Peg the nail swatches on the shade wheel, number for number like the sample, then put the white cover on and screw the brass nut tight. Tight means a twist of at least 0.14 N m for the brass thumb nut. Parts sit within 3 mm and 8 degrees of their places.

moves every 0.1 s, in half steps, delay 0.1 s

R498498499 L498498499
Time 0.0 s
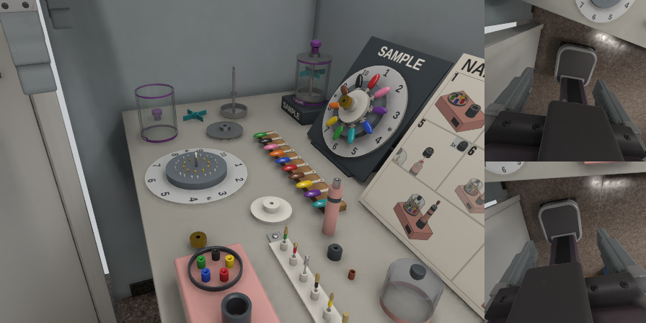C531 R451531345499600499546500411094e436408330 L431528408501600500547500412094e404408396

R498504499 L498504499
R498518499e502520501 L498518499e502520501
R498534499e500536500 L498534499e500536500
R498544499e502546501 L498544499e502544501
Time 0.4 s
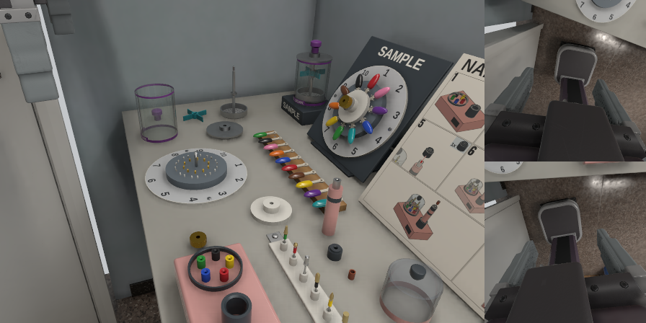C531 R451534345499600499546500411094e437410331 L431532408500600500547500412094e404410397

R498546499e505546503 L498546499e504546501
R498544499e503544502 L498544499e502544501
R498540499e500542500 L498538499e500540500
R498532499e496536495 L498530499e495536497
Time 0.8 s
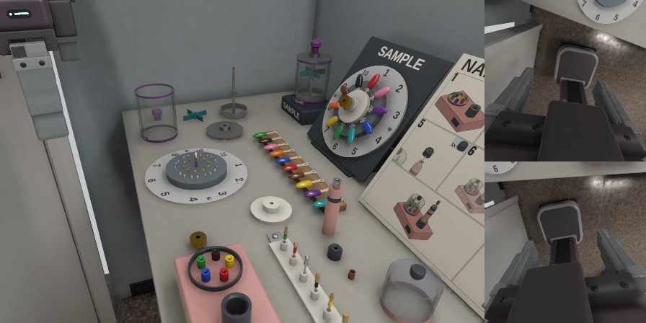C531 R451544345499600499546500411094e437420331 L431542408500600500547500412094e405420397

R498514499e493520493 L500514497e492522497
hold
hold
L498500499
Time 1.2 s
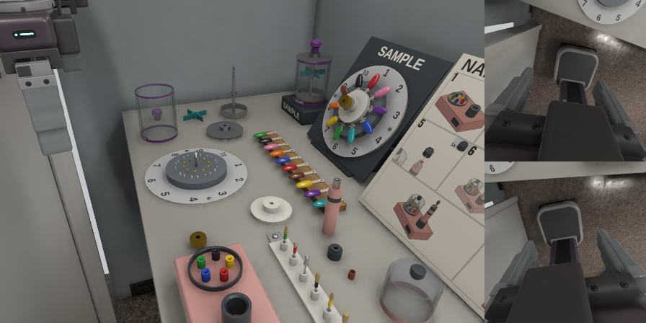C531 R451547345499600499546500411094e436424330 L431545408501600500547500412094e404425396

hold
hold
B504500499
B513501496
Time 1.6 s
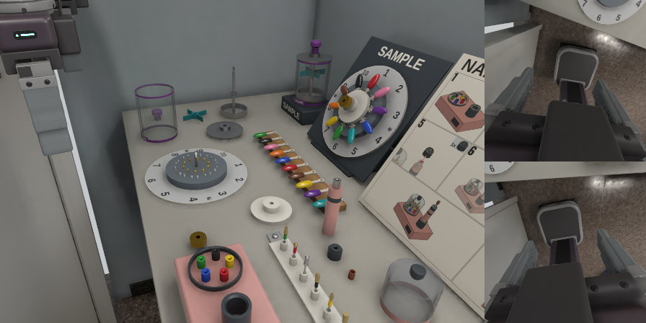C531 R451547345499600499546500411094e437424330 L432545408501600500546500411094e404425397

B525502492
B535502489
B545502487
B553503485
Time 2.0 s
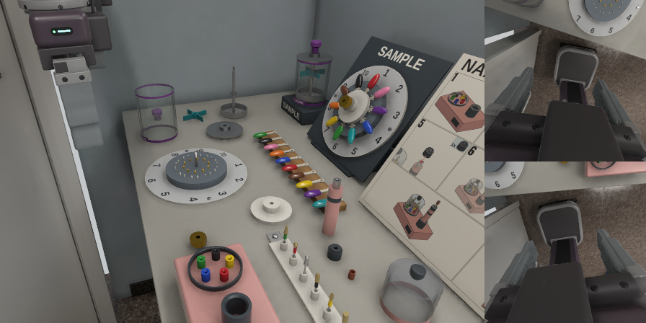C531 R464547349500600499543500410094e450425336 L446545414501600500544500410094e419425403

B556503483
B559503482
B557503483
B555503484
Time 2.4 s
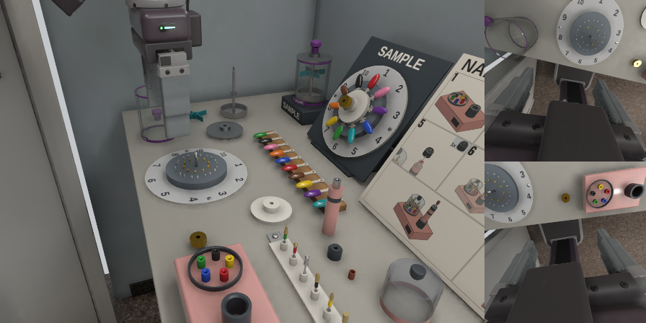C531 R485548356499600499539500408094e466425342 L471545421500600500539500408094e439425410

B549503485
B542503487
B534502490
B523501493
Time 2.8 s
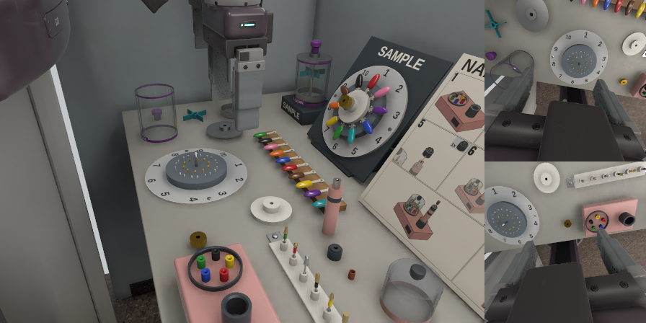C531 R505548362499600499534500406094e488424349 L494545428500600500535500406094e465425419

B511501497
hold
hold
R496498498
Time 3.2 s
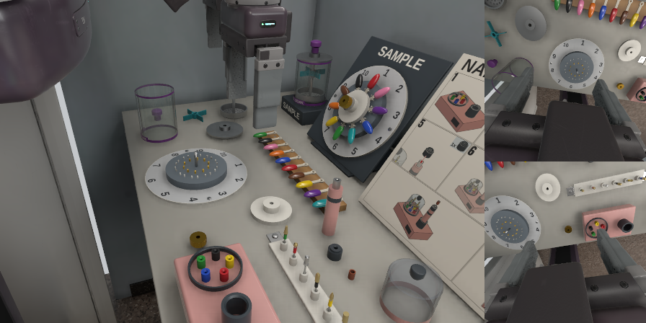C531 R507548363499600499534500406094e491424350 L497545428501600500535500406094e468425420

hold
hold
hold
hold
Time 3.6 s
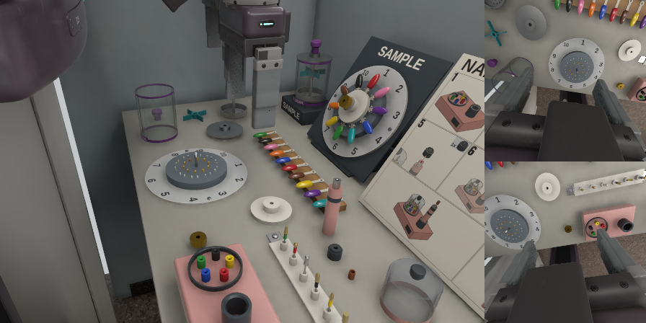C531 R508548363499600499534500406094e491425350 L497545428500600500535500406094e468425420

hold
hold
R506498480 L510508507
R514500460 L522522518500500500460
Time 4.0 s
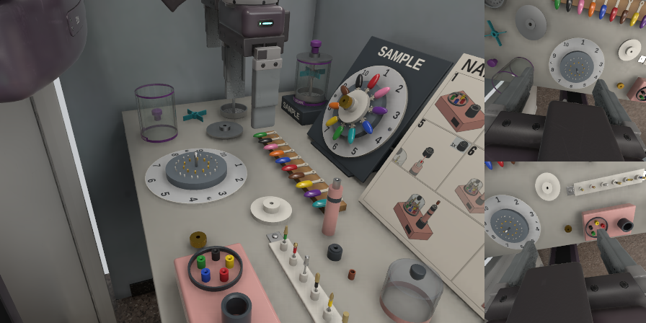C531 R508547361499600499534500406094e492424349 L497546429501600500535500406094e469426420

R519500442501500498500 L533546528500500500460
R523498426 L539566534500500500460
R525498418 L542580536500502500476
R523498417 L542586536
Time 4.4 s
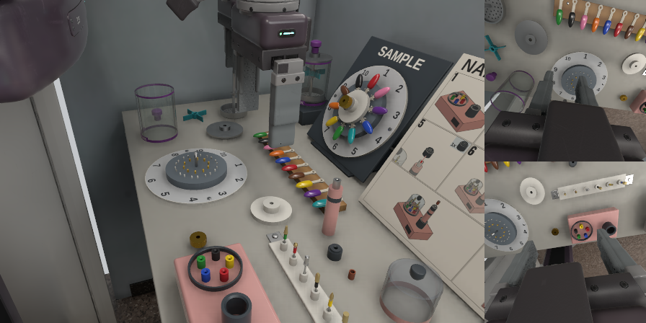C531 R512548349500600500534501406094e495424342 L505557435500600499535499406029e476435425

R525498418 L540588535
R526498416 L540588537
R525500418 L537584533
R526500416 L533582528
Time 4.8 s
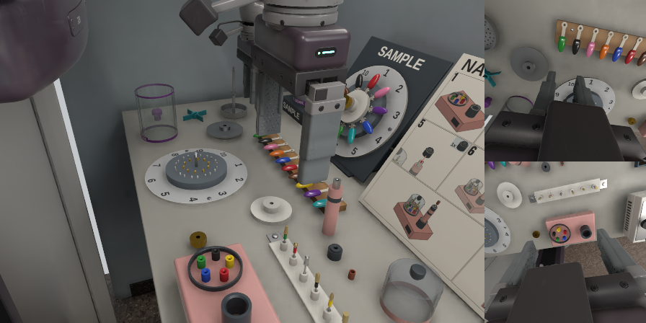C531 R518548331500600501534501406094e499423329 L514577443499600499534499406030e485454432

R525498418 L521564520
R523498422 L514544512
R518498435 L506522505
R513498455
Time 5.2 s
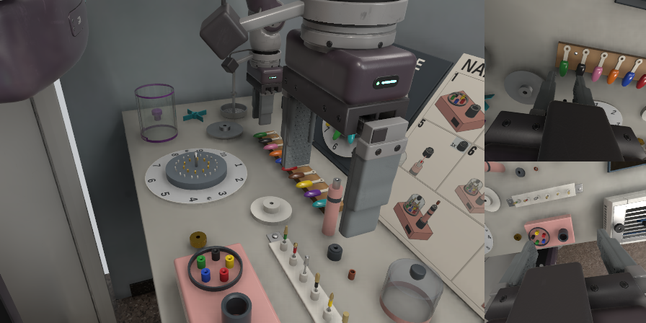C531 R524548314500600501534501406094e502424316 L519590447499600499534500406030e489470435

R506500476
hold
hold
R497498501498500499500
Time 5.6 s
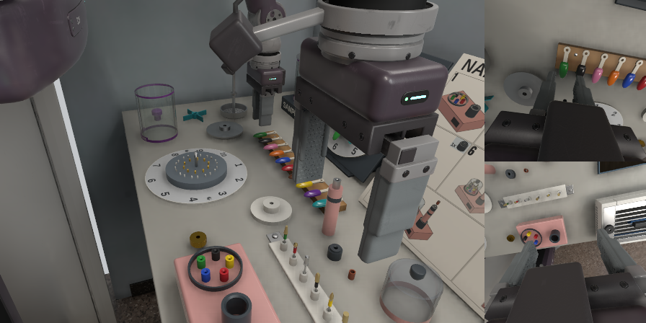C531 R525548310500600501534501406094e503425312 L519590447500600500534500406030e489471435

hold
hold
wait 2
R497496501
L497498501
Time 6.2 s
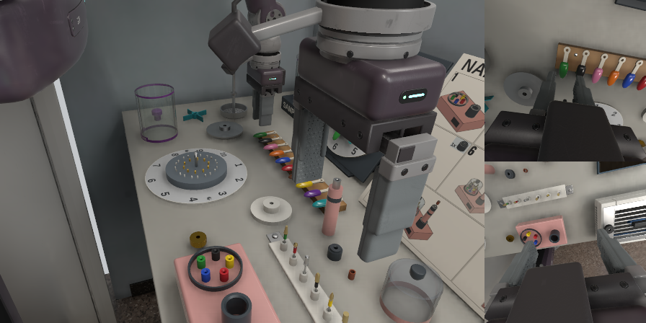C531 R525548310500600500534500406094e502425312 L519590447500600500534500406030e489471435

hold
hold
hold
L497508501500500500493
L499520502
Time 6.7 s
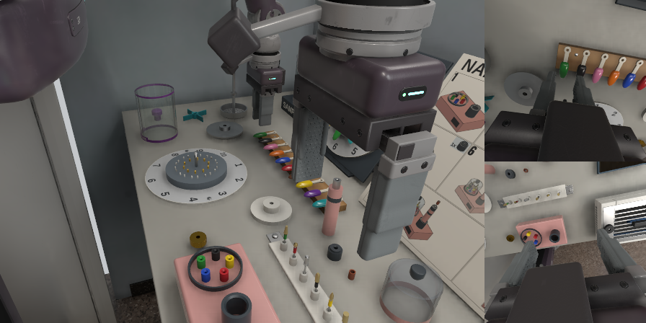C531 R525547310500600500534500406094e502425312 L519590447500600500534500406030e489471435

L499526502500498500500
L498526504
L499520502
L499514502501500498500
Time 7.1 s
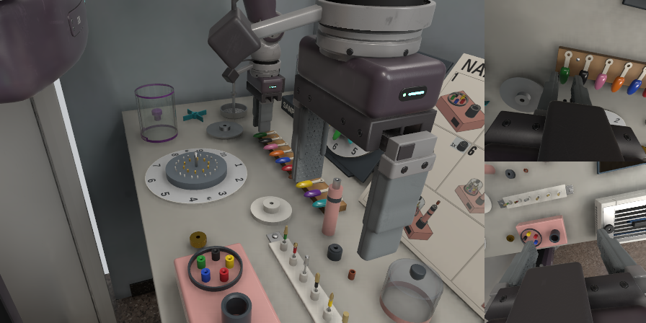C531 R525547310500600500534500406094e502425312 L519595448500600500535500406023e490476436

L498508499
L498504499
hold
hold
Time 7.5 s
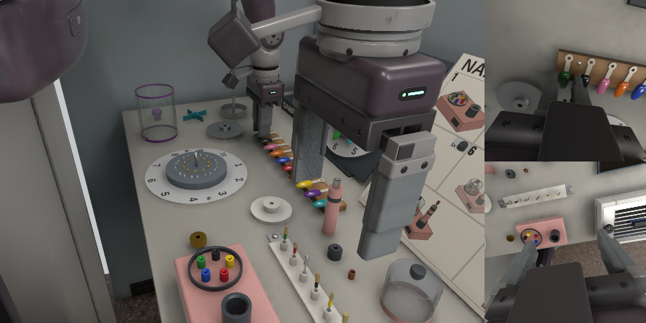C531 R525547310500600500534500406094e502425312 L519598448500600500535500406023e490478436

hold
L497500501
L497502501
L498502499
L498502499
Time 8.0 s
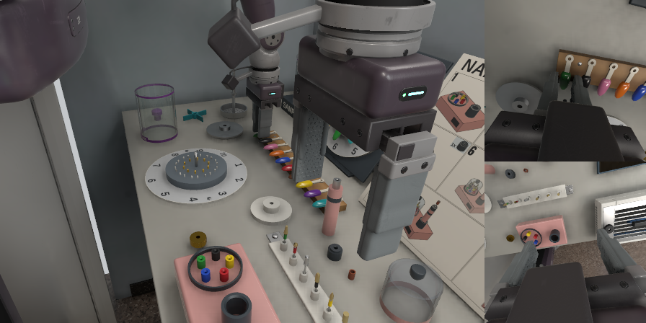C531 R525547310500600500534500406094e502425312 L519598448500600500535500406023e490479436

L498502499
L497504501
hold
L498502499
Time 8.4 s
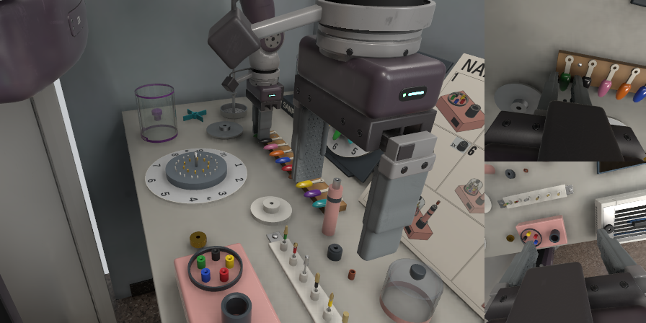C531 R525547310500600500534500406094e502425312 L519599448500600500535500406023e490480436

L498498499
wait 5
L499500502
hold
hold
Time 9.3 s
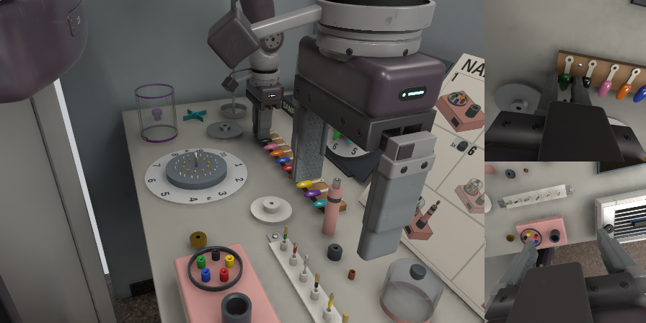C531 R525547310500600500534500406094e502425312 L519599448500600500535500406023e490480436

L498500499500500500486
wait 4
L497500501500500500504
hold
hold
hold
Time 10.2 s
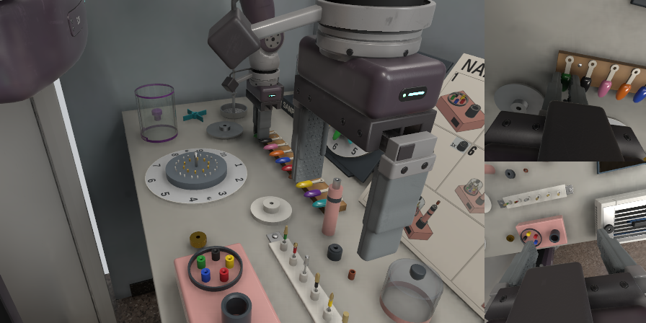C531 R525547310500600500534500406094e502425312 L519599448500600500535500406015e490480436

hold
L494484495
L486468488
L465464472
L439470457
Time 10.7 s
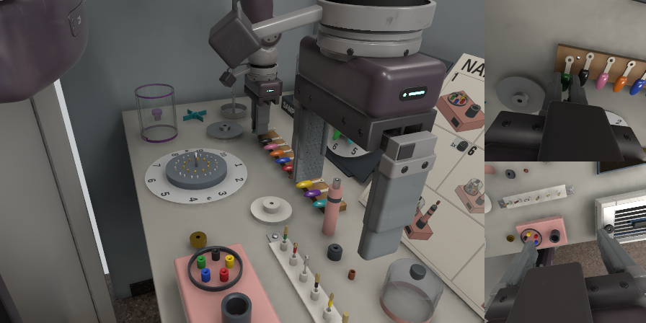C531 R525548310500600500534500406094e502425312 L517595446501600500535500406015e490476435

L422476450
L414482448
L412488447
Re500500500 L412492447e500482478
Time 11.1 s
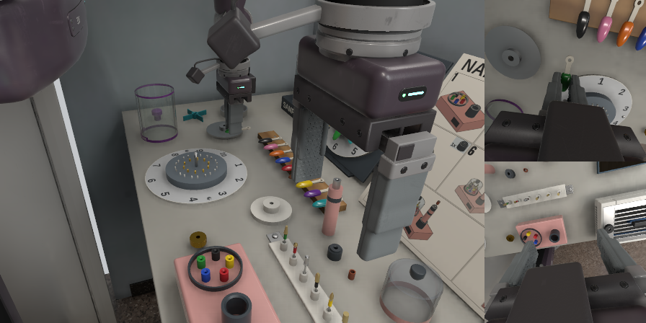C531 R525547310500600500534500406094e502425312 L500591435501600500535500406015e487466431

L414496444499502502500
L418498441
L421502436
L426506430
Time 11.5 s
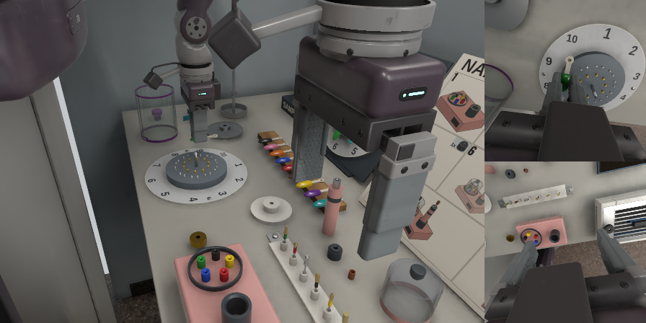C531 R525548310500600500534500406094e502425313 L482590422500600501534500406015e487463424

L442510426
L456516429
L471520444
L486520466
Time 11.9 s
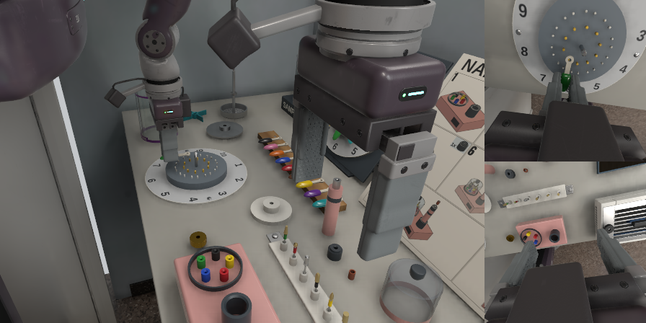C531 R525548310500600500534500406094e502425313 L470594405500600501534501406015e488469404

L495514484
hold
hold
hold
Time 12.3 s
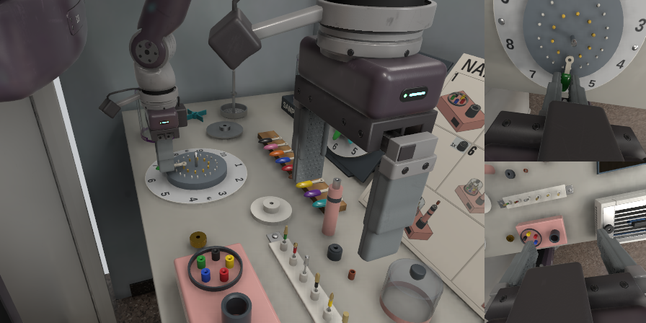C531 R525548310500600500534500406094e502425313 L470595403500600500534500406015e488471402

L497500501
hold
L496502503
hold
L497504501
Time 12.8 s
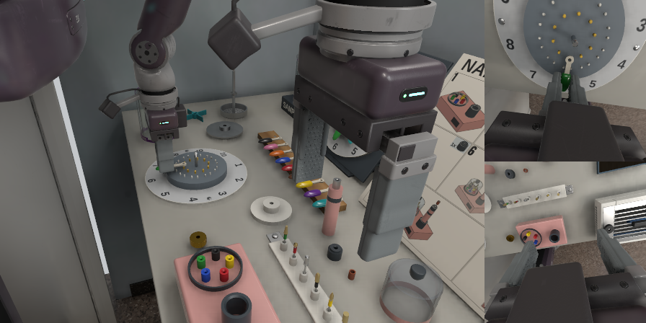C531 R525548310500600500534500406094e502425313 L469596403500600500534500406015e488472402

L498504499
L499504502
L499506502
hold
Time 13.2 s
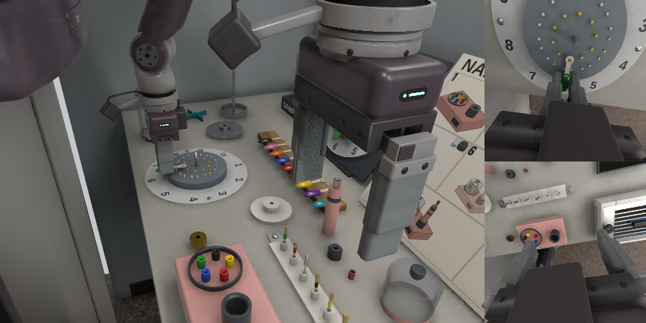C531 R525548310500600500534500406094e502425313 L469597403500600500534500406015e488473402

L498504499
hold
hold
hold
L497498501500500500510
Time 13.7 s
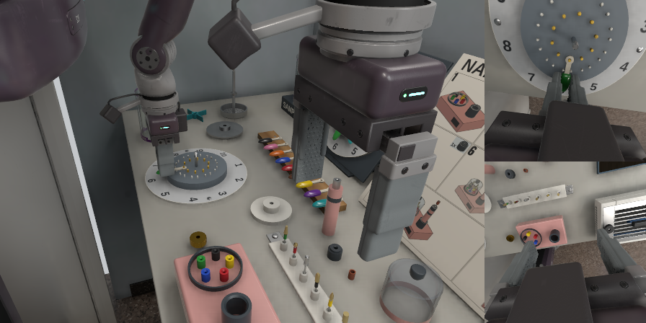C531 R525548310500600500534500406094e502425313 L469598403500600500534500406015e489474402

L497498501500500500508
hold
hold
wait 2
L499480502
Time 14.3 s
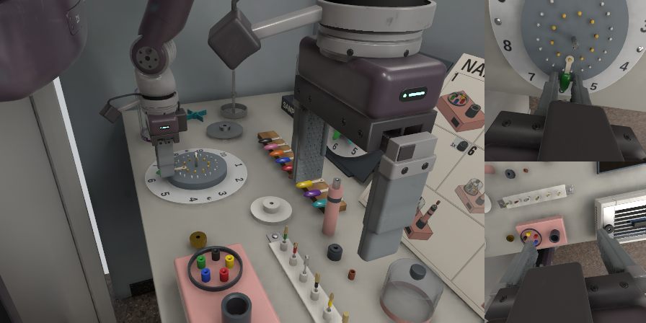C531 R525548310500600500534500406094e502425313 L469598403500600500534500406023e489474402

L504460505501502498507
L519444515
L537440528
L559450542500502500500
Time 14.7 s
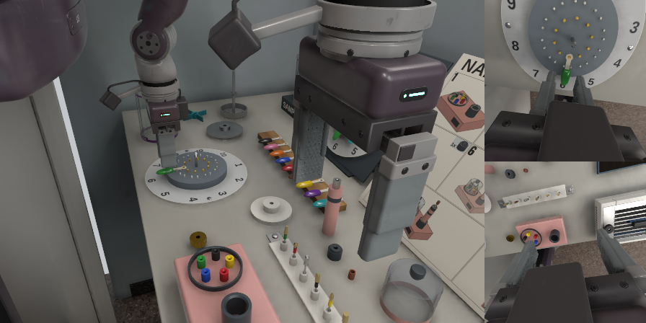C531 R525548310500600500534500406094e502425313 L471590404501600500533500406030e488466404

L573470554
L582484559500502500500
L584496560500504500500
L582506559
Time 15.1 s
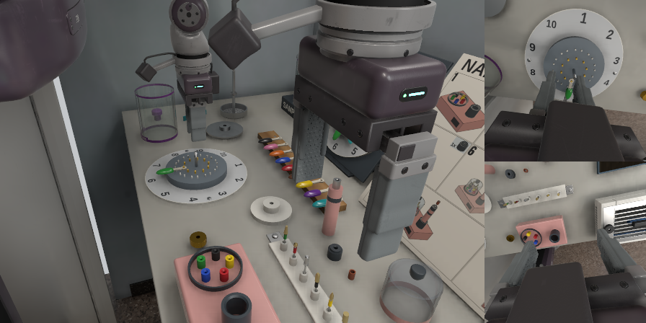C531 R525548310500600500534500406094e502425313 L489583417500600500531500405030e487456418

L581512556500504500500
L579516555
L579520557501502498500
L573524554503502499500
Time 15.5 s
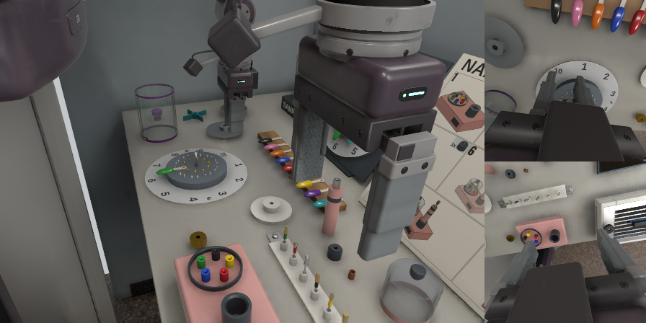C531 R525547310500600500534500406094e502425312 L505585428500600499529499404030e489461424

L565528548503502499500
L547526536501502498500
L531522523
L515512510
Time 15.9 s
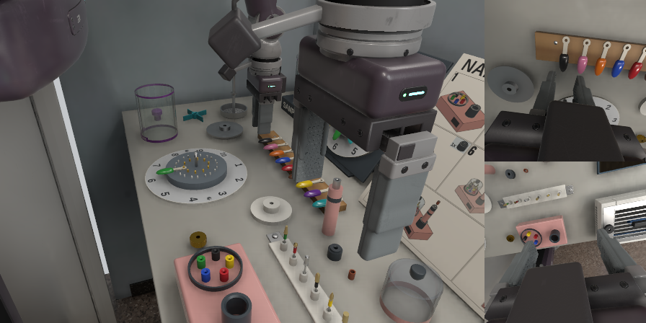C531 R525548310500600500534500406094e502425312 L520592439499600500527500404030e492473430

hold
hold
hold
L499508502500496500492
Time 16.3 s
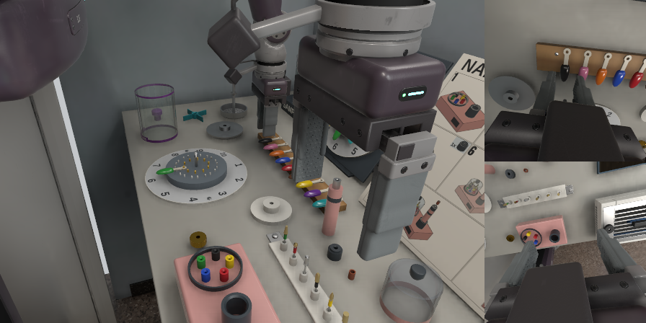C531 R525547310500600500534500406094e502425312 L521593440500600500527500404030e492473430

L501516503500490500500
L501520503501488498500
L500520500501488498500
L500518500
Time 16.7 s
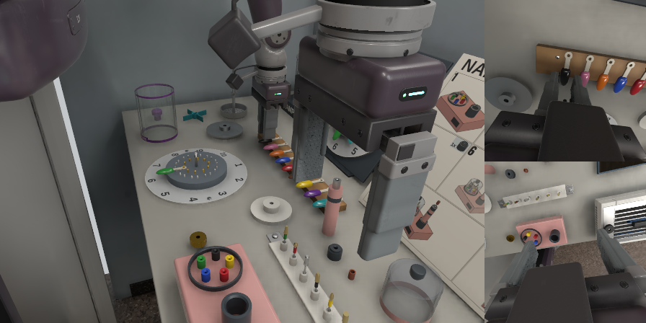C531 R525547310500600500534500406094e502425312 L522596440500600500533500406022e492476430

L499512502
L499506502
L498504499
hold
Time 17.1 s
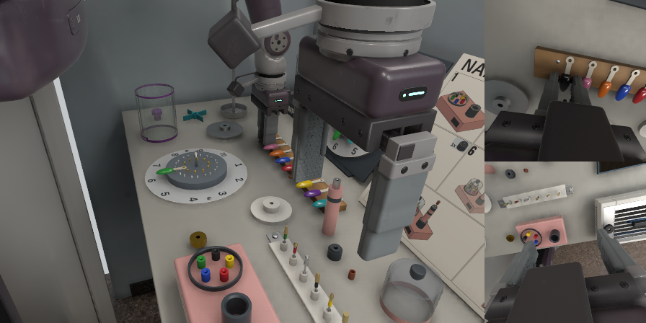C531 R525547310500600500534500406094e502425312 L522599440500600500536500407022e492480430

hold
hold
L498502499500500500487
hold
hold
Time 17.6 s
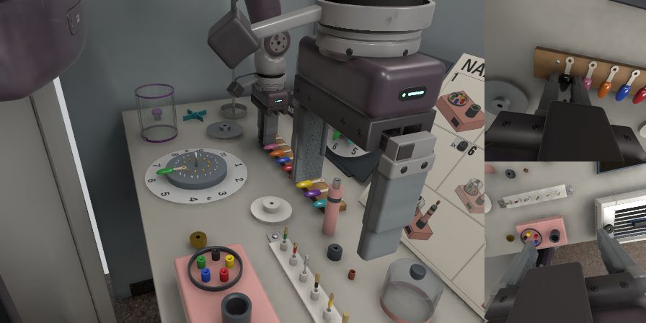C531 R525547310500600500534500406094e502425313 L522599440501600500536500407015e492480430

hold
hold
L497502501500500500504
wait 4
L494484499500508500500
L488468496500520500500
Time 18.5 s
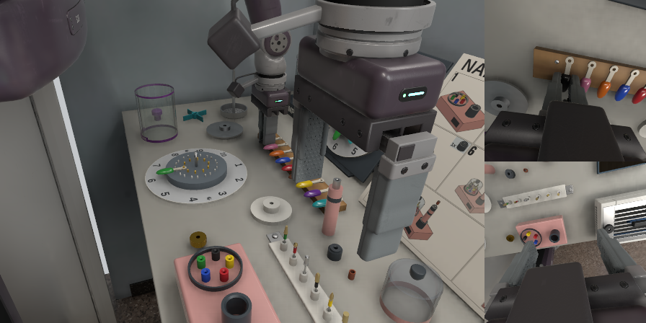C531 R525548310500600500534500406094e502425312 L522599440501600500535500406014e492478430

L481464490500542500500
L471474482499562502500
L470480480499572502500
L468484479499576502500
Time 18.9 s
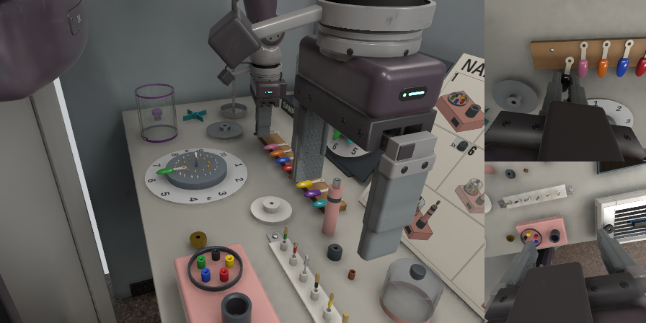C531 R525547310500600500534500406094e502425312 L518593438501600500506500400014e491472429

L467488481500578500500
L466492480500578500500
L466492480498580499500
L467494481497578501500
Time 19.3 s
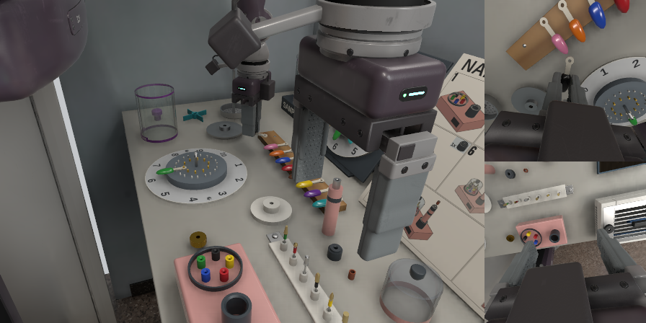C531 R525547310500600500534500406094e502425312 L511591433501600500449501414014e490467427

L467496481500578500500
L468498479500578500500
L466500478500578500500
L467500481500578500500
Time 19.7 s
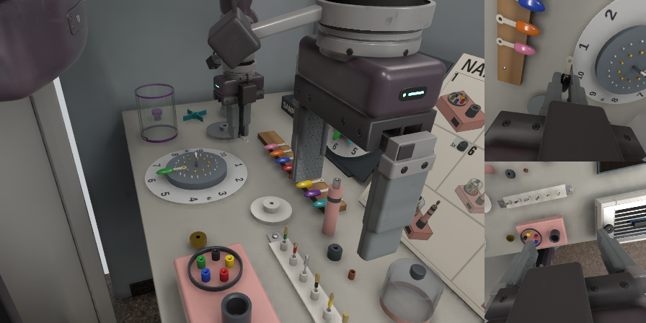C531 R525547310500600500534500406094e502425312 L504590429500600500409500458014e489465425

L466504482499574502500
L469506482499570502500
L471508482498566499500
L473510483498564499500e497510492
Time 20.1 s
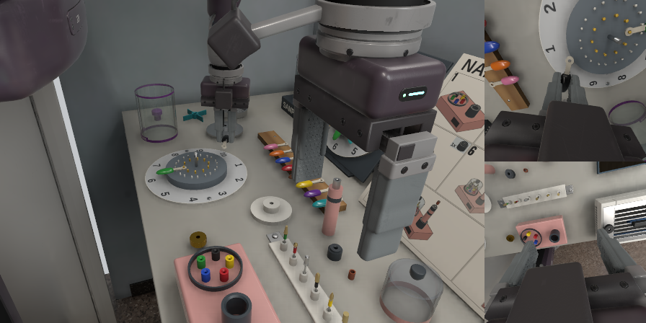C531 R525547310500600500534500406094e502425312 L497591424499600500402500520014e489465422

L475516487498554499500e502516492
L481520490500540500500e503522495
Re503500499 L488516493500522500500
hold
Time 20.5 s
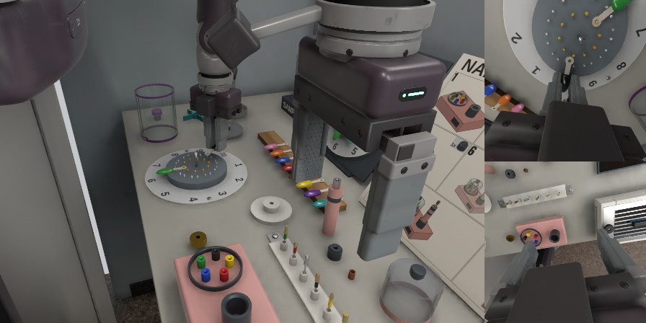C531 R525548310500600500534500406094e502425313 L493595421500600499415500552014e489468421

hold
L499500502501500498500
hold
L497498501500500500500
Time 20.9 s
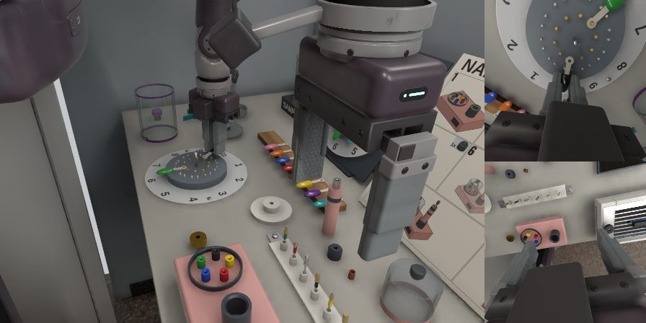C531 R525548310500600500534500406094e502425313 L493596421500600500417500555014e489469420

hold
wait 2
L497500501
hold
L497500501
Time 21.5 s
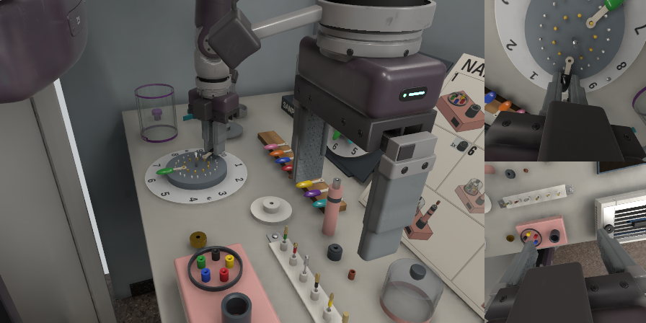C531 R525548310500600500534500406094e502425313 L492596421500600500417500555014e489469420

L497502501
L497504501
L497504501
L497504501
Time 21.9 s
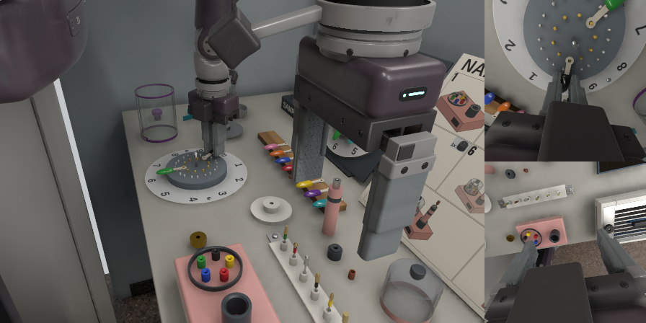C531 R525547310500600500534500406094e502425313 L492597421500600500417500555014e489470421

L497504501
L500502500
L500502500
hold
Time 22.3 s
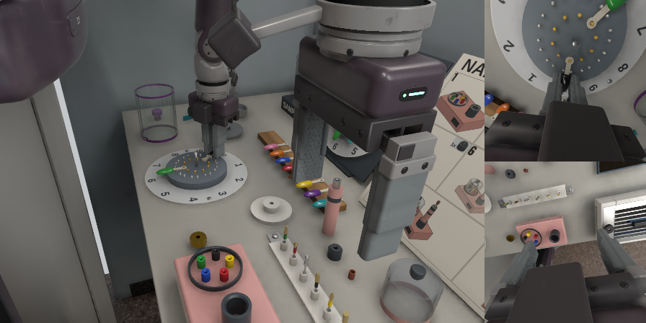C531 R525548310500600500534500406094e502425313 L492598421500600500417500555014e489471421

L497498501
hold
L497498501500500500510
L498498499500500500508
hold
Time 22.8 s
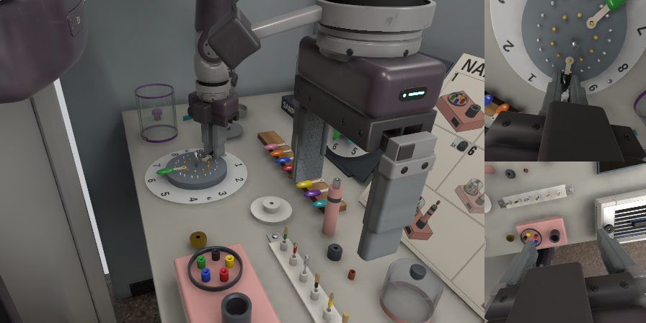C531 R525547310500600500534500406094e502425313 L492598421500600500417500555025e489471421

hold
L499500502
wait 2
L502480501500492500500
L507464504500480500507
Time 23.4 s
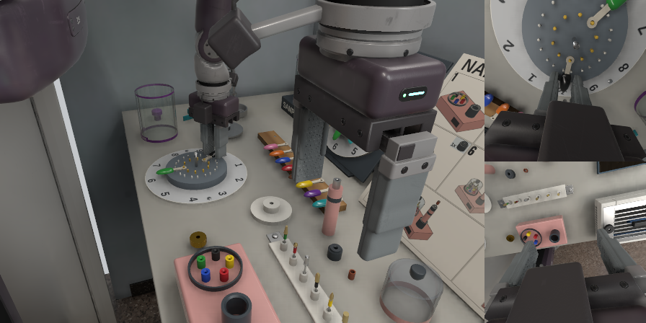C531 R525547310500600500534500406094e502425313 L492598421500600500417500555022e489471421

L515466506500460500500
Re502500501 L524474510500440500500e487482500
L532480512500428500500e489488503
Re501500498 L534484513500422500500e506490505
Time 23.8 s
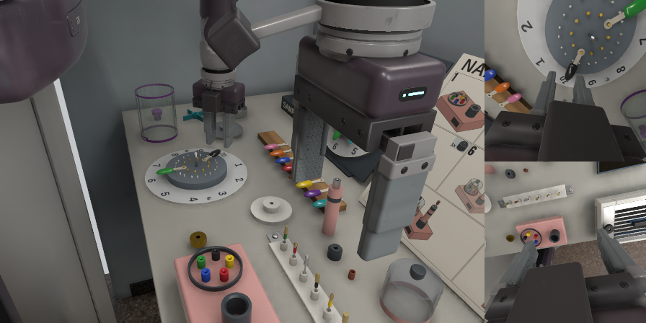C531 R525547310500600500534500406094e502425313 L496591423500600500404500529029e487465421

L532488512500422500500
L532492512500422500500
L534492513502420501500
L534494513502420501500
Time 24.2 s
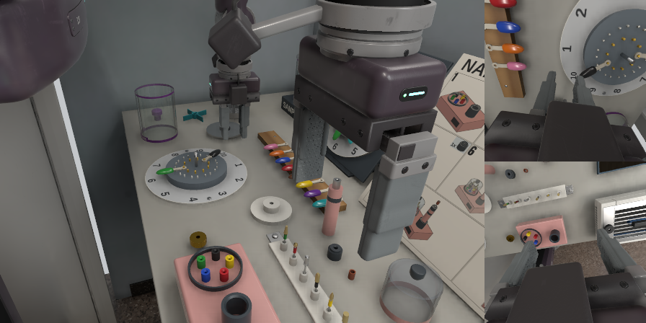C531 R525548310500600500534500406094e502425313 L504589425500600499405500470029e489463422

L534496513501420498500
L534496513501422498500
L534498513500422500500
L534500513500420500500
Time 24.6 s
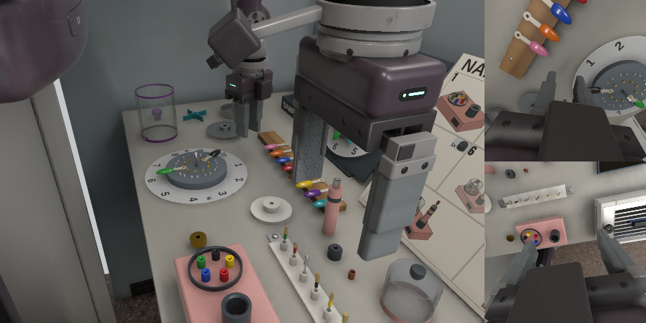C531 R525547310500600500534500406094e502425312 L512588428500600500438500421029e490464423

L532502512500420500500
L532504512503422499500
L530508511503428499500
L527512509501436498500
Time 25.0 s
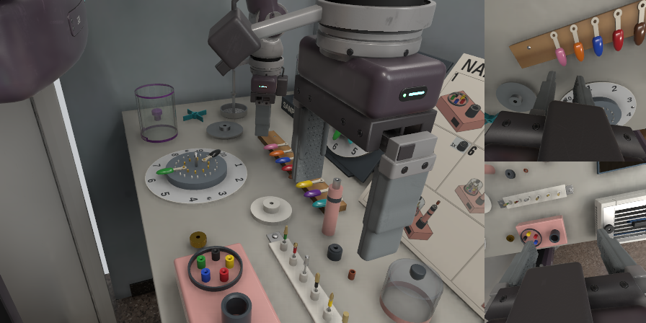C531 R525547310500600500534500406094e502425312 L519589431500600500494500400029e492468424

L519516508500450500500
L512518507500466500500
L504512505499482497500
L499504502
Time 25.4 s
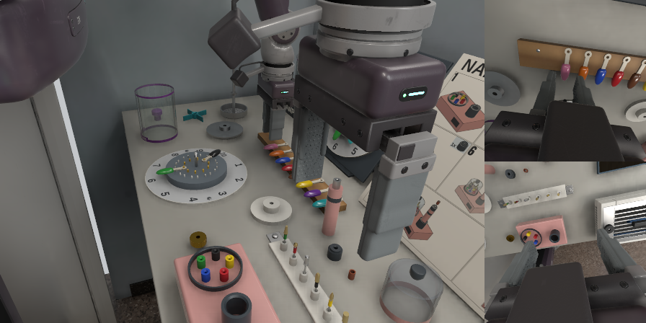C531 R525547310500600500534500406094e502425312 L524592433499600500532501405029e493473425

hold
hold
L498506499500500500493
L498516499
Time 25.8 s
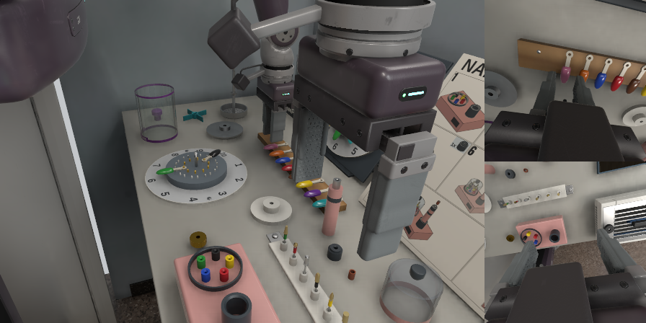C531 R525547310500600500534500406094e502425312 L525593433501600500535500406029e493474425

L498520499
L498520499
L496516500
L497512501
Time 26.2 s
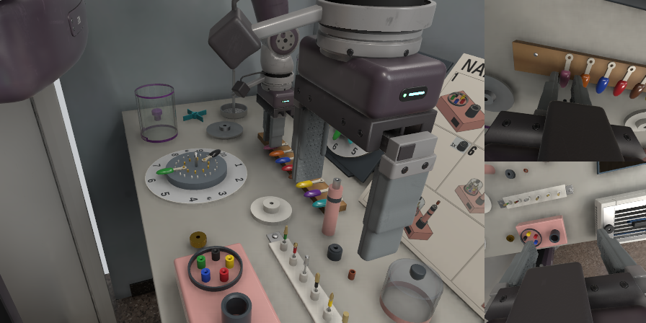C531 R525548310500600500534500406094e502425312 L524597432500600500535500406022e493478425

L497508501
L498504499
L500500500
hold
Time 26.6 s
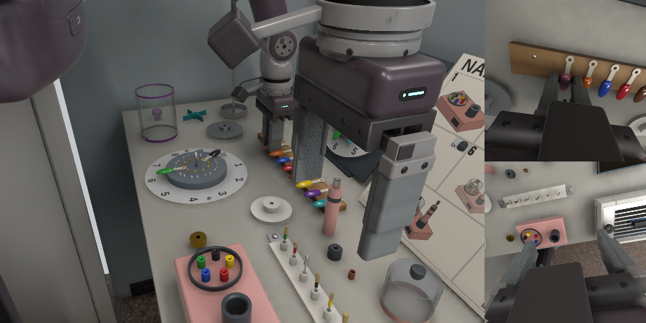C531 R525547310500600500534500406094e502425312 L524599433500600500535500406022e493480425

hold
L500500500500500500487
hold
hold
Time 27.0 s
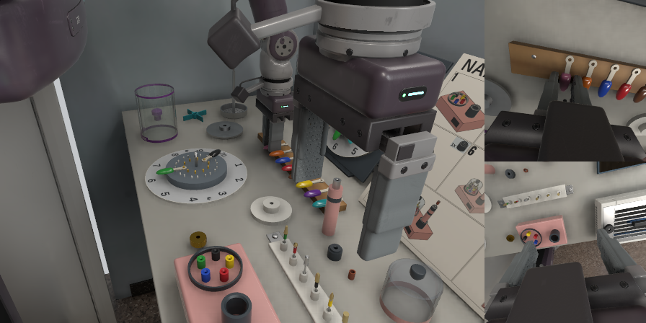C531 R525547310500600500534500406094e502425313 L524599433500600500535500406015e493480425

hold
hold
L497500501500500500494
L497500501500500500504
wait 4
L495482497500492500500
L490466493500480500500
L483466484502458501500
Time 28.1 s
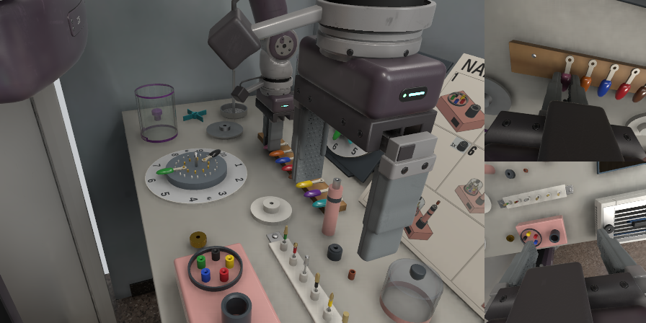C531 R525548310500600500534500406094e502425312 L524597432501600500539500408015e493476424

L476474476502438501500
L472480472500430500500
L468486470497424501500
L471490469499422502500
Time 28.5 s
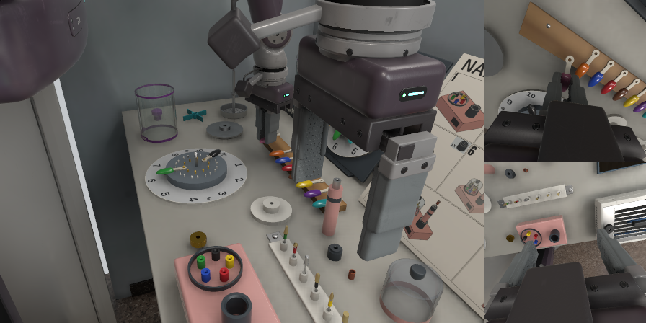C531 R525547310500600500534500406094e502425312 L520592428500600501572500430015e493471421

L471492469500422500500
L470492471500420500500
L470494471500422500500
L468496470500422500500
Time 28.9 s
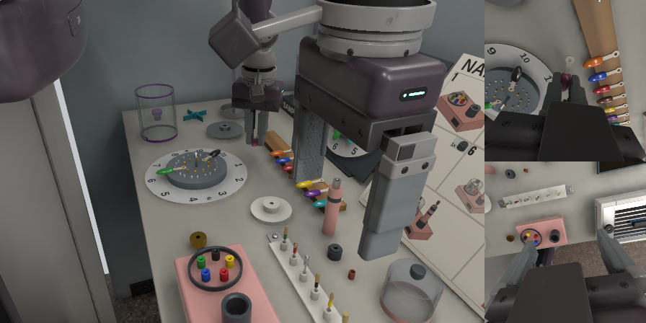C531 R525548310500600500534500406094e502425313 L514590421500600500599500483015e492467417

L471498469500422500500
L470500471500420500500
L470500471500420500500
L470504471500422500500
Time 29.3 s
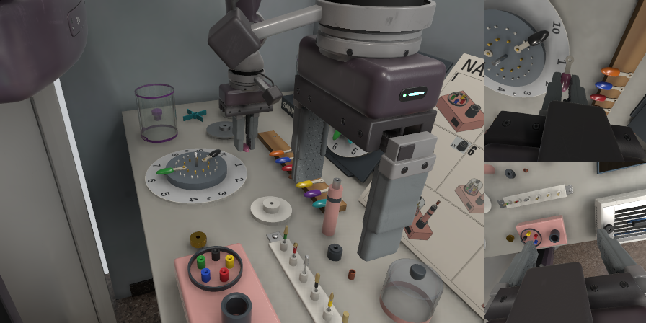C531 R525548310500600500534500406094e502425313 L508590414500600500591500542015e491465412

L471506469500422500500
L472508472500428500500
L475512475500434500500
L482518482500450500500
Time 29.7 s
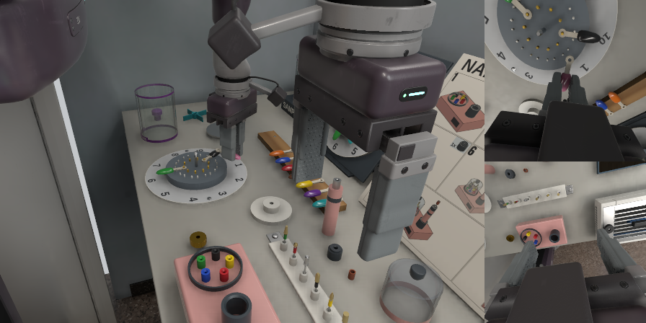C531 R525548310500600500534500406094e502425313 L502592407500600500552500585015e491466407

L486520488500466500500
L492512494500484500500
L496502498500496500500
hold
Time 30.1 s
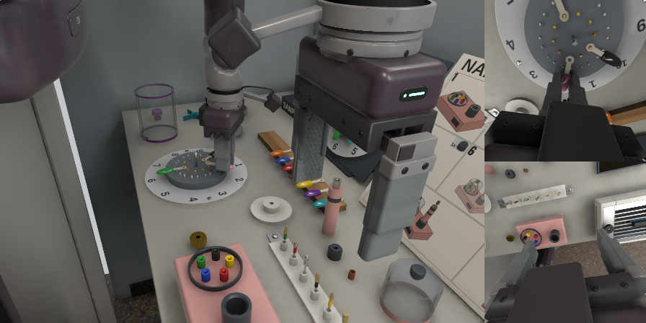C531 R525547310500600500534500406094e502425313 L499596404499600500527500596015e490469404

hold
L498500504
L498502504
L496504503
L497504501
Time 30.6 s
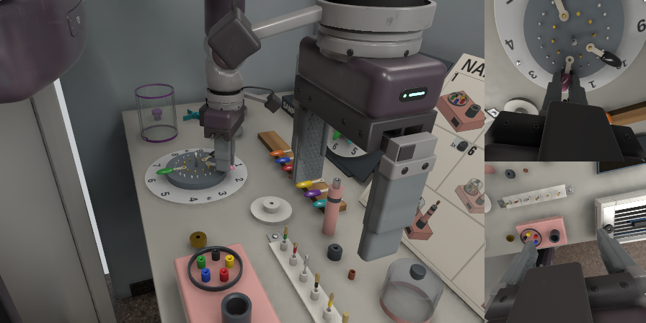C531 R525548310500600500534500406094e502425312 L499596404499600500527500596015e490470405

L497504501
L497506501
L497506501
L497504501
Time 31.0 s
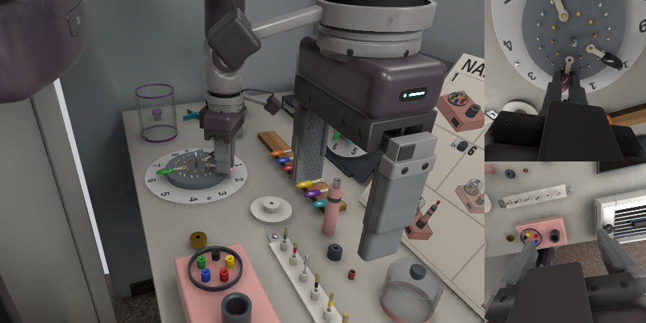C531 R525548310500600500534500406094e502425312 L499597404499600500527500596015e490471405

hold
hold
hold
L497498501501500498510
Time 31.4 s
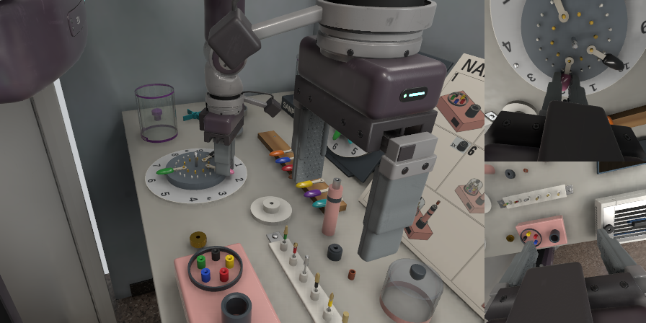C531 R525548310500600500534500406094e502425312 L499598404499600500527500596015e490472405

L497500501501500498508
L497500501
hold
hold
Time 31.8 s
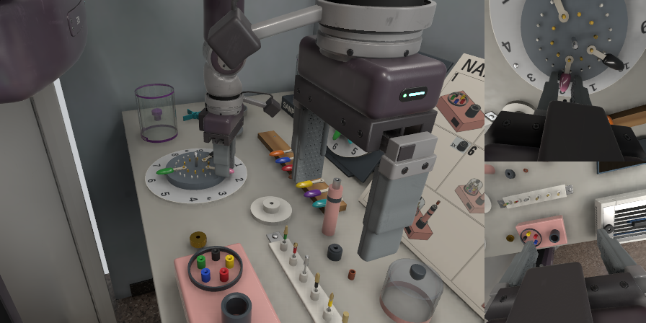C531 R525548310500600500534500406094e502425313 L499598404500600500527500596023e490472404

hold
L501480503500508500500
L505464507500520500507
L516466513498540499500
Re498500499 L522474518497560501500e520478517
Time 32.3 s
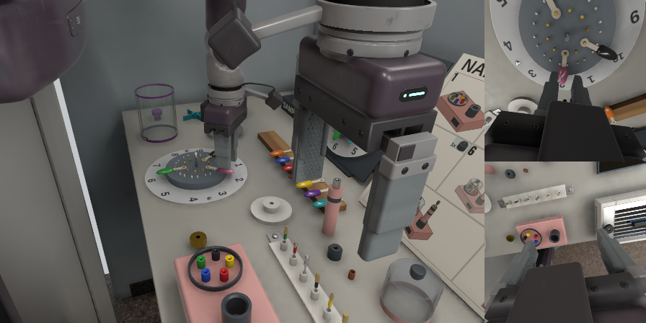C531 R525548310500600500534500406094e502425312 L501592406500600500543500590030e491466406

Re498502499 L525480522499572502500e522484518
L526486523500576500500e509490518
L528490524500578500500e501496519
L529490522500578500500e501498519
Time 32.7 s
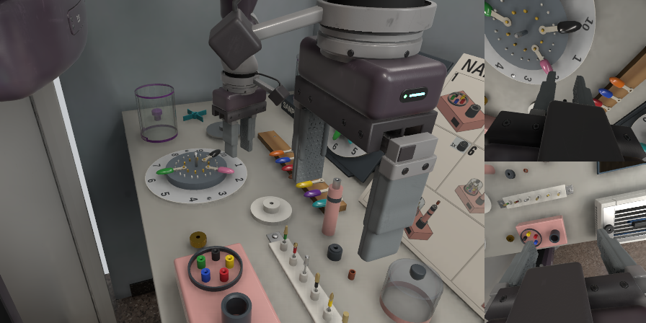C531 R525548310500600500534500406094e502425313 L506589410500600500581500559030e494464409

L529490522498578499500e502500517
L528494524498578499500e502502517
L531496523500580500500e503504515
L531496523500580500500
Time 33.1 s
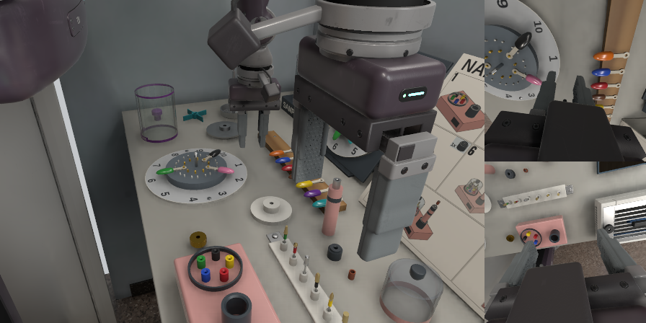C531 R525548310500600500534500406094e502425313 L513588415500600500600500502030e494464413

L529498522498578499500
L529500522499578497500
L526502523501578498500
L528504524500578500500
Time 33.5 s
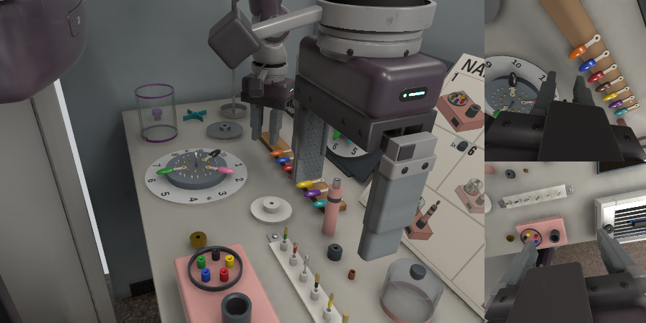C531 R525548310500600500534500406094e502425313 L521588421500600500579500439030e495466417

L527508521500572500500
L524512519500564500500
L518516514500550500500
L511518508501534498500
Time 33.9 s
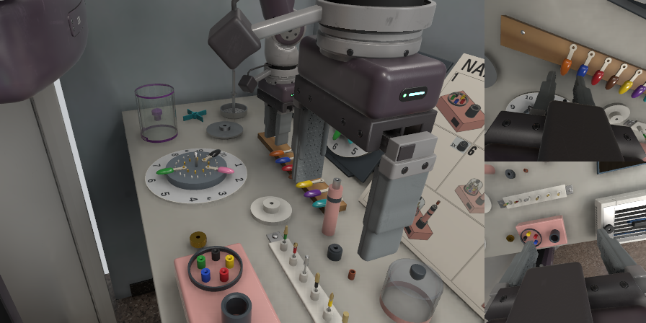C531 R525548310500600500534500406094e502425313 L526590424499600500545500411030e495470419

L504512505501518498500
hold
L497498501
hold
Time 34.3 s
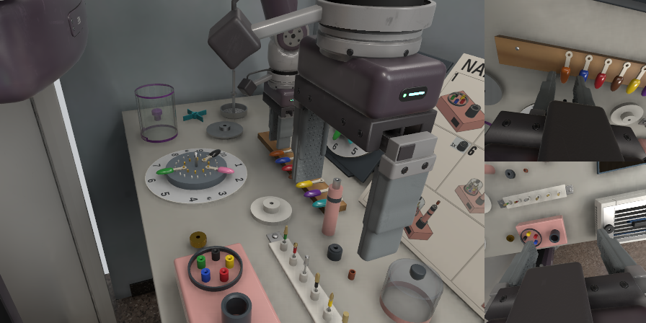C531 R525547310500600500534500406094e502425313 L527593425500600500534500406030e496474419

hold
hold
L497508501500500500492
L497516501
L496520498498498499500
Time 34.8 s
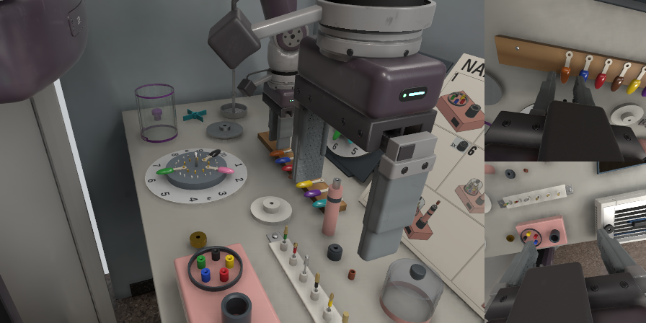C531 R525548310500600500534500406094e502425313 L527594425500600500534500406028e496474419

L498520499
L497516501
L497512501
L497508501
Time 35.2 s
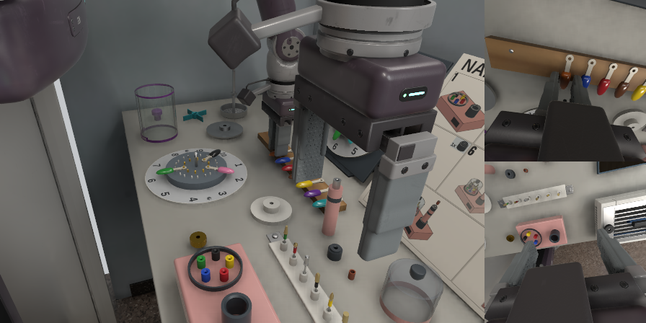C531 R525548310500600500534500406094e502425313 L527598425500600500535500406022e496479420

L497504501
hold
hold
L498500499500500500487
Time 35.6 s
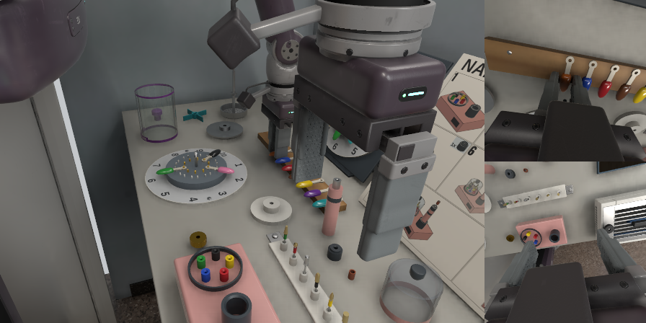C531 R525547310500600500534500406094e502425313 L527599425500600500535500406022e496480420

hold
hold
L497500501
hold
L497500501500500500504
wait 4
L488482501500506500500
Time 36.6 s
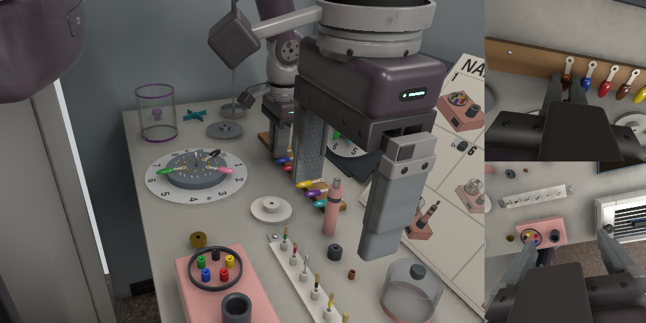C531 R525548310500600500534500406094e502425313 L527599425500600500535500406015e496480420

L476464499500514500500
L446458496500536500500
L413466493499558502500
L394476492499572502500
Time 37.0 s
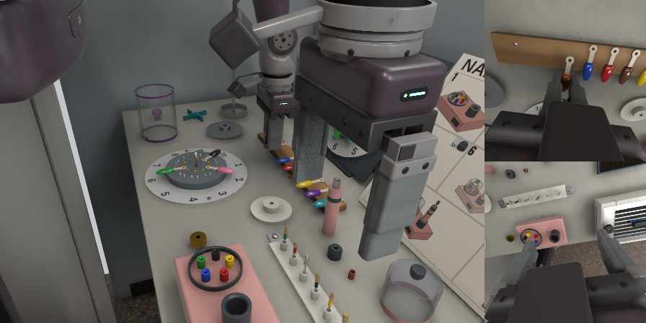C531 R525548310500600500534500406094e502425313 L521594425501600500522500402015e495472420

L387484492499576502500
L385492491500576500500
L386500490500576500500
L390506490499574502500
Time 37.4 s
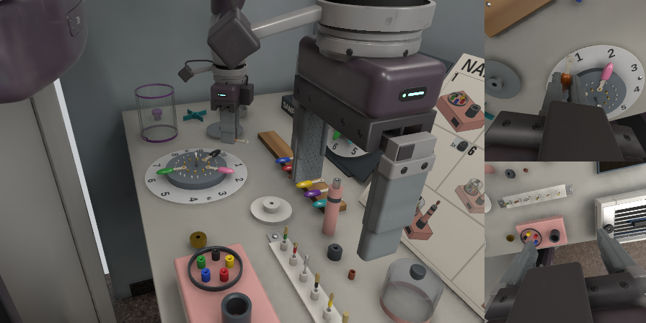C531 R525547310500600500534500406094e502425313 L498590423501600500467500406015e491464421

Re498500499 L398514492499568502500e499524515
L426522495500550500500
Re507498499 L454526496500530500500e500522504
Re505498498 L476516499500514500500e500522504
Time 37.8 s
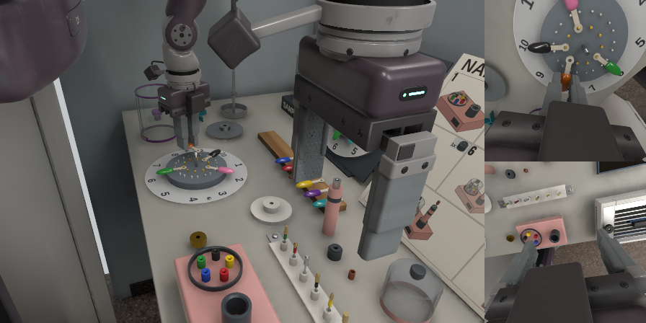C531 R525547310500600500534500406094e501425313 L477593421500600500426500432015e490468424

L491504500500504500500
hold
hold
L500500500
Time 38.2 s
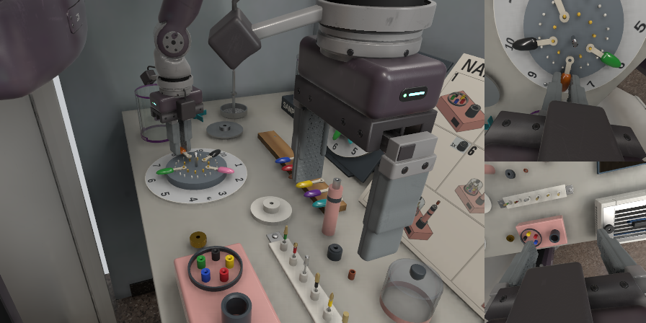C531 R525547310500600500534500406094e502425313 L474596421500600500422500437015e490471425

L501502503
L499504502
L500504500
L498504499
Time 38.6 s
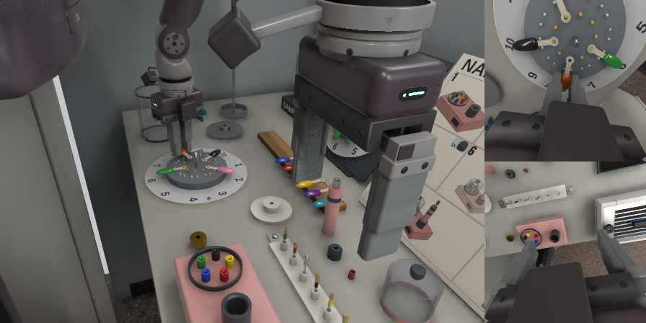C531 R525547310500600500534500406094e502425313 L474596421500600500422500437015e490471425

L497506501
L497506501
hold
L498500499
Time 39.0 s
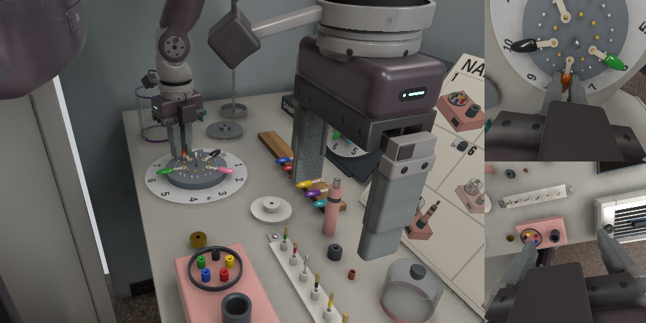C531 R525547310500600500534500406094e502425313 L474598421500600500422500437015e490473425

hold
hold
L499500502500500500510
L499500502500500500508
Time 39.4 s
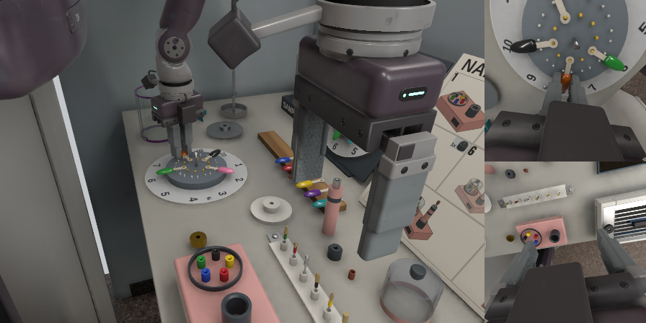C531 R525547310500600500534500406094e502425313 L474598421500600500422500437015e490473425

hold
hold
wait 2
L503482499500498500500
L513466500500490500507
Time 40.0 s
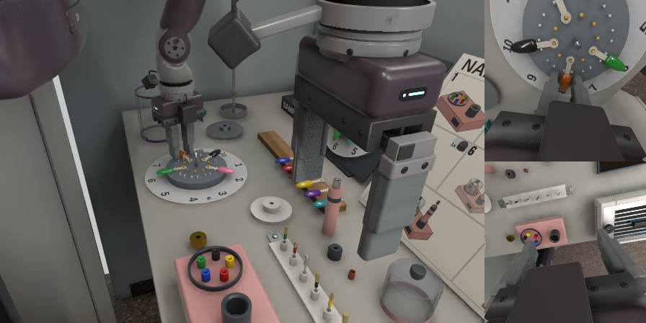C531 R525547310500600500534500406094e502425313 L475598421500600500422500437023e490473425

L539464498500472500500
L567468497500456500500
L589474495500444500500
L595482496500438500500
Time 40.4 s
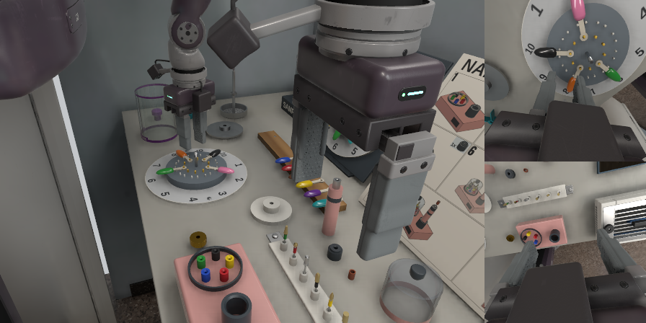C531 R525547310500600500534500406094e502425313 L483591420500600500436500423030e490464422

L598488495500436500500
L598492495500436500500
L596496494501436498500
L595500496501436498500
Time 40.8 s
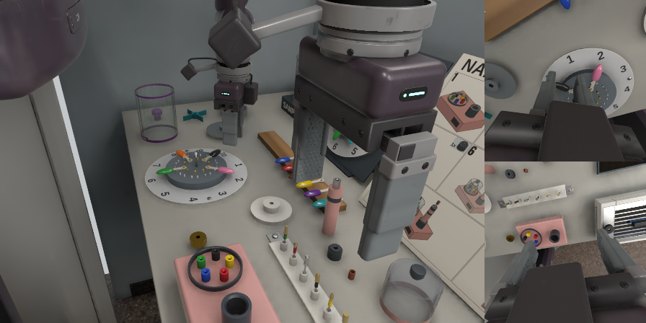C531 R525548310500600500534500406094e502425313 L505588419499600500479500402030e493462417

L590508496501440498500
L583514496501444498500
L558520497500460500500
L532522499499478497500
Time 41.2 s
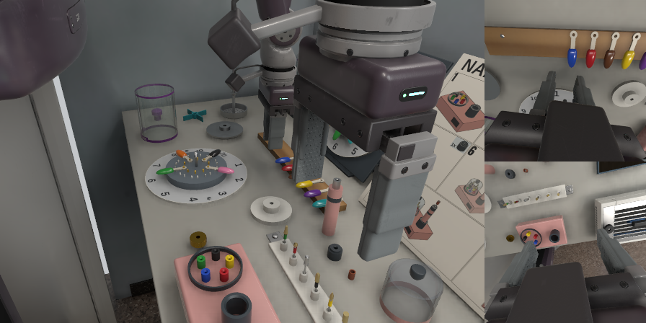C531 R525548310500600500534500406094e502425313 L527590418499600500528501404030e497472414

L513514500499490497500
hold
hold
hold
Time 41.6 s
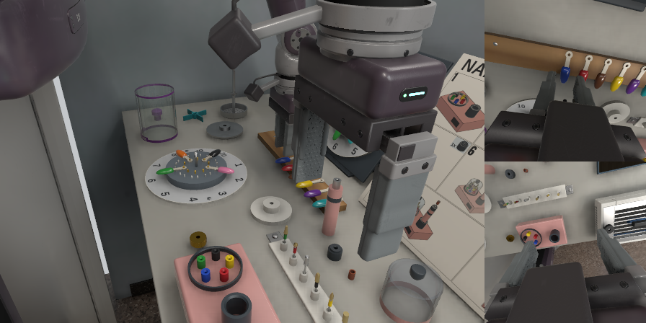C531 R525547310500600500534500406094e502425312 L530593418500600500535500406030e497474414

hold
hold
L497508501500500500492
L497516501
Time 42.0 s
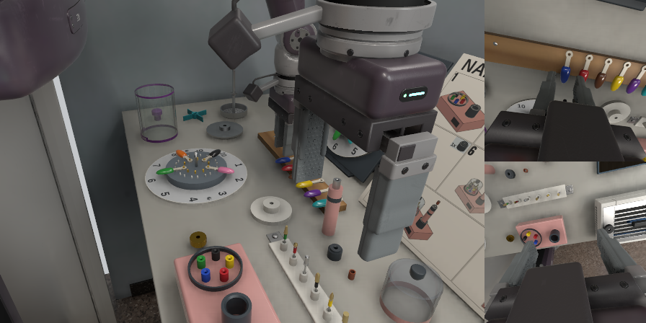C531 R525548310500600500534500406094e502425313 L530593418500600500535500406030e497474414

L496520500500498500500
L498518499
L498516499
L497512501
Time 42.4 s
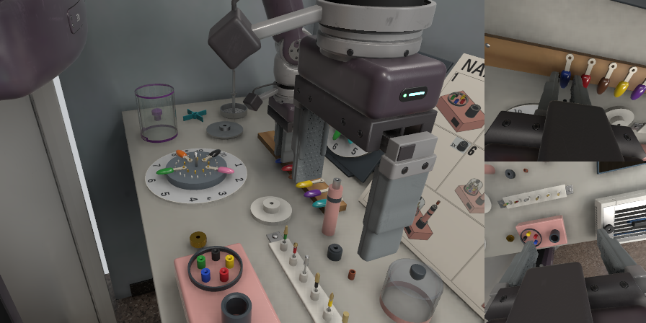C531 R525548310500600500534500406094e502425313 L530598417499600500535500407022e497480414

L497508501
L497504501
hold
hold
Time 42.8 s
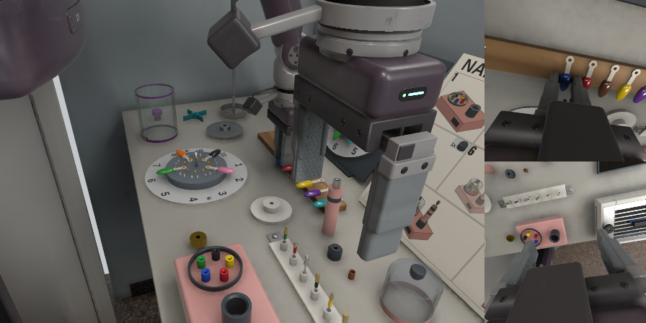C531 R525547310500600500534500406094e502425313 L530599417500600500535500406022e497481414

L499500502500500500487
hold
L497500501
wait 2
L497500501500500500504
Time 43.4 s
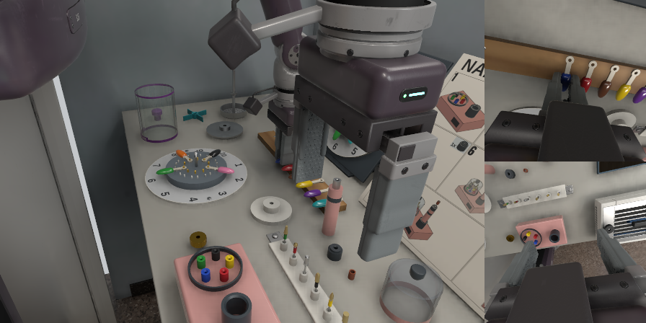C531 R525548310500600500534500406094e502425313 L530599417500600500535500406015e497481414

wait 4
L490482497500494500500
L480464492500486500500
L454460476500464500500
L424466460500442500500
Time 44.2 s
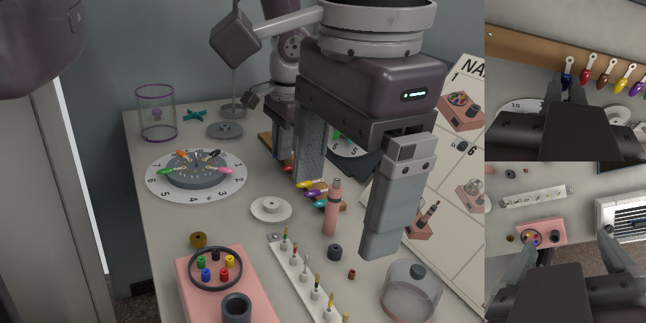C531 R525548310500600500534500406094e502425313 L527595416500600500543500410015e497476414

L408474452500430500500
L403484449500424500500
L400494450499422502500
L402500451499424502500
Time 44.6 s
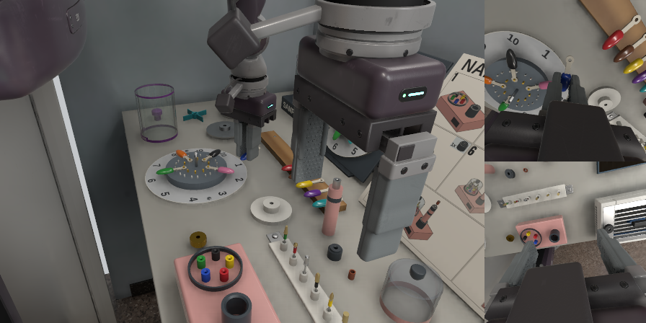C531 R525547310500600500534500406094e502425313 L507590405501600500583499445015e494465406

Re498500499 L403508452501426503500e484504449
L411514454500430500500
L436522467498450499500
L460524481497470501500
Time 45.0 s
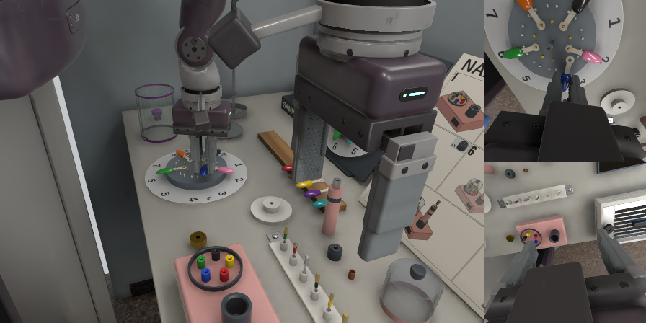C531 R525547310500600500534500406094e502425313 L487593394500600501600500498015e491467393

L480516494499486502500
L496506500500496500500
L497500501
hold
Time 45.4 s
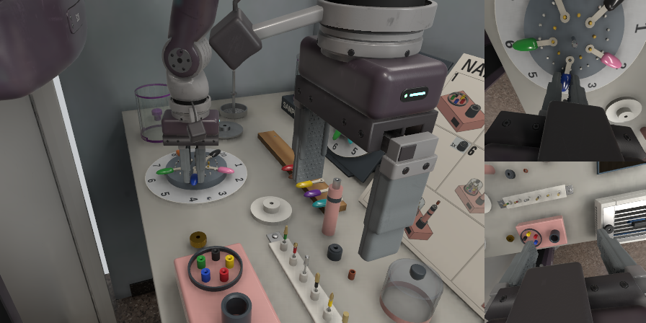C531 R525548310500600500534500406094e502425313 L485596393500600500600500505015e491469392

hold
hold
L497500501
L498502499
L498504499
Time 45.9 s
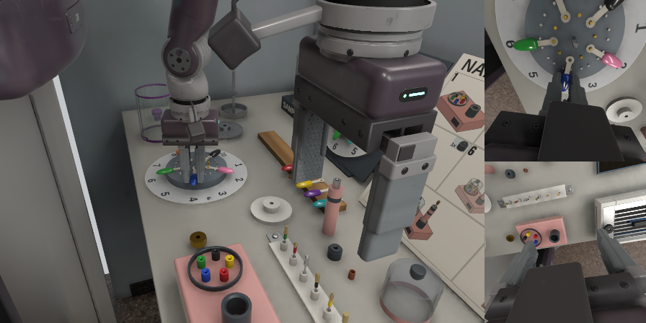C531 R525548310500600500534500406094e502425313 L484596393500600500600500505015e491469392

L497504501
L497504501
L497504501
L497504501
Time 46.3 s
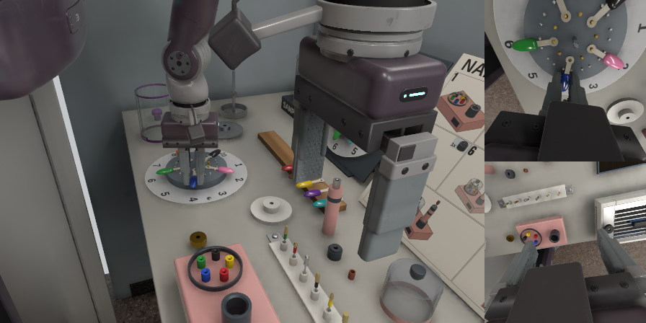C531 R525548310500600500534500406094e502425313 L484597393500600500600500505015e491471391

L499504502
hold
hold
hold
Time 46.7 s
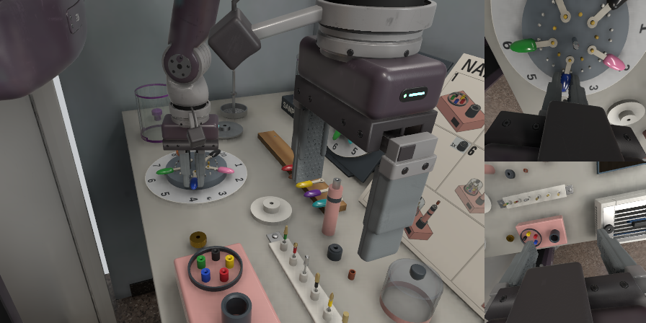C531 R525548310500600500534500406094e502425313 L485598393500600500600500505015e491472391

L497498501500500500510
L497498501500500500508
hold
hold
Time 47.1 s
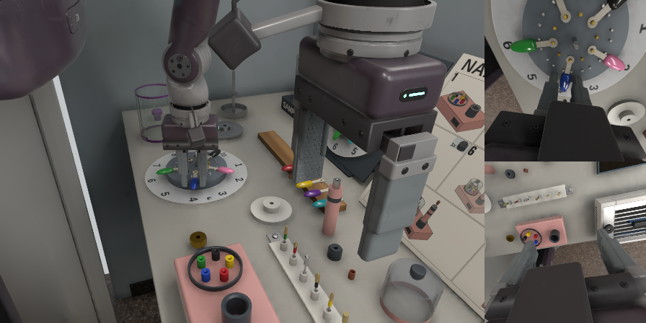C531 R525548310500600500534500406094e502425313 L484598393499600500600501505023e491471391

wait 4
L497500501
hold
hold
L504480505498506499500
L516464508498514499507
L545462517500536500500
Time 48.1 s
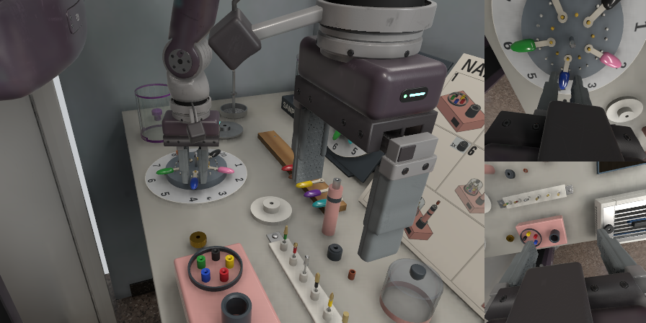C531 R525548310500600500534500406094e502425313 L486595393500600500600500501025e491470392

L576466527500558500500
L595474534500570500500
L602482538500576500500
L602490538500578500500
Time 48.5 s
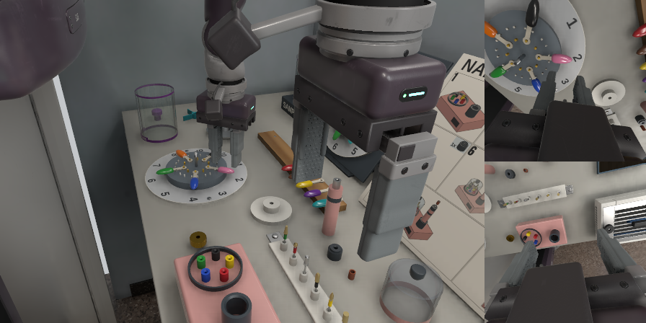C531 R525548310500600500534500406094e502425313 L503589400500600500591500458030e492463399

L603496536498578499500
L597504535501576498500
L591512534501570498500
L564520525501550498500
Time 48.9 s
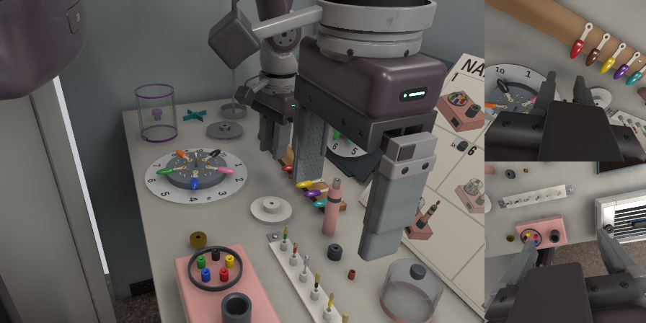C531 R525548310500600500534500406094e502425313 L525589407499600500553500415030e496467406

L537524515501530498500
L515516506501516498500
L502504501
L497500501
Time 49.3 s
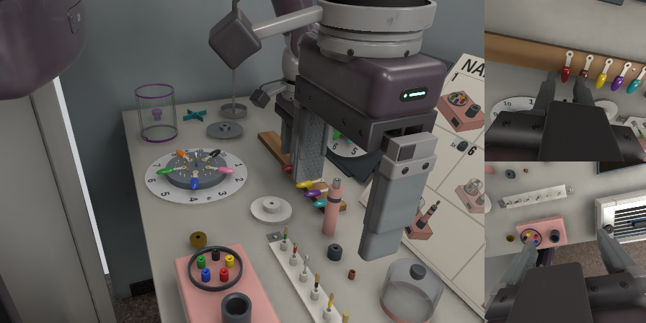C531 R525548310500600500534500406094e502425313 L533593410500600500535500406030e497476409

hold
L497500501498498499492
L497506501
L497516501500500500500
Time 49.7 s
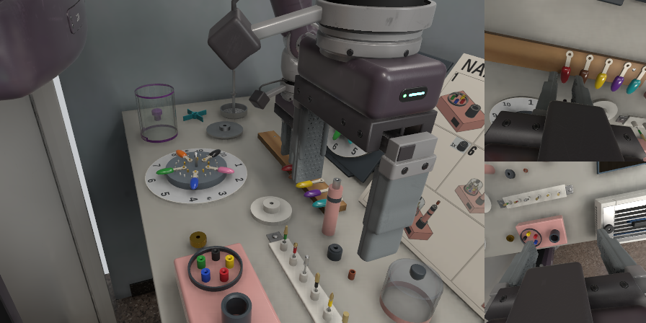C531 R525548310500600500534500406094e502425313 L533593410500600500535500406022e497476409

L498520499
L496520498
L497516501
L497512501
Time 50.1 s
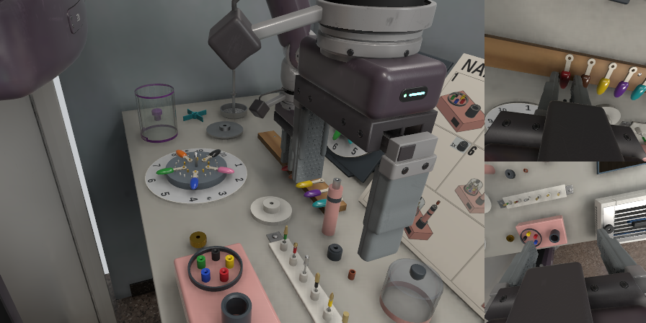C531 R525548310500600500534500406094e502425313 L533598410500600500535500406022e498480409

L499506502
L499502502
L497502501
hold
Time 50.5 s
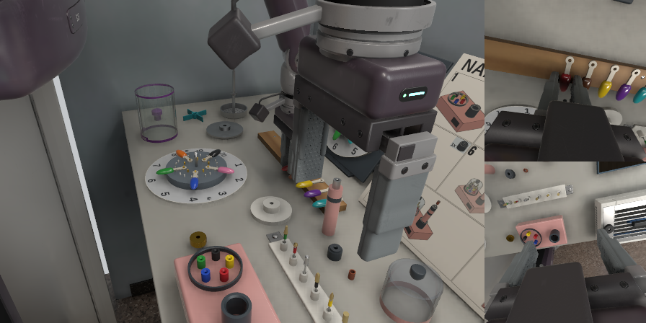C531 R525547310500600500534500406094e502425313 L533599410500600500535500406022e498482409

hold
L497502501500500500487
hold
hold
hold
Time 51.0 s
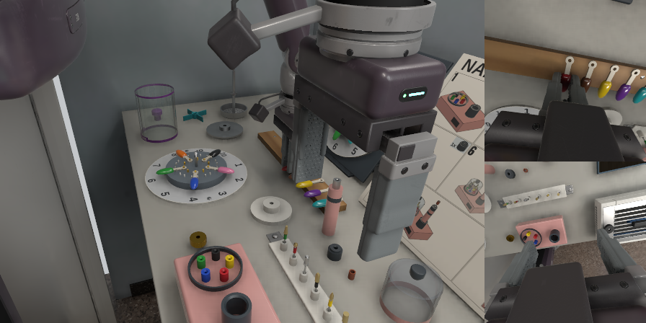C531 R525548310500600500534500406094e502425313 L533599410500600500535500406015e498482409

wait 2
L493482501500508500504
L489464503500520500500
L483460502499540502500
L474468502499560502500
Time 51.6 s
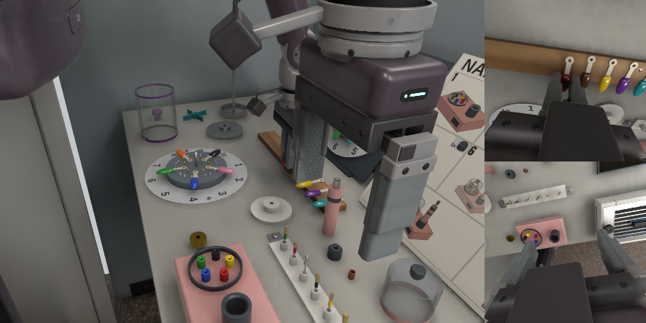C531 R525548310500600500534500406094e502425313 L532596410501600500528500404015e497478409

L469476504500572500500
L469482504500578500500
L469486504499580502500
L468488506499580502500
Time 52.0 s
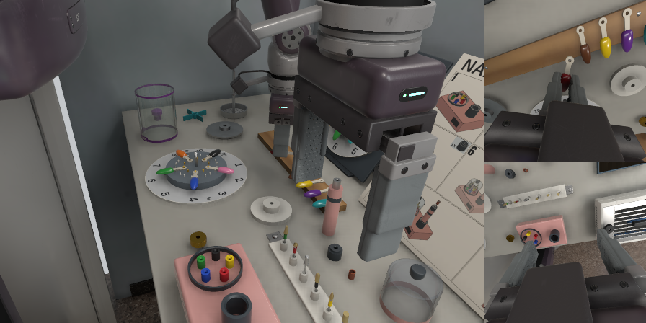C531 R525547310500600500534500406094e502425313 L526590411501600500477500403015e496470409

L468490506500580500500
L467492503500578500500
L467494503500580500500
L469496504500580500500
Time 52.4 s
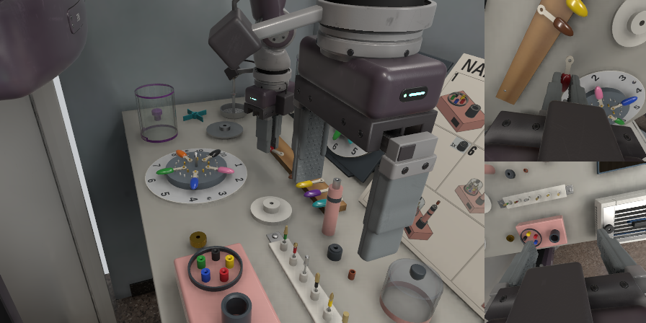C531 R525548310500600500534500406094e502425313 L519588411500600500425500434015e495466410

L469496504500578500500
L468498506500578500500
L468500506500580500500
L466502505499578502500
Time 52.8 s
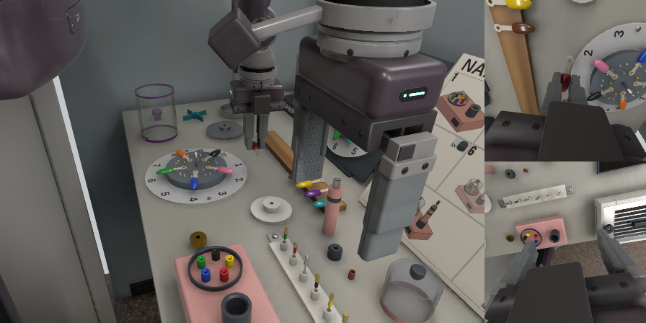C531 R525548310500600500534500406094e502425313 L512588412500600500400500496015e494463411

L469502504499578502500
L469504504498580499500
L469506504498578499500
L469510504500578500500
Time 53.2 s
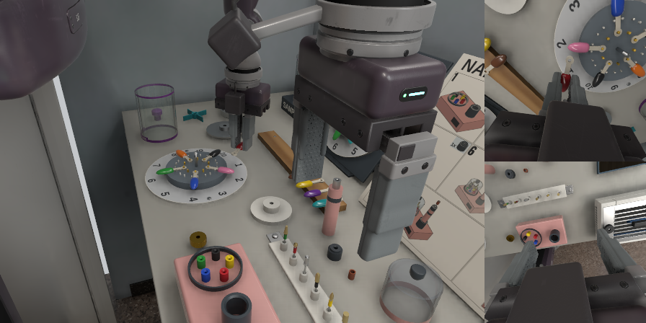C531 R525548310500600500534500406094e502425313 L506589413500600500412500547015e493463412

L469514504500576500500
L473518504498566499500
L478522502500550500500
L483524502500534500500
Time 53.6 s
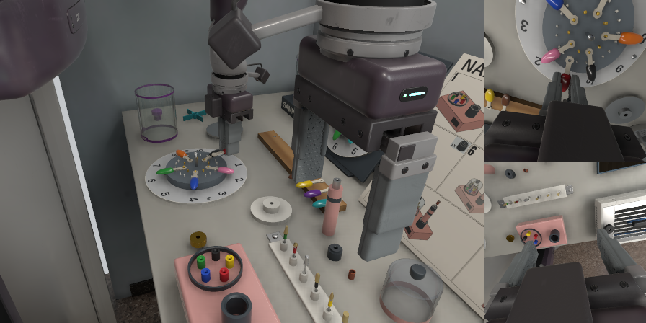C531 R525548310500600500534500406094e502425313 L500592414500600500450500587015e492466413

L490514502500518500500
hold
hold
hold
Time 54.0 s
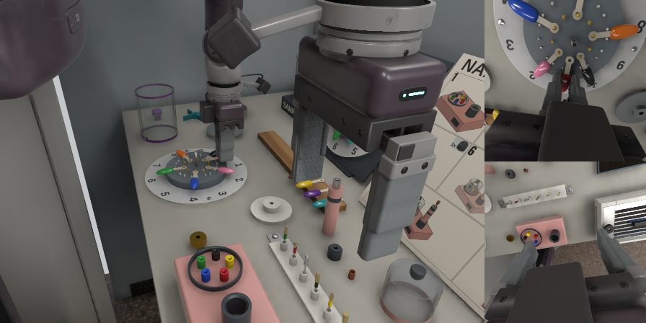C531 R525548310500600500534500406094e502425313 L498596414499600500465500594015e490469413

L498500499
L498502499
L498504499
L498504499
L497504501
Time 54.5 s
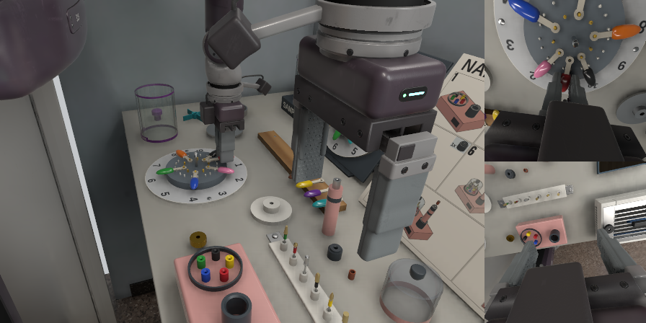C531 R525548310500600500534500406094e502425313 L498596414499600500465500594015e490470413

L497506501
L497506501
hold
hold
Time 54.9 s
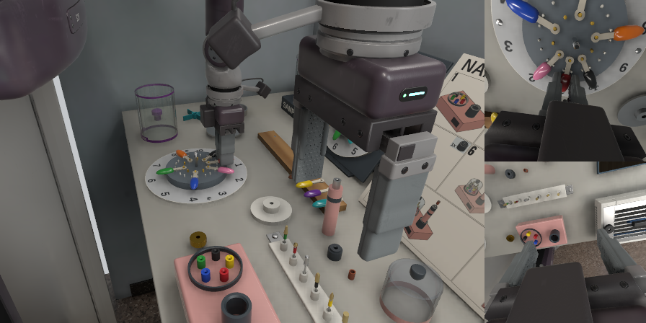C531 R525548310500600500534500406094e502425313 L498598414499600500465500594015e490472413

hold
L497500501501500498510
L497500501501500498508
hold
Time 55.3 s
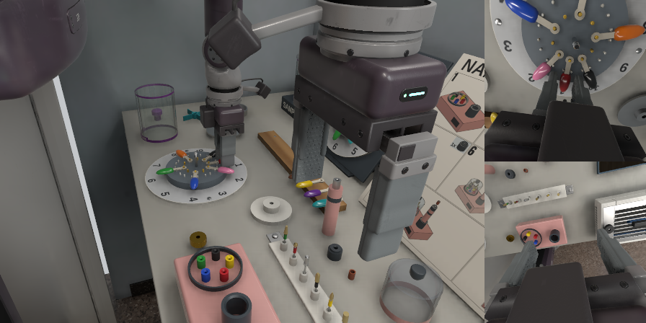C531 R525548310500600500534500406094e502425313 L498598414500600500465500594025e489472413

hold
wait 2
L503480499500492500500
L505462498500480500507
L516460495500458500500
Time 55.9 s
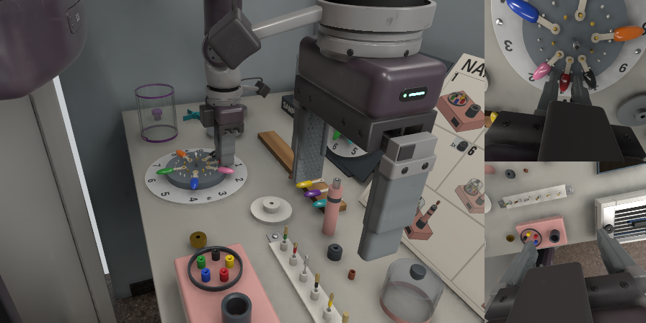C531 R525548310500600500534500406094e502425313 L499596414500600500463500593023e489470412

L524468492500438500500
L527478492500428500500
L530482491500424500500
L530484491500422500500
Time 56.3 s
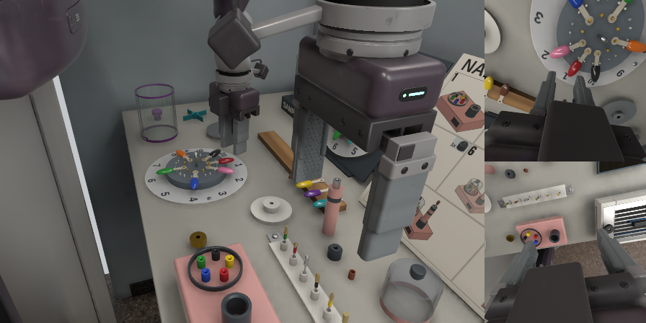C531 R525548310500600500534500406094e502425313 L504589412500600500428500569030e491464411

L530486491500420500500
L530490491500420500500
L530492491500422500500
L531494492500420500500
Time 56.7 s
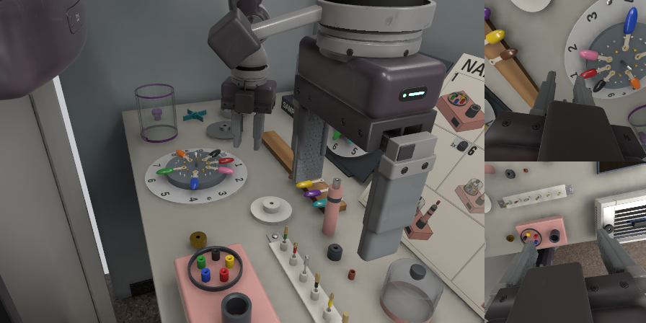C531 R525547310500600500534500406094e502425313 L511587410500600500401500516030e492462409

L531494492500420500500
L531496492501420498500
L530496491501422498500
L530498491500422500500
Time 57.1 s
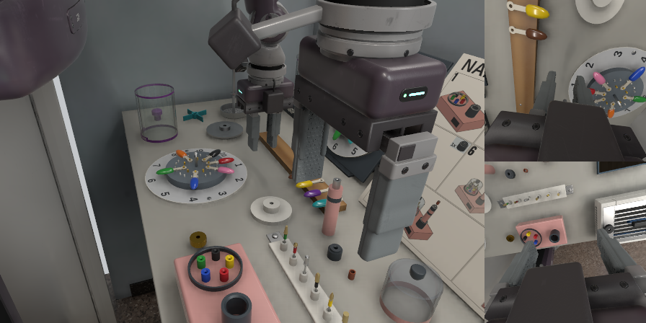C531 R525548310500600500534500406094e502425313 L518586408500600500410500457030e493464407

L530500491500422500500
L530502491500422500500
L530504491500420500500
L530506491501420498500
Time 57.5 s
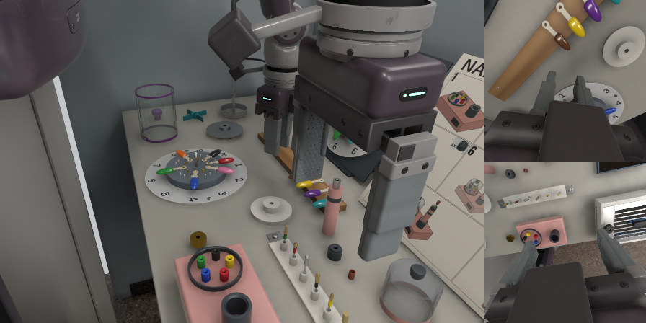C531 R525548310500600500534500406094e502425313 L525586406500600500450500413030e494466406

L530508491501422498500
L529512493501426498500
L526516493500432500500
L519522494500448500500
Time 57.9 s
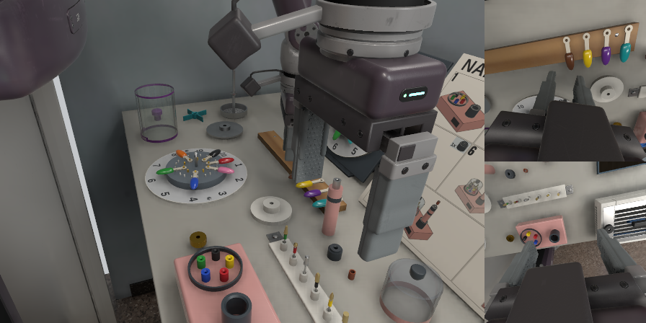C531 R525548310500600500534500406094e502425313 L533589403500600500513500401030e496474404

L511524497501466498500
Re500500500 L504514500499482497500e514512498
L500504500
hold
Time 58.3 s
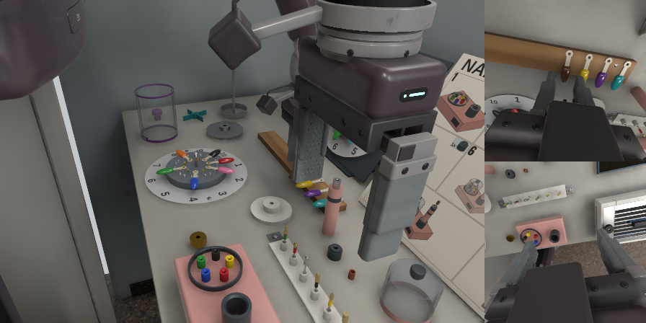C531 R525548310500600500534500406094e502425313 L535593402500600500535500406030e498477404

hold
L497506501500500500492
L497514501
L497520501
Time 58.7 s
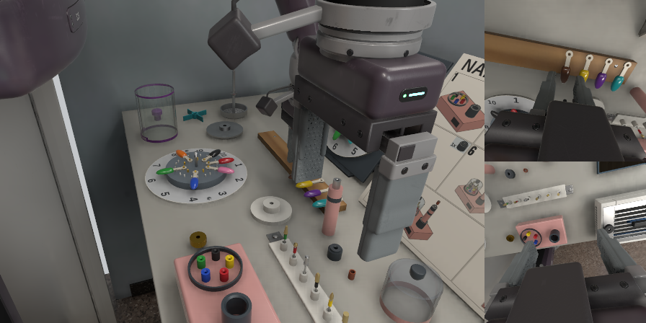C531 R525548310500600500534500406094e502425313 L535594402500600500535500406022e498479404

L497520501
L497516501
L497512501
L497508501
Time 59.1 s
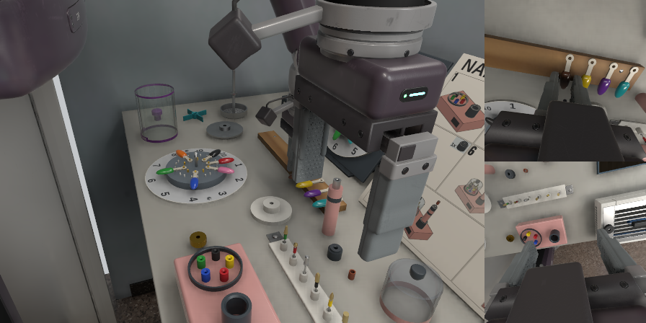C531 R525548310500600500534500406094e502425313 L535598402500600500535500406022e498482404

L499504502
hold
hold
hold
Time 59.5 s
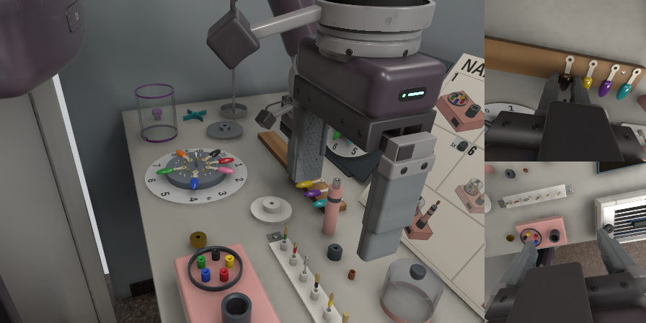C531 R525547310500600500534500406094e502425313 L535599402500600500535500406022e498483404

L499500502500498500487
hold
hold
hold
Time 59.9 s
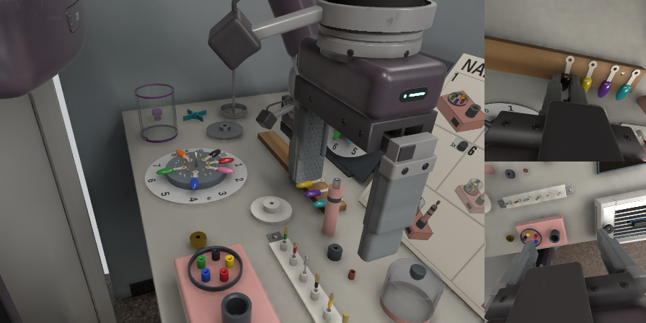C531 R525548310500600500534500406094e502425313 L535599402500600500535500407015e498483404

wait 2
L491482504500508500504
L480466508500518500500
L459464517500538500500
L437470526500560500500
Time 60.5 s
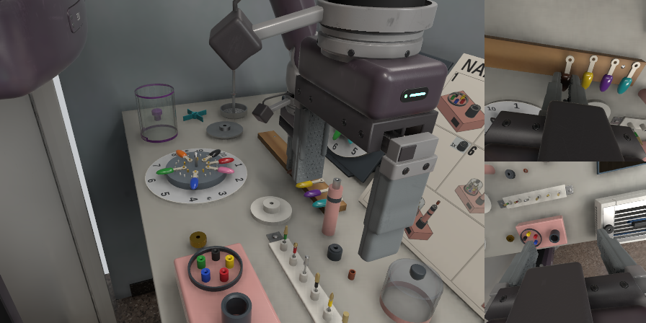C531 R525548310500600500534500406094e502425313 L534596403500600500529500404015e498479404

L426478529500572500500
L425484531499576502500
L424488533499578502500
L424492533502578501500
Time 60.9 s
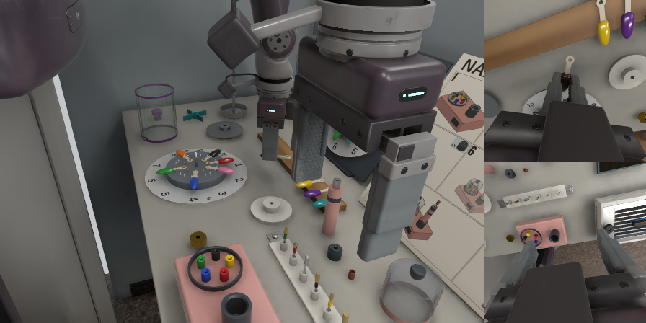C531 R525548310500600500534500406094e502425313 L517591410500600499471500404015e495466410

L425496531502576501500
L423498530499576502500
L425502531499576502500
L425504531500578500500
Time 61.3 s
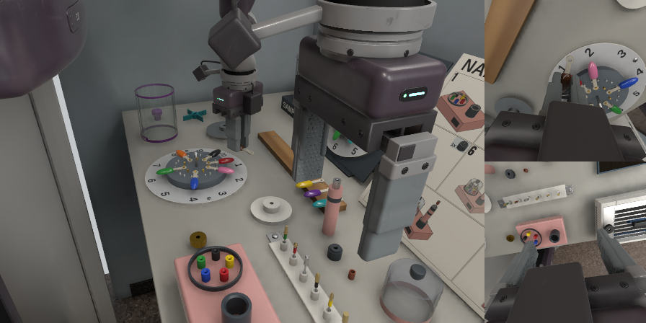C531 R525548310500600500534500406094e502425313 L503590416500600500428500430015e494464415

L428508530500572500500
L431514527500568500500
L446520521500552500500
L464524513502534501500
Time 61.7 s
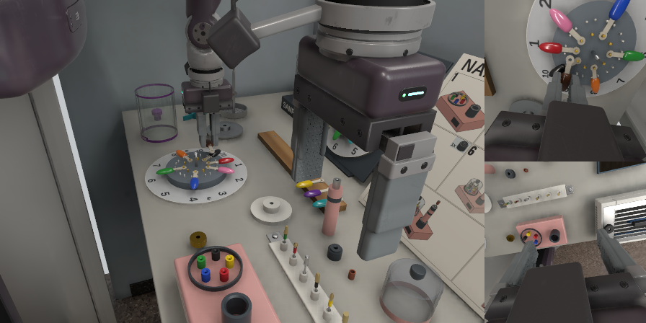C531 R525547310500600500534500406094e502425313 L488592422500600499402500479015e481466421

L483514507502516501500
hold
hold
hold
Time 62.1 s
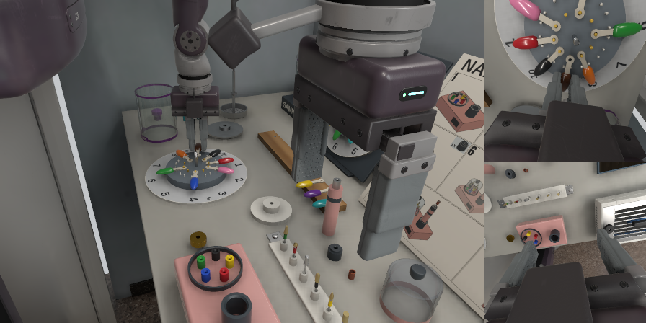C531 R525547310500600500534500406094e502425313 L483596424500600500400500495015e474469422

L496502498
hold
L498502499
L498504499
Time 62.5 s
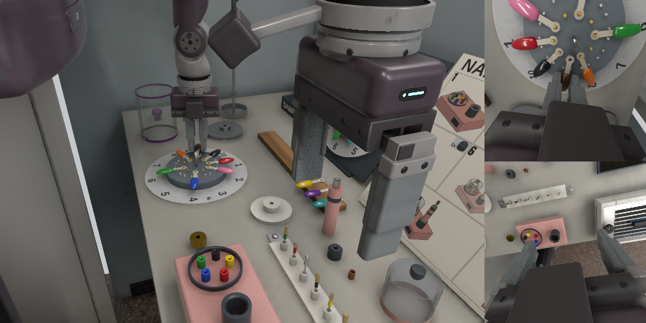C531 R525547310500600500534500406094e502425313 L483596424500600500400500495015e474470422

L498506499
L498506499
L497504501
L497504501
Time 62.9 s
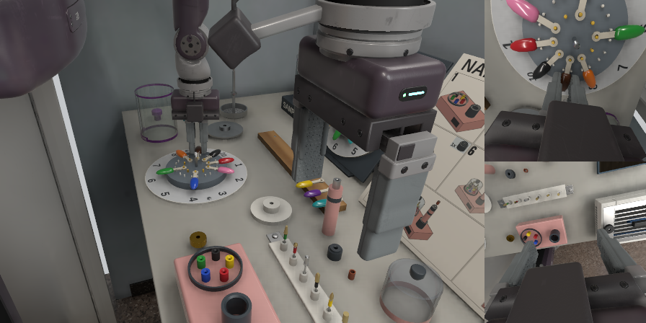C531 R525547310500600500534500406094e502425313 L483598424500600500400500495015e474471421

hold
hold
L498500499500500500510
L498500499500500500508
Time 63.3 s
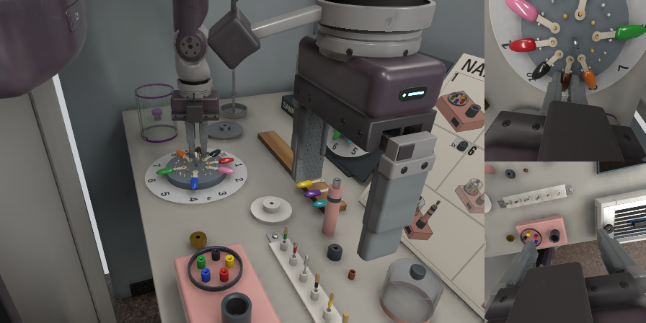C531 R525547310500600500534500406094e502425313 L483598424500600500400500495025e474472421

hold
hold
hold
hold
L504482497500494500500
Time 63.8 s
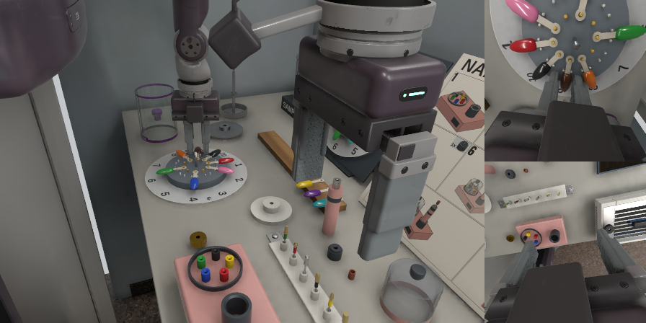C531 R525548310500600500534500406094e502425313 L483598424500600500400500495023e474472421

L515464492500484500507
Re498500499 L539462477500460500500e549464485
Re496500498 L561470466500440500500e557472473
L572478461500428500500e539486464
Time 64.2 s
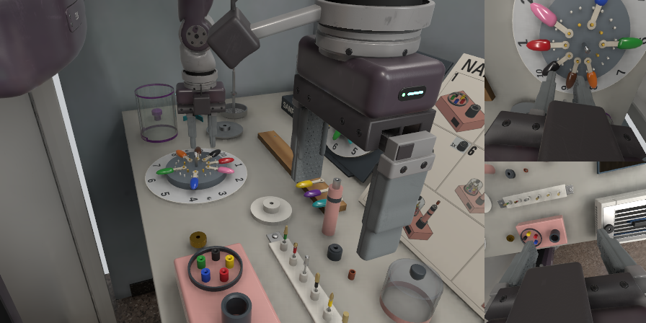C531 R525547310500600500534500406094e501425313 L490591421500600500404500473030e482465418

L573484459500424500500e527496462
Re499500502 L576488459500424500500e520504463
L578490459500424500500
L575494460500422500500
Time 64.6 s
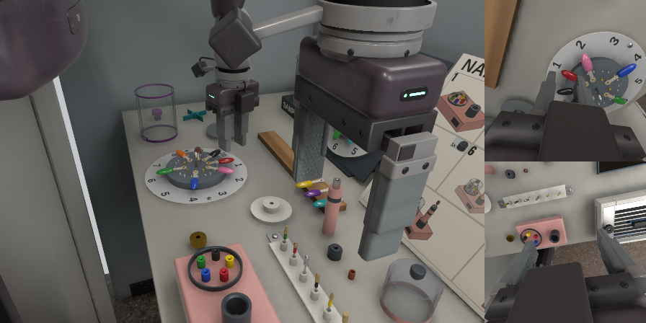C531 R525547310500600500534500406094e501425313 L505589413500600500428500431030e486464411

L574496462501424498500
L575498460501424498500
L575502460499424497500
L572508461499426497500
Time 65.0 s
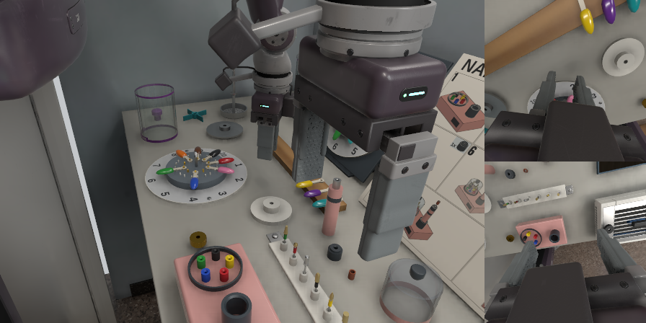C531 R525547310500600500534500406094e501425313 L522588404499600501479501402030e490469404

L568512466499432497500
L551518475499448497500
L532522483500466500500
L513514493500482500500
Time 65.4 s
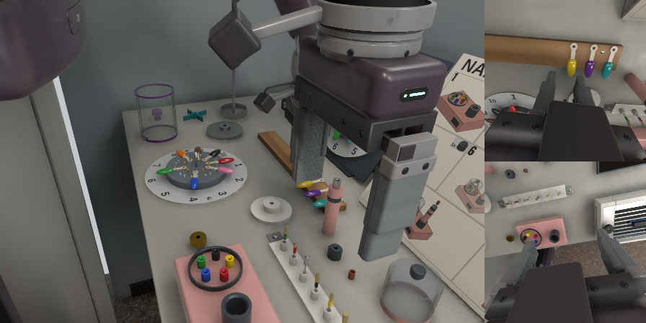C531 R525548310500600500534500406094e501425313 L536591396500600500528500404030e493479400

L503504499499494497500
hold
hold
L496506503500500500492
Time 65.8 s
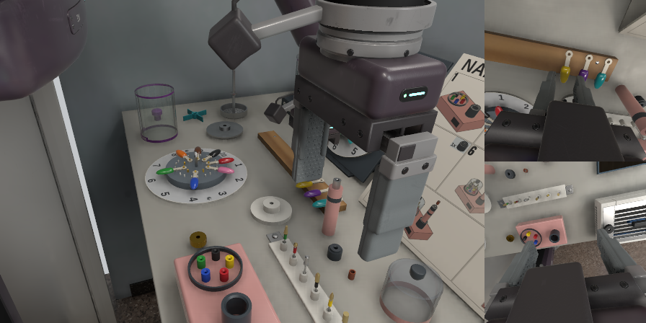C531 R525547310500600500534500406094e501425313 L538593395500600500535500406030e494482399

L497516501
L497522501
L497520501
L496516503
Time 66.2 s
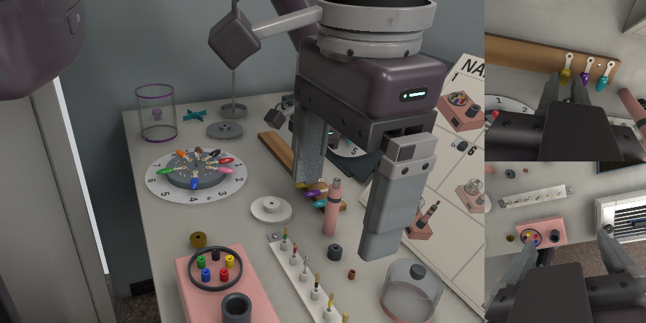C531 R525548310500600500534500406094e501425313 L538597395499600500535500406022e494487399

L497510501
L497506501
L499504502
hold
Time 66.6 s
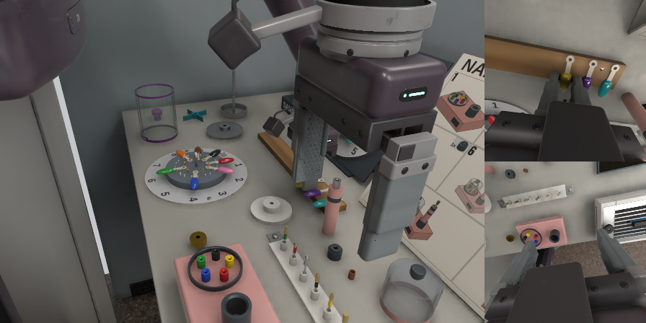C531 R525548310500600500534500406094e501425313 L538599395499600500535500406022e494488399

hold
hold
L499500502500500500487
L500500500
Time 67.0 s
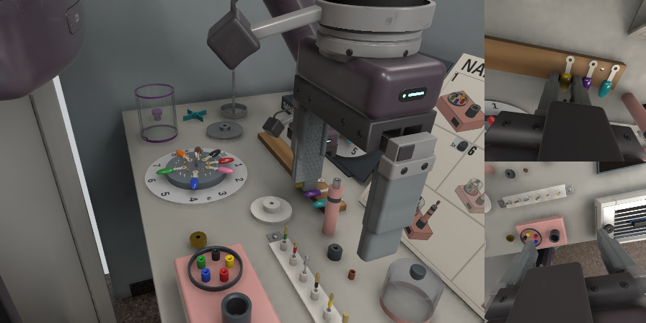C531 R525548310500600500534500406094e501425313 L538599395500600500535500406022e494489399

hold
hold
hold
L496502500501500498504
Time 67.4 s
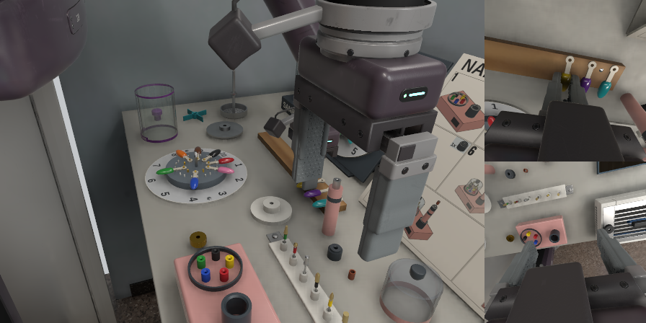C531 R525548310500600500534500406094e501425313 L538599395500600500535500406015e494489399

hold
hold
hold
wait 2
L487484502499502502500
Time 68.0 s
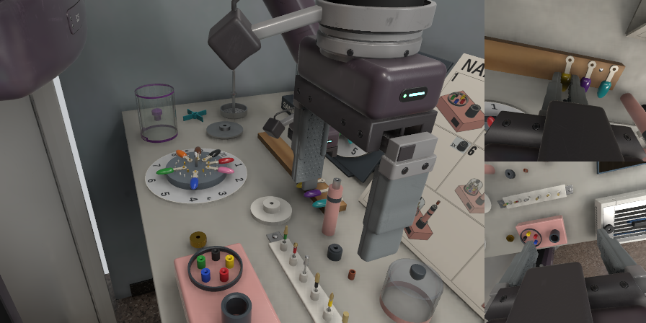C531 R525548310500600500534500406094e501425313 L538599395501600501535500406015e494488399

L474466507499506502500
L448462522500514500500
L421470538500520500500
L409476554499524502500
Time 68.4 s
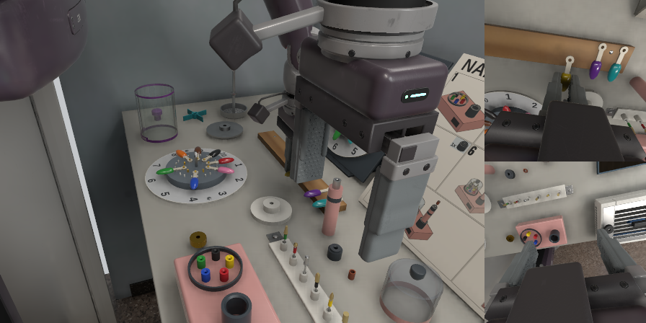C531 R525548310500600500534500406094e501425313 L530594398501600500528500404015e493480400

L407482562499526502500
L404488563500526500500
L405492561502526501500
L400496556501528503500
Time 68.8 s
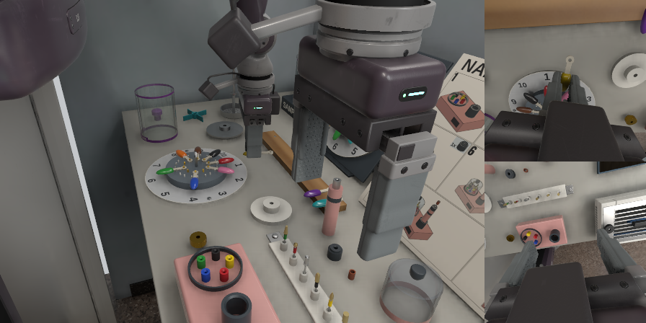C531 R525548310500600500534500406094e501425313 L508590412501600500506500400015e486466411

L396500547499528502500
L391504531500528500500
Re500500500 L390506512500526500500e485500524
L395510490499524502500e489510508
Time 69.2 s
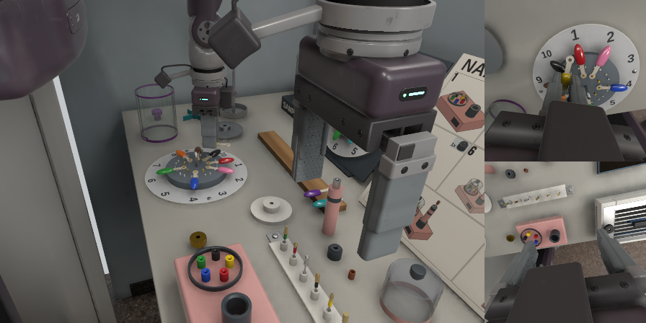C531 R525547310500600500534500406094e501425313 L485591419501600500486500401015e482464419

L407516474502520501500e490522488
L431520468500514500500e499528477
L458518473500508500500
L480510487
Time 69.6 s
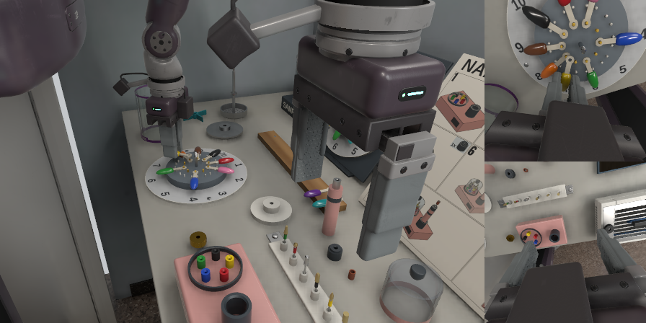C531 R525548310500600500534500406094e501425313 L470595413500600500475500403015e481470415

L493504496
L497500501
hold
hold
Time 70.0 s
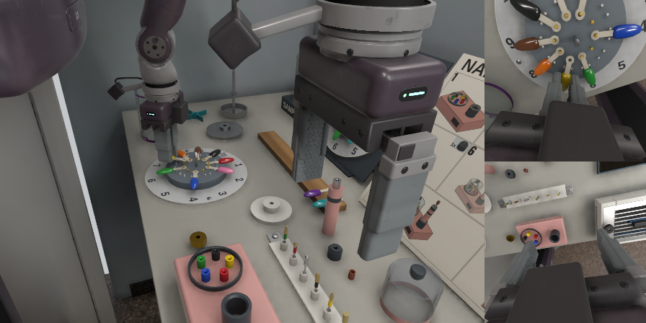C531 R525547310500600500534500406094e501425313 L469596413500600500474500403015e481470414

L498500499
L500502500
L500504500
L499504502
L497504501
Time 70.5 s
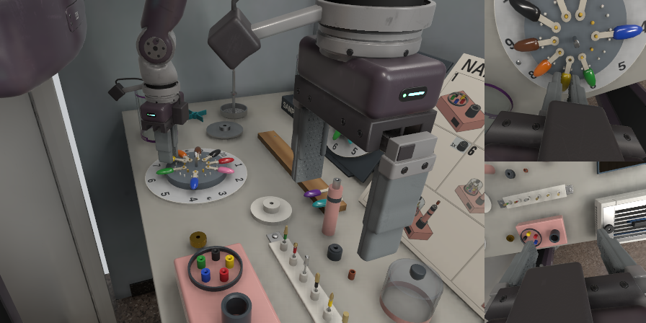C531 R525547310500600500534500406094e501425313 L469596413500600500474500403015e481471414

L497504501
L498504499
L500504500
hold
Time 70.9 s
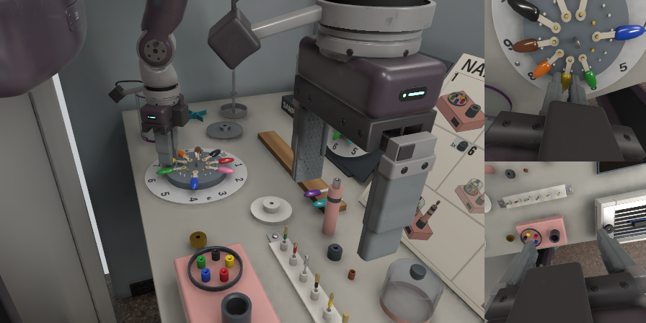C531 R525547310500600500534500406094e501425313 L469598413500600500474500403015e481472414

L497500501
hold
hold
L497498501500502500510
L497498501500502500508
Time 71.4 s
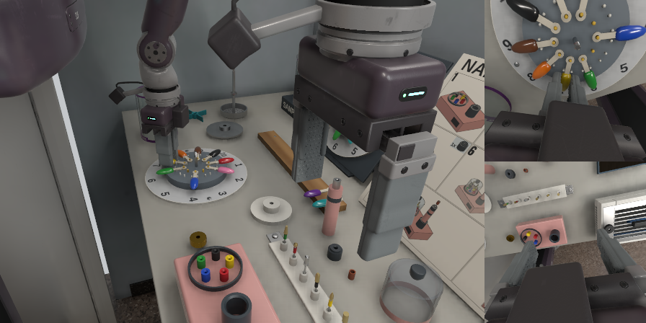C531 R525548310500600500534500406094e501425313 L469598413500600500474500403015e481472414

hold
hold
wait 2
L500482500
L508462497500498500507
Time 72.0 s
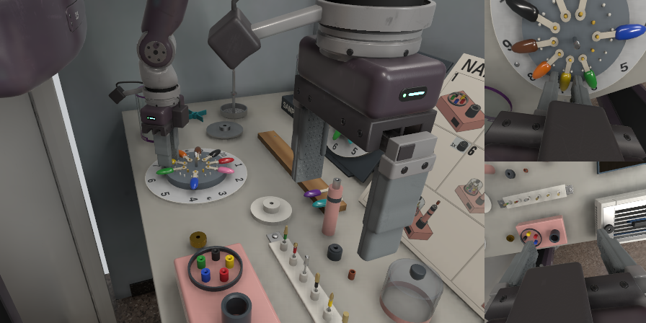C531 R525547310500600500534500406094e501425313 L469598413500600500474500404023e481472414

L531454489500492500500
L555452481500486500500
L573464473500480500500
L588476470500478500500
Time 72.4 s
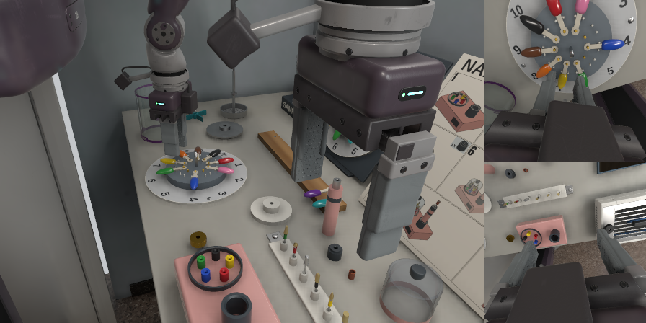C531 R525547310500600500534500406094e501425313 L478588410500600500481500402030e482460409

L592488467500478500500
L592494467500476500500
L591500469500476500500
L595502469501478498500
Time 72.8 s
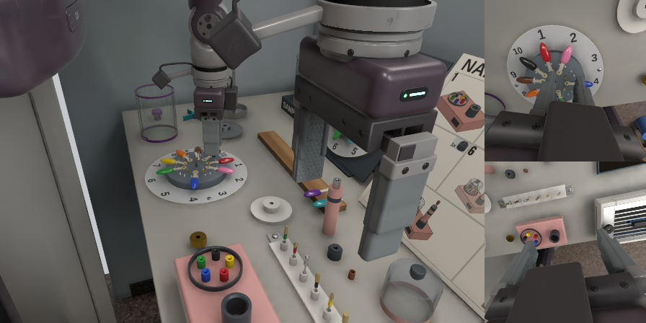C531 R525548310500600500534500406094e501425313 L496586403500600500497500400030e485459404

L592506467499478497500
L589508468498476499500
L591512469500476500500
L591514469501478498500
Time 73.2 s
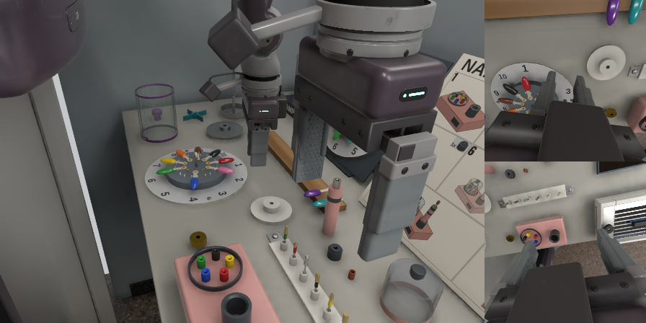C531 R525547310500600500534500406094e501425313 L519587395499600500517500401030e491468398

L584516469499478497500
L576518472499480497500
L558518481499486497500
L536514487499490497500
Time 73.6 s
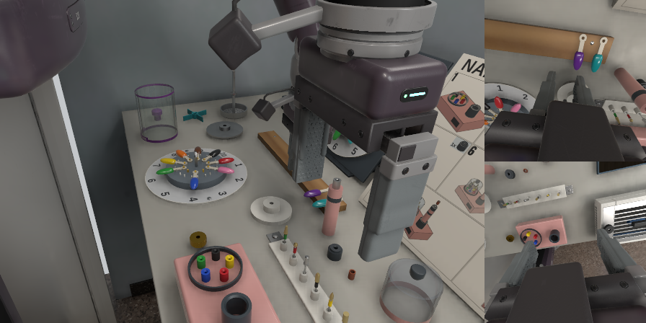C531 R525548310500600500534500406094e501425313 L537591388499600500532501405030e495481395

L516508495
L504502500
hold
hold
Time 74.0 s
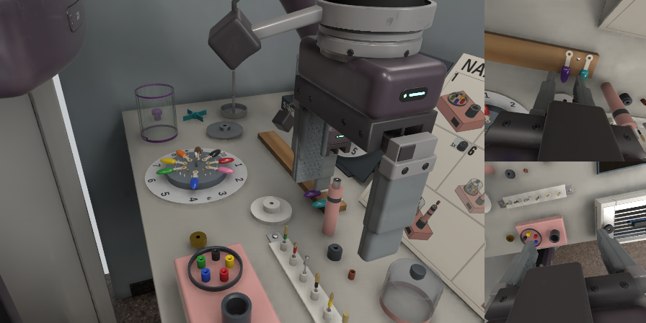C531 R525548310500600500534500406094e501425313 L541593387500600500535500406030e495484394

L497508501500500500492
L497516501
L496520500
L495520502
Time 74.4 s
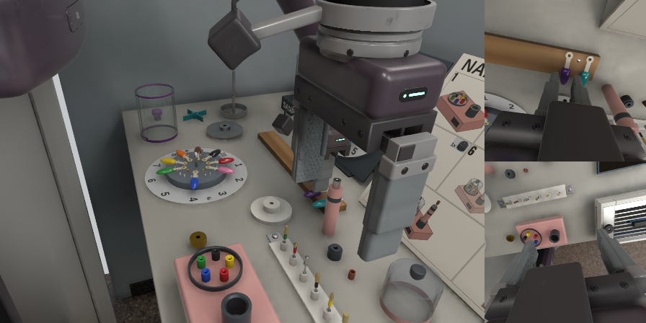C531 R525548310500600500534500406094e501425313 L541595387500600500535500406022e495486394

L497516501
L497512501
L497508501
hold
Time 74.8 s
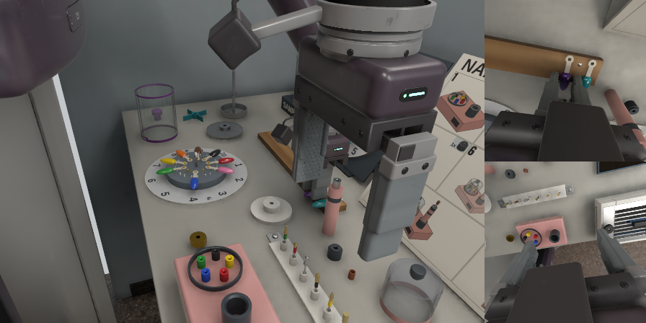C531 R525548310500600500534500406094e501425313 L541599387500600500535500406022e495490394

L499502502
hold
hold
hold
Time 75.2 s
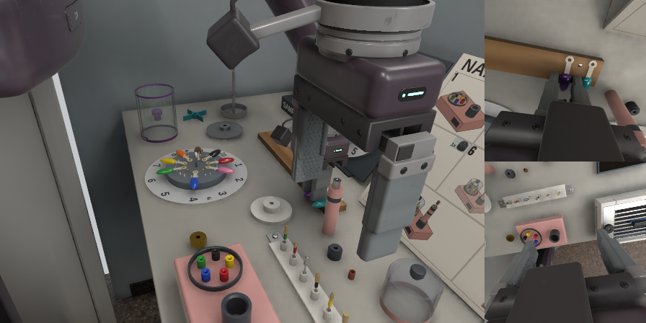C531 R525547310500600500534500406094e501425313 L541599387500600500535500406022e495491394

L499502502500500500487
hold
hold
L496500503
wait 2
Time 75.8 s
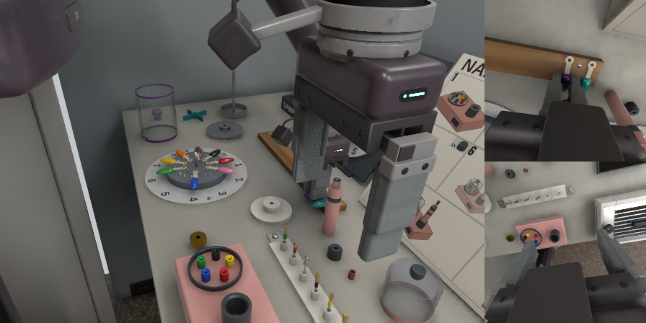C531 R525548310500600500534500406094e501425313 L541599387500600500535500406015e495491394

L490482502500492500504
L480466503500482500500
L462462507500460500500
L444470511500440500500
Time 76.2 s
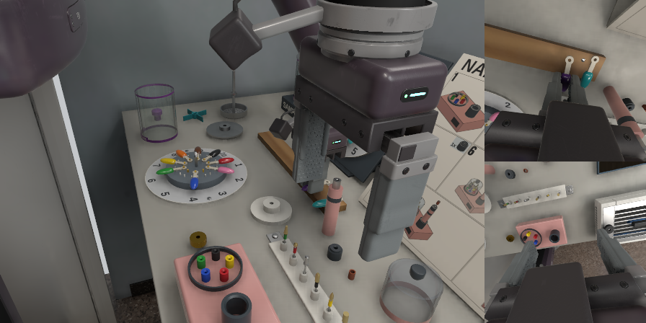C531 R525548310500600500534500406094e501425313 L537594388500600500550500413015e494482394

L434478513500428500500
L429484515502424501500
L431488516502424501500
L432492514500422500500
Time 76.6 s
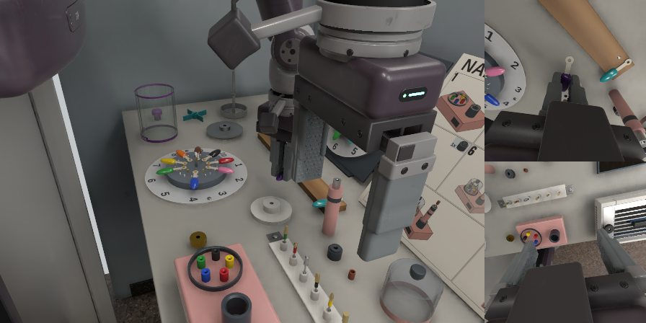C531 R525548310500600500534500406094e501425313 L524591390501600500585500447015e492473395

L430496513499424502500
L430498513499424502500
L432500514500424500500
L432504514500424500500
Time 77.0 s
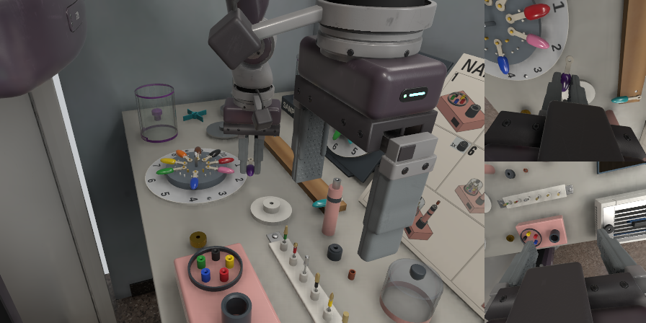C531 R525548310500600500534500406094e501425313 L508590394500600500599500510015e488466396

L434510513502428501500e485502503
Re502498501 L439514513502434501500e479510505
L454518510500450500500e484516505
L469522507500466500500e499520502
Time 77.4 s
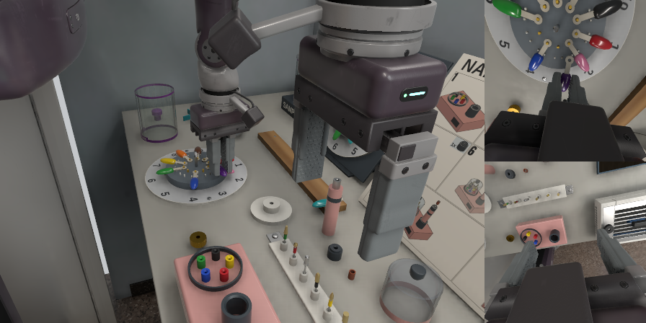C531 R525547310500600500534500406094e501425313 L496593396500600500585500552015e485467397

L482516504500482500500
L495504502
hold
hold
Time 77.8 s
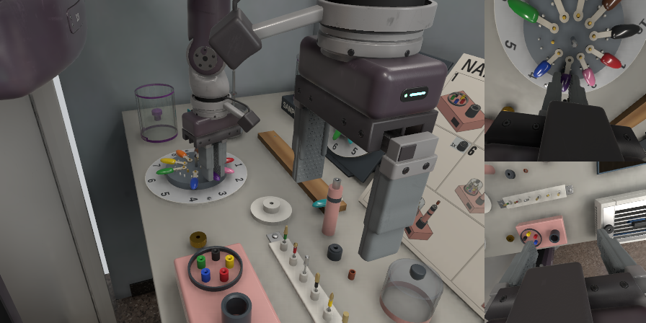C531 R525548310500600500534500406094e501425313 L493596396500600500579500562015e485469397

L498500499
hold
L500502500e505502498
L499504502e507504499
L499504502e504504500
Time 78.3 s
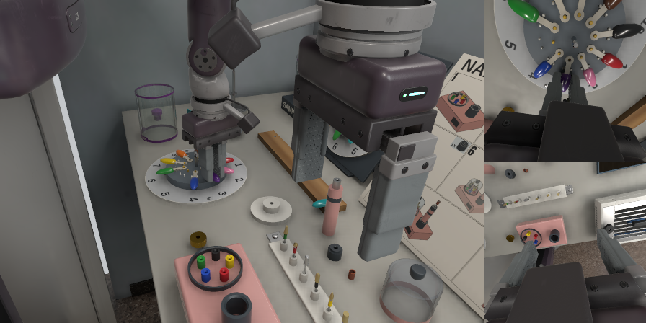C531 R525547310500600500534500406094e501425313 L493596396500600500579500562015e486470397

L497504501e503506499
L497504501e504504497
hold
L497500501
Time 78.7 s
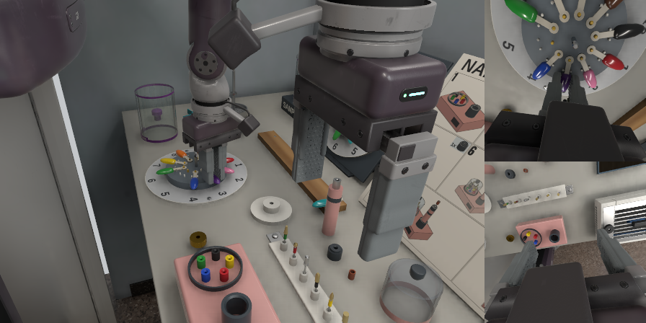C531 R525547310500600500534500406094e501425313 L493598396500600500579500562015e486471397

hold
hold
L497500501500500500510
L497500501500500500508
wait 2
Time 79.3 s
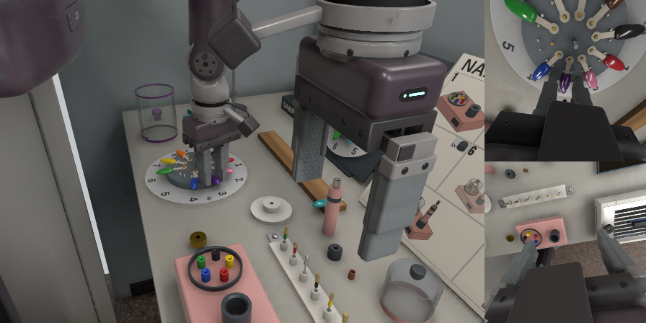C531 R525548310500600500534500406094e501425313 L493598396500600500579500562023e487471397

hold
hold
L504480500500506500500
Re498500499 L515464497500518500537e506466497
L534462491500540500500e505468494
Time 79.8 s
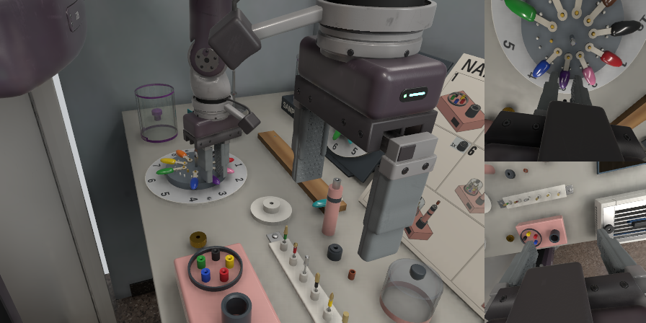C531 R525548310500600500534500406094e501425313 L495594396500600500582500557034e487468397

L553470485500560500500e504480493
Re504498502 L565478484500572500500e502492492
L567484483500576500500e509502496
L568488482498576499500e517506493
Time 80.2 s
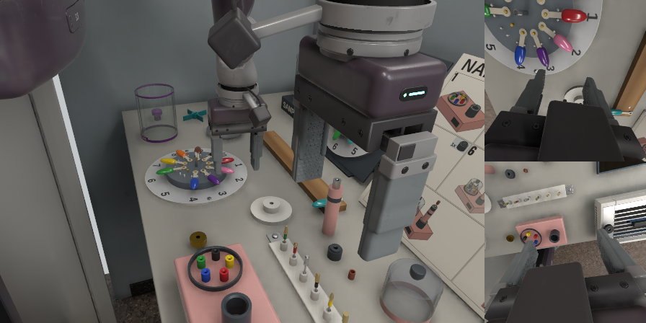C531 R525547310500600500534500406094e501425313 L508589392500600501600500509060e488465395

L568490482498576499500
L568492482500578500500
L566496483500576500500
L566500483498576499500
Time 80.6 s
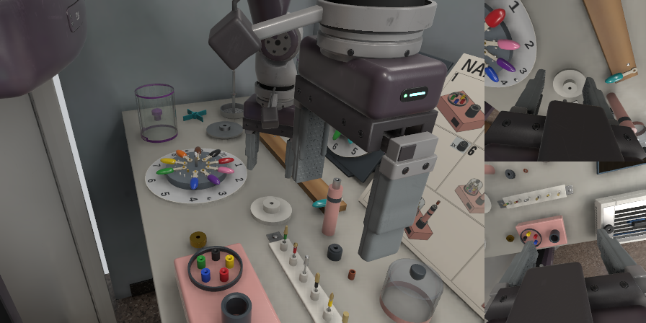C531 R525548310500600500534500406094e501425313 L522588389499600501591501458060e491468394

L566504483498576499500
L565508484498574499500
L559512486498568499500
L544518489499552497500
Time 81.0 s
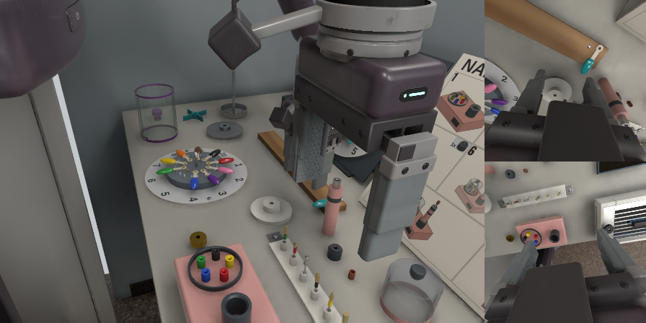C531 R525548310500600500534500406094e501425313 L537589385499600500554500416060e494476393

L527522492501534498500
L511514497501516498500
L502504501
hold
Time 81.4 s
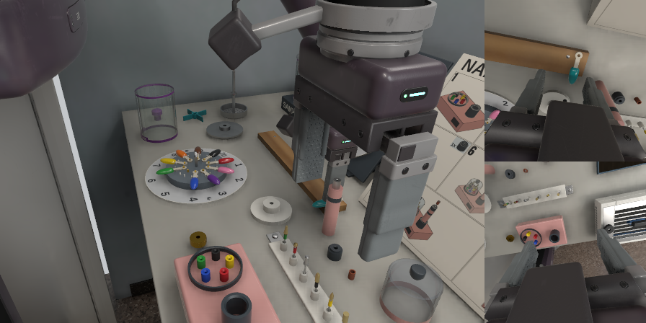C531 R525548310500600500534500406094e501425313 L542593383500600500534501406060e495485392

hold
L497506501498500499492
L497514501
L497520501500498500500
L497520501
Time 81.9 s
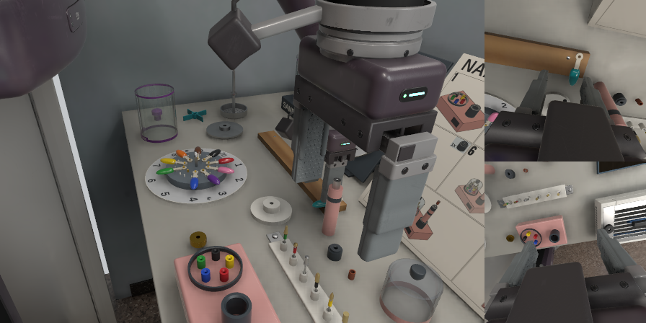C531 R525548310500600500534500406094e501425313 L542595383500600500534500406052e495487392

L498516499
L498512499
L497506501
L497502501
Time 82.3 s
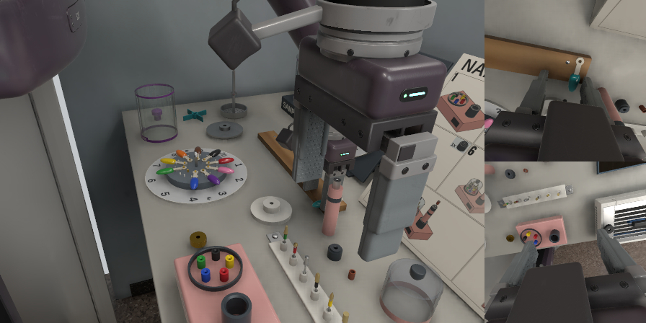C531 R525548310500600500534500406094e501425313 L542599383500600500535500406052e495492392

hold
L497500501
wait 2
L497500501500500500460
L497500501500500500460
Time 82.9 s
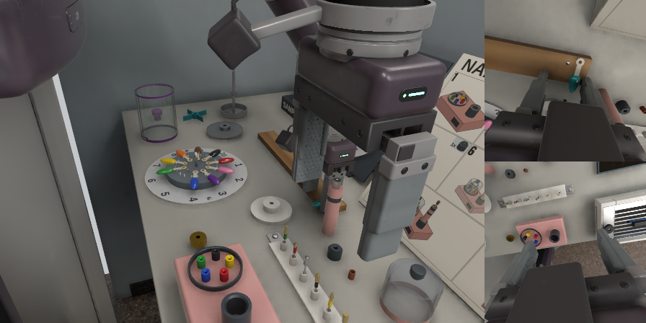C531 R525548310500600500534500406094e501425313 L542599383500600500535500406052e494492392

L496500503500500500471
hold
hold
hold
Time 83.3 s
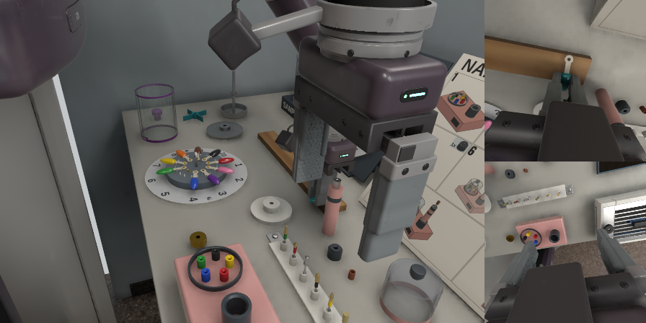C531 R525548310500600500534500406094e501425313 L542599383500600500535500406015e494492392

L492484503500498500504
L479468505500496500500
L454464510500490500500
L425468513500482500500
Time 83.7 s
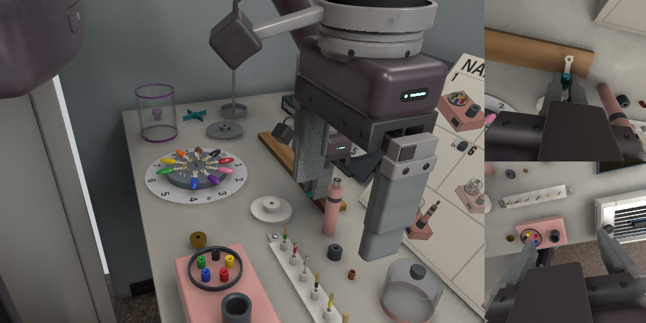C531 R525548310500600500534500406094e501425313 L538594384501600500539500408015e494483392

L408476517500478500500
L402482519501476503500
L397488520501474503500
L398492519499474502500
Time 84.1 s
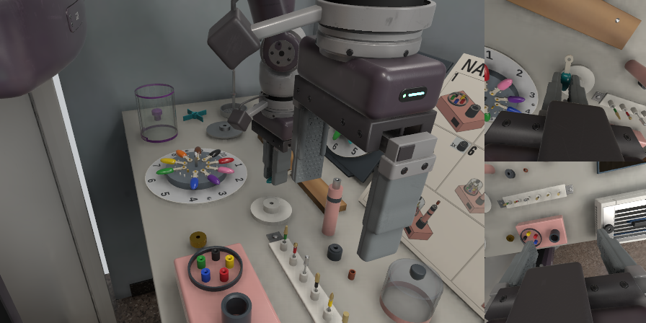C531 R525547310500600500534500406094e501425313 L520591387501600500553500415015e491471392

L397496520499474502500
L397498520500474500500
L397502520502476501500
L399506519501476503500
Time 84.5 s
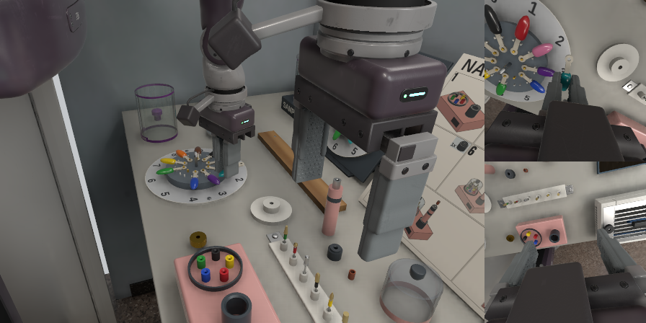C531 R525548310500600500534500406094e501425313 L498590391501600500568499427015e487465393

L405510518500476500500
L413514515500478500500
L437520512500486500500
L460522508499492502500
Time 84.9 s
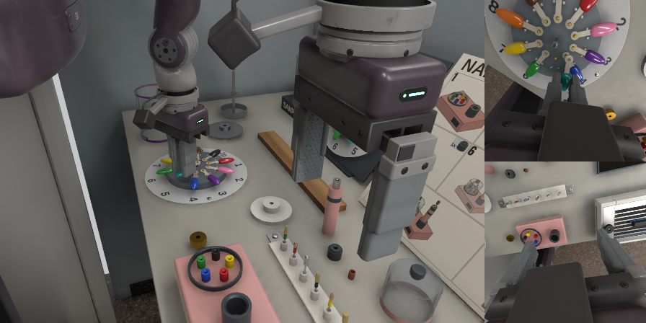C531 R525547310500600500534500406094e501425313 L478593395500600500580500440015e483466394

L482514504500496500500
hold
L497498501500500500500
hold
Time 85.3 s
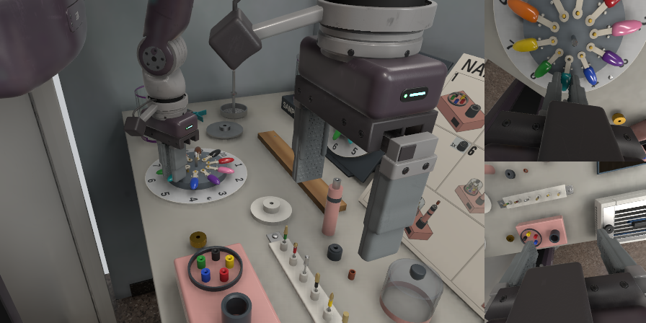C531 R525548310500600500534500406094e501425313 L475596396500600500581500442015e483470394

hold
L500500500
L501502498
hold
L500502500
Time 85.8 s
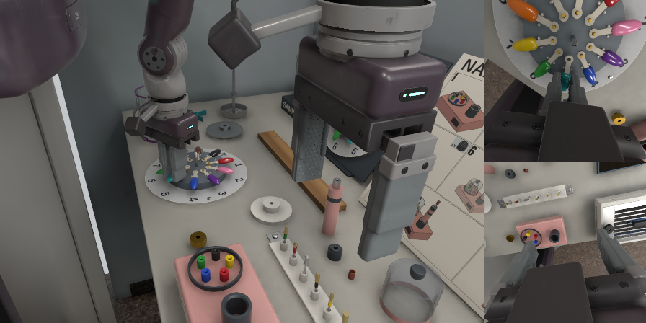C531 R525548310500600500534500406094e501425313 L475596395500600500581500442015e483470394

hold
L497502501
L497504501
L497506501
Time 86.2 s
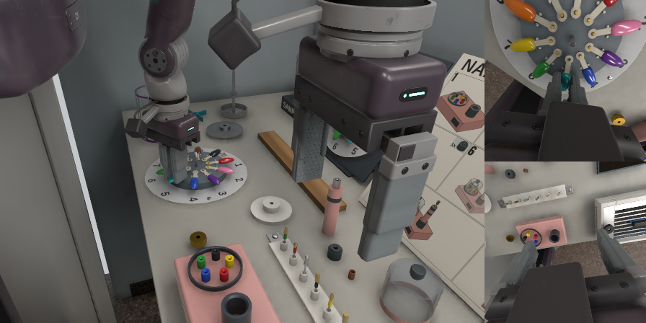C531 R525548310500600500534500406094e501425313 L475597395500600500581500442015e483471393

hold
L497502501
hold
hold
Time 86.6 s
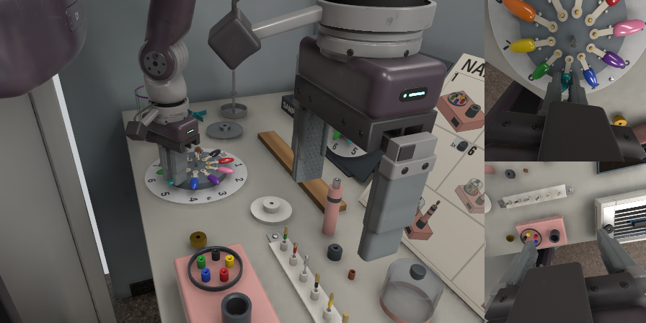C531 R525548310500600500534500406094e501425313 L475598395500600500581500442015e484472393

hold
L499500502500500500510
L499500502500500500507
hold
hold
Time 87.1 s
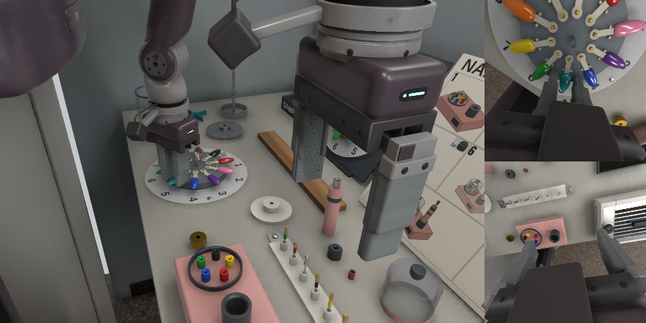C531 R525548310500600500534500406094e501425313 L475598395500600500581500442022e484472394

hold
hold
L505482498
L516464495500500500530
L542460484
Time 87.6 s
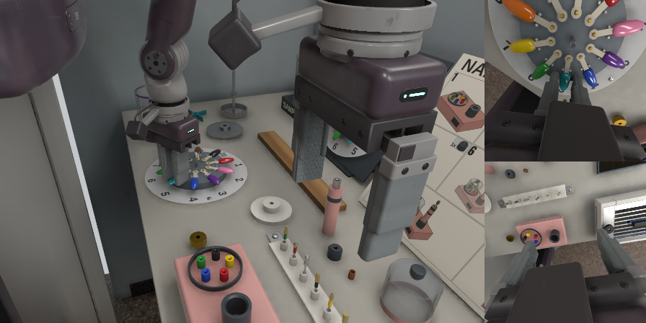C531 R525548310500600500534500406094e502425313 L476597395500600500581500442022e484470393

L570466474
Re498500499 L589476468e518478482
Re500500500 L596484464e515492485
L597492465
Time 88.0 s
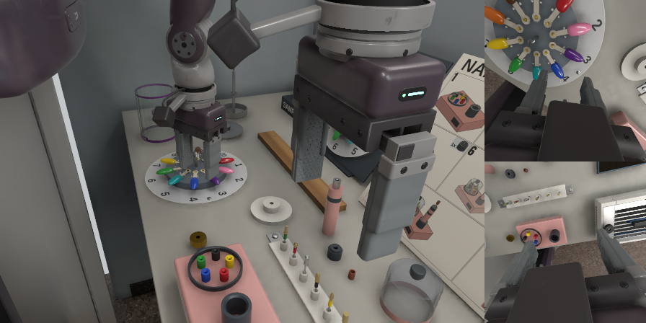C531 R525547310500600500534500406094e501425313 L490589390500600500581500442052e485463391

L596496467
L592504467
L586512469
L561522478
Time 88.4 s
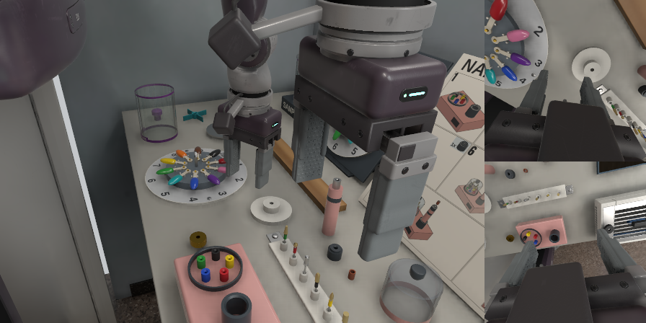C531 R525547310500600500534500406094e501425313 L512589382499600500581501442052e488466388

L533524488
L514516496
hold
hold
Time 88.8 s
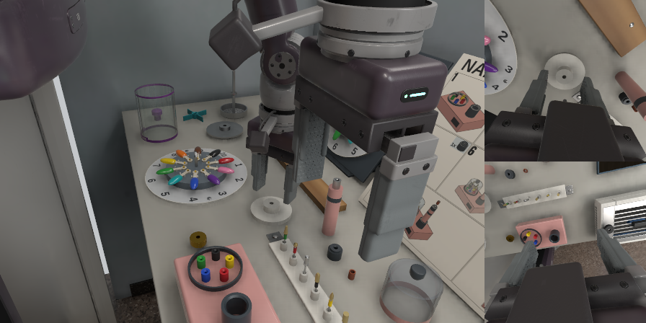C531 R525548310500600500534500406094e501425313 L521593379499600500581501442052e491474387

hold
L496508500501500498490
L495518497
L492524498
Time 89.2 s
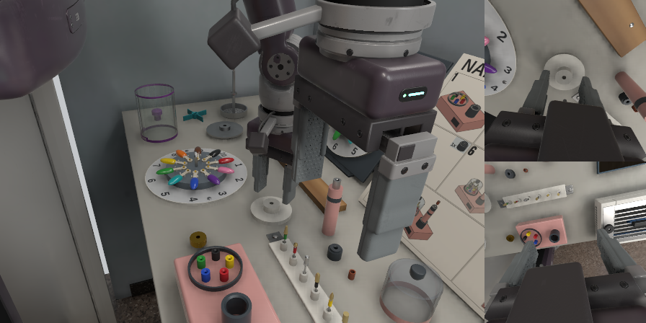C531 R525548310500600500534500406094e501425313 L521595378500600500581500442042e491476386

L494524499
L496520500
L497514501
L497508501
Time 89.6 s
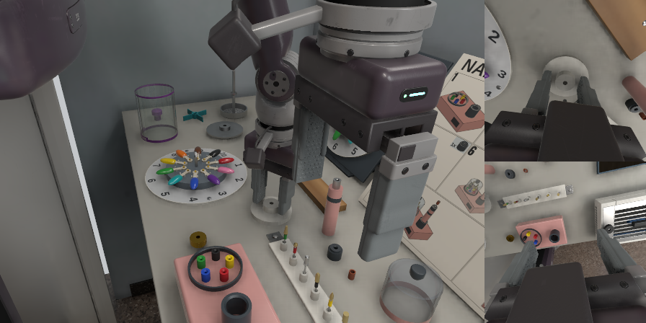C531 R525548310500600500534500406094e501425313 L520599378500600500581500442042e491480386

L498504499
hold
hold
hold
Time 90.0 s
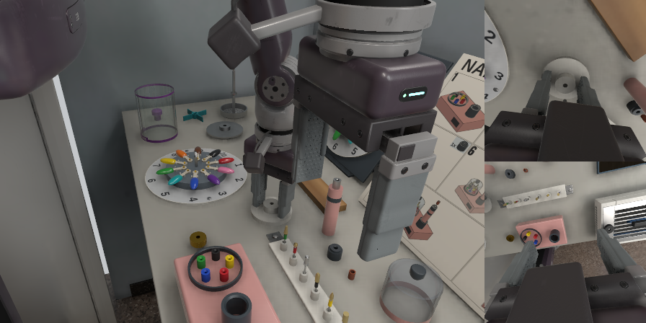C531 R525548310500600500534500406094e501425313 L520601378500600500581500442042e491481386

L498500504500500500480
hold
L499500502
hold
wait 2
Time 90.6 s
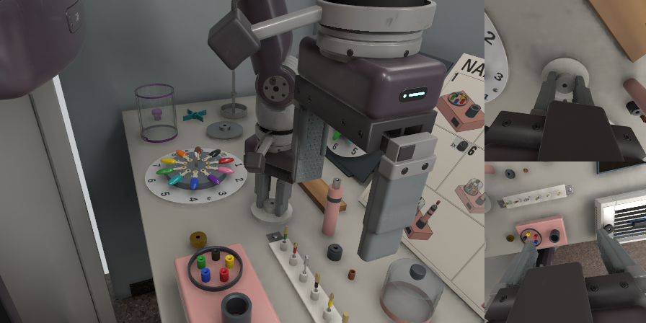C531 R525548310500600500534500406094e501425313 L521601378500600500581500442028e491481386

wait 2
L493480505
L485460512
L465446529
L442442546
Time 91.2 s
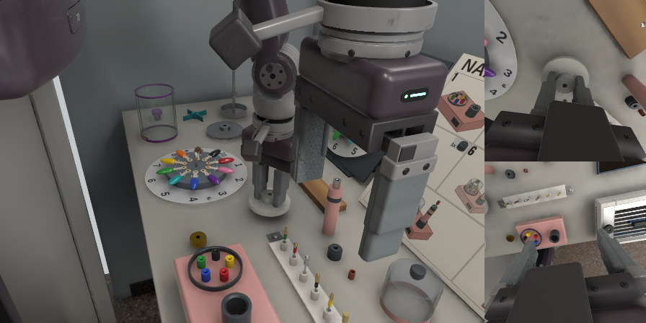C531 R525548310500600500534500406094e501425313 L519595380501600500581500442028e490476387

L428446559
L420454566
L417466567
L415474568e471466550
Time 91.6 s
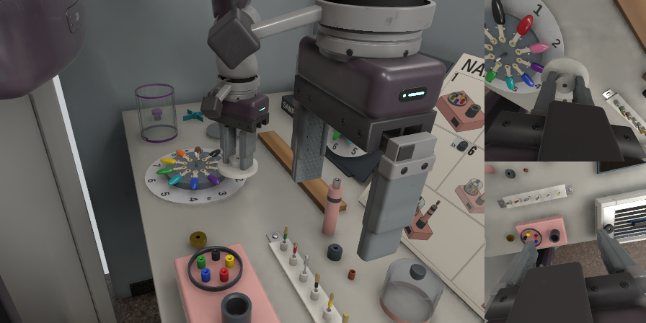C531 R525547310500600500534500406094e501425313 L503585393501600500581499442028e487461394

Re499502502 L416486569e462482555
Re502500501 L423500561499500502500e465498554
L445514545e487514538
L469524524e505524521
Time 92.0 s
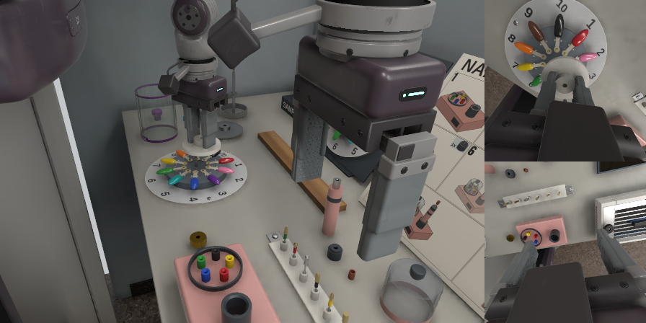C531 R525547310500600500534500406094e501425313 L486583406500600499581499442028e480456406

L487518511
hold
hold
hold
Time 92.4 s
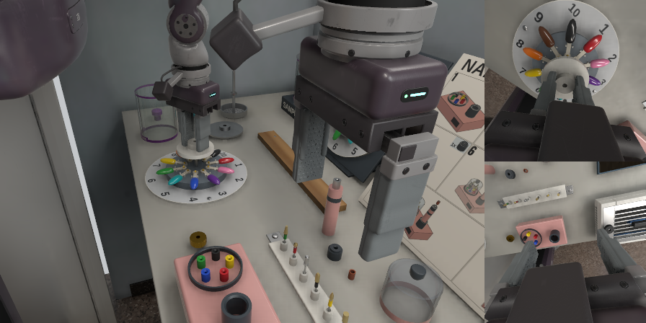C531 R525548310500600500534500406094e502425313 L484586409500600500581500442028e481460409

hold
L497500501
L498504499
L498506499
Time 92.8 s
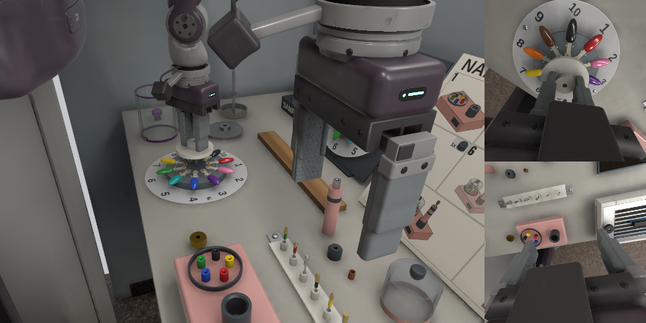C531 R525547310500600500534500406094e502425313 L484587409500600500581500442028e481460408

L497508501
L497510501
L497510501
L497508501
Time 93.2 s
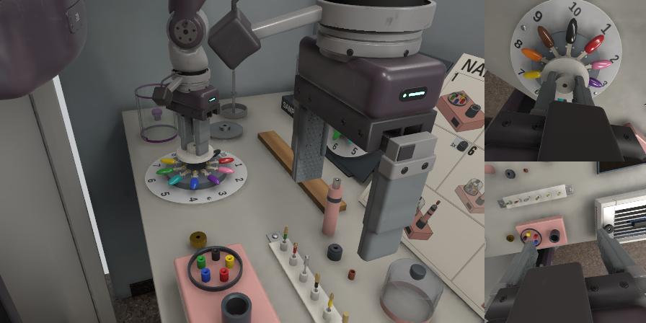C531 R525548310500600500534500406094e502425313 L484589408500600500581500442028e482462408

L497510501
L497510501
L497510501
L497510501
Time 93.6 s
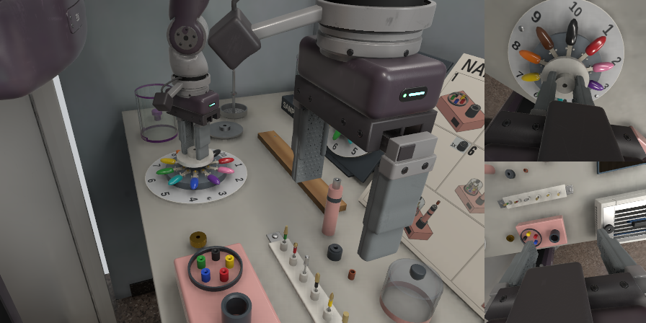C531 R525548310500600500534500406094e502425313 L484592409500600500581500442028e482465408

L497510501
L497508501
L497508501
L497506501
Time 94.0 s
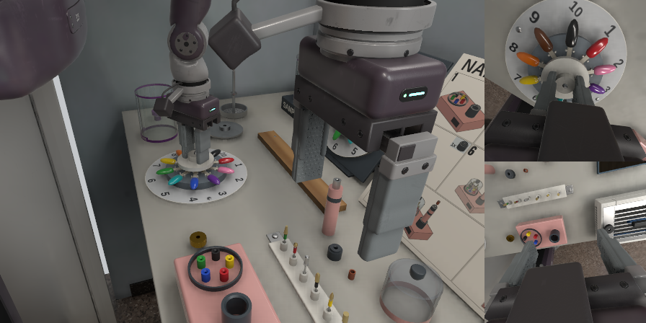C531 R525548310500600500534500406094e502425313 L484594409500600500581500442028e483467409

L497504501
L497502501
L497502501
L497502501
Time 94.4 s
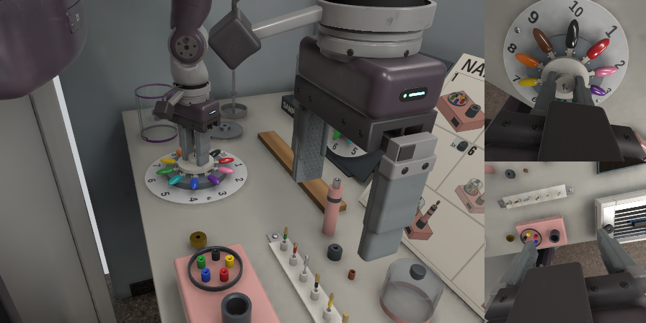C531 R525548310500600500534500406094e502425313 L484595409500600500581500442028e483468409

L497502501
hold
hold
hold
L497500501500500500514
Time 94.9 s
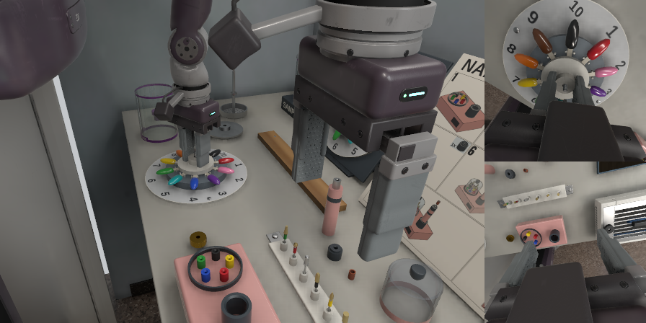C531 R525548310500600500534500406094e502425313 L484595409500600500581500442028e483469409

hold
hold
hold
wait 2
L498480499
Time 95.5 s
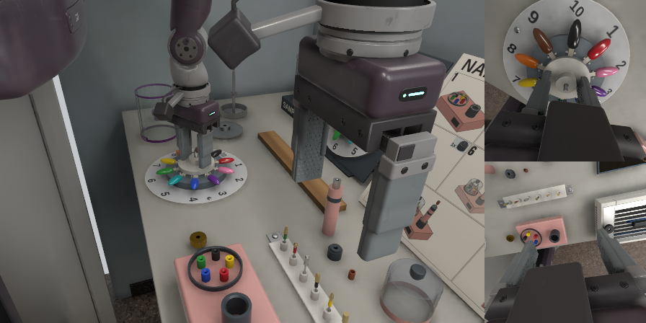C531 R525548310500600500534500406094e502425313 L484595409500600500581500442042e483469409

L498462495500498500506
L501458471500496500500
L506462442500492500500
L509474419500488500500
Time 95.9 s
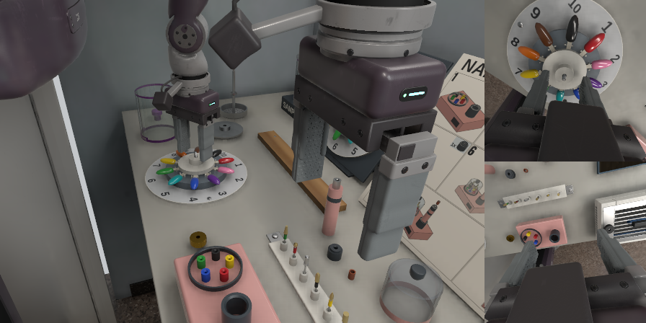C531 R525548310500600500534500406094e502425313 L484589406500600500582500443048e482462406

L511488406500486500500
L513498403500486500500
L511504402500486500500
Re498500499 L510510404500486500500e503512416
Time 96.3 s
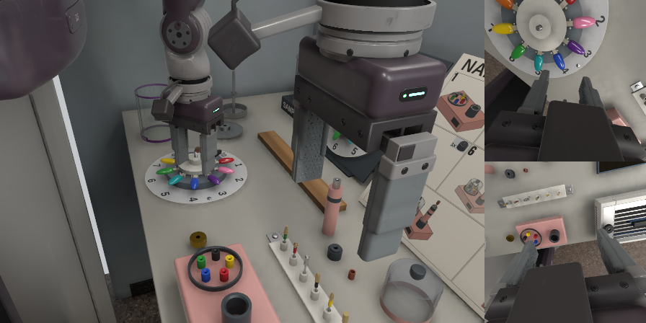C531 R525548310500600500534500406094e502425313 L487586383500600500588500452048e480460383

Re496500498 L512514405500486500500e509516414
Re496500498 L514520408500486500500e508522421
L514524417498488499500
L509526439498492499500
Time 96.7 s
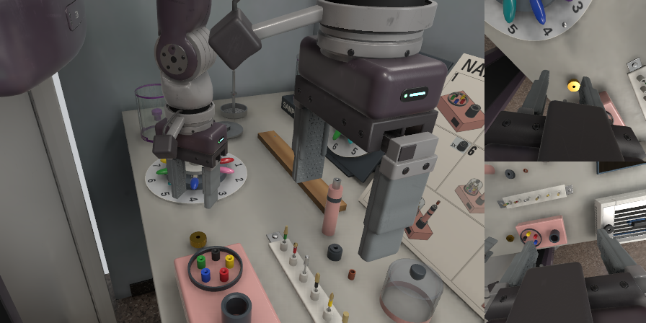C531 R525548310500600500534500406094e501425313 L489590363499600501592501462048e482464366

L507526465499494497500
L504516484
hold
L501498498500500500500
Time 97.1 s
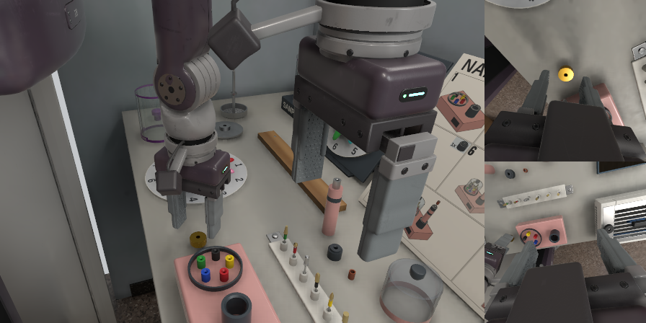C531 R525548310500600500534500406094e501425313 L490594357500600500594500465048e482468362

hold
hold
Re491504500 L499510502500500500490
L499520502
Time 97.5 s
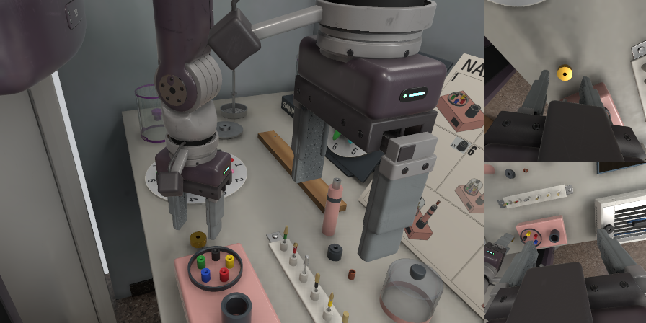C531 R525548310500600500534500406094e501426313 L490595356500600500594500465044e482469362

Re497502501 L496526503e495528506
Re504500500 L496526503498500499500e494528508
L496522503
L499514502
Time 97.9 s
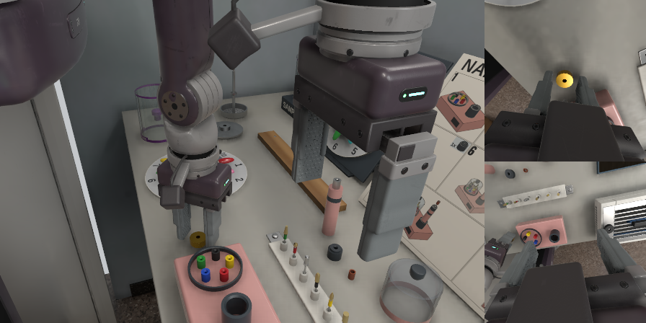C531 R525547310500600500534500406094e500426313 L490601357500600500594500465038e481475363

L497510501
L497506501
hold
hold
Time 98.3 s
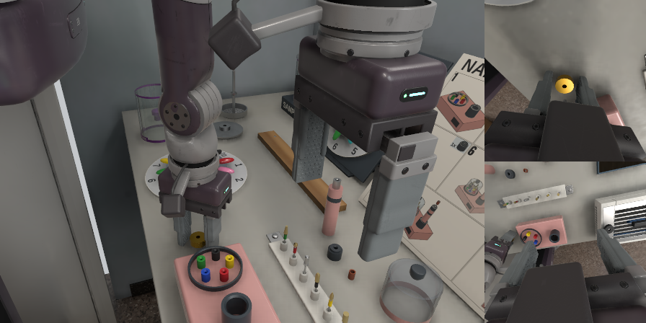C531 R525548310500600500534500406094e500426313 L490603356500600499594500465038e481477363

L497500501
L497502501
hold
hold
L498502504500500500480
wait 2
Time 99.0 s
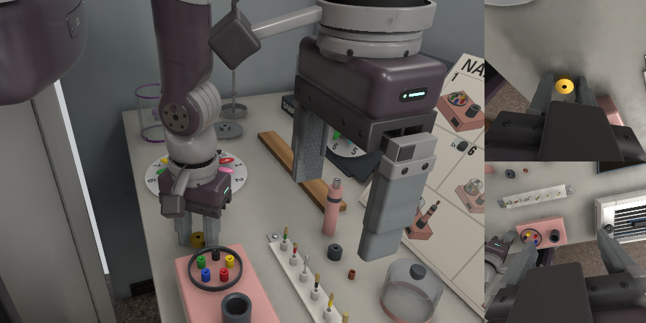C531 R525548310500600500534500406094e500426313 L490603357500600499594499465025e481477363

hold
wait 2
L497482510500494500500
L495460522500484500500
L493446544500460500500
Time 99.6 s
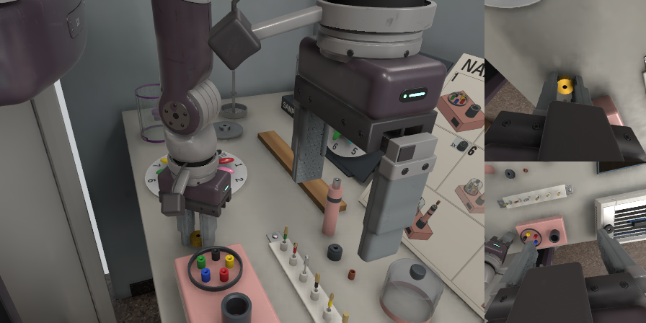C531 R525548310500600500534500406094e500426313 L490602357500600499594500467025e481476364

L488444570500436500500
L486454583500426500500
L483462588502424501500
L485470589502420501500
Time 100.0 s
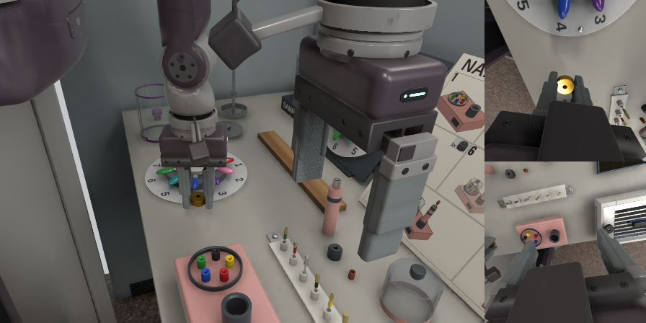C531 R525548310500600500534500406094e500426313 L489590370501600499600499508025e478465376

L485476589502420501500
L486482587502422501500
L486486587502420501500
L484494586502422501500
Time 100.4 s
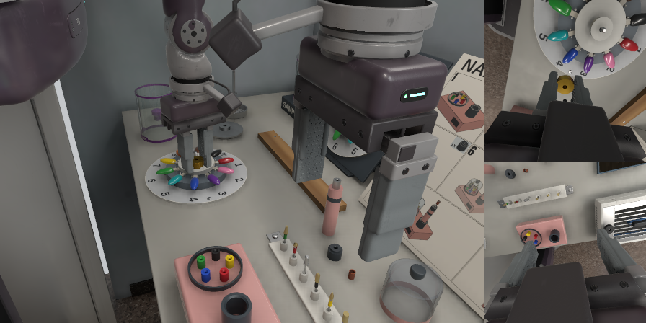C531 R525548310500600500534500406094e500426313 L487584392500600499573501568025e475458397

L487504581503428499500
L492516559503446499500
L492524537502466501500
L495518518502484501500
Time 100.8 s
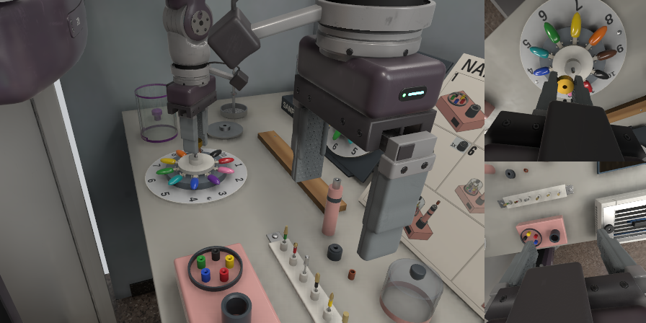C531 R525547310500600500534500406094e500426313 L485586406501600499536501593025e474460406

hold
hold
hold
hold
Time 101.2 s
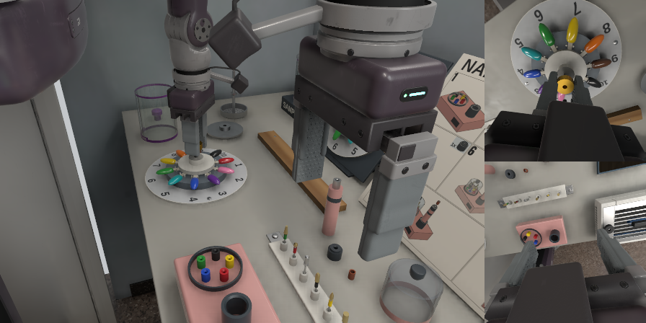C531 R525548310500600500534500406094e500426313 L484588408500600500530500595025e475462408

L496500503
L496504503
L497508501
L498508499
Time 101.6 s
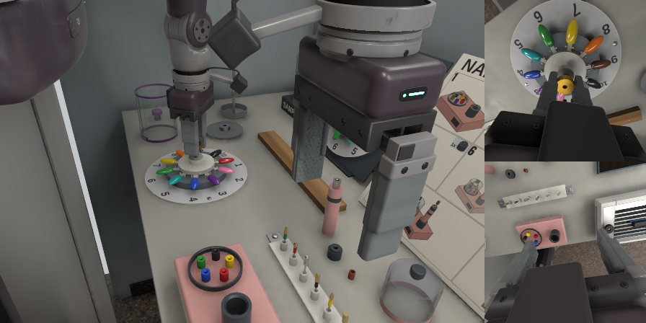C531 R525548310500600500534500406094e500426313 L484589408500600500530500595025e475463408

L497504501
L497502501
L499502502
L497502501
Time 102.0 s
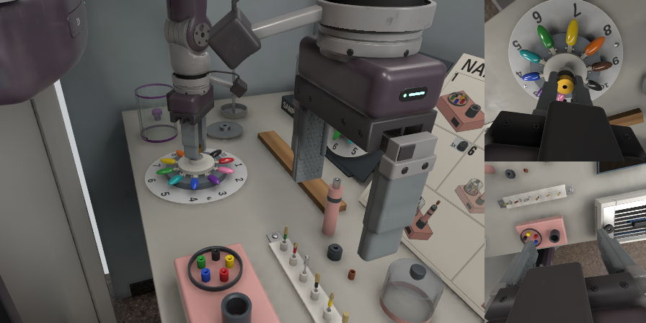C531 R525548310500600500534500406094e500426313 L484590408500600500530500595025e474464408

L498502499
L498502499
L497502501
L497498501
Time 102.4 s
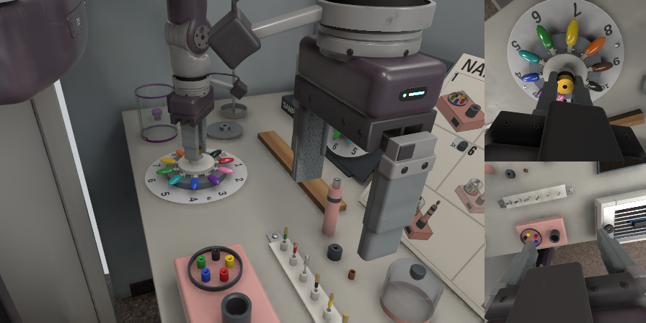C531 R525547310500600500534500406094e500426313 L484591408500600500530500595025e474465408

hold
hold
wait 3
L497500501500516500500
L497500501500536500500
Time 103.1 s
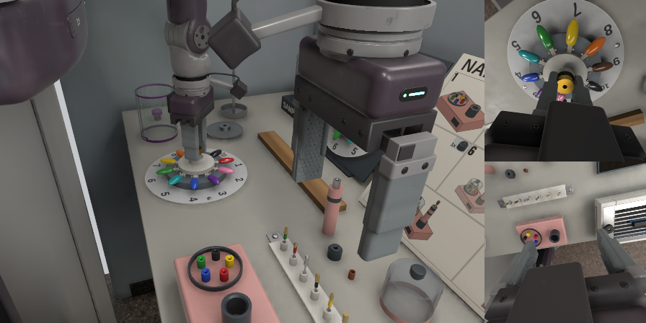C531 R525547310500600500534500406094e500426313 L484591408500600500534500594025e474465408

L497500501500564500500
L497500501500590500500
L497500501498600499500
L497500501498602499500
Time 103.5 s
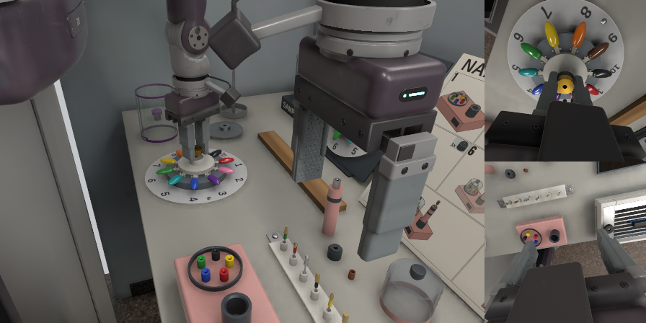C531 R525548310500600500534500406094e500426313 L484591408500600500582500557025e474465408

L497500501500602500500
L497500501500602500500
L497500501499602502500
Re502500501 L497500501499602502500e482506500
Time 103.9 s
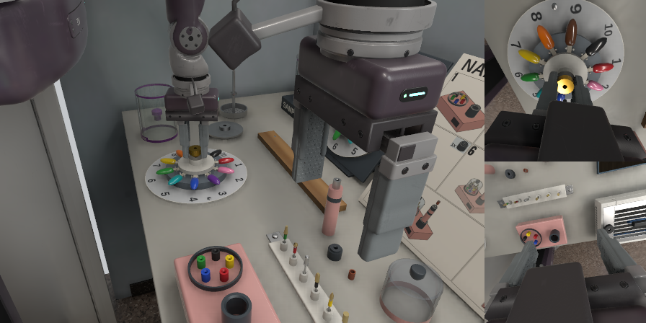C531 R525548310500600500534500406094e500426313 L484591408500600500600500492025e474465408

L499500502500602500500e478506500
Re500500500 L499500502498602499500e484506501
L499500502497602501500
L499500502498602499500
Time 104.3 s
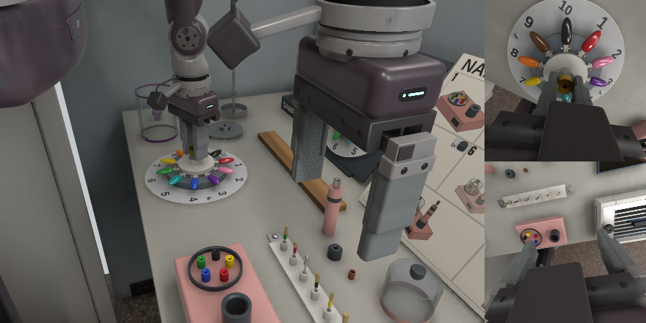C531 R525547310500600500534500406094e500426313 L484591408500600500565500424025e470466408

L499500502500604500500
L499500502500600500500
Re502500501 L499500502498574499500e498502499
L499500502498548499500
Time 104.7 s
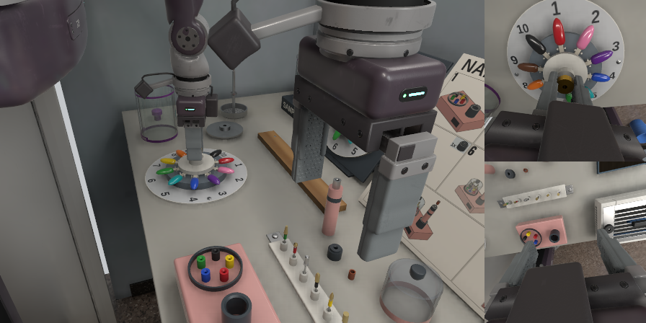C531 R525548310500600500534500406094e500426313 L484591408499600500496500400025e470466408

L499500502500536500500
L499500502501532498500
L499500502501534498500
L499500502500538500500
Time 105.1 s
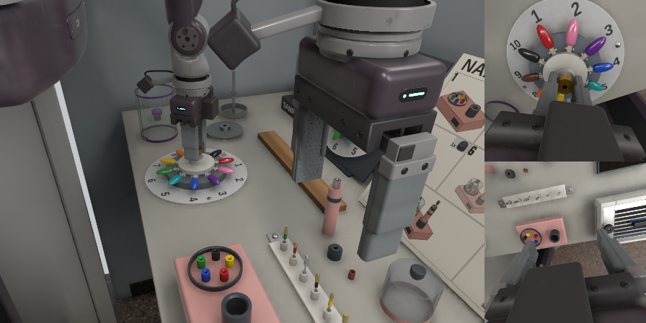C531 R525548310500600500534500406094e501426313 L484591408500600500465500406025e469466408

L497500501500562500500e503502499
L499500502498588499500e501502498
L497500501498600499500
L497500501500604500500e510500498
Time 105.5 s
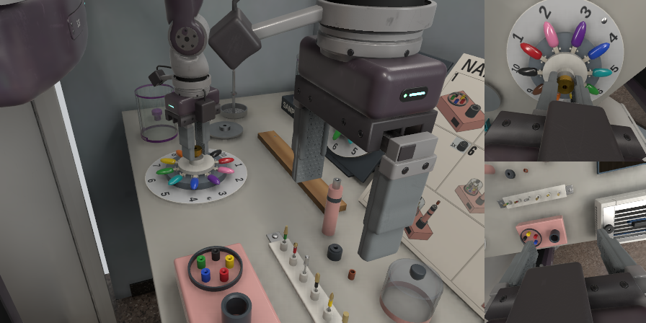C531 R525548310500600500534500406094e501426313 L484591408500600500417500444025e470466408

L497500501500602500500e506500501
L497500501498602499500
L497500501497602501500
L497500501499598502500
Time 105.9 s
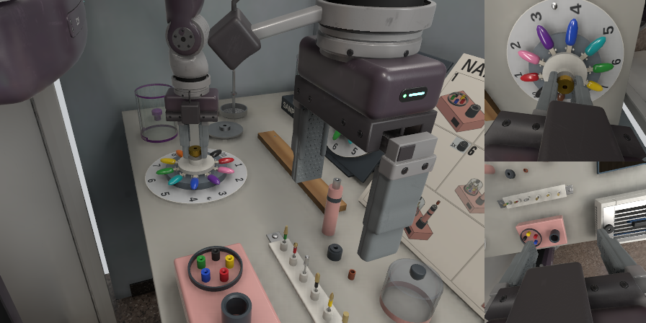C531 R525548310500600500534500406094e501425313 L484591408500600500402500519025e475465408

L497500501500572500500
L497500501500548500500
L497500501500536500500
L497500501500534500500
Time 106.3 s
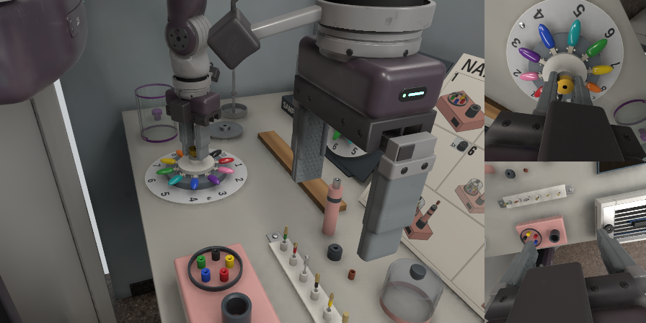C531 R525547310500600500534500406094e501425313 L484591408500600500417500556025e475465408

L497500501500534500500
L497500501500538500500
L497500501500562500500
L497500501498582499510
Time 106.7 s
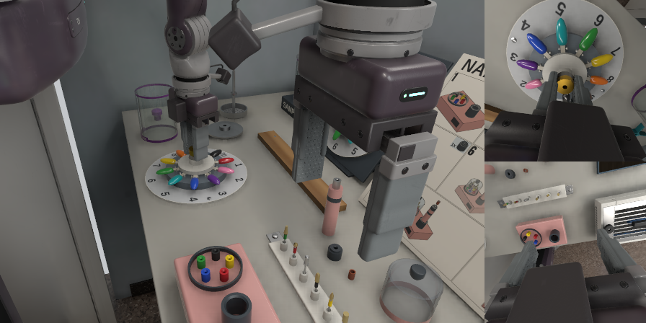C531 R525548310500600500534500406094e501425313 L484591408500600500438500578025e474465408

L497500501498556499507
L500500500500518500500
hold
hold
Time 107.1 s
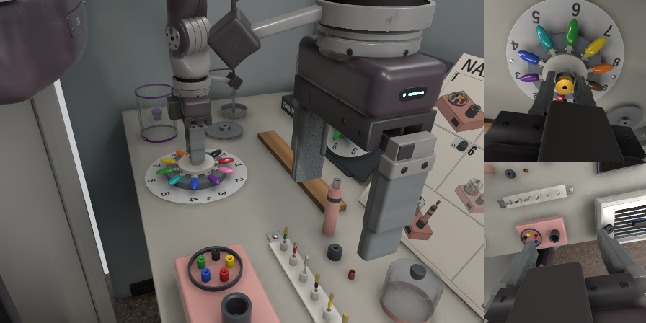C531 R525547310500600500534500406094e501425313 L484592408500600500468500595032e474465408

hold
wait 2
L497498501500452500500
L497498501500404500500
L497498501500386500500
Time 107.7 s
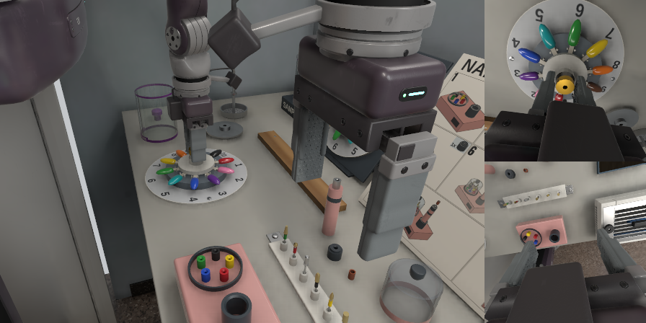C531 R525547310500600500534500406094e501425313 L484591408500600500445500583032e475465408

L497500501502384501500
L497500501502386501500
L497498501501388498500
Re502500501 L497498501501386498500e478502500
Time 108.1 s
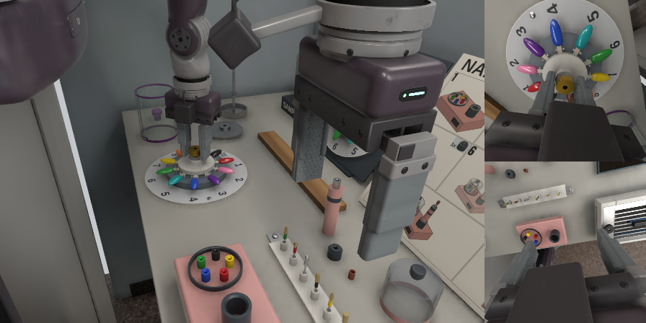C531 R525548310500600500534500406094e501425313 L484592408500600500401500511032e474465408

L497498501500388500500e480504499
Re499502502 L496498500500386500500e484502501
Re502500501 L497498501502388501500e488502498
L497498501502386501500
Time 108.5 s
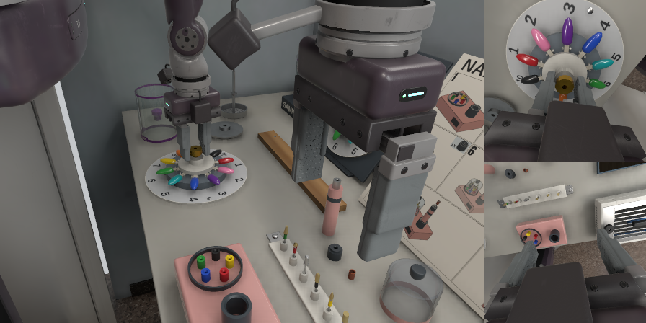C531 R525547310500600500534500406094e501425313 L484591409500600500421500439032e471466408

L497498501500386500500
L500498500500386500500e502500501
L498498499502388501500e501500498
L497498501502386501500
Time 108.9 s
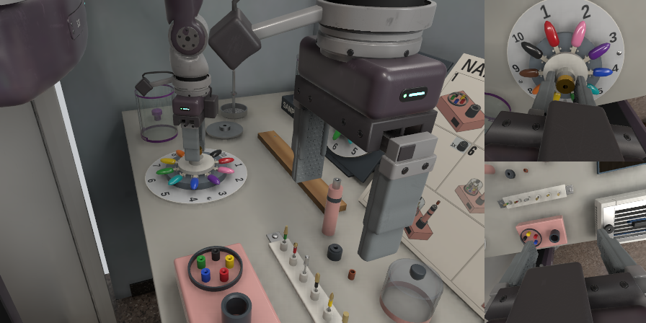C531 R525548310500600500534500406094e501425313 L484591409499600500506500400032e470466408

L497498501501384498500e506498501
L497500501501384498500e504498500
L497498501500386500500
L497498501500386500500
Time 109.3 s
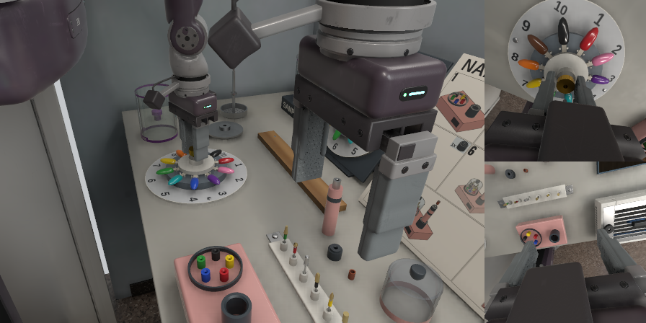C531 R525547310500600500534500406094e501425313 L484591409500600500581500441032e472465408

L500498500500386500500
L498498499502386501500
L498498499502388501500
L497498501501388498500
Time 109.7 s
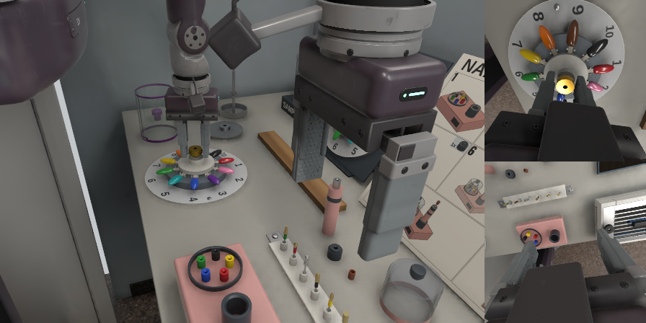C531 R525547310500600500534500406094e501425313 L484591409500600500599501514032e474465408

L497498501501386498500
L497498501500388500500
L497500501500396500486
L500500500500436500500
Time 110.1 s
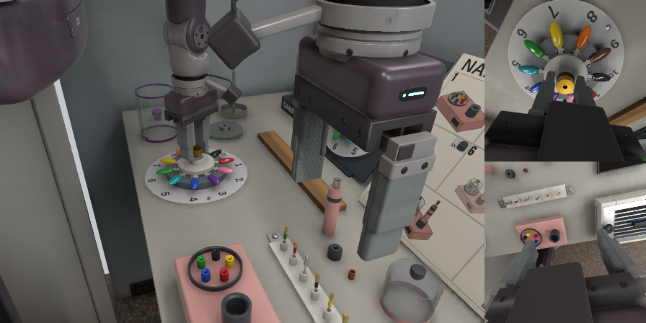C531 R525547310500600500534500406094e501425313 L483591409500600500553500585032e474465408

L498498499500478500500
hold
hold
L498498499500502500504
hold
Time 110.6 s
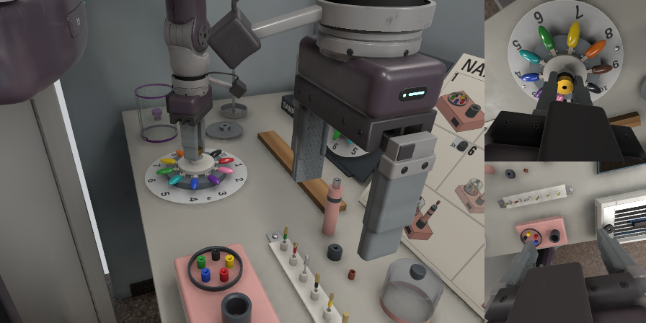C531 R525547310500600500534500406094e501425313 L483591409500600500526500596025e474465408

hold
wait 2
L498500499500546500500
L498500499500590500500
L498500499498606499500
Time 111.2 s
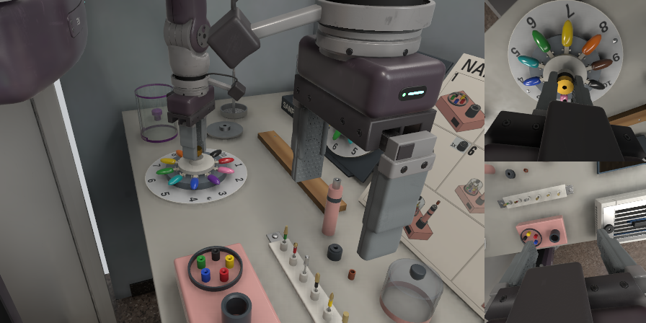C531 R525547310500600500534500406094e501425313 L483591409500600500556500583025e475465408

L498500499498608499500
L496500498498608499500
L496500498500608500500
L496500498500608500500
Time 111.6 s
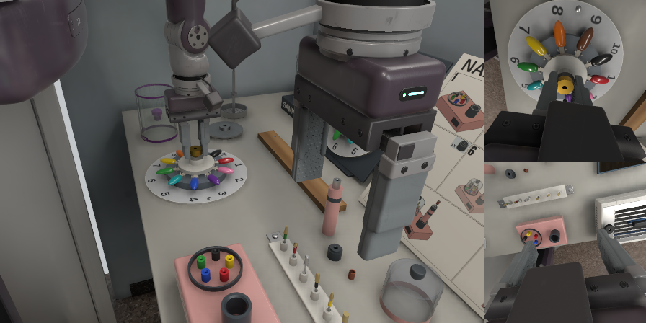C531 R525548310500600500534500406094e501425313 L484591409500600500597500525025e474465408

L495500497499606502500
L495500497499606502500
Re502500501 L494500499499608502500e484504501
Re501500503 L494500499499602502500e499502502
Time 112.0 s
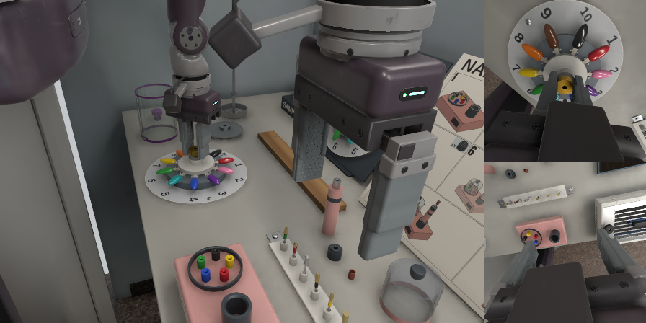C531 R525547310500600500534500406094e501425313 L484591409501600500586500449025e475465408

L492500498499596502500
L491500500499596502500
L491500500499600502500
L491500500499606502500
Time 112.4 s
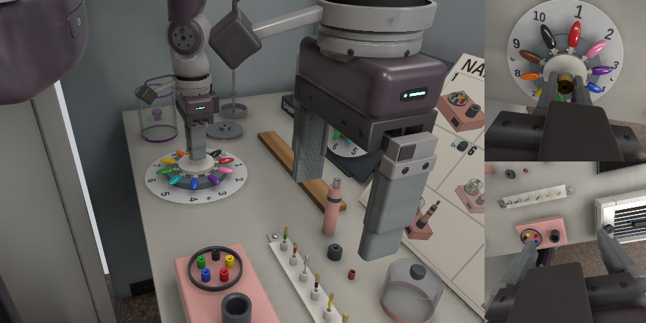C531 R525548310500600500534500406094e501425313 L484591409500600500529500404025e475465408

L490500502499608502500
L492500503499608502500
L492500503499608502500
L492500503500590500500
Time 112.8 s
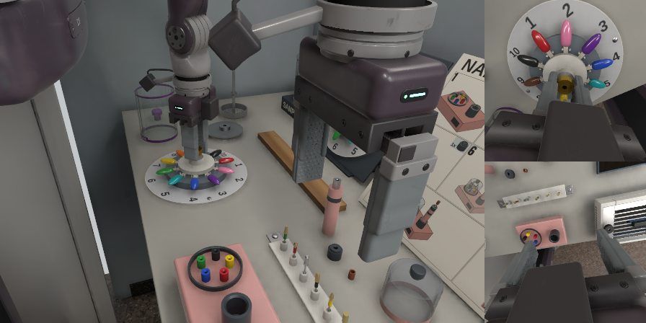C531 R525548310500600500534500406094e501425313 L484591408500600500451500413025e475465408

L491500504500562500500
L493500505502542501500
L493500505502536501500
L494500503501536503500
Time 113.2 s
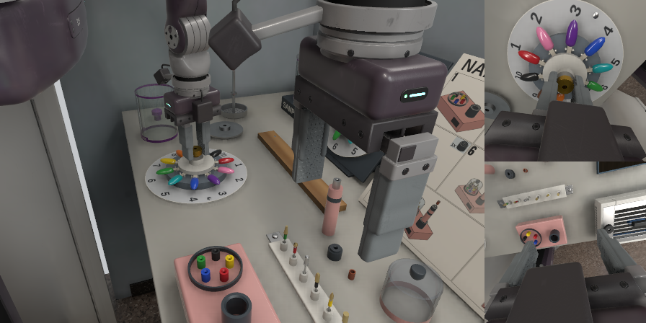C531 R525548310500600500534500406094e501425313 L484591408500600500418500443025e474465408

L494500503501536503500
L494500503500556500500
L494500503500584500500
L495500504500600500500
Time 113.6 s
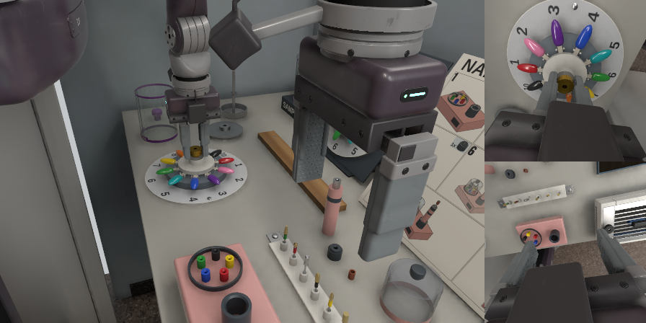C531 R525548310500600500534500406094e501425313 L484591408500600500403500477025e474465408

L496500503500608500500
L495500502500608500500
L495500502499606502500
L495500502499606502500
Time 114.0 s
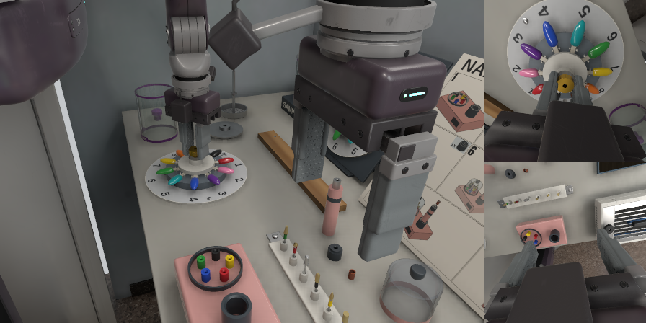C531 R525548310500600500534500406094e501425313 L484591409501600500416500555025e474465408

L495500502500606500510
L495500502500580500507
L495500502500534500500
L497500501500508500500
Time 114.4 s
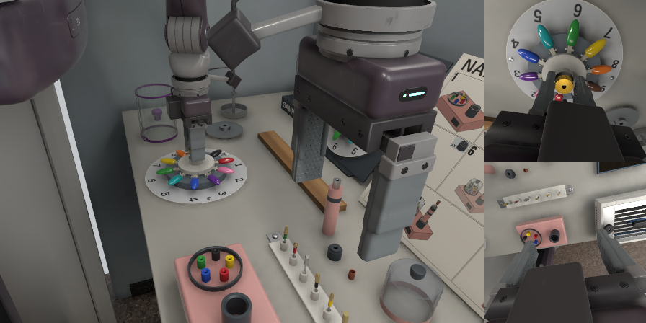C531 R525547310500600500534500406094e501425313 L483591409500600500466500594031e474465408

L500498500
hold
hold
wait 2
L497500501500452500500
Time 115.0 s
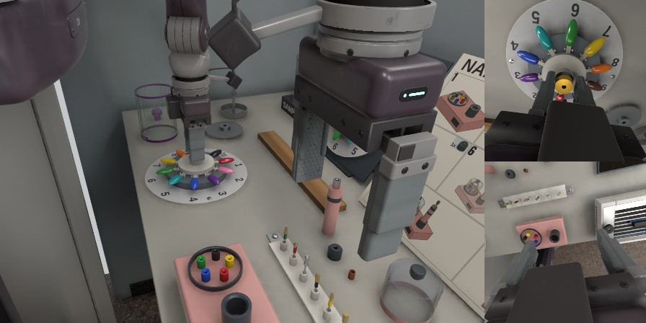C531 R525548310500600500534500406094e501425313 L484591409500600500467500594031e474465408

L497498501500404500500
L497498501500388500500
L497498501501384498500
L497500501502384501500
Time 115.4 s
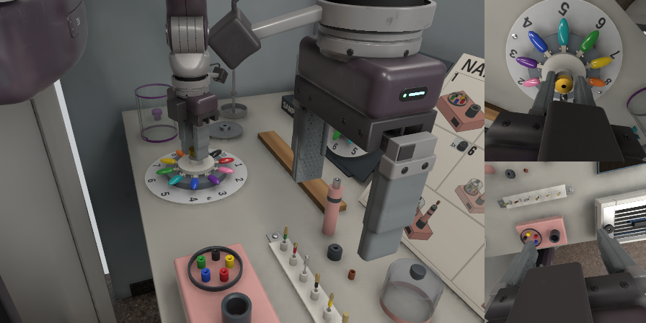C531 R525548310500600500534500406094e501425313 L483591409500600500415500552031e474465408

L498498499500386500500
L497498501500388500500
L497498501500388500500
L497500501502388501500
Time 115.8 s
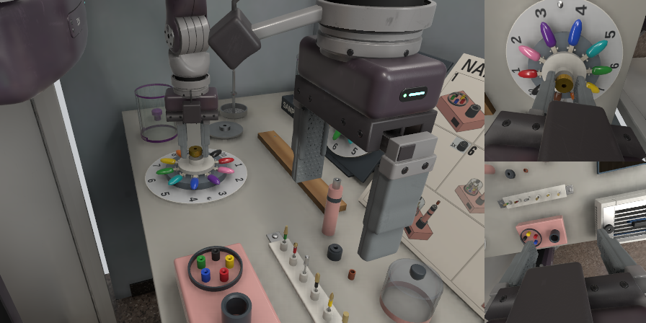C531 R525548310500600500534500406094e501425313 L484591409500600500402500478031e474465408

L497500501502388501500
L498498499500386500500
L496498500501386498500
L497500501500388500500
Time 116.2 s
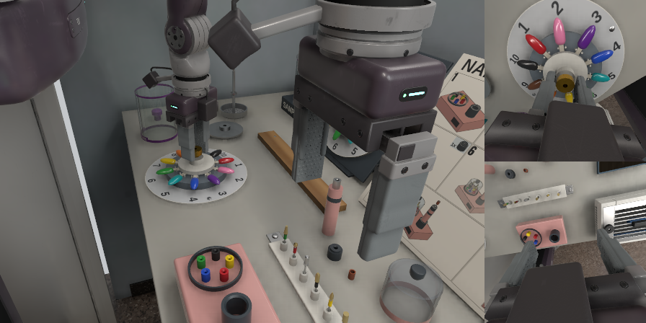C531 R525548310500600500534500406094e501425313 L484591409499600500464500407031e474465408

L498498499500386500500
L497498501500386500500
L497498501500386500500
L497500501500386500500e512500502
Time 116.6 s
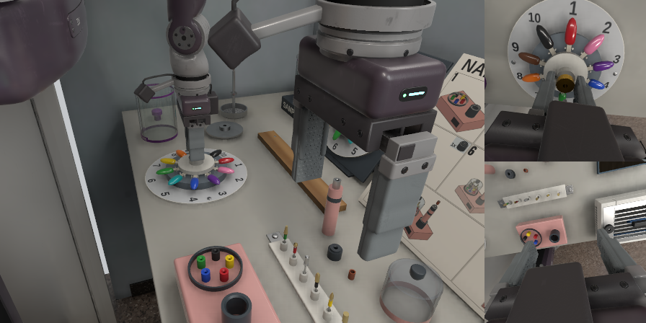C531 R525548310500600500534500406094e501425313 L484591409500600500539500408031e476465408

Re503500499 L497500501500388500500e518500500
Re500500500 L498498499500386500500e517498502
L498498499500386500500
Re498500499 L497498501501386498500e508500502
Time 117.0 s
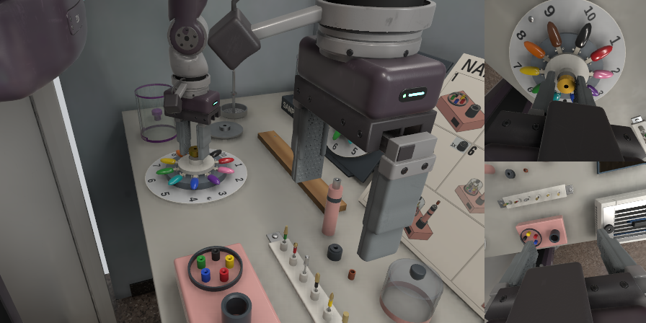C531 R525548310500600500534500406094e502425313 L484591409499600500595501470031e479464408

L497498501501386498500
L499500502500386500500
L499500502500386500500
L497498501501386498500
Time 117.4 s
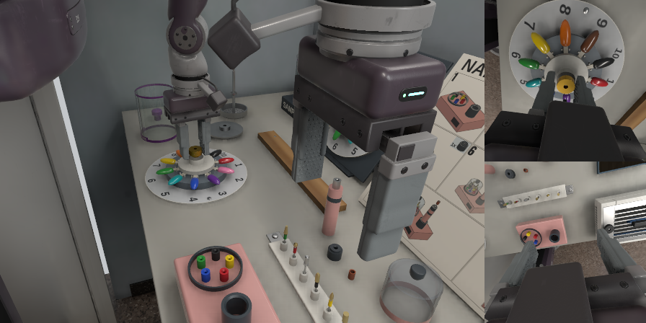C531 R525547310500600500534500406094e501425313 L483591409500600500584500554031e480464409

L498498499503394499486
L498498499500434500500
L498498499500478500500
hold
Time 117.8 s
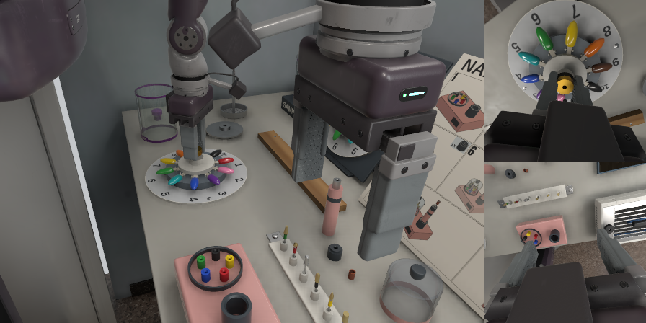C531 R525548310500600500534500406094e501425313 L483591409500600500528500596025e481464408

hold
hold
L497498501498546499504
L497498501498592499500e501500503
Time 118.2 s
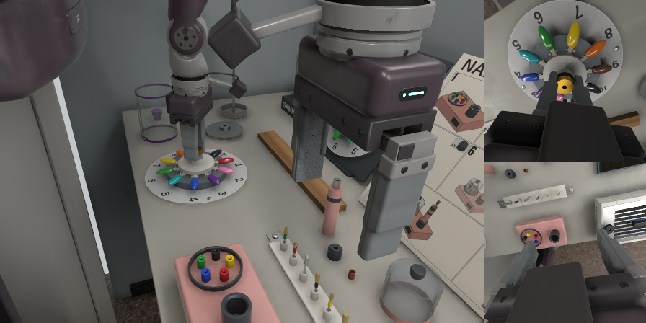C531 R525547310500600500534500406094e501425313 L483591409500600500526500597025e481464408

L498498499500606500500
L498498499500606500500
L498498499498606499500
L496498498497608501500
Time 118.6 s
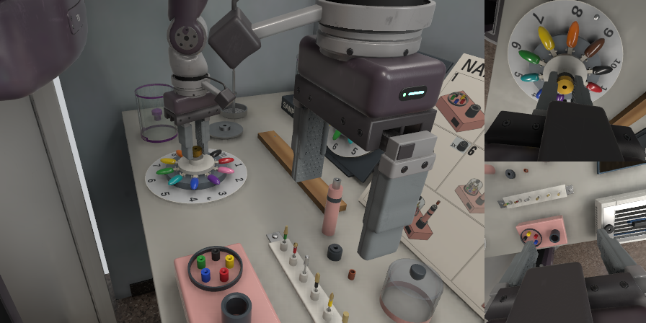C531 R525547310500600500534500406094e501425313 L484591409500600500584500554025e480464408

L496498498499606502500e496500500
L495498497500608500500e496500500
Re496502503 L495498497500606500500e509500500
L494500499499606502500
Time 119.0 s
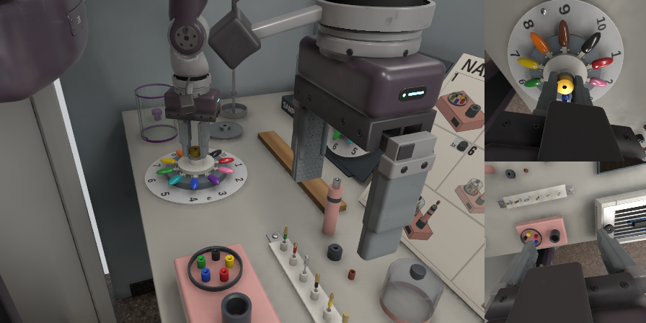C531 R525548310500600500534500406094e501425313 L484591409500600500597500475025e479464408

L494500499499608502500
L494500499499608502500
L493500501499608502500e489502499
L495500502500606500500e491502500
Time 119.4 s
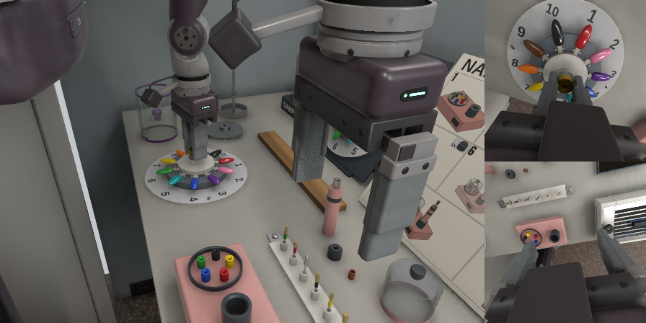C531 R525548310500600500534500406094e501425313 L484591408500600500539500408025e477465408

Re504498500 L495500502500606500500
L495500502500606500500
L495500502500606500500
L495500502499608502500
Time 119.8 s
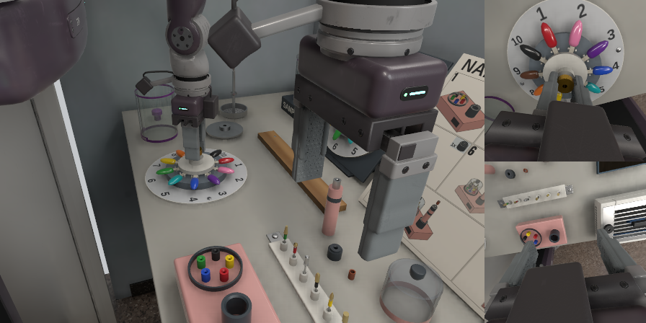C531 R525547310500600500534500406094e501425313 L484591408500600500470500405024e474465408

L495500502499606502500
L495500502498606499500
L495500502498608499500
L495500502499608502500
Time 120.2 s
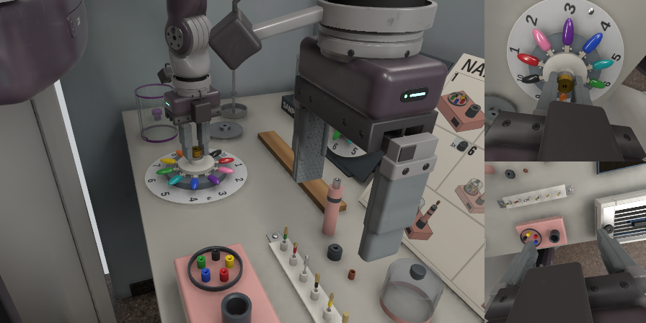C531 R525548310500600500534500406094e501425313 L484591408500600500410500456024e474465408

L495500502500606500500
L495500502500604500500
L495500502500606500500
L495500502500606500500
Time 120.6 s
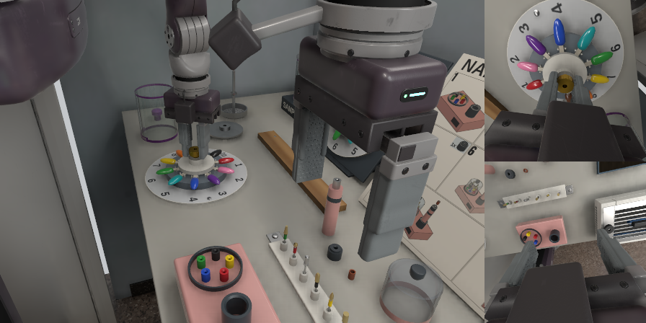C531 R525548310500600500534500406094e501425313 L484591408500600500410500544024e474465408

L495500502499608502500
L495500502500600500510
L495500502500560500507
L495500502500522500500
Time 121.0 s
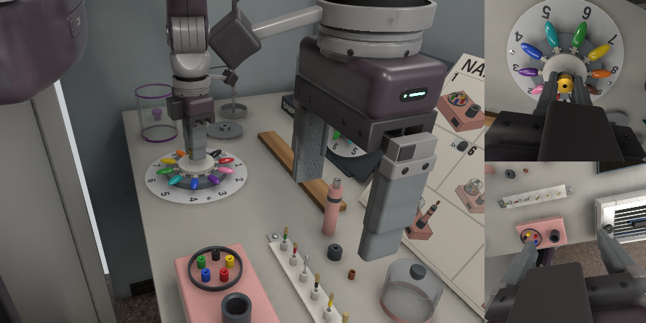C531 R525548310500600500534500406094e501425313 L484591408501600500459500591026e474465408

hold
L499498502
hold
hold
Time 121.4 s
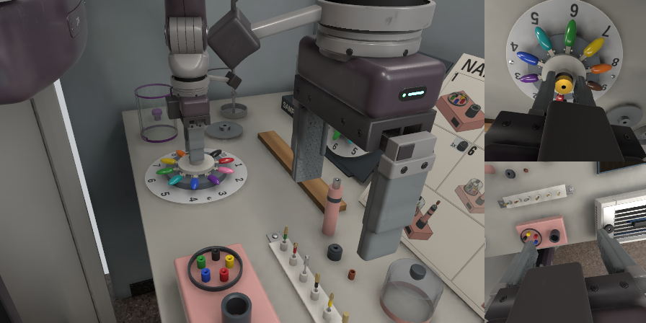C531 R525548310500600500534500406094e501425313 L483591409501600500468500595031e474465408

hold
L497498501500452500500
L497498501500404500500
L498500499500386500500
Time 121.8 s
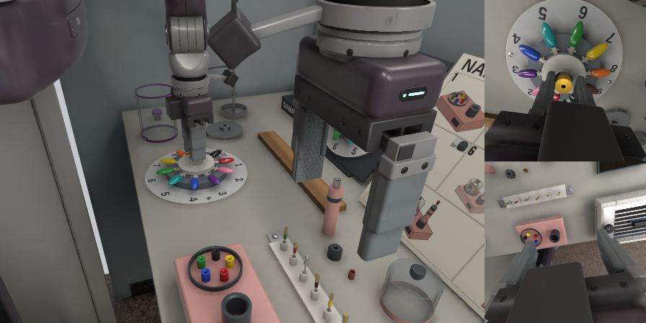C531 R525547310500600500534500406094e501425313 L483591409500600500446500584031e474465408

L498500499502384501500
L497498501502386501500
L497498501500388500500
L497498501501388498500
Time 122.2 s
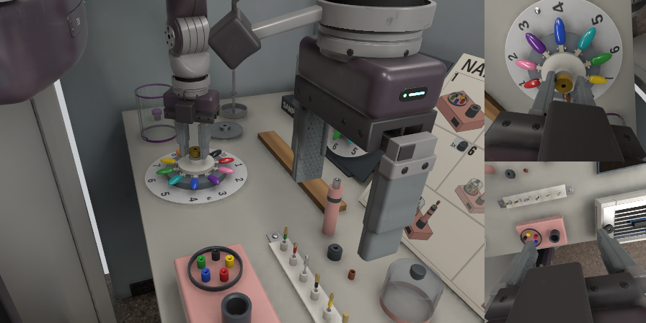C531 R525548310500600500534500406094e501425313 L483591409500600500401500511031e474465408

L497498501500388500500
L498498499500388500500
L497500501502386501500
L497500501502386501500
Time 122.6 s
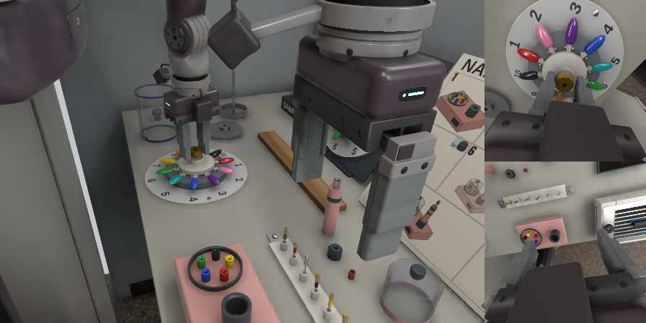C531 R525547310500600500534500406094e501425313 L483591409500600500427500431031e475465408

L500498500501386498500
L500498500501388498500
Re498500499 L497498501500388500500e512498502
L497498501500392500500
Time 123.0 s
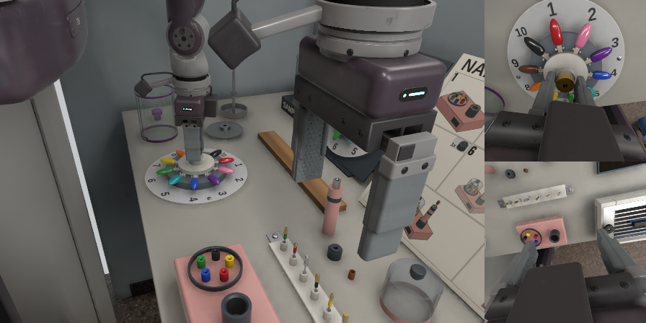C531 R525548310500600500534500406094e501425313 L484591409500600500507500400031e473465408

L497500501500394500500
L497500501500392500500
L496498500500390500500
L498498499501388498500
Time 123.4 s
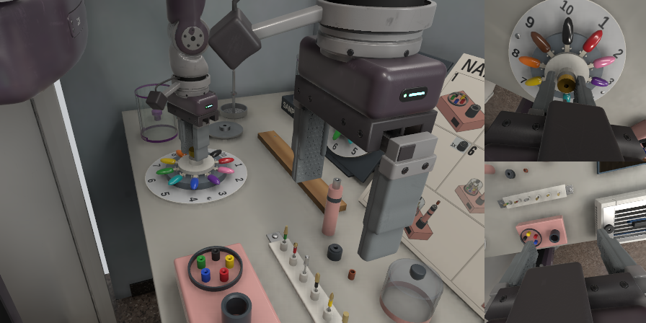C531 R525547310500600500534500406094e501425313 L483591409499600500585500447031e474465408

L500498500501388498500
L500498500500388500500
L500498500500388500500
L497500501500388500500
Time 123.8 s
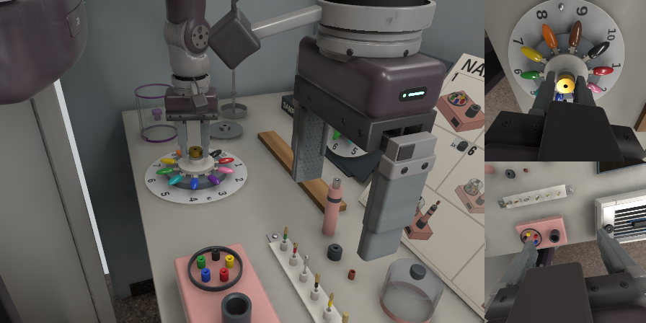C531 R525548310500600500534500406094e501425313 L484591409500600500595500531031e474465408

L497498501500386500500
L497498501502386501500
L498498499502390501486
L498498499500426500500
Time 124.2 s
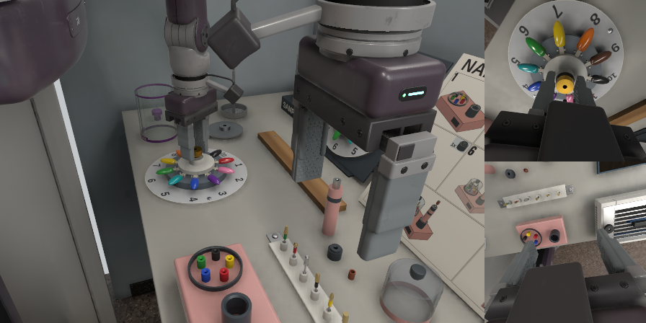C531 R525547310500600500534500406094e501425313 L483591409500600500548500588031e474465408

L498498499500470500500
hold
hold
L497498501499502497504
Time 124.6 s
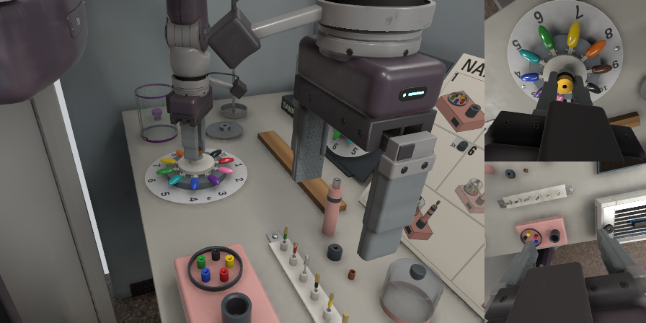C531 R525547310500600500534500406094e501425313 L483591409500600500526500597025e475465408

hold
L497498501500500500500
hold
hold
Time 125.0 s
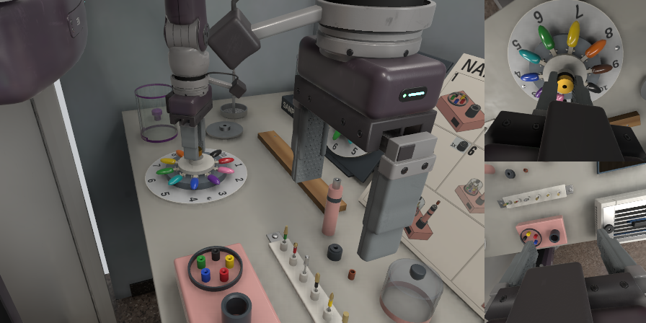C531 R525548310500600500534500406094e501425313 L483591409500600500526500597025e474465408

hold
L498498499500546500500
L498500499500590500500
L498500499500606500500
L498500499498608499500
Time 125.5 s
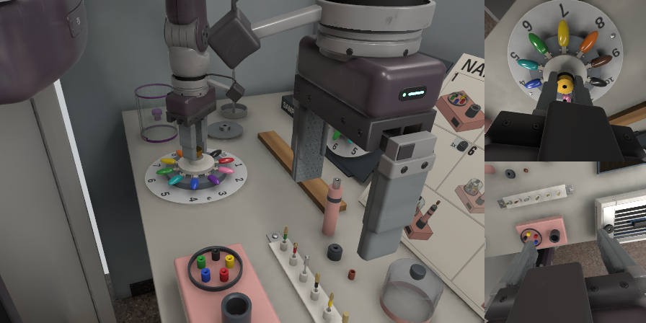C531 R525547310500600500534500406094e501425313 L484591409500600500556500583025e474465408

L496500498497608501500
L496500498499602502500
L496500498500578500500
L495500497500552500500
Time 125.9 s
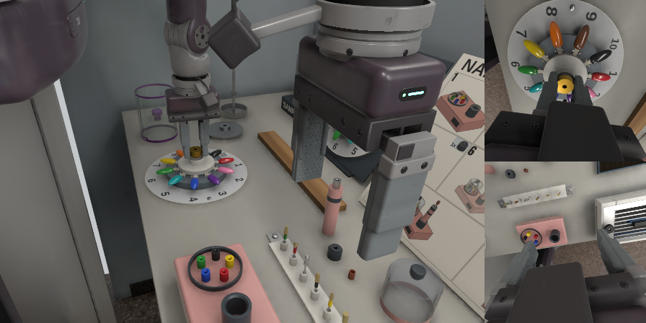C531 R525548310500600500534500406094e501425313 L484591409500600500598500518025e474465408

L495500497499538502500
L495500497497536501500
L494500499497536501500
L494498499499540502500
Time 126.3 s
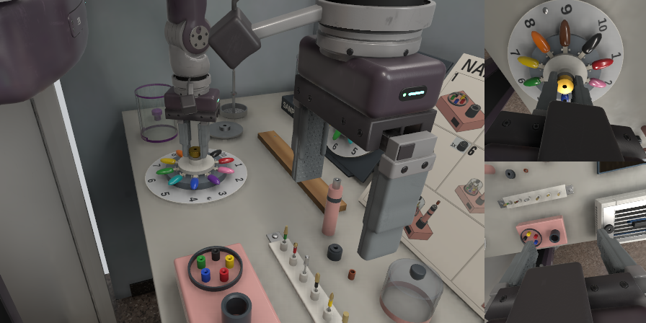C531 R525548310500600500534500406094e501425313 L484591409500600500599500484025e474465408

L494500499500566500500
L494500499500592500500
L494500499499604502500
L494500499499608502500
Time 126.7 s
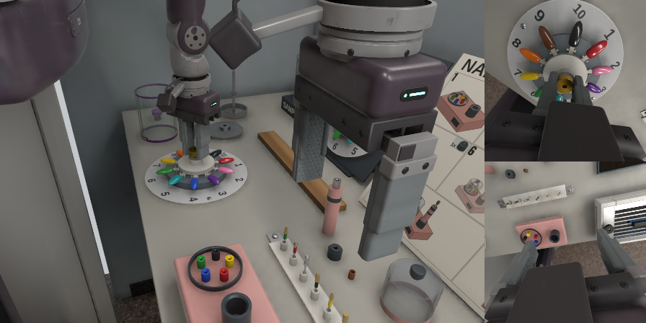C531 R525548310500600500534500406094e501425313 L484591409501600500573500432025e474465408

L493500501499608502500
L493500501499608502500
L493500501499608502500
L493500501499604502500
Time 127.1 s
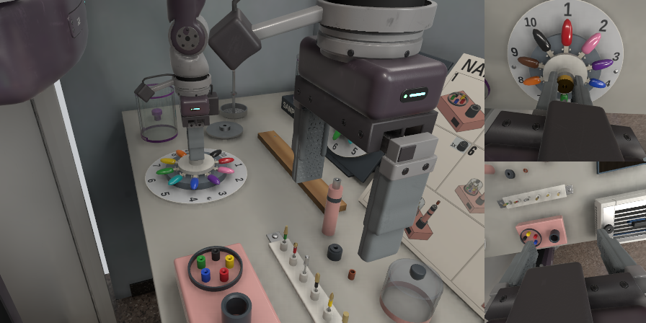C531 R525548310500600500534500406094e501425313 L484591408500600500511500401025e475465408

L493500501499576502500
L492500503500550500500
L492500503500538500500
L492500503499536502500
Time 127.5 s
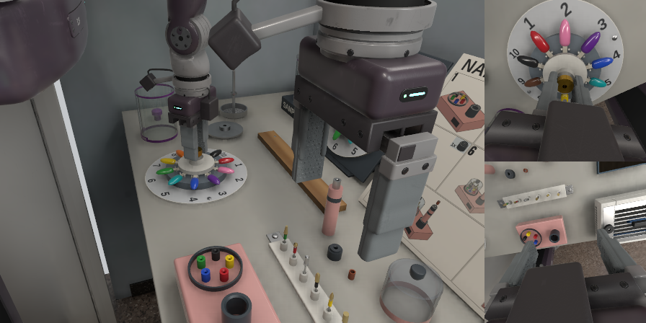C531 R525548310500600500534500406094e501425313 L484591408501600500451500413025e474465408

L495500502499536502500
L495500502500540500500
L495500502500566500500
L495500502500592500500
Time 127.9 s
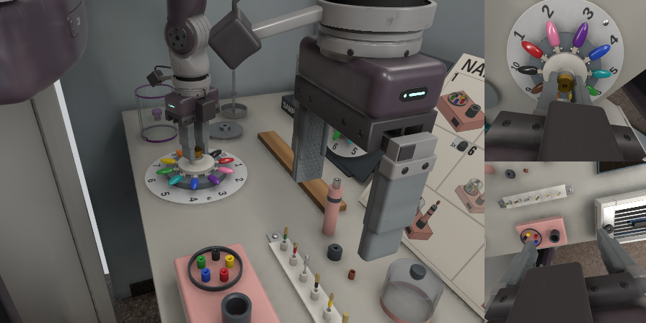C531 R525548310500600500534500406094e501425313 L484591408500600500430500428025e474465408

L495500502500602500500
L495500502500602500500
L495500502500576500500
L495500502500550500500
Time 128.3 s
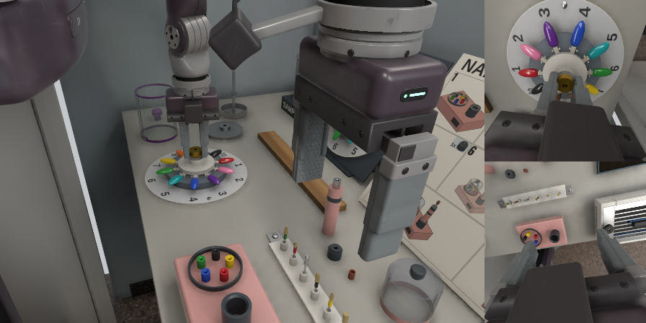C531 R525548310500600500534500406094e501425313 L484591408500600500400500493024e474465408

L495500502500538500500
L495500502500536500500
L495500502500536500500
L495500502500540500500
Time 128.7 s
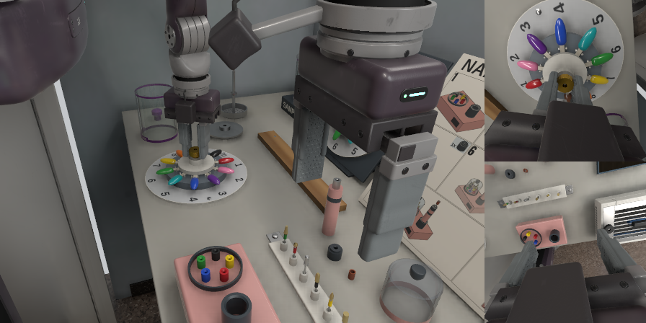C531 R525548310500600500534500406094e501425313 L484591408500600500403500526024e474465408

L495500502500564500500
L495500502500592500500
L495500502500606500500
L495500502500600500510
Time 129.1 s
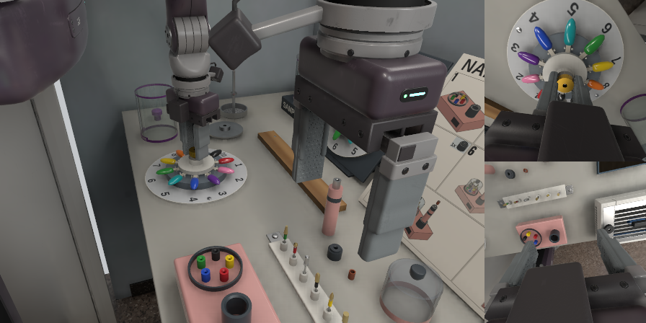C531 R525548310500600500534500406094e501425313 L484591408501600500435500576024e474465408

L495500502500562500507
L497498501500522500500
hold
hold
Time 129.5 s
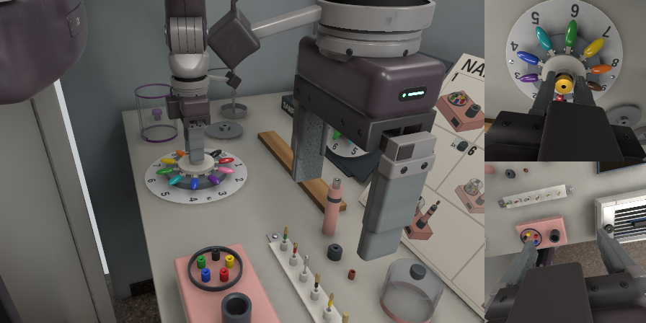C531 R525547310500600500534500406094e501425313 L483591409500600500468500595031e474465408

L499500502
hold
hold
hold
L498498499500454500500
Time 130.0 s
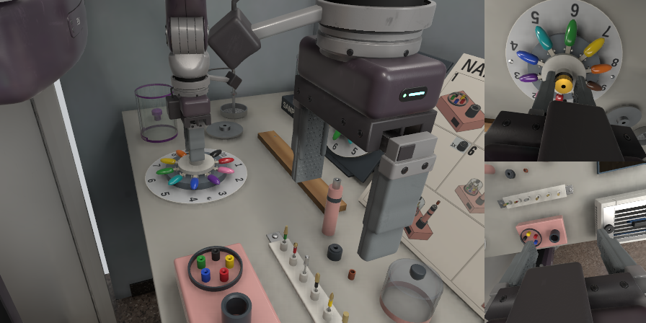C531 R525548310500600500534500406094e501425313 L483591409500600500467500594031e474465408

L498498499500408500500
L497498501500394500500
L497498501500394500500
L497498501500392500500
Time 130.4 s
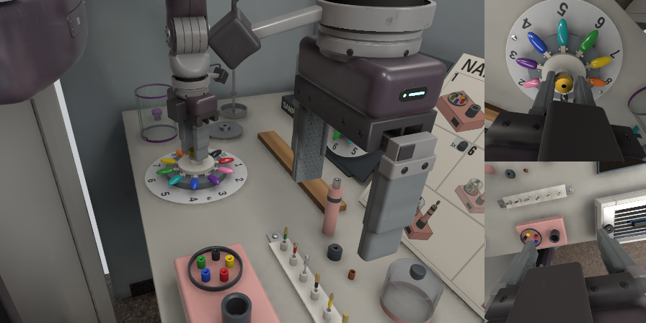C531 R525548310500600500534500406094e501425313 L483591409500600500416500555031e474465408

L497498501502394501500
L497498501502392501500
L497500501500394500500
L497500501501394498500
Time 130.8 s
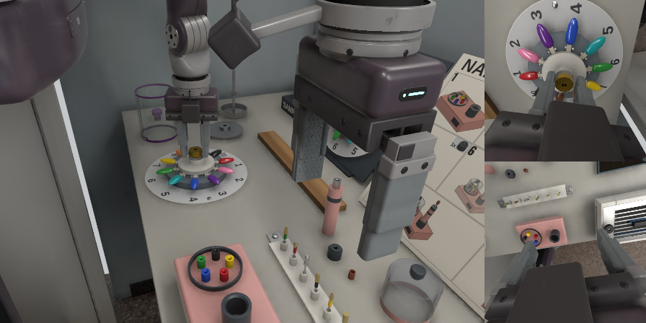C531 R525548310500600500534500406094e501425313 L484591409500600500401500486031e475465408

L497498501502392501500
L498498499500394500500
L498498499500394500500
L497498501500392500500
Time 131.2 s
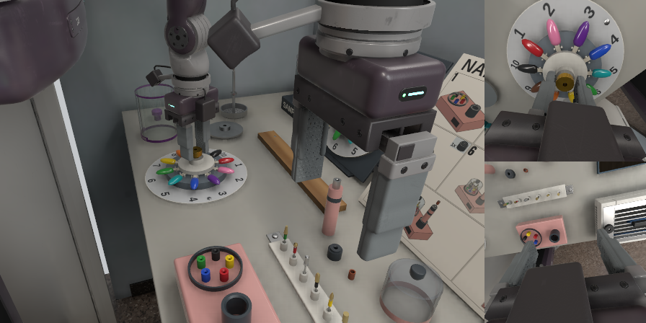C531 R525547310500600500534500406094e501425313 L484591409500600500443500418031e475465408

L497500501500394500500e504500500
L497500501500394500500e513500500
Re505498498 L498498499500394500500e530496500
L498498499500394500500
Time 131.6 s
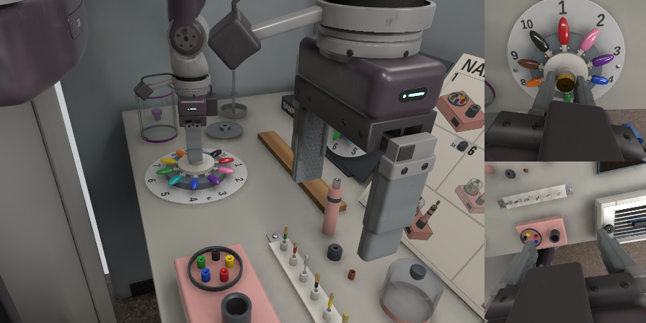C531 R525547310500600500534500406094e501425313 L483591409500600500522500403031e477465408

L497500501500392500500
L497498501501392498500
Re498500499 L497498501501392498500e509498500
L499498502500394500500
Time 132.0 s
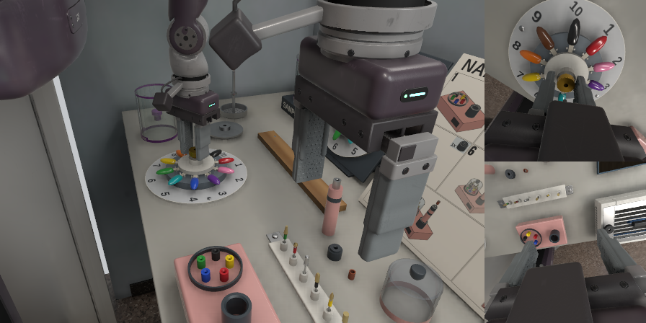C531 R525548310500600500534500406094e501425313 L483591409500600500587500450031e479464408

L497498501500392500500
L497498501500392500500
L500498500500400500486
L498498499500438500500
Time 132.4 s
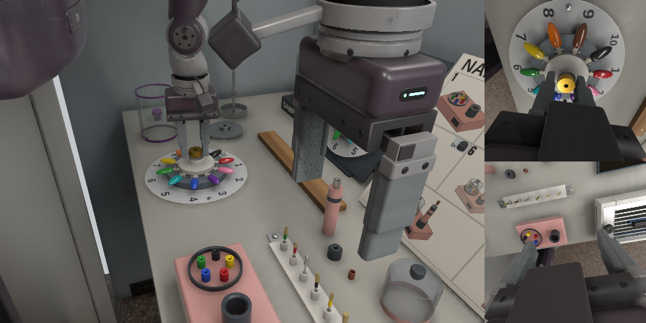C531 R525548310500600500534500406094e501425313 L483591409500600499593500538031e482464409

hold
hold
hold
hold
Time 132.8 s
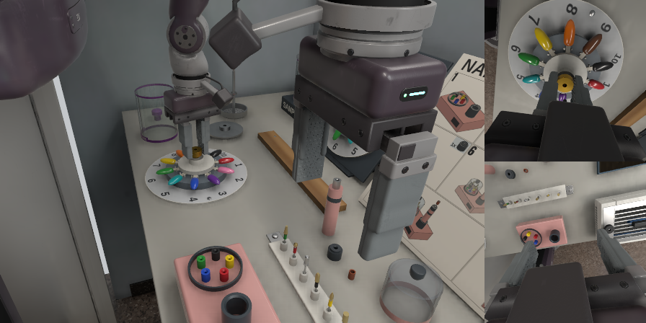C531 R525548310500600500534500406094e501425313 L484591409500600499584500555024e482464409

L496500500500544500504
L496500500500588500500
L496500500500604500500
L496500500500606500500
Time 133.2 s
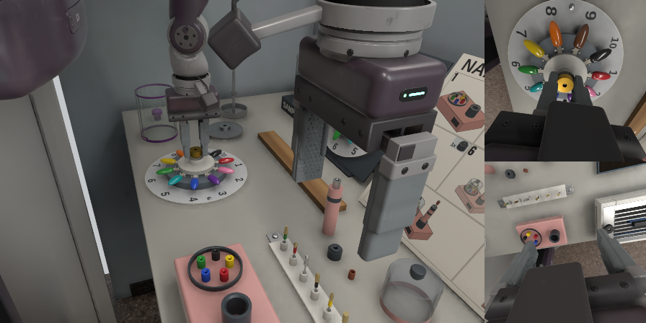C531 R525548310500600500534500406094e501425313 L484591409500600500600500507024e481464408

L496500500499606502500
L494500499497606501500
L494500499497606501500
L493500501500604500500e490502502
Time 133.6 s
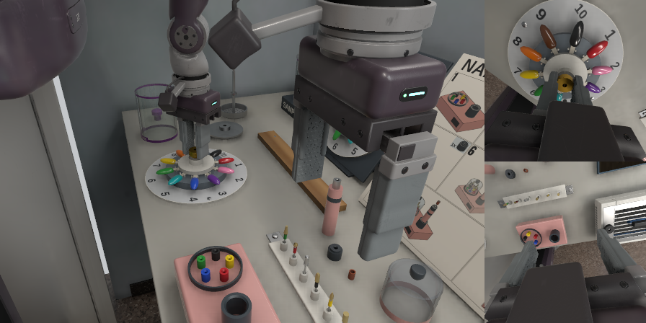C531 R525548310500600500534500406094e501425313 L484591409500600500575500434024e480464409

Re498502499 L493500501500606500500e506502501
L493500501499602502500
L493500501499576502500
L493500501499550502500
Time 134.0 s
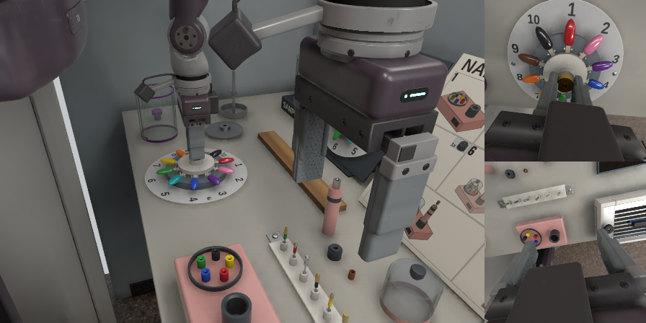C531 R525548310500600500534500406094e501425313 L484591408500600500515500401024e480464408

L493500501499538502500
Re498500499 L493500501500536500500e504500500
L493500501500536500500
L493500501499540502500
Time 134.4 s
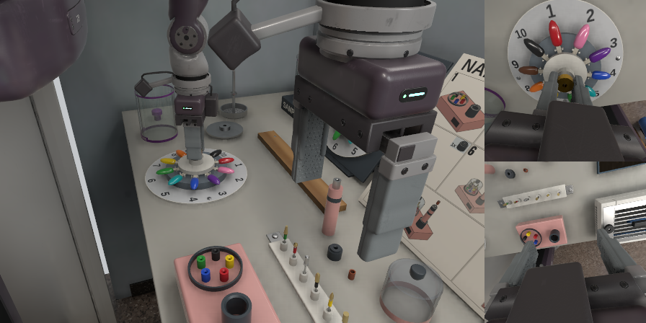C531 R525548310500600500534500406094e501425313 L484591408501600500492500400024e480464408

L493500501499566502500
L493500501499590502500e500502500
L493500501499586502500
L492500503499572502500
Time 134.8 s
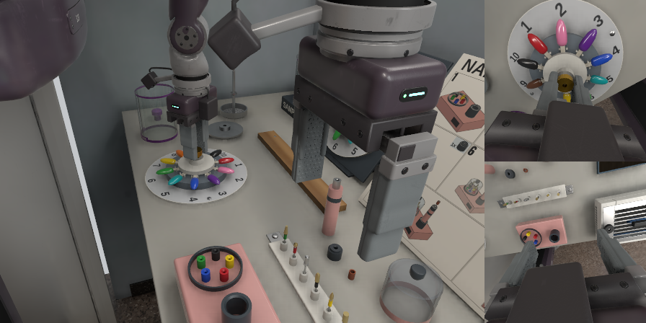C531 R525548310500600500534500406094e501425313 L484591408500600500438500422024e480464408

Re498500499 L494500503499568502500e504500500
L494500503499566502500
L494500503500566500500
L494500503500566500500
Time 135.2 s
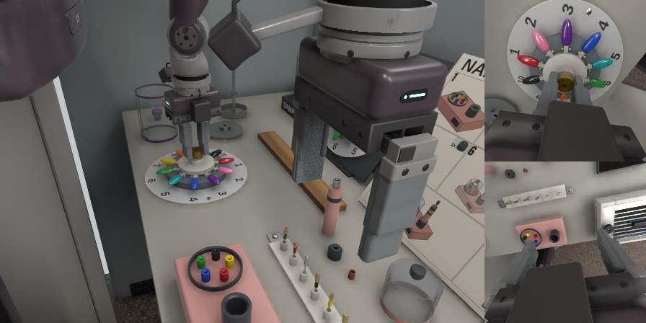C531 R525548310500600500534500406094e501425313 L484591408500600500411500455024e481464408

L494500503499566502500
Re498500499 L495500502500566500500e507500499
L495500502500564500500
L495500502500566500500
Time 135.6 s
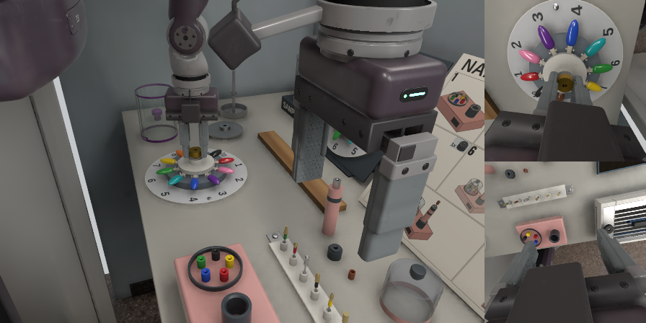C531 R525548310500600500534500406094e500426313 L484591408500600500400500502024e481464408

L495500502500566500500
L495500502500564500500
L497498501500486500500
hold
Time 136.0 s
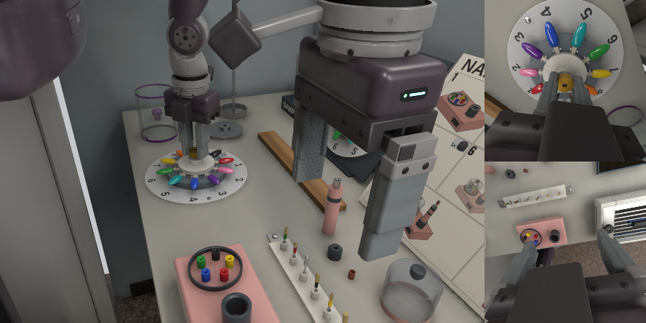C531 R525548310500600500534500406094e500426313 L484591408501600500405501532025e481464408

hold
hold
hold
L497498501500520500500
L497498501500534500500
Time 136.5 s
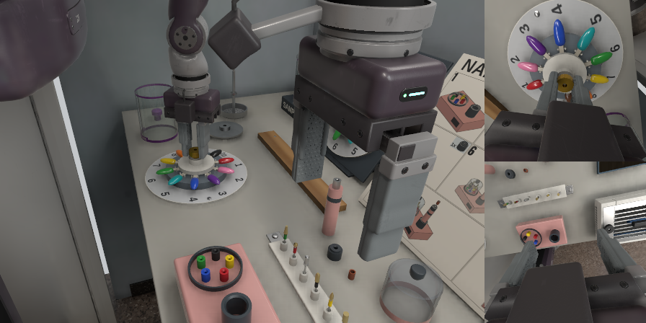C531 R525548310500600500534500406094e500426313 L484591408501600500404501528024e481464408

L497498501500526500500
hold
hold
L497498501500502500521
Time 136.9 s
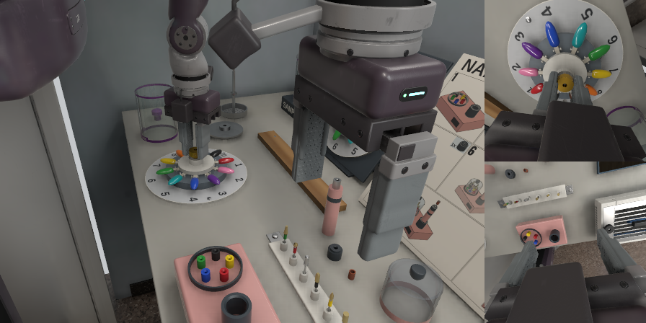C531 R525548310500600500534500406094e500426313 L484591408500600500409500541024e481464408

hold
hold
L499500502500500500500
L500496500
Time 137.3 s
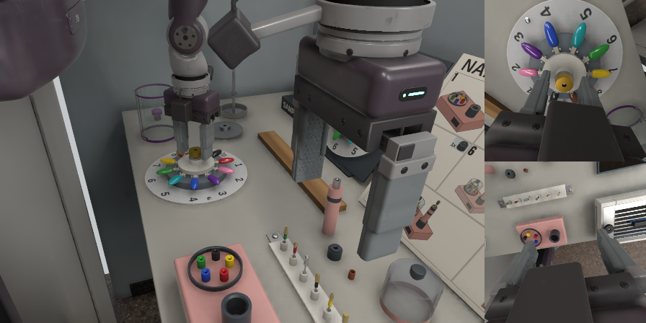C531 R525547310500600500534500406094e500426313 L484591408500600500409500542045e481464408

L498476499
L496456503500494500524
L492442511500468500500
Re498500499 L486434518500440500500e489436517
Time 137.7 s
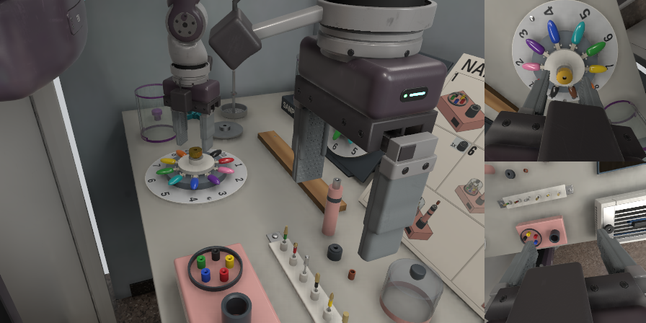C531 R525548310500600500534500406094e500426313 L483583409501600500405500532070e478456409

L483434523500426500500
L485438524500422500500
L483440523501418503500
L481442524501418503500
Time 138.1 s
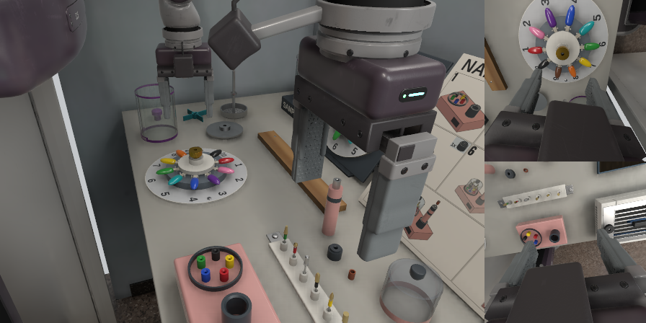C531 R525548310500600500534500406094e500426313 L481570414501600500401501483069e475445412

L483442525500418500500
L482446522500422500500
L483454520499428502500
L485464519499436502500
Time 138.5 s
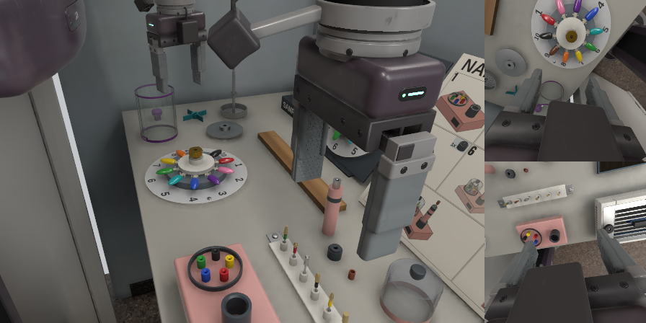C531 R525547310500600500534500406094e500426313 L477558419501600500429500430069e468433416

L488478514502454501500
L491488509502468501500
L495496506500482500500
hold
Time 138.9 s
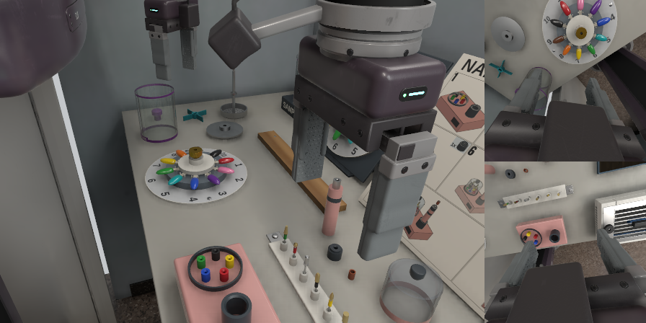C531 R525548310500600500534500406094e500426313 L475553422500600500455500411069e466427419

hold
hold
hold
L498498499
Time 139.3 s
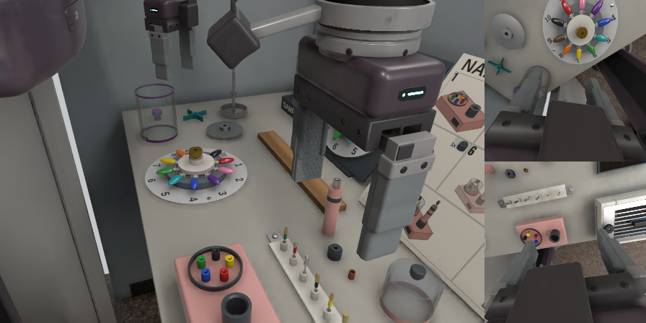C531 R525547310500600500534500406094e500426313 L475553422500600500455500411069e466427419

hold
hold
hold
hold
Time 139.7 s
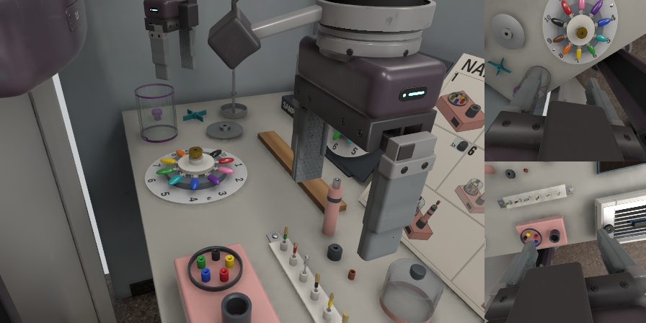C531 R525547310500600500534500406094e500426313 L475553422500600500455500411069e466427419

hold
hold
hold
hold
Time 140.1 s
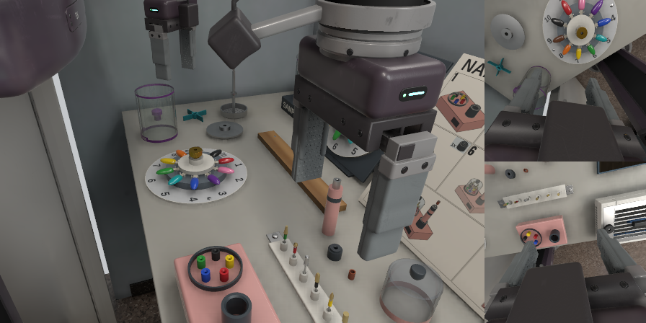C531 R525548310500600500534500406094e500426313 L475553422500600500455500411069e466427419

done
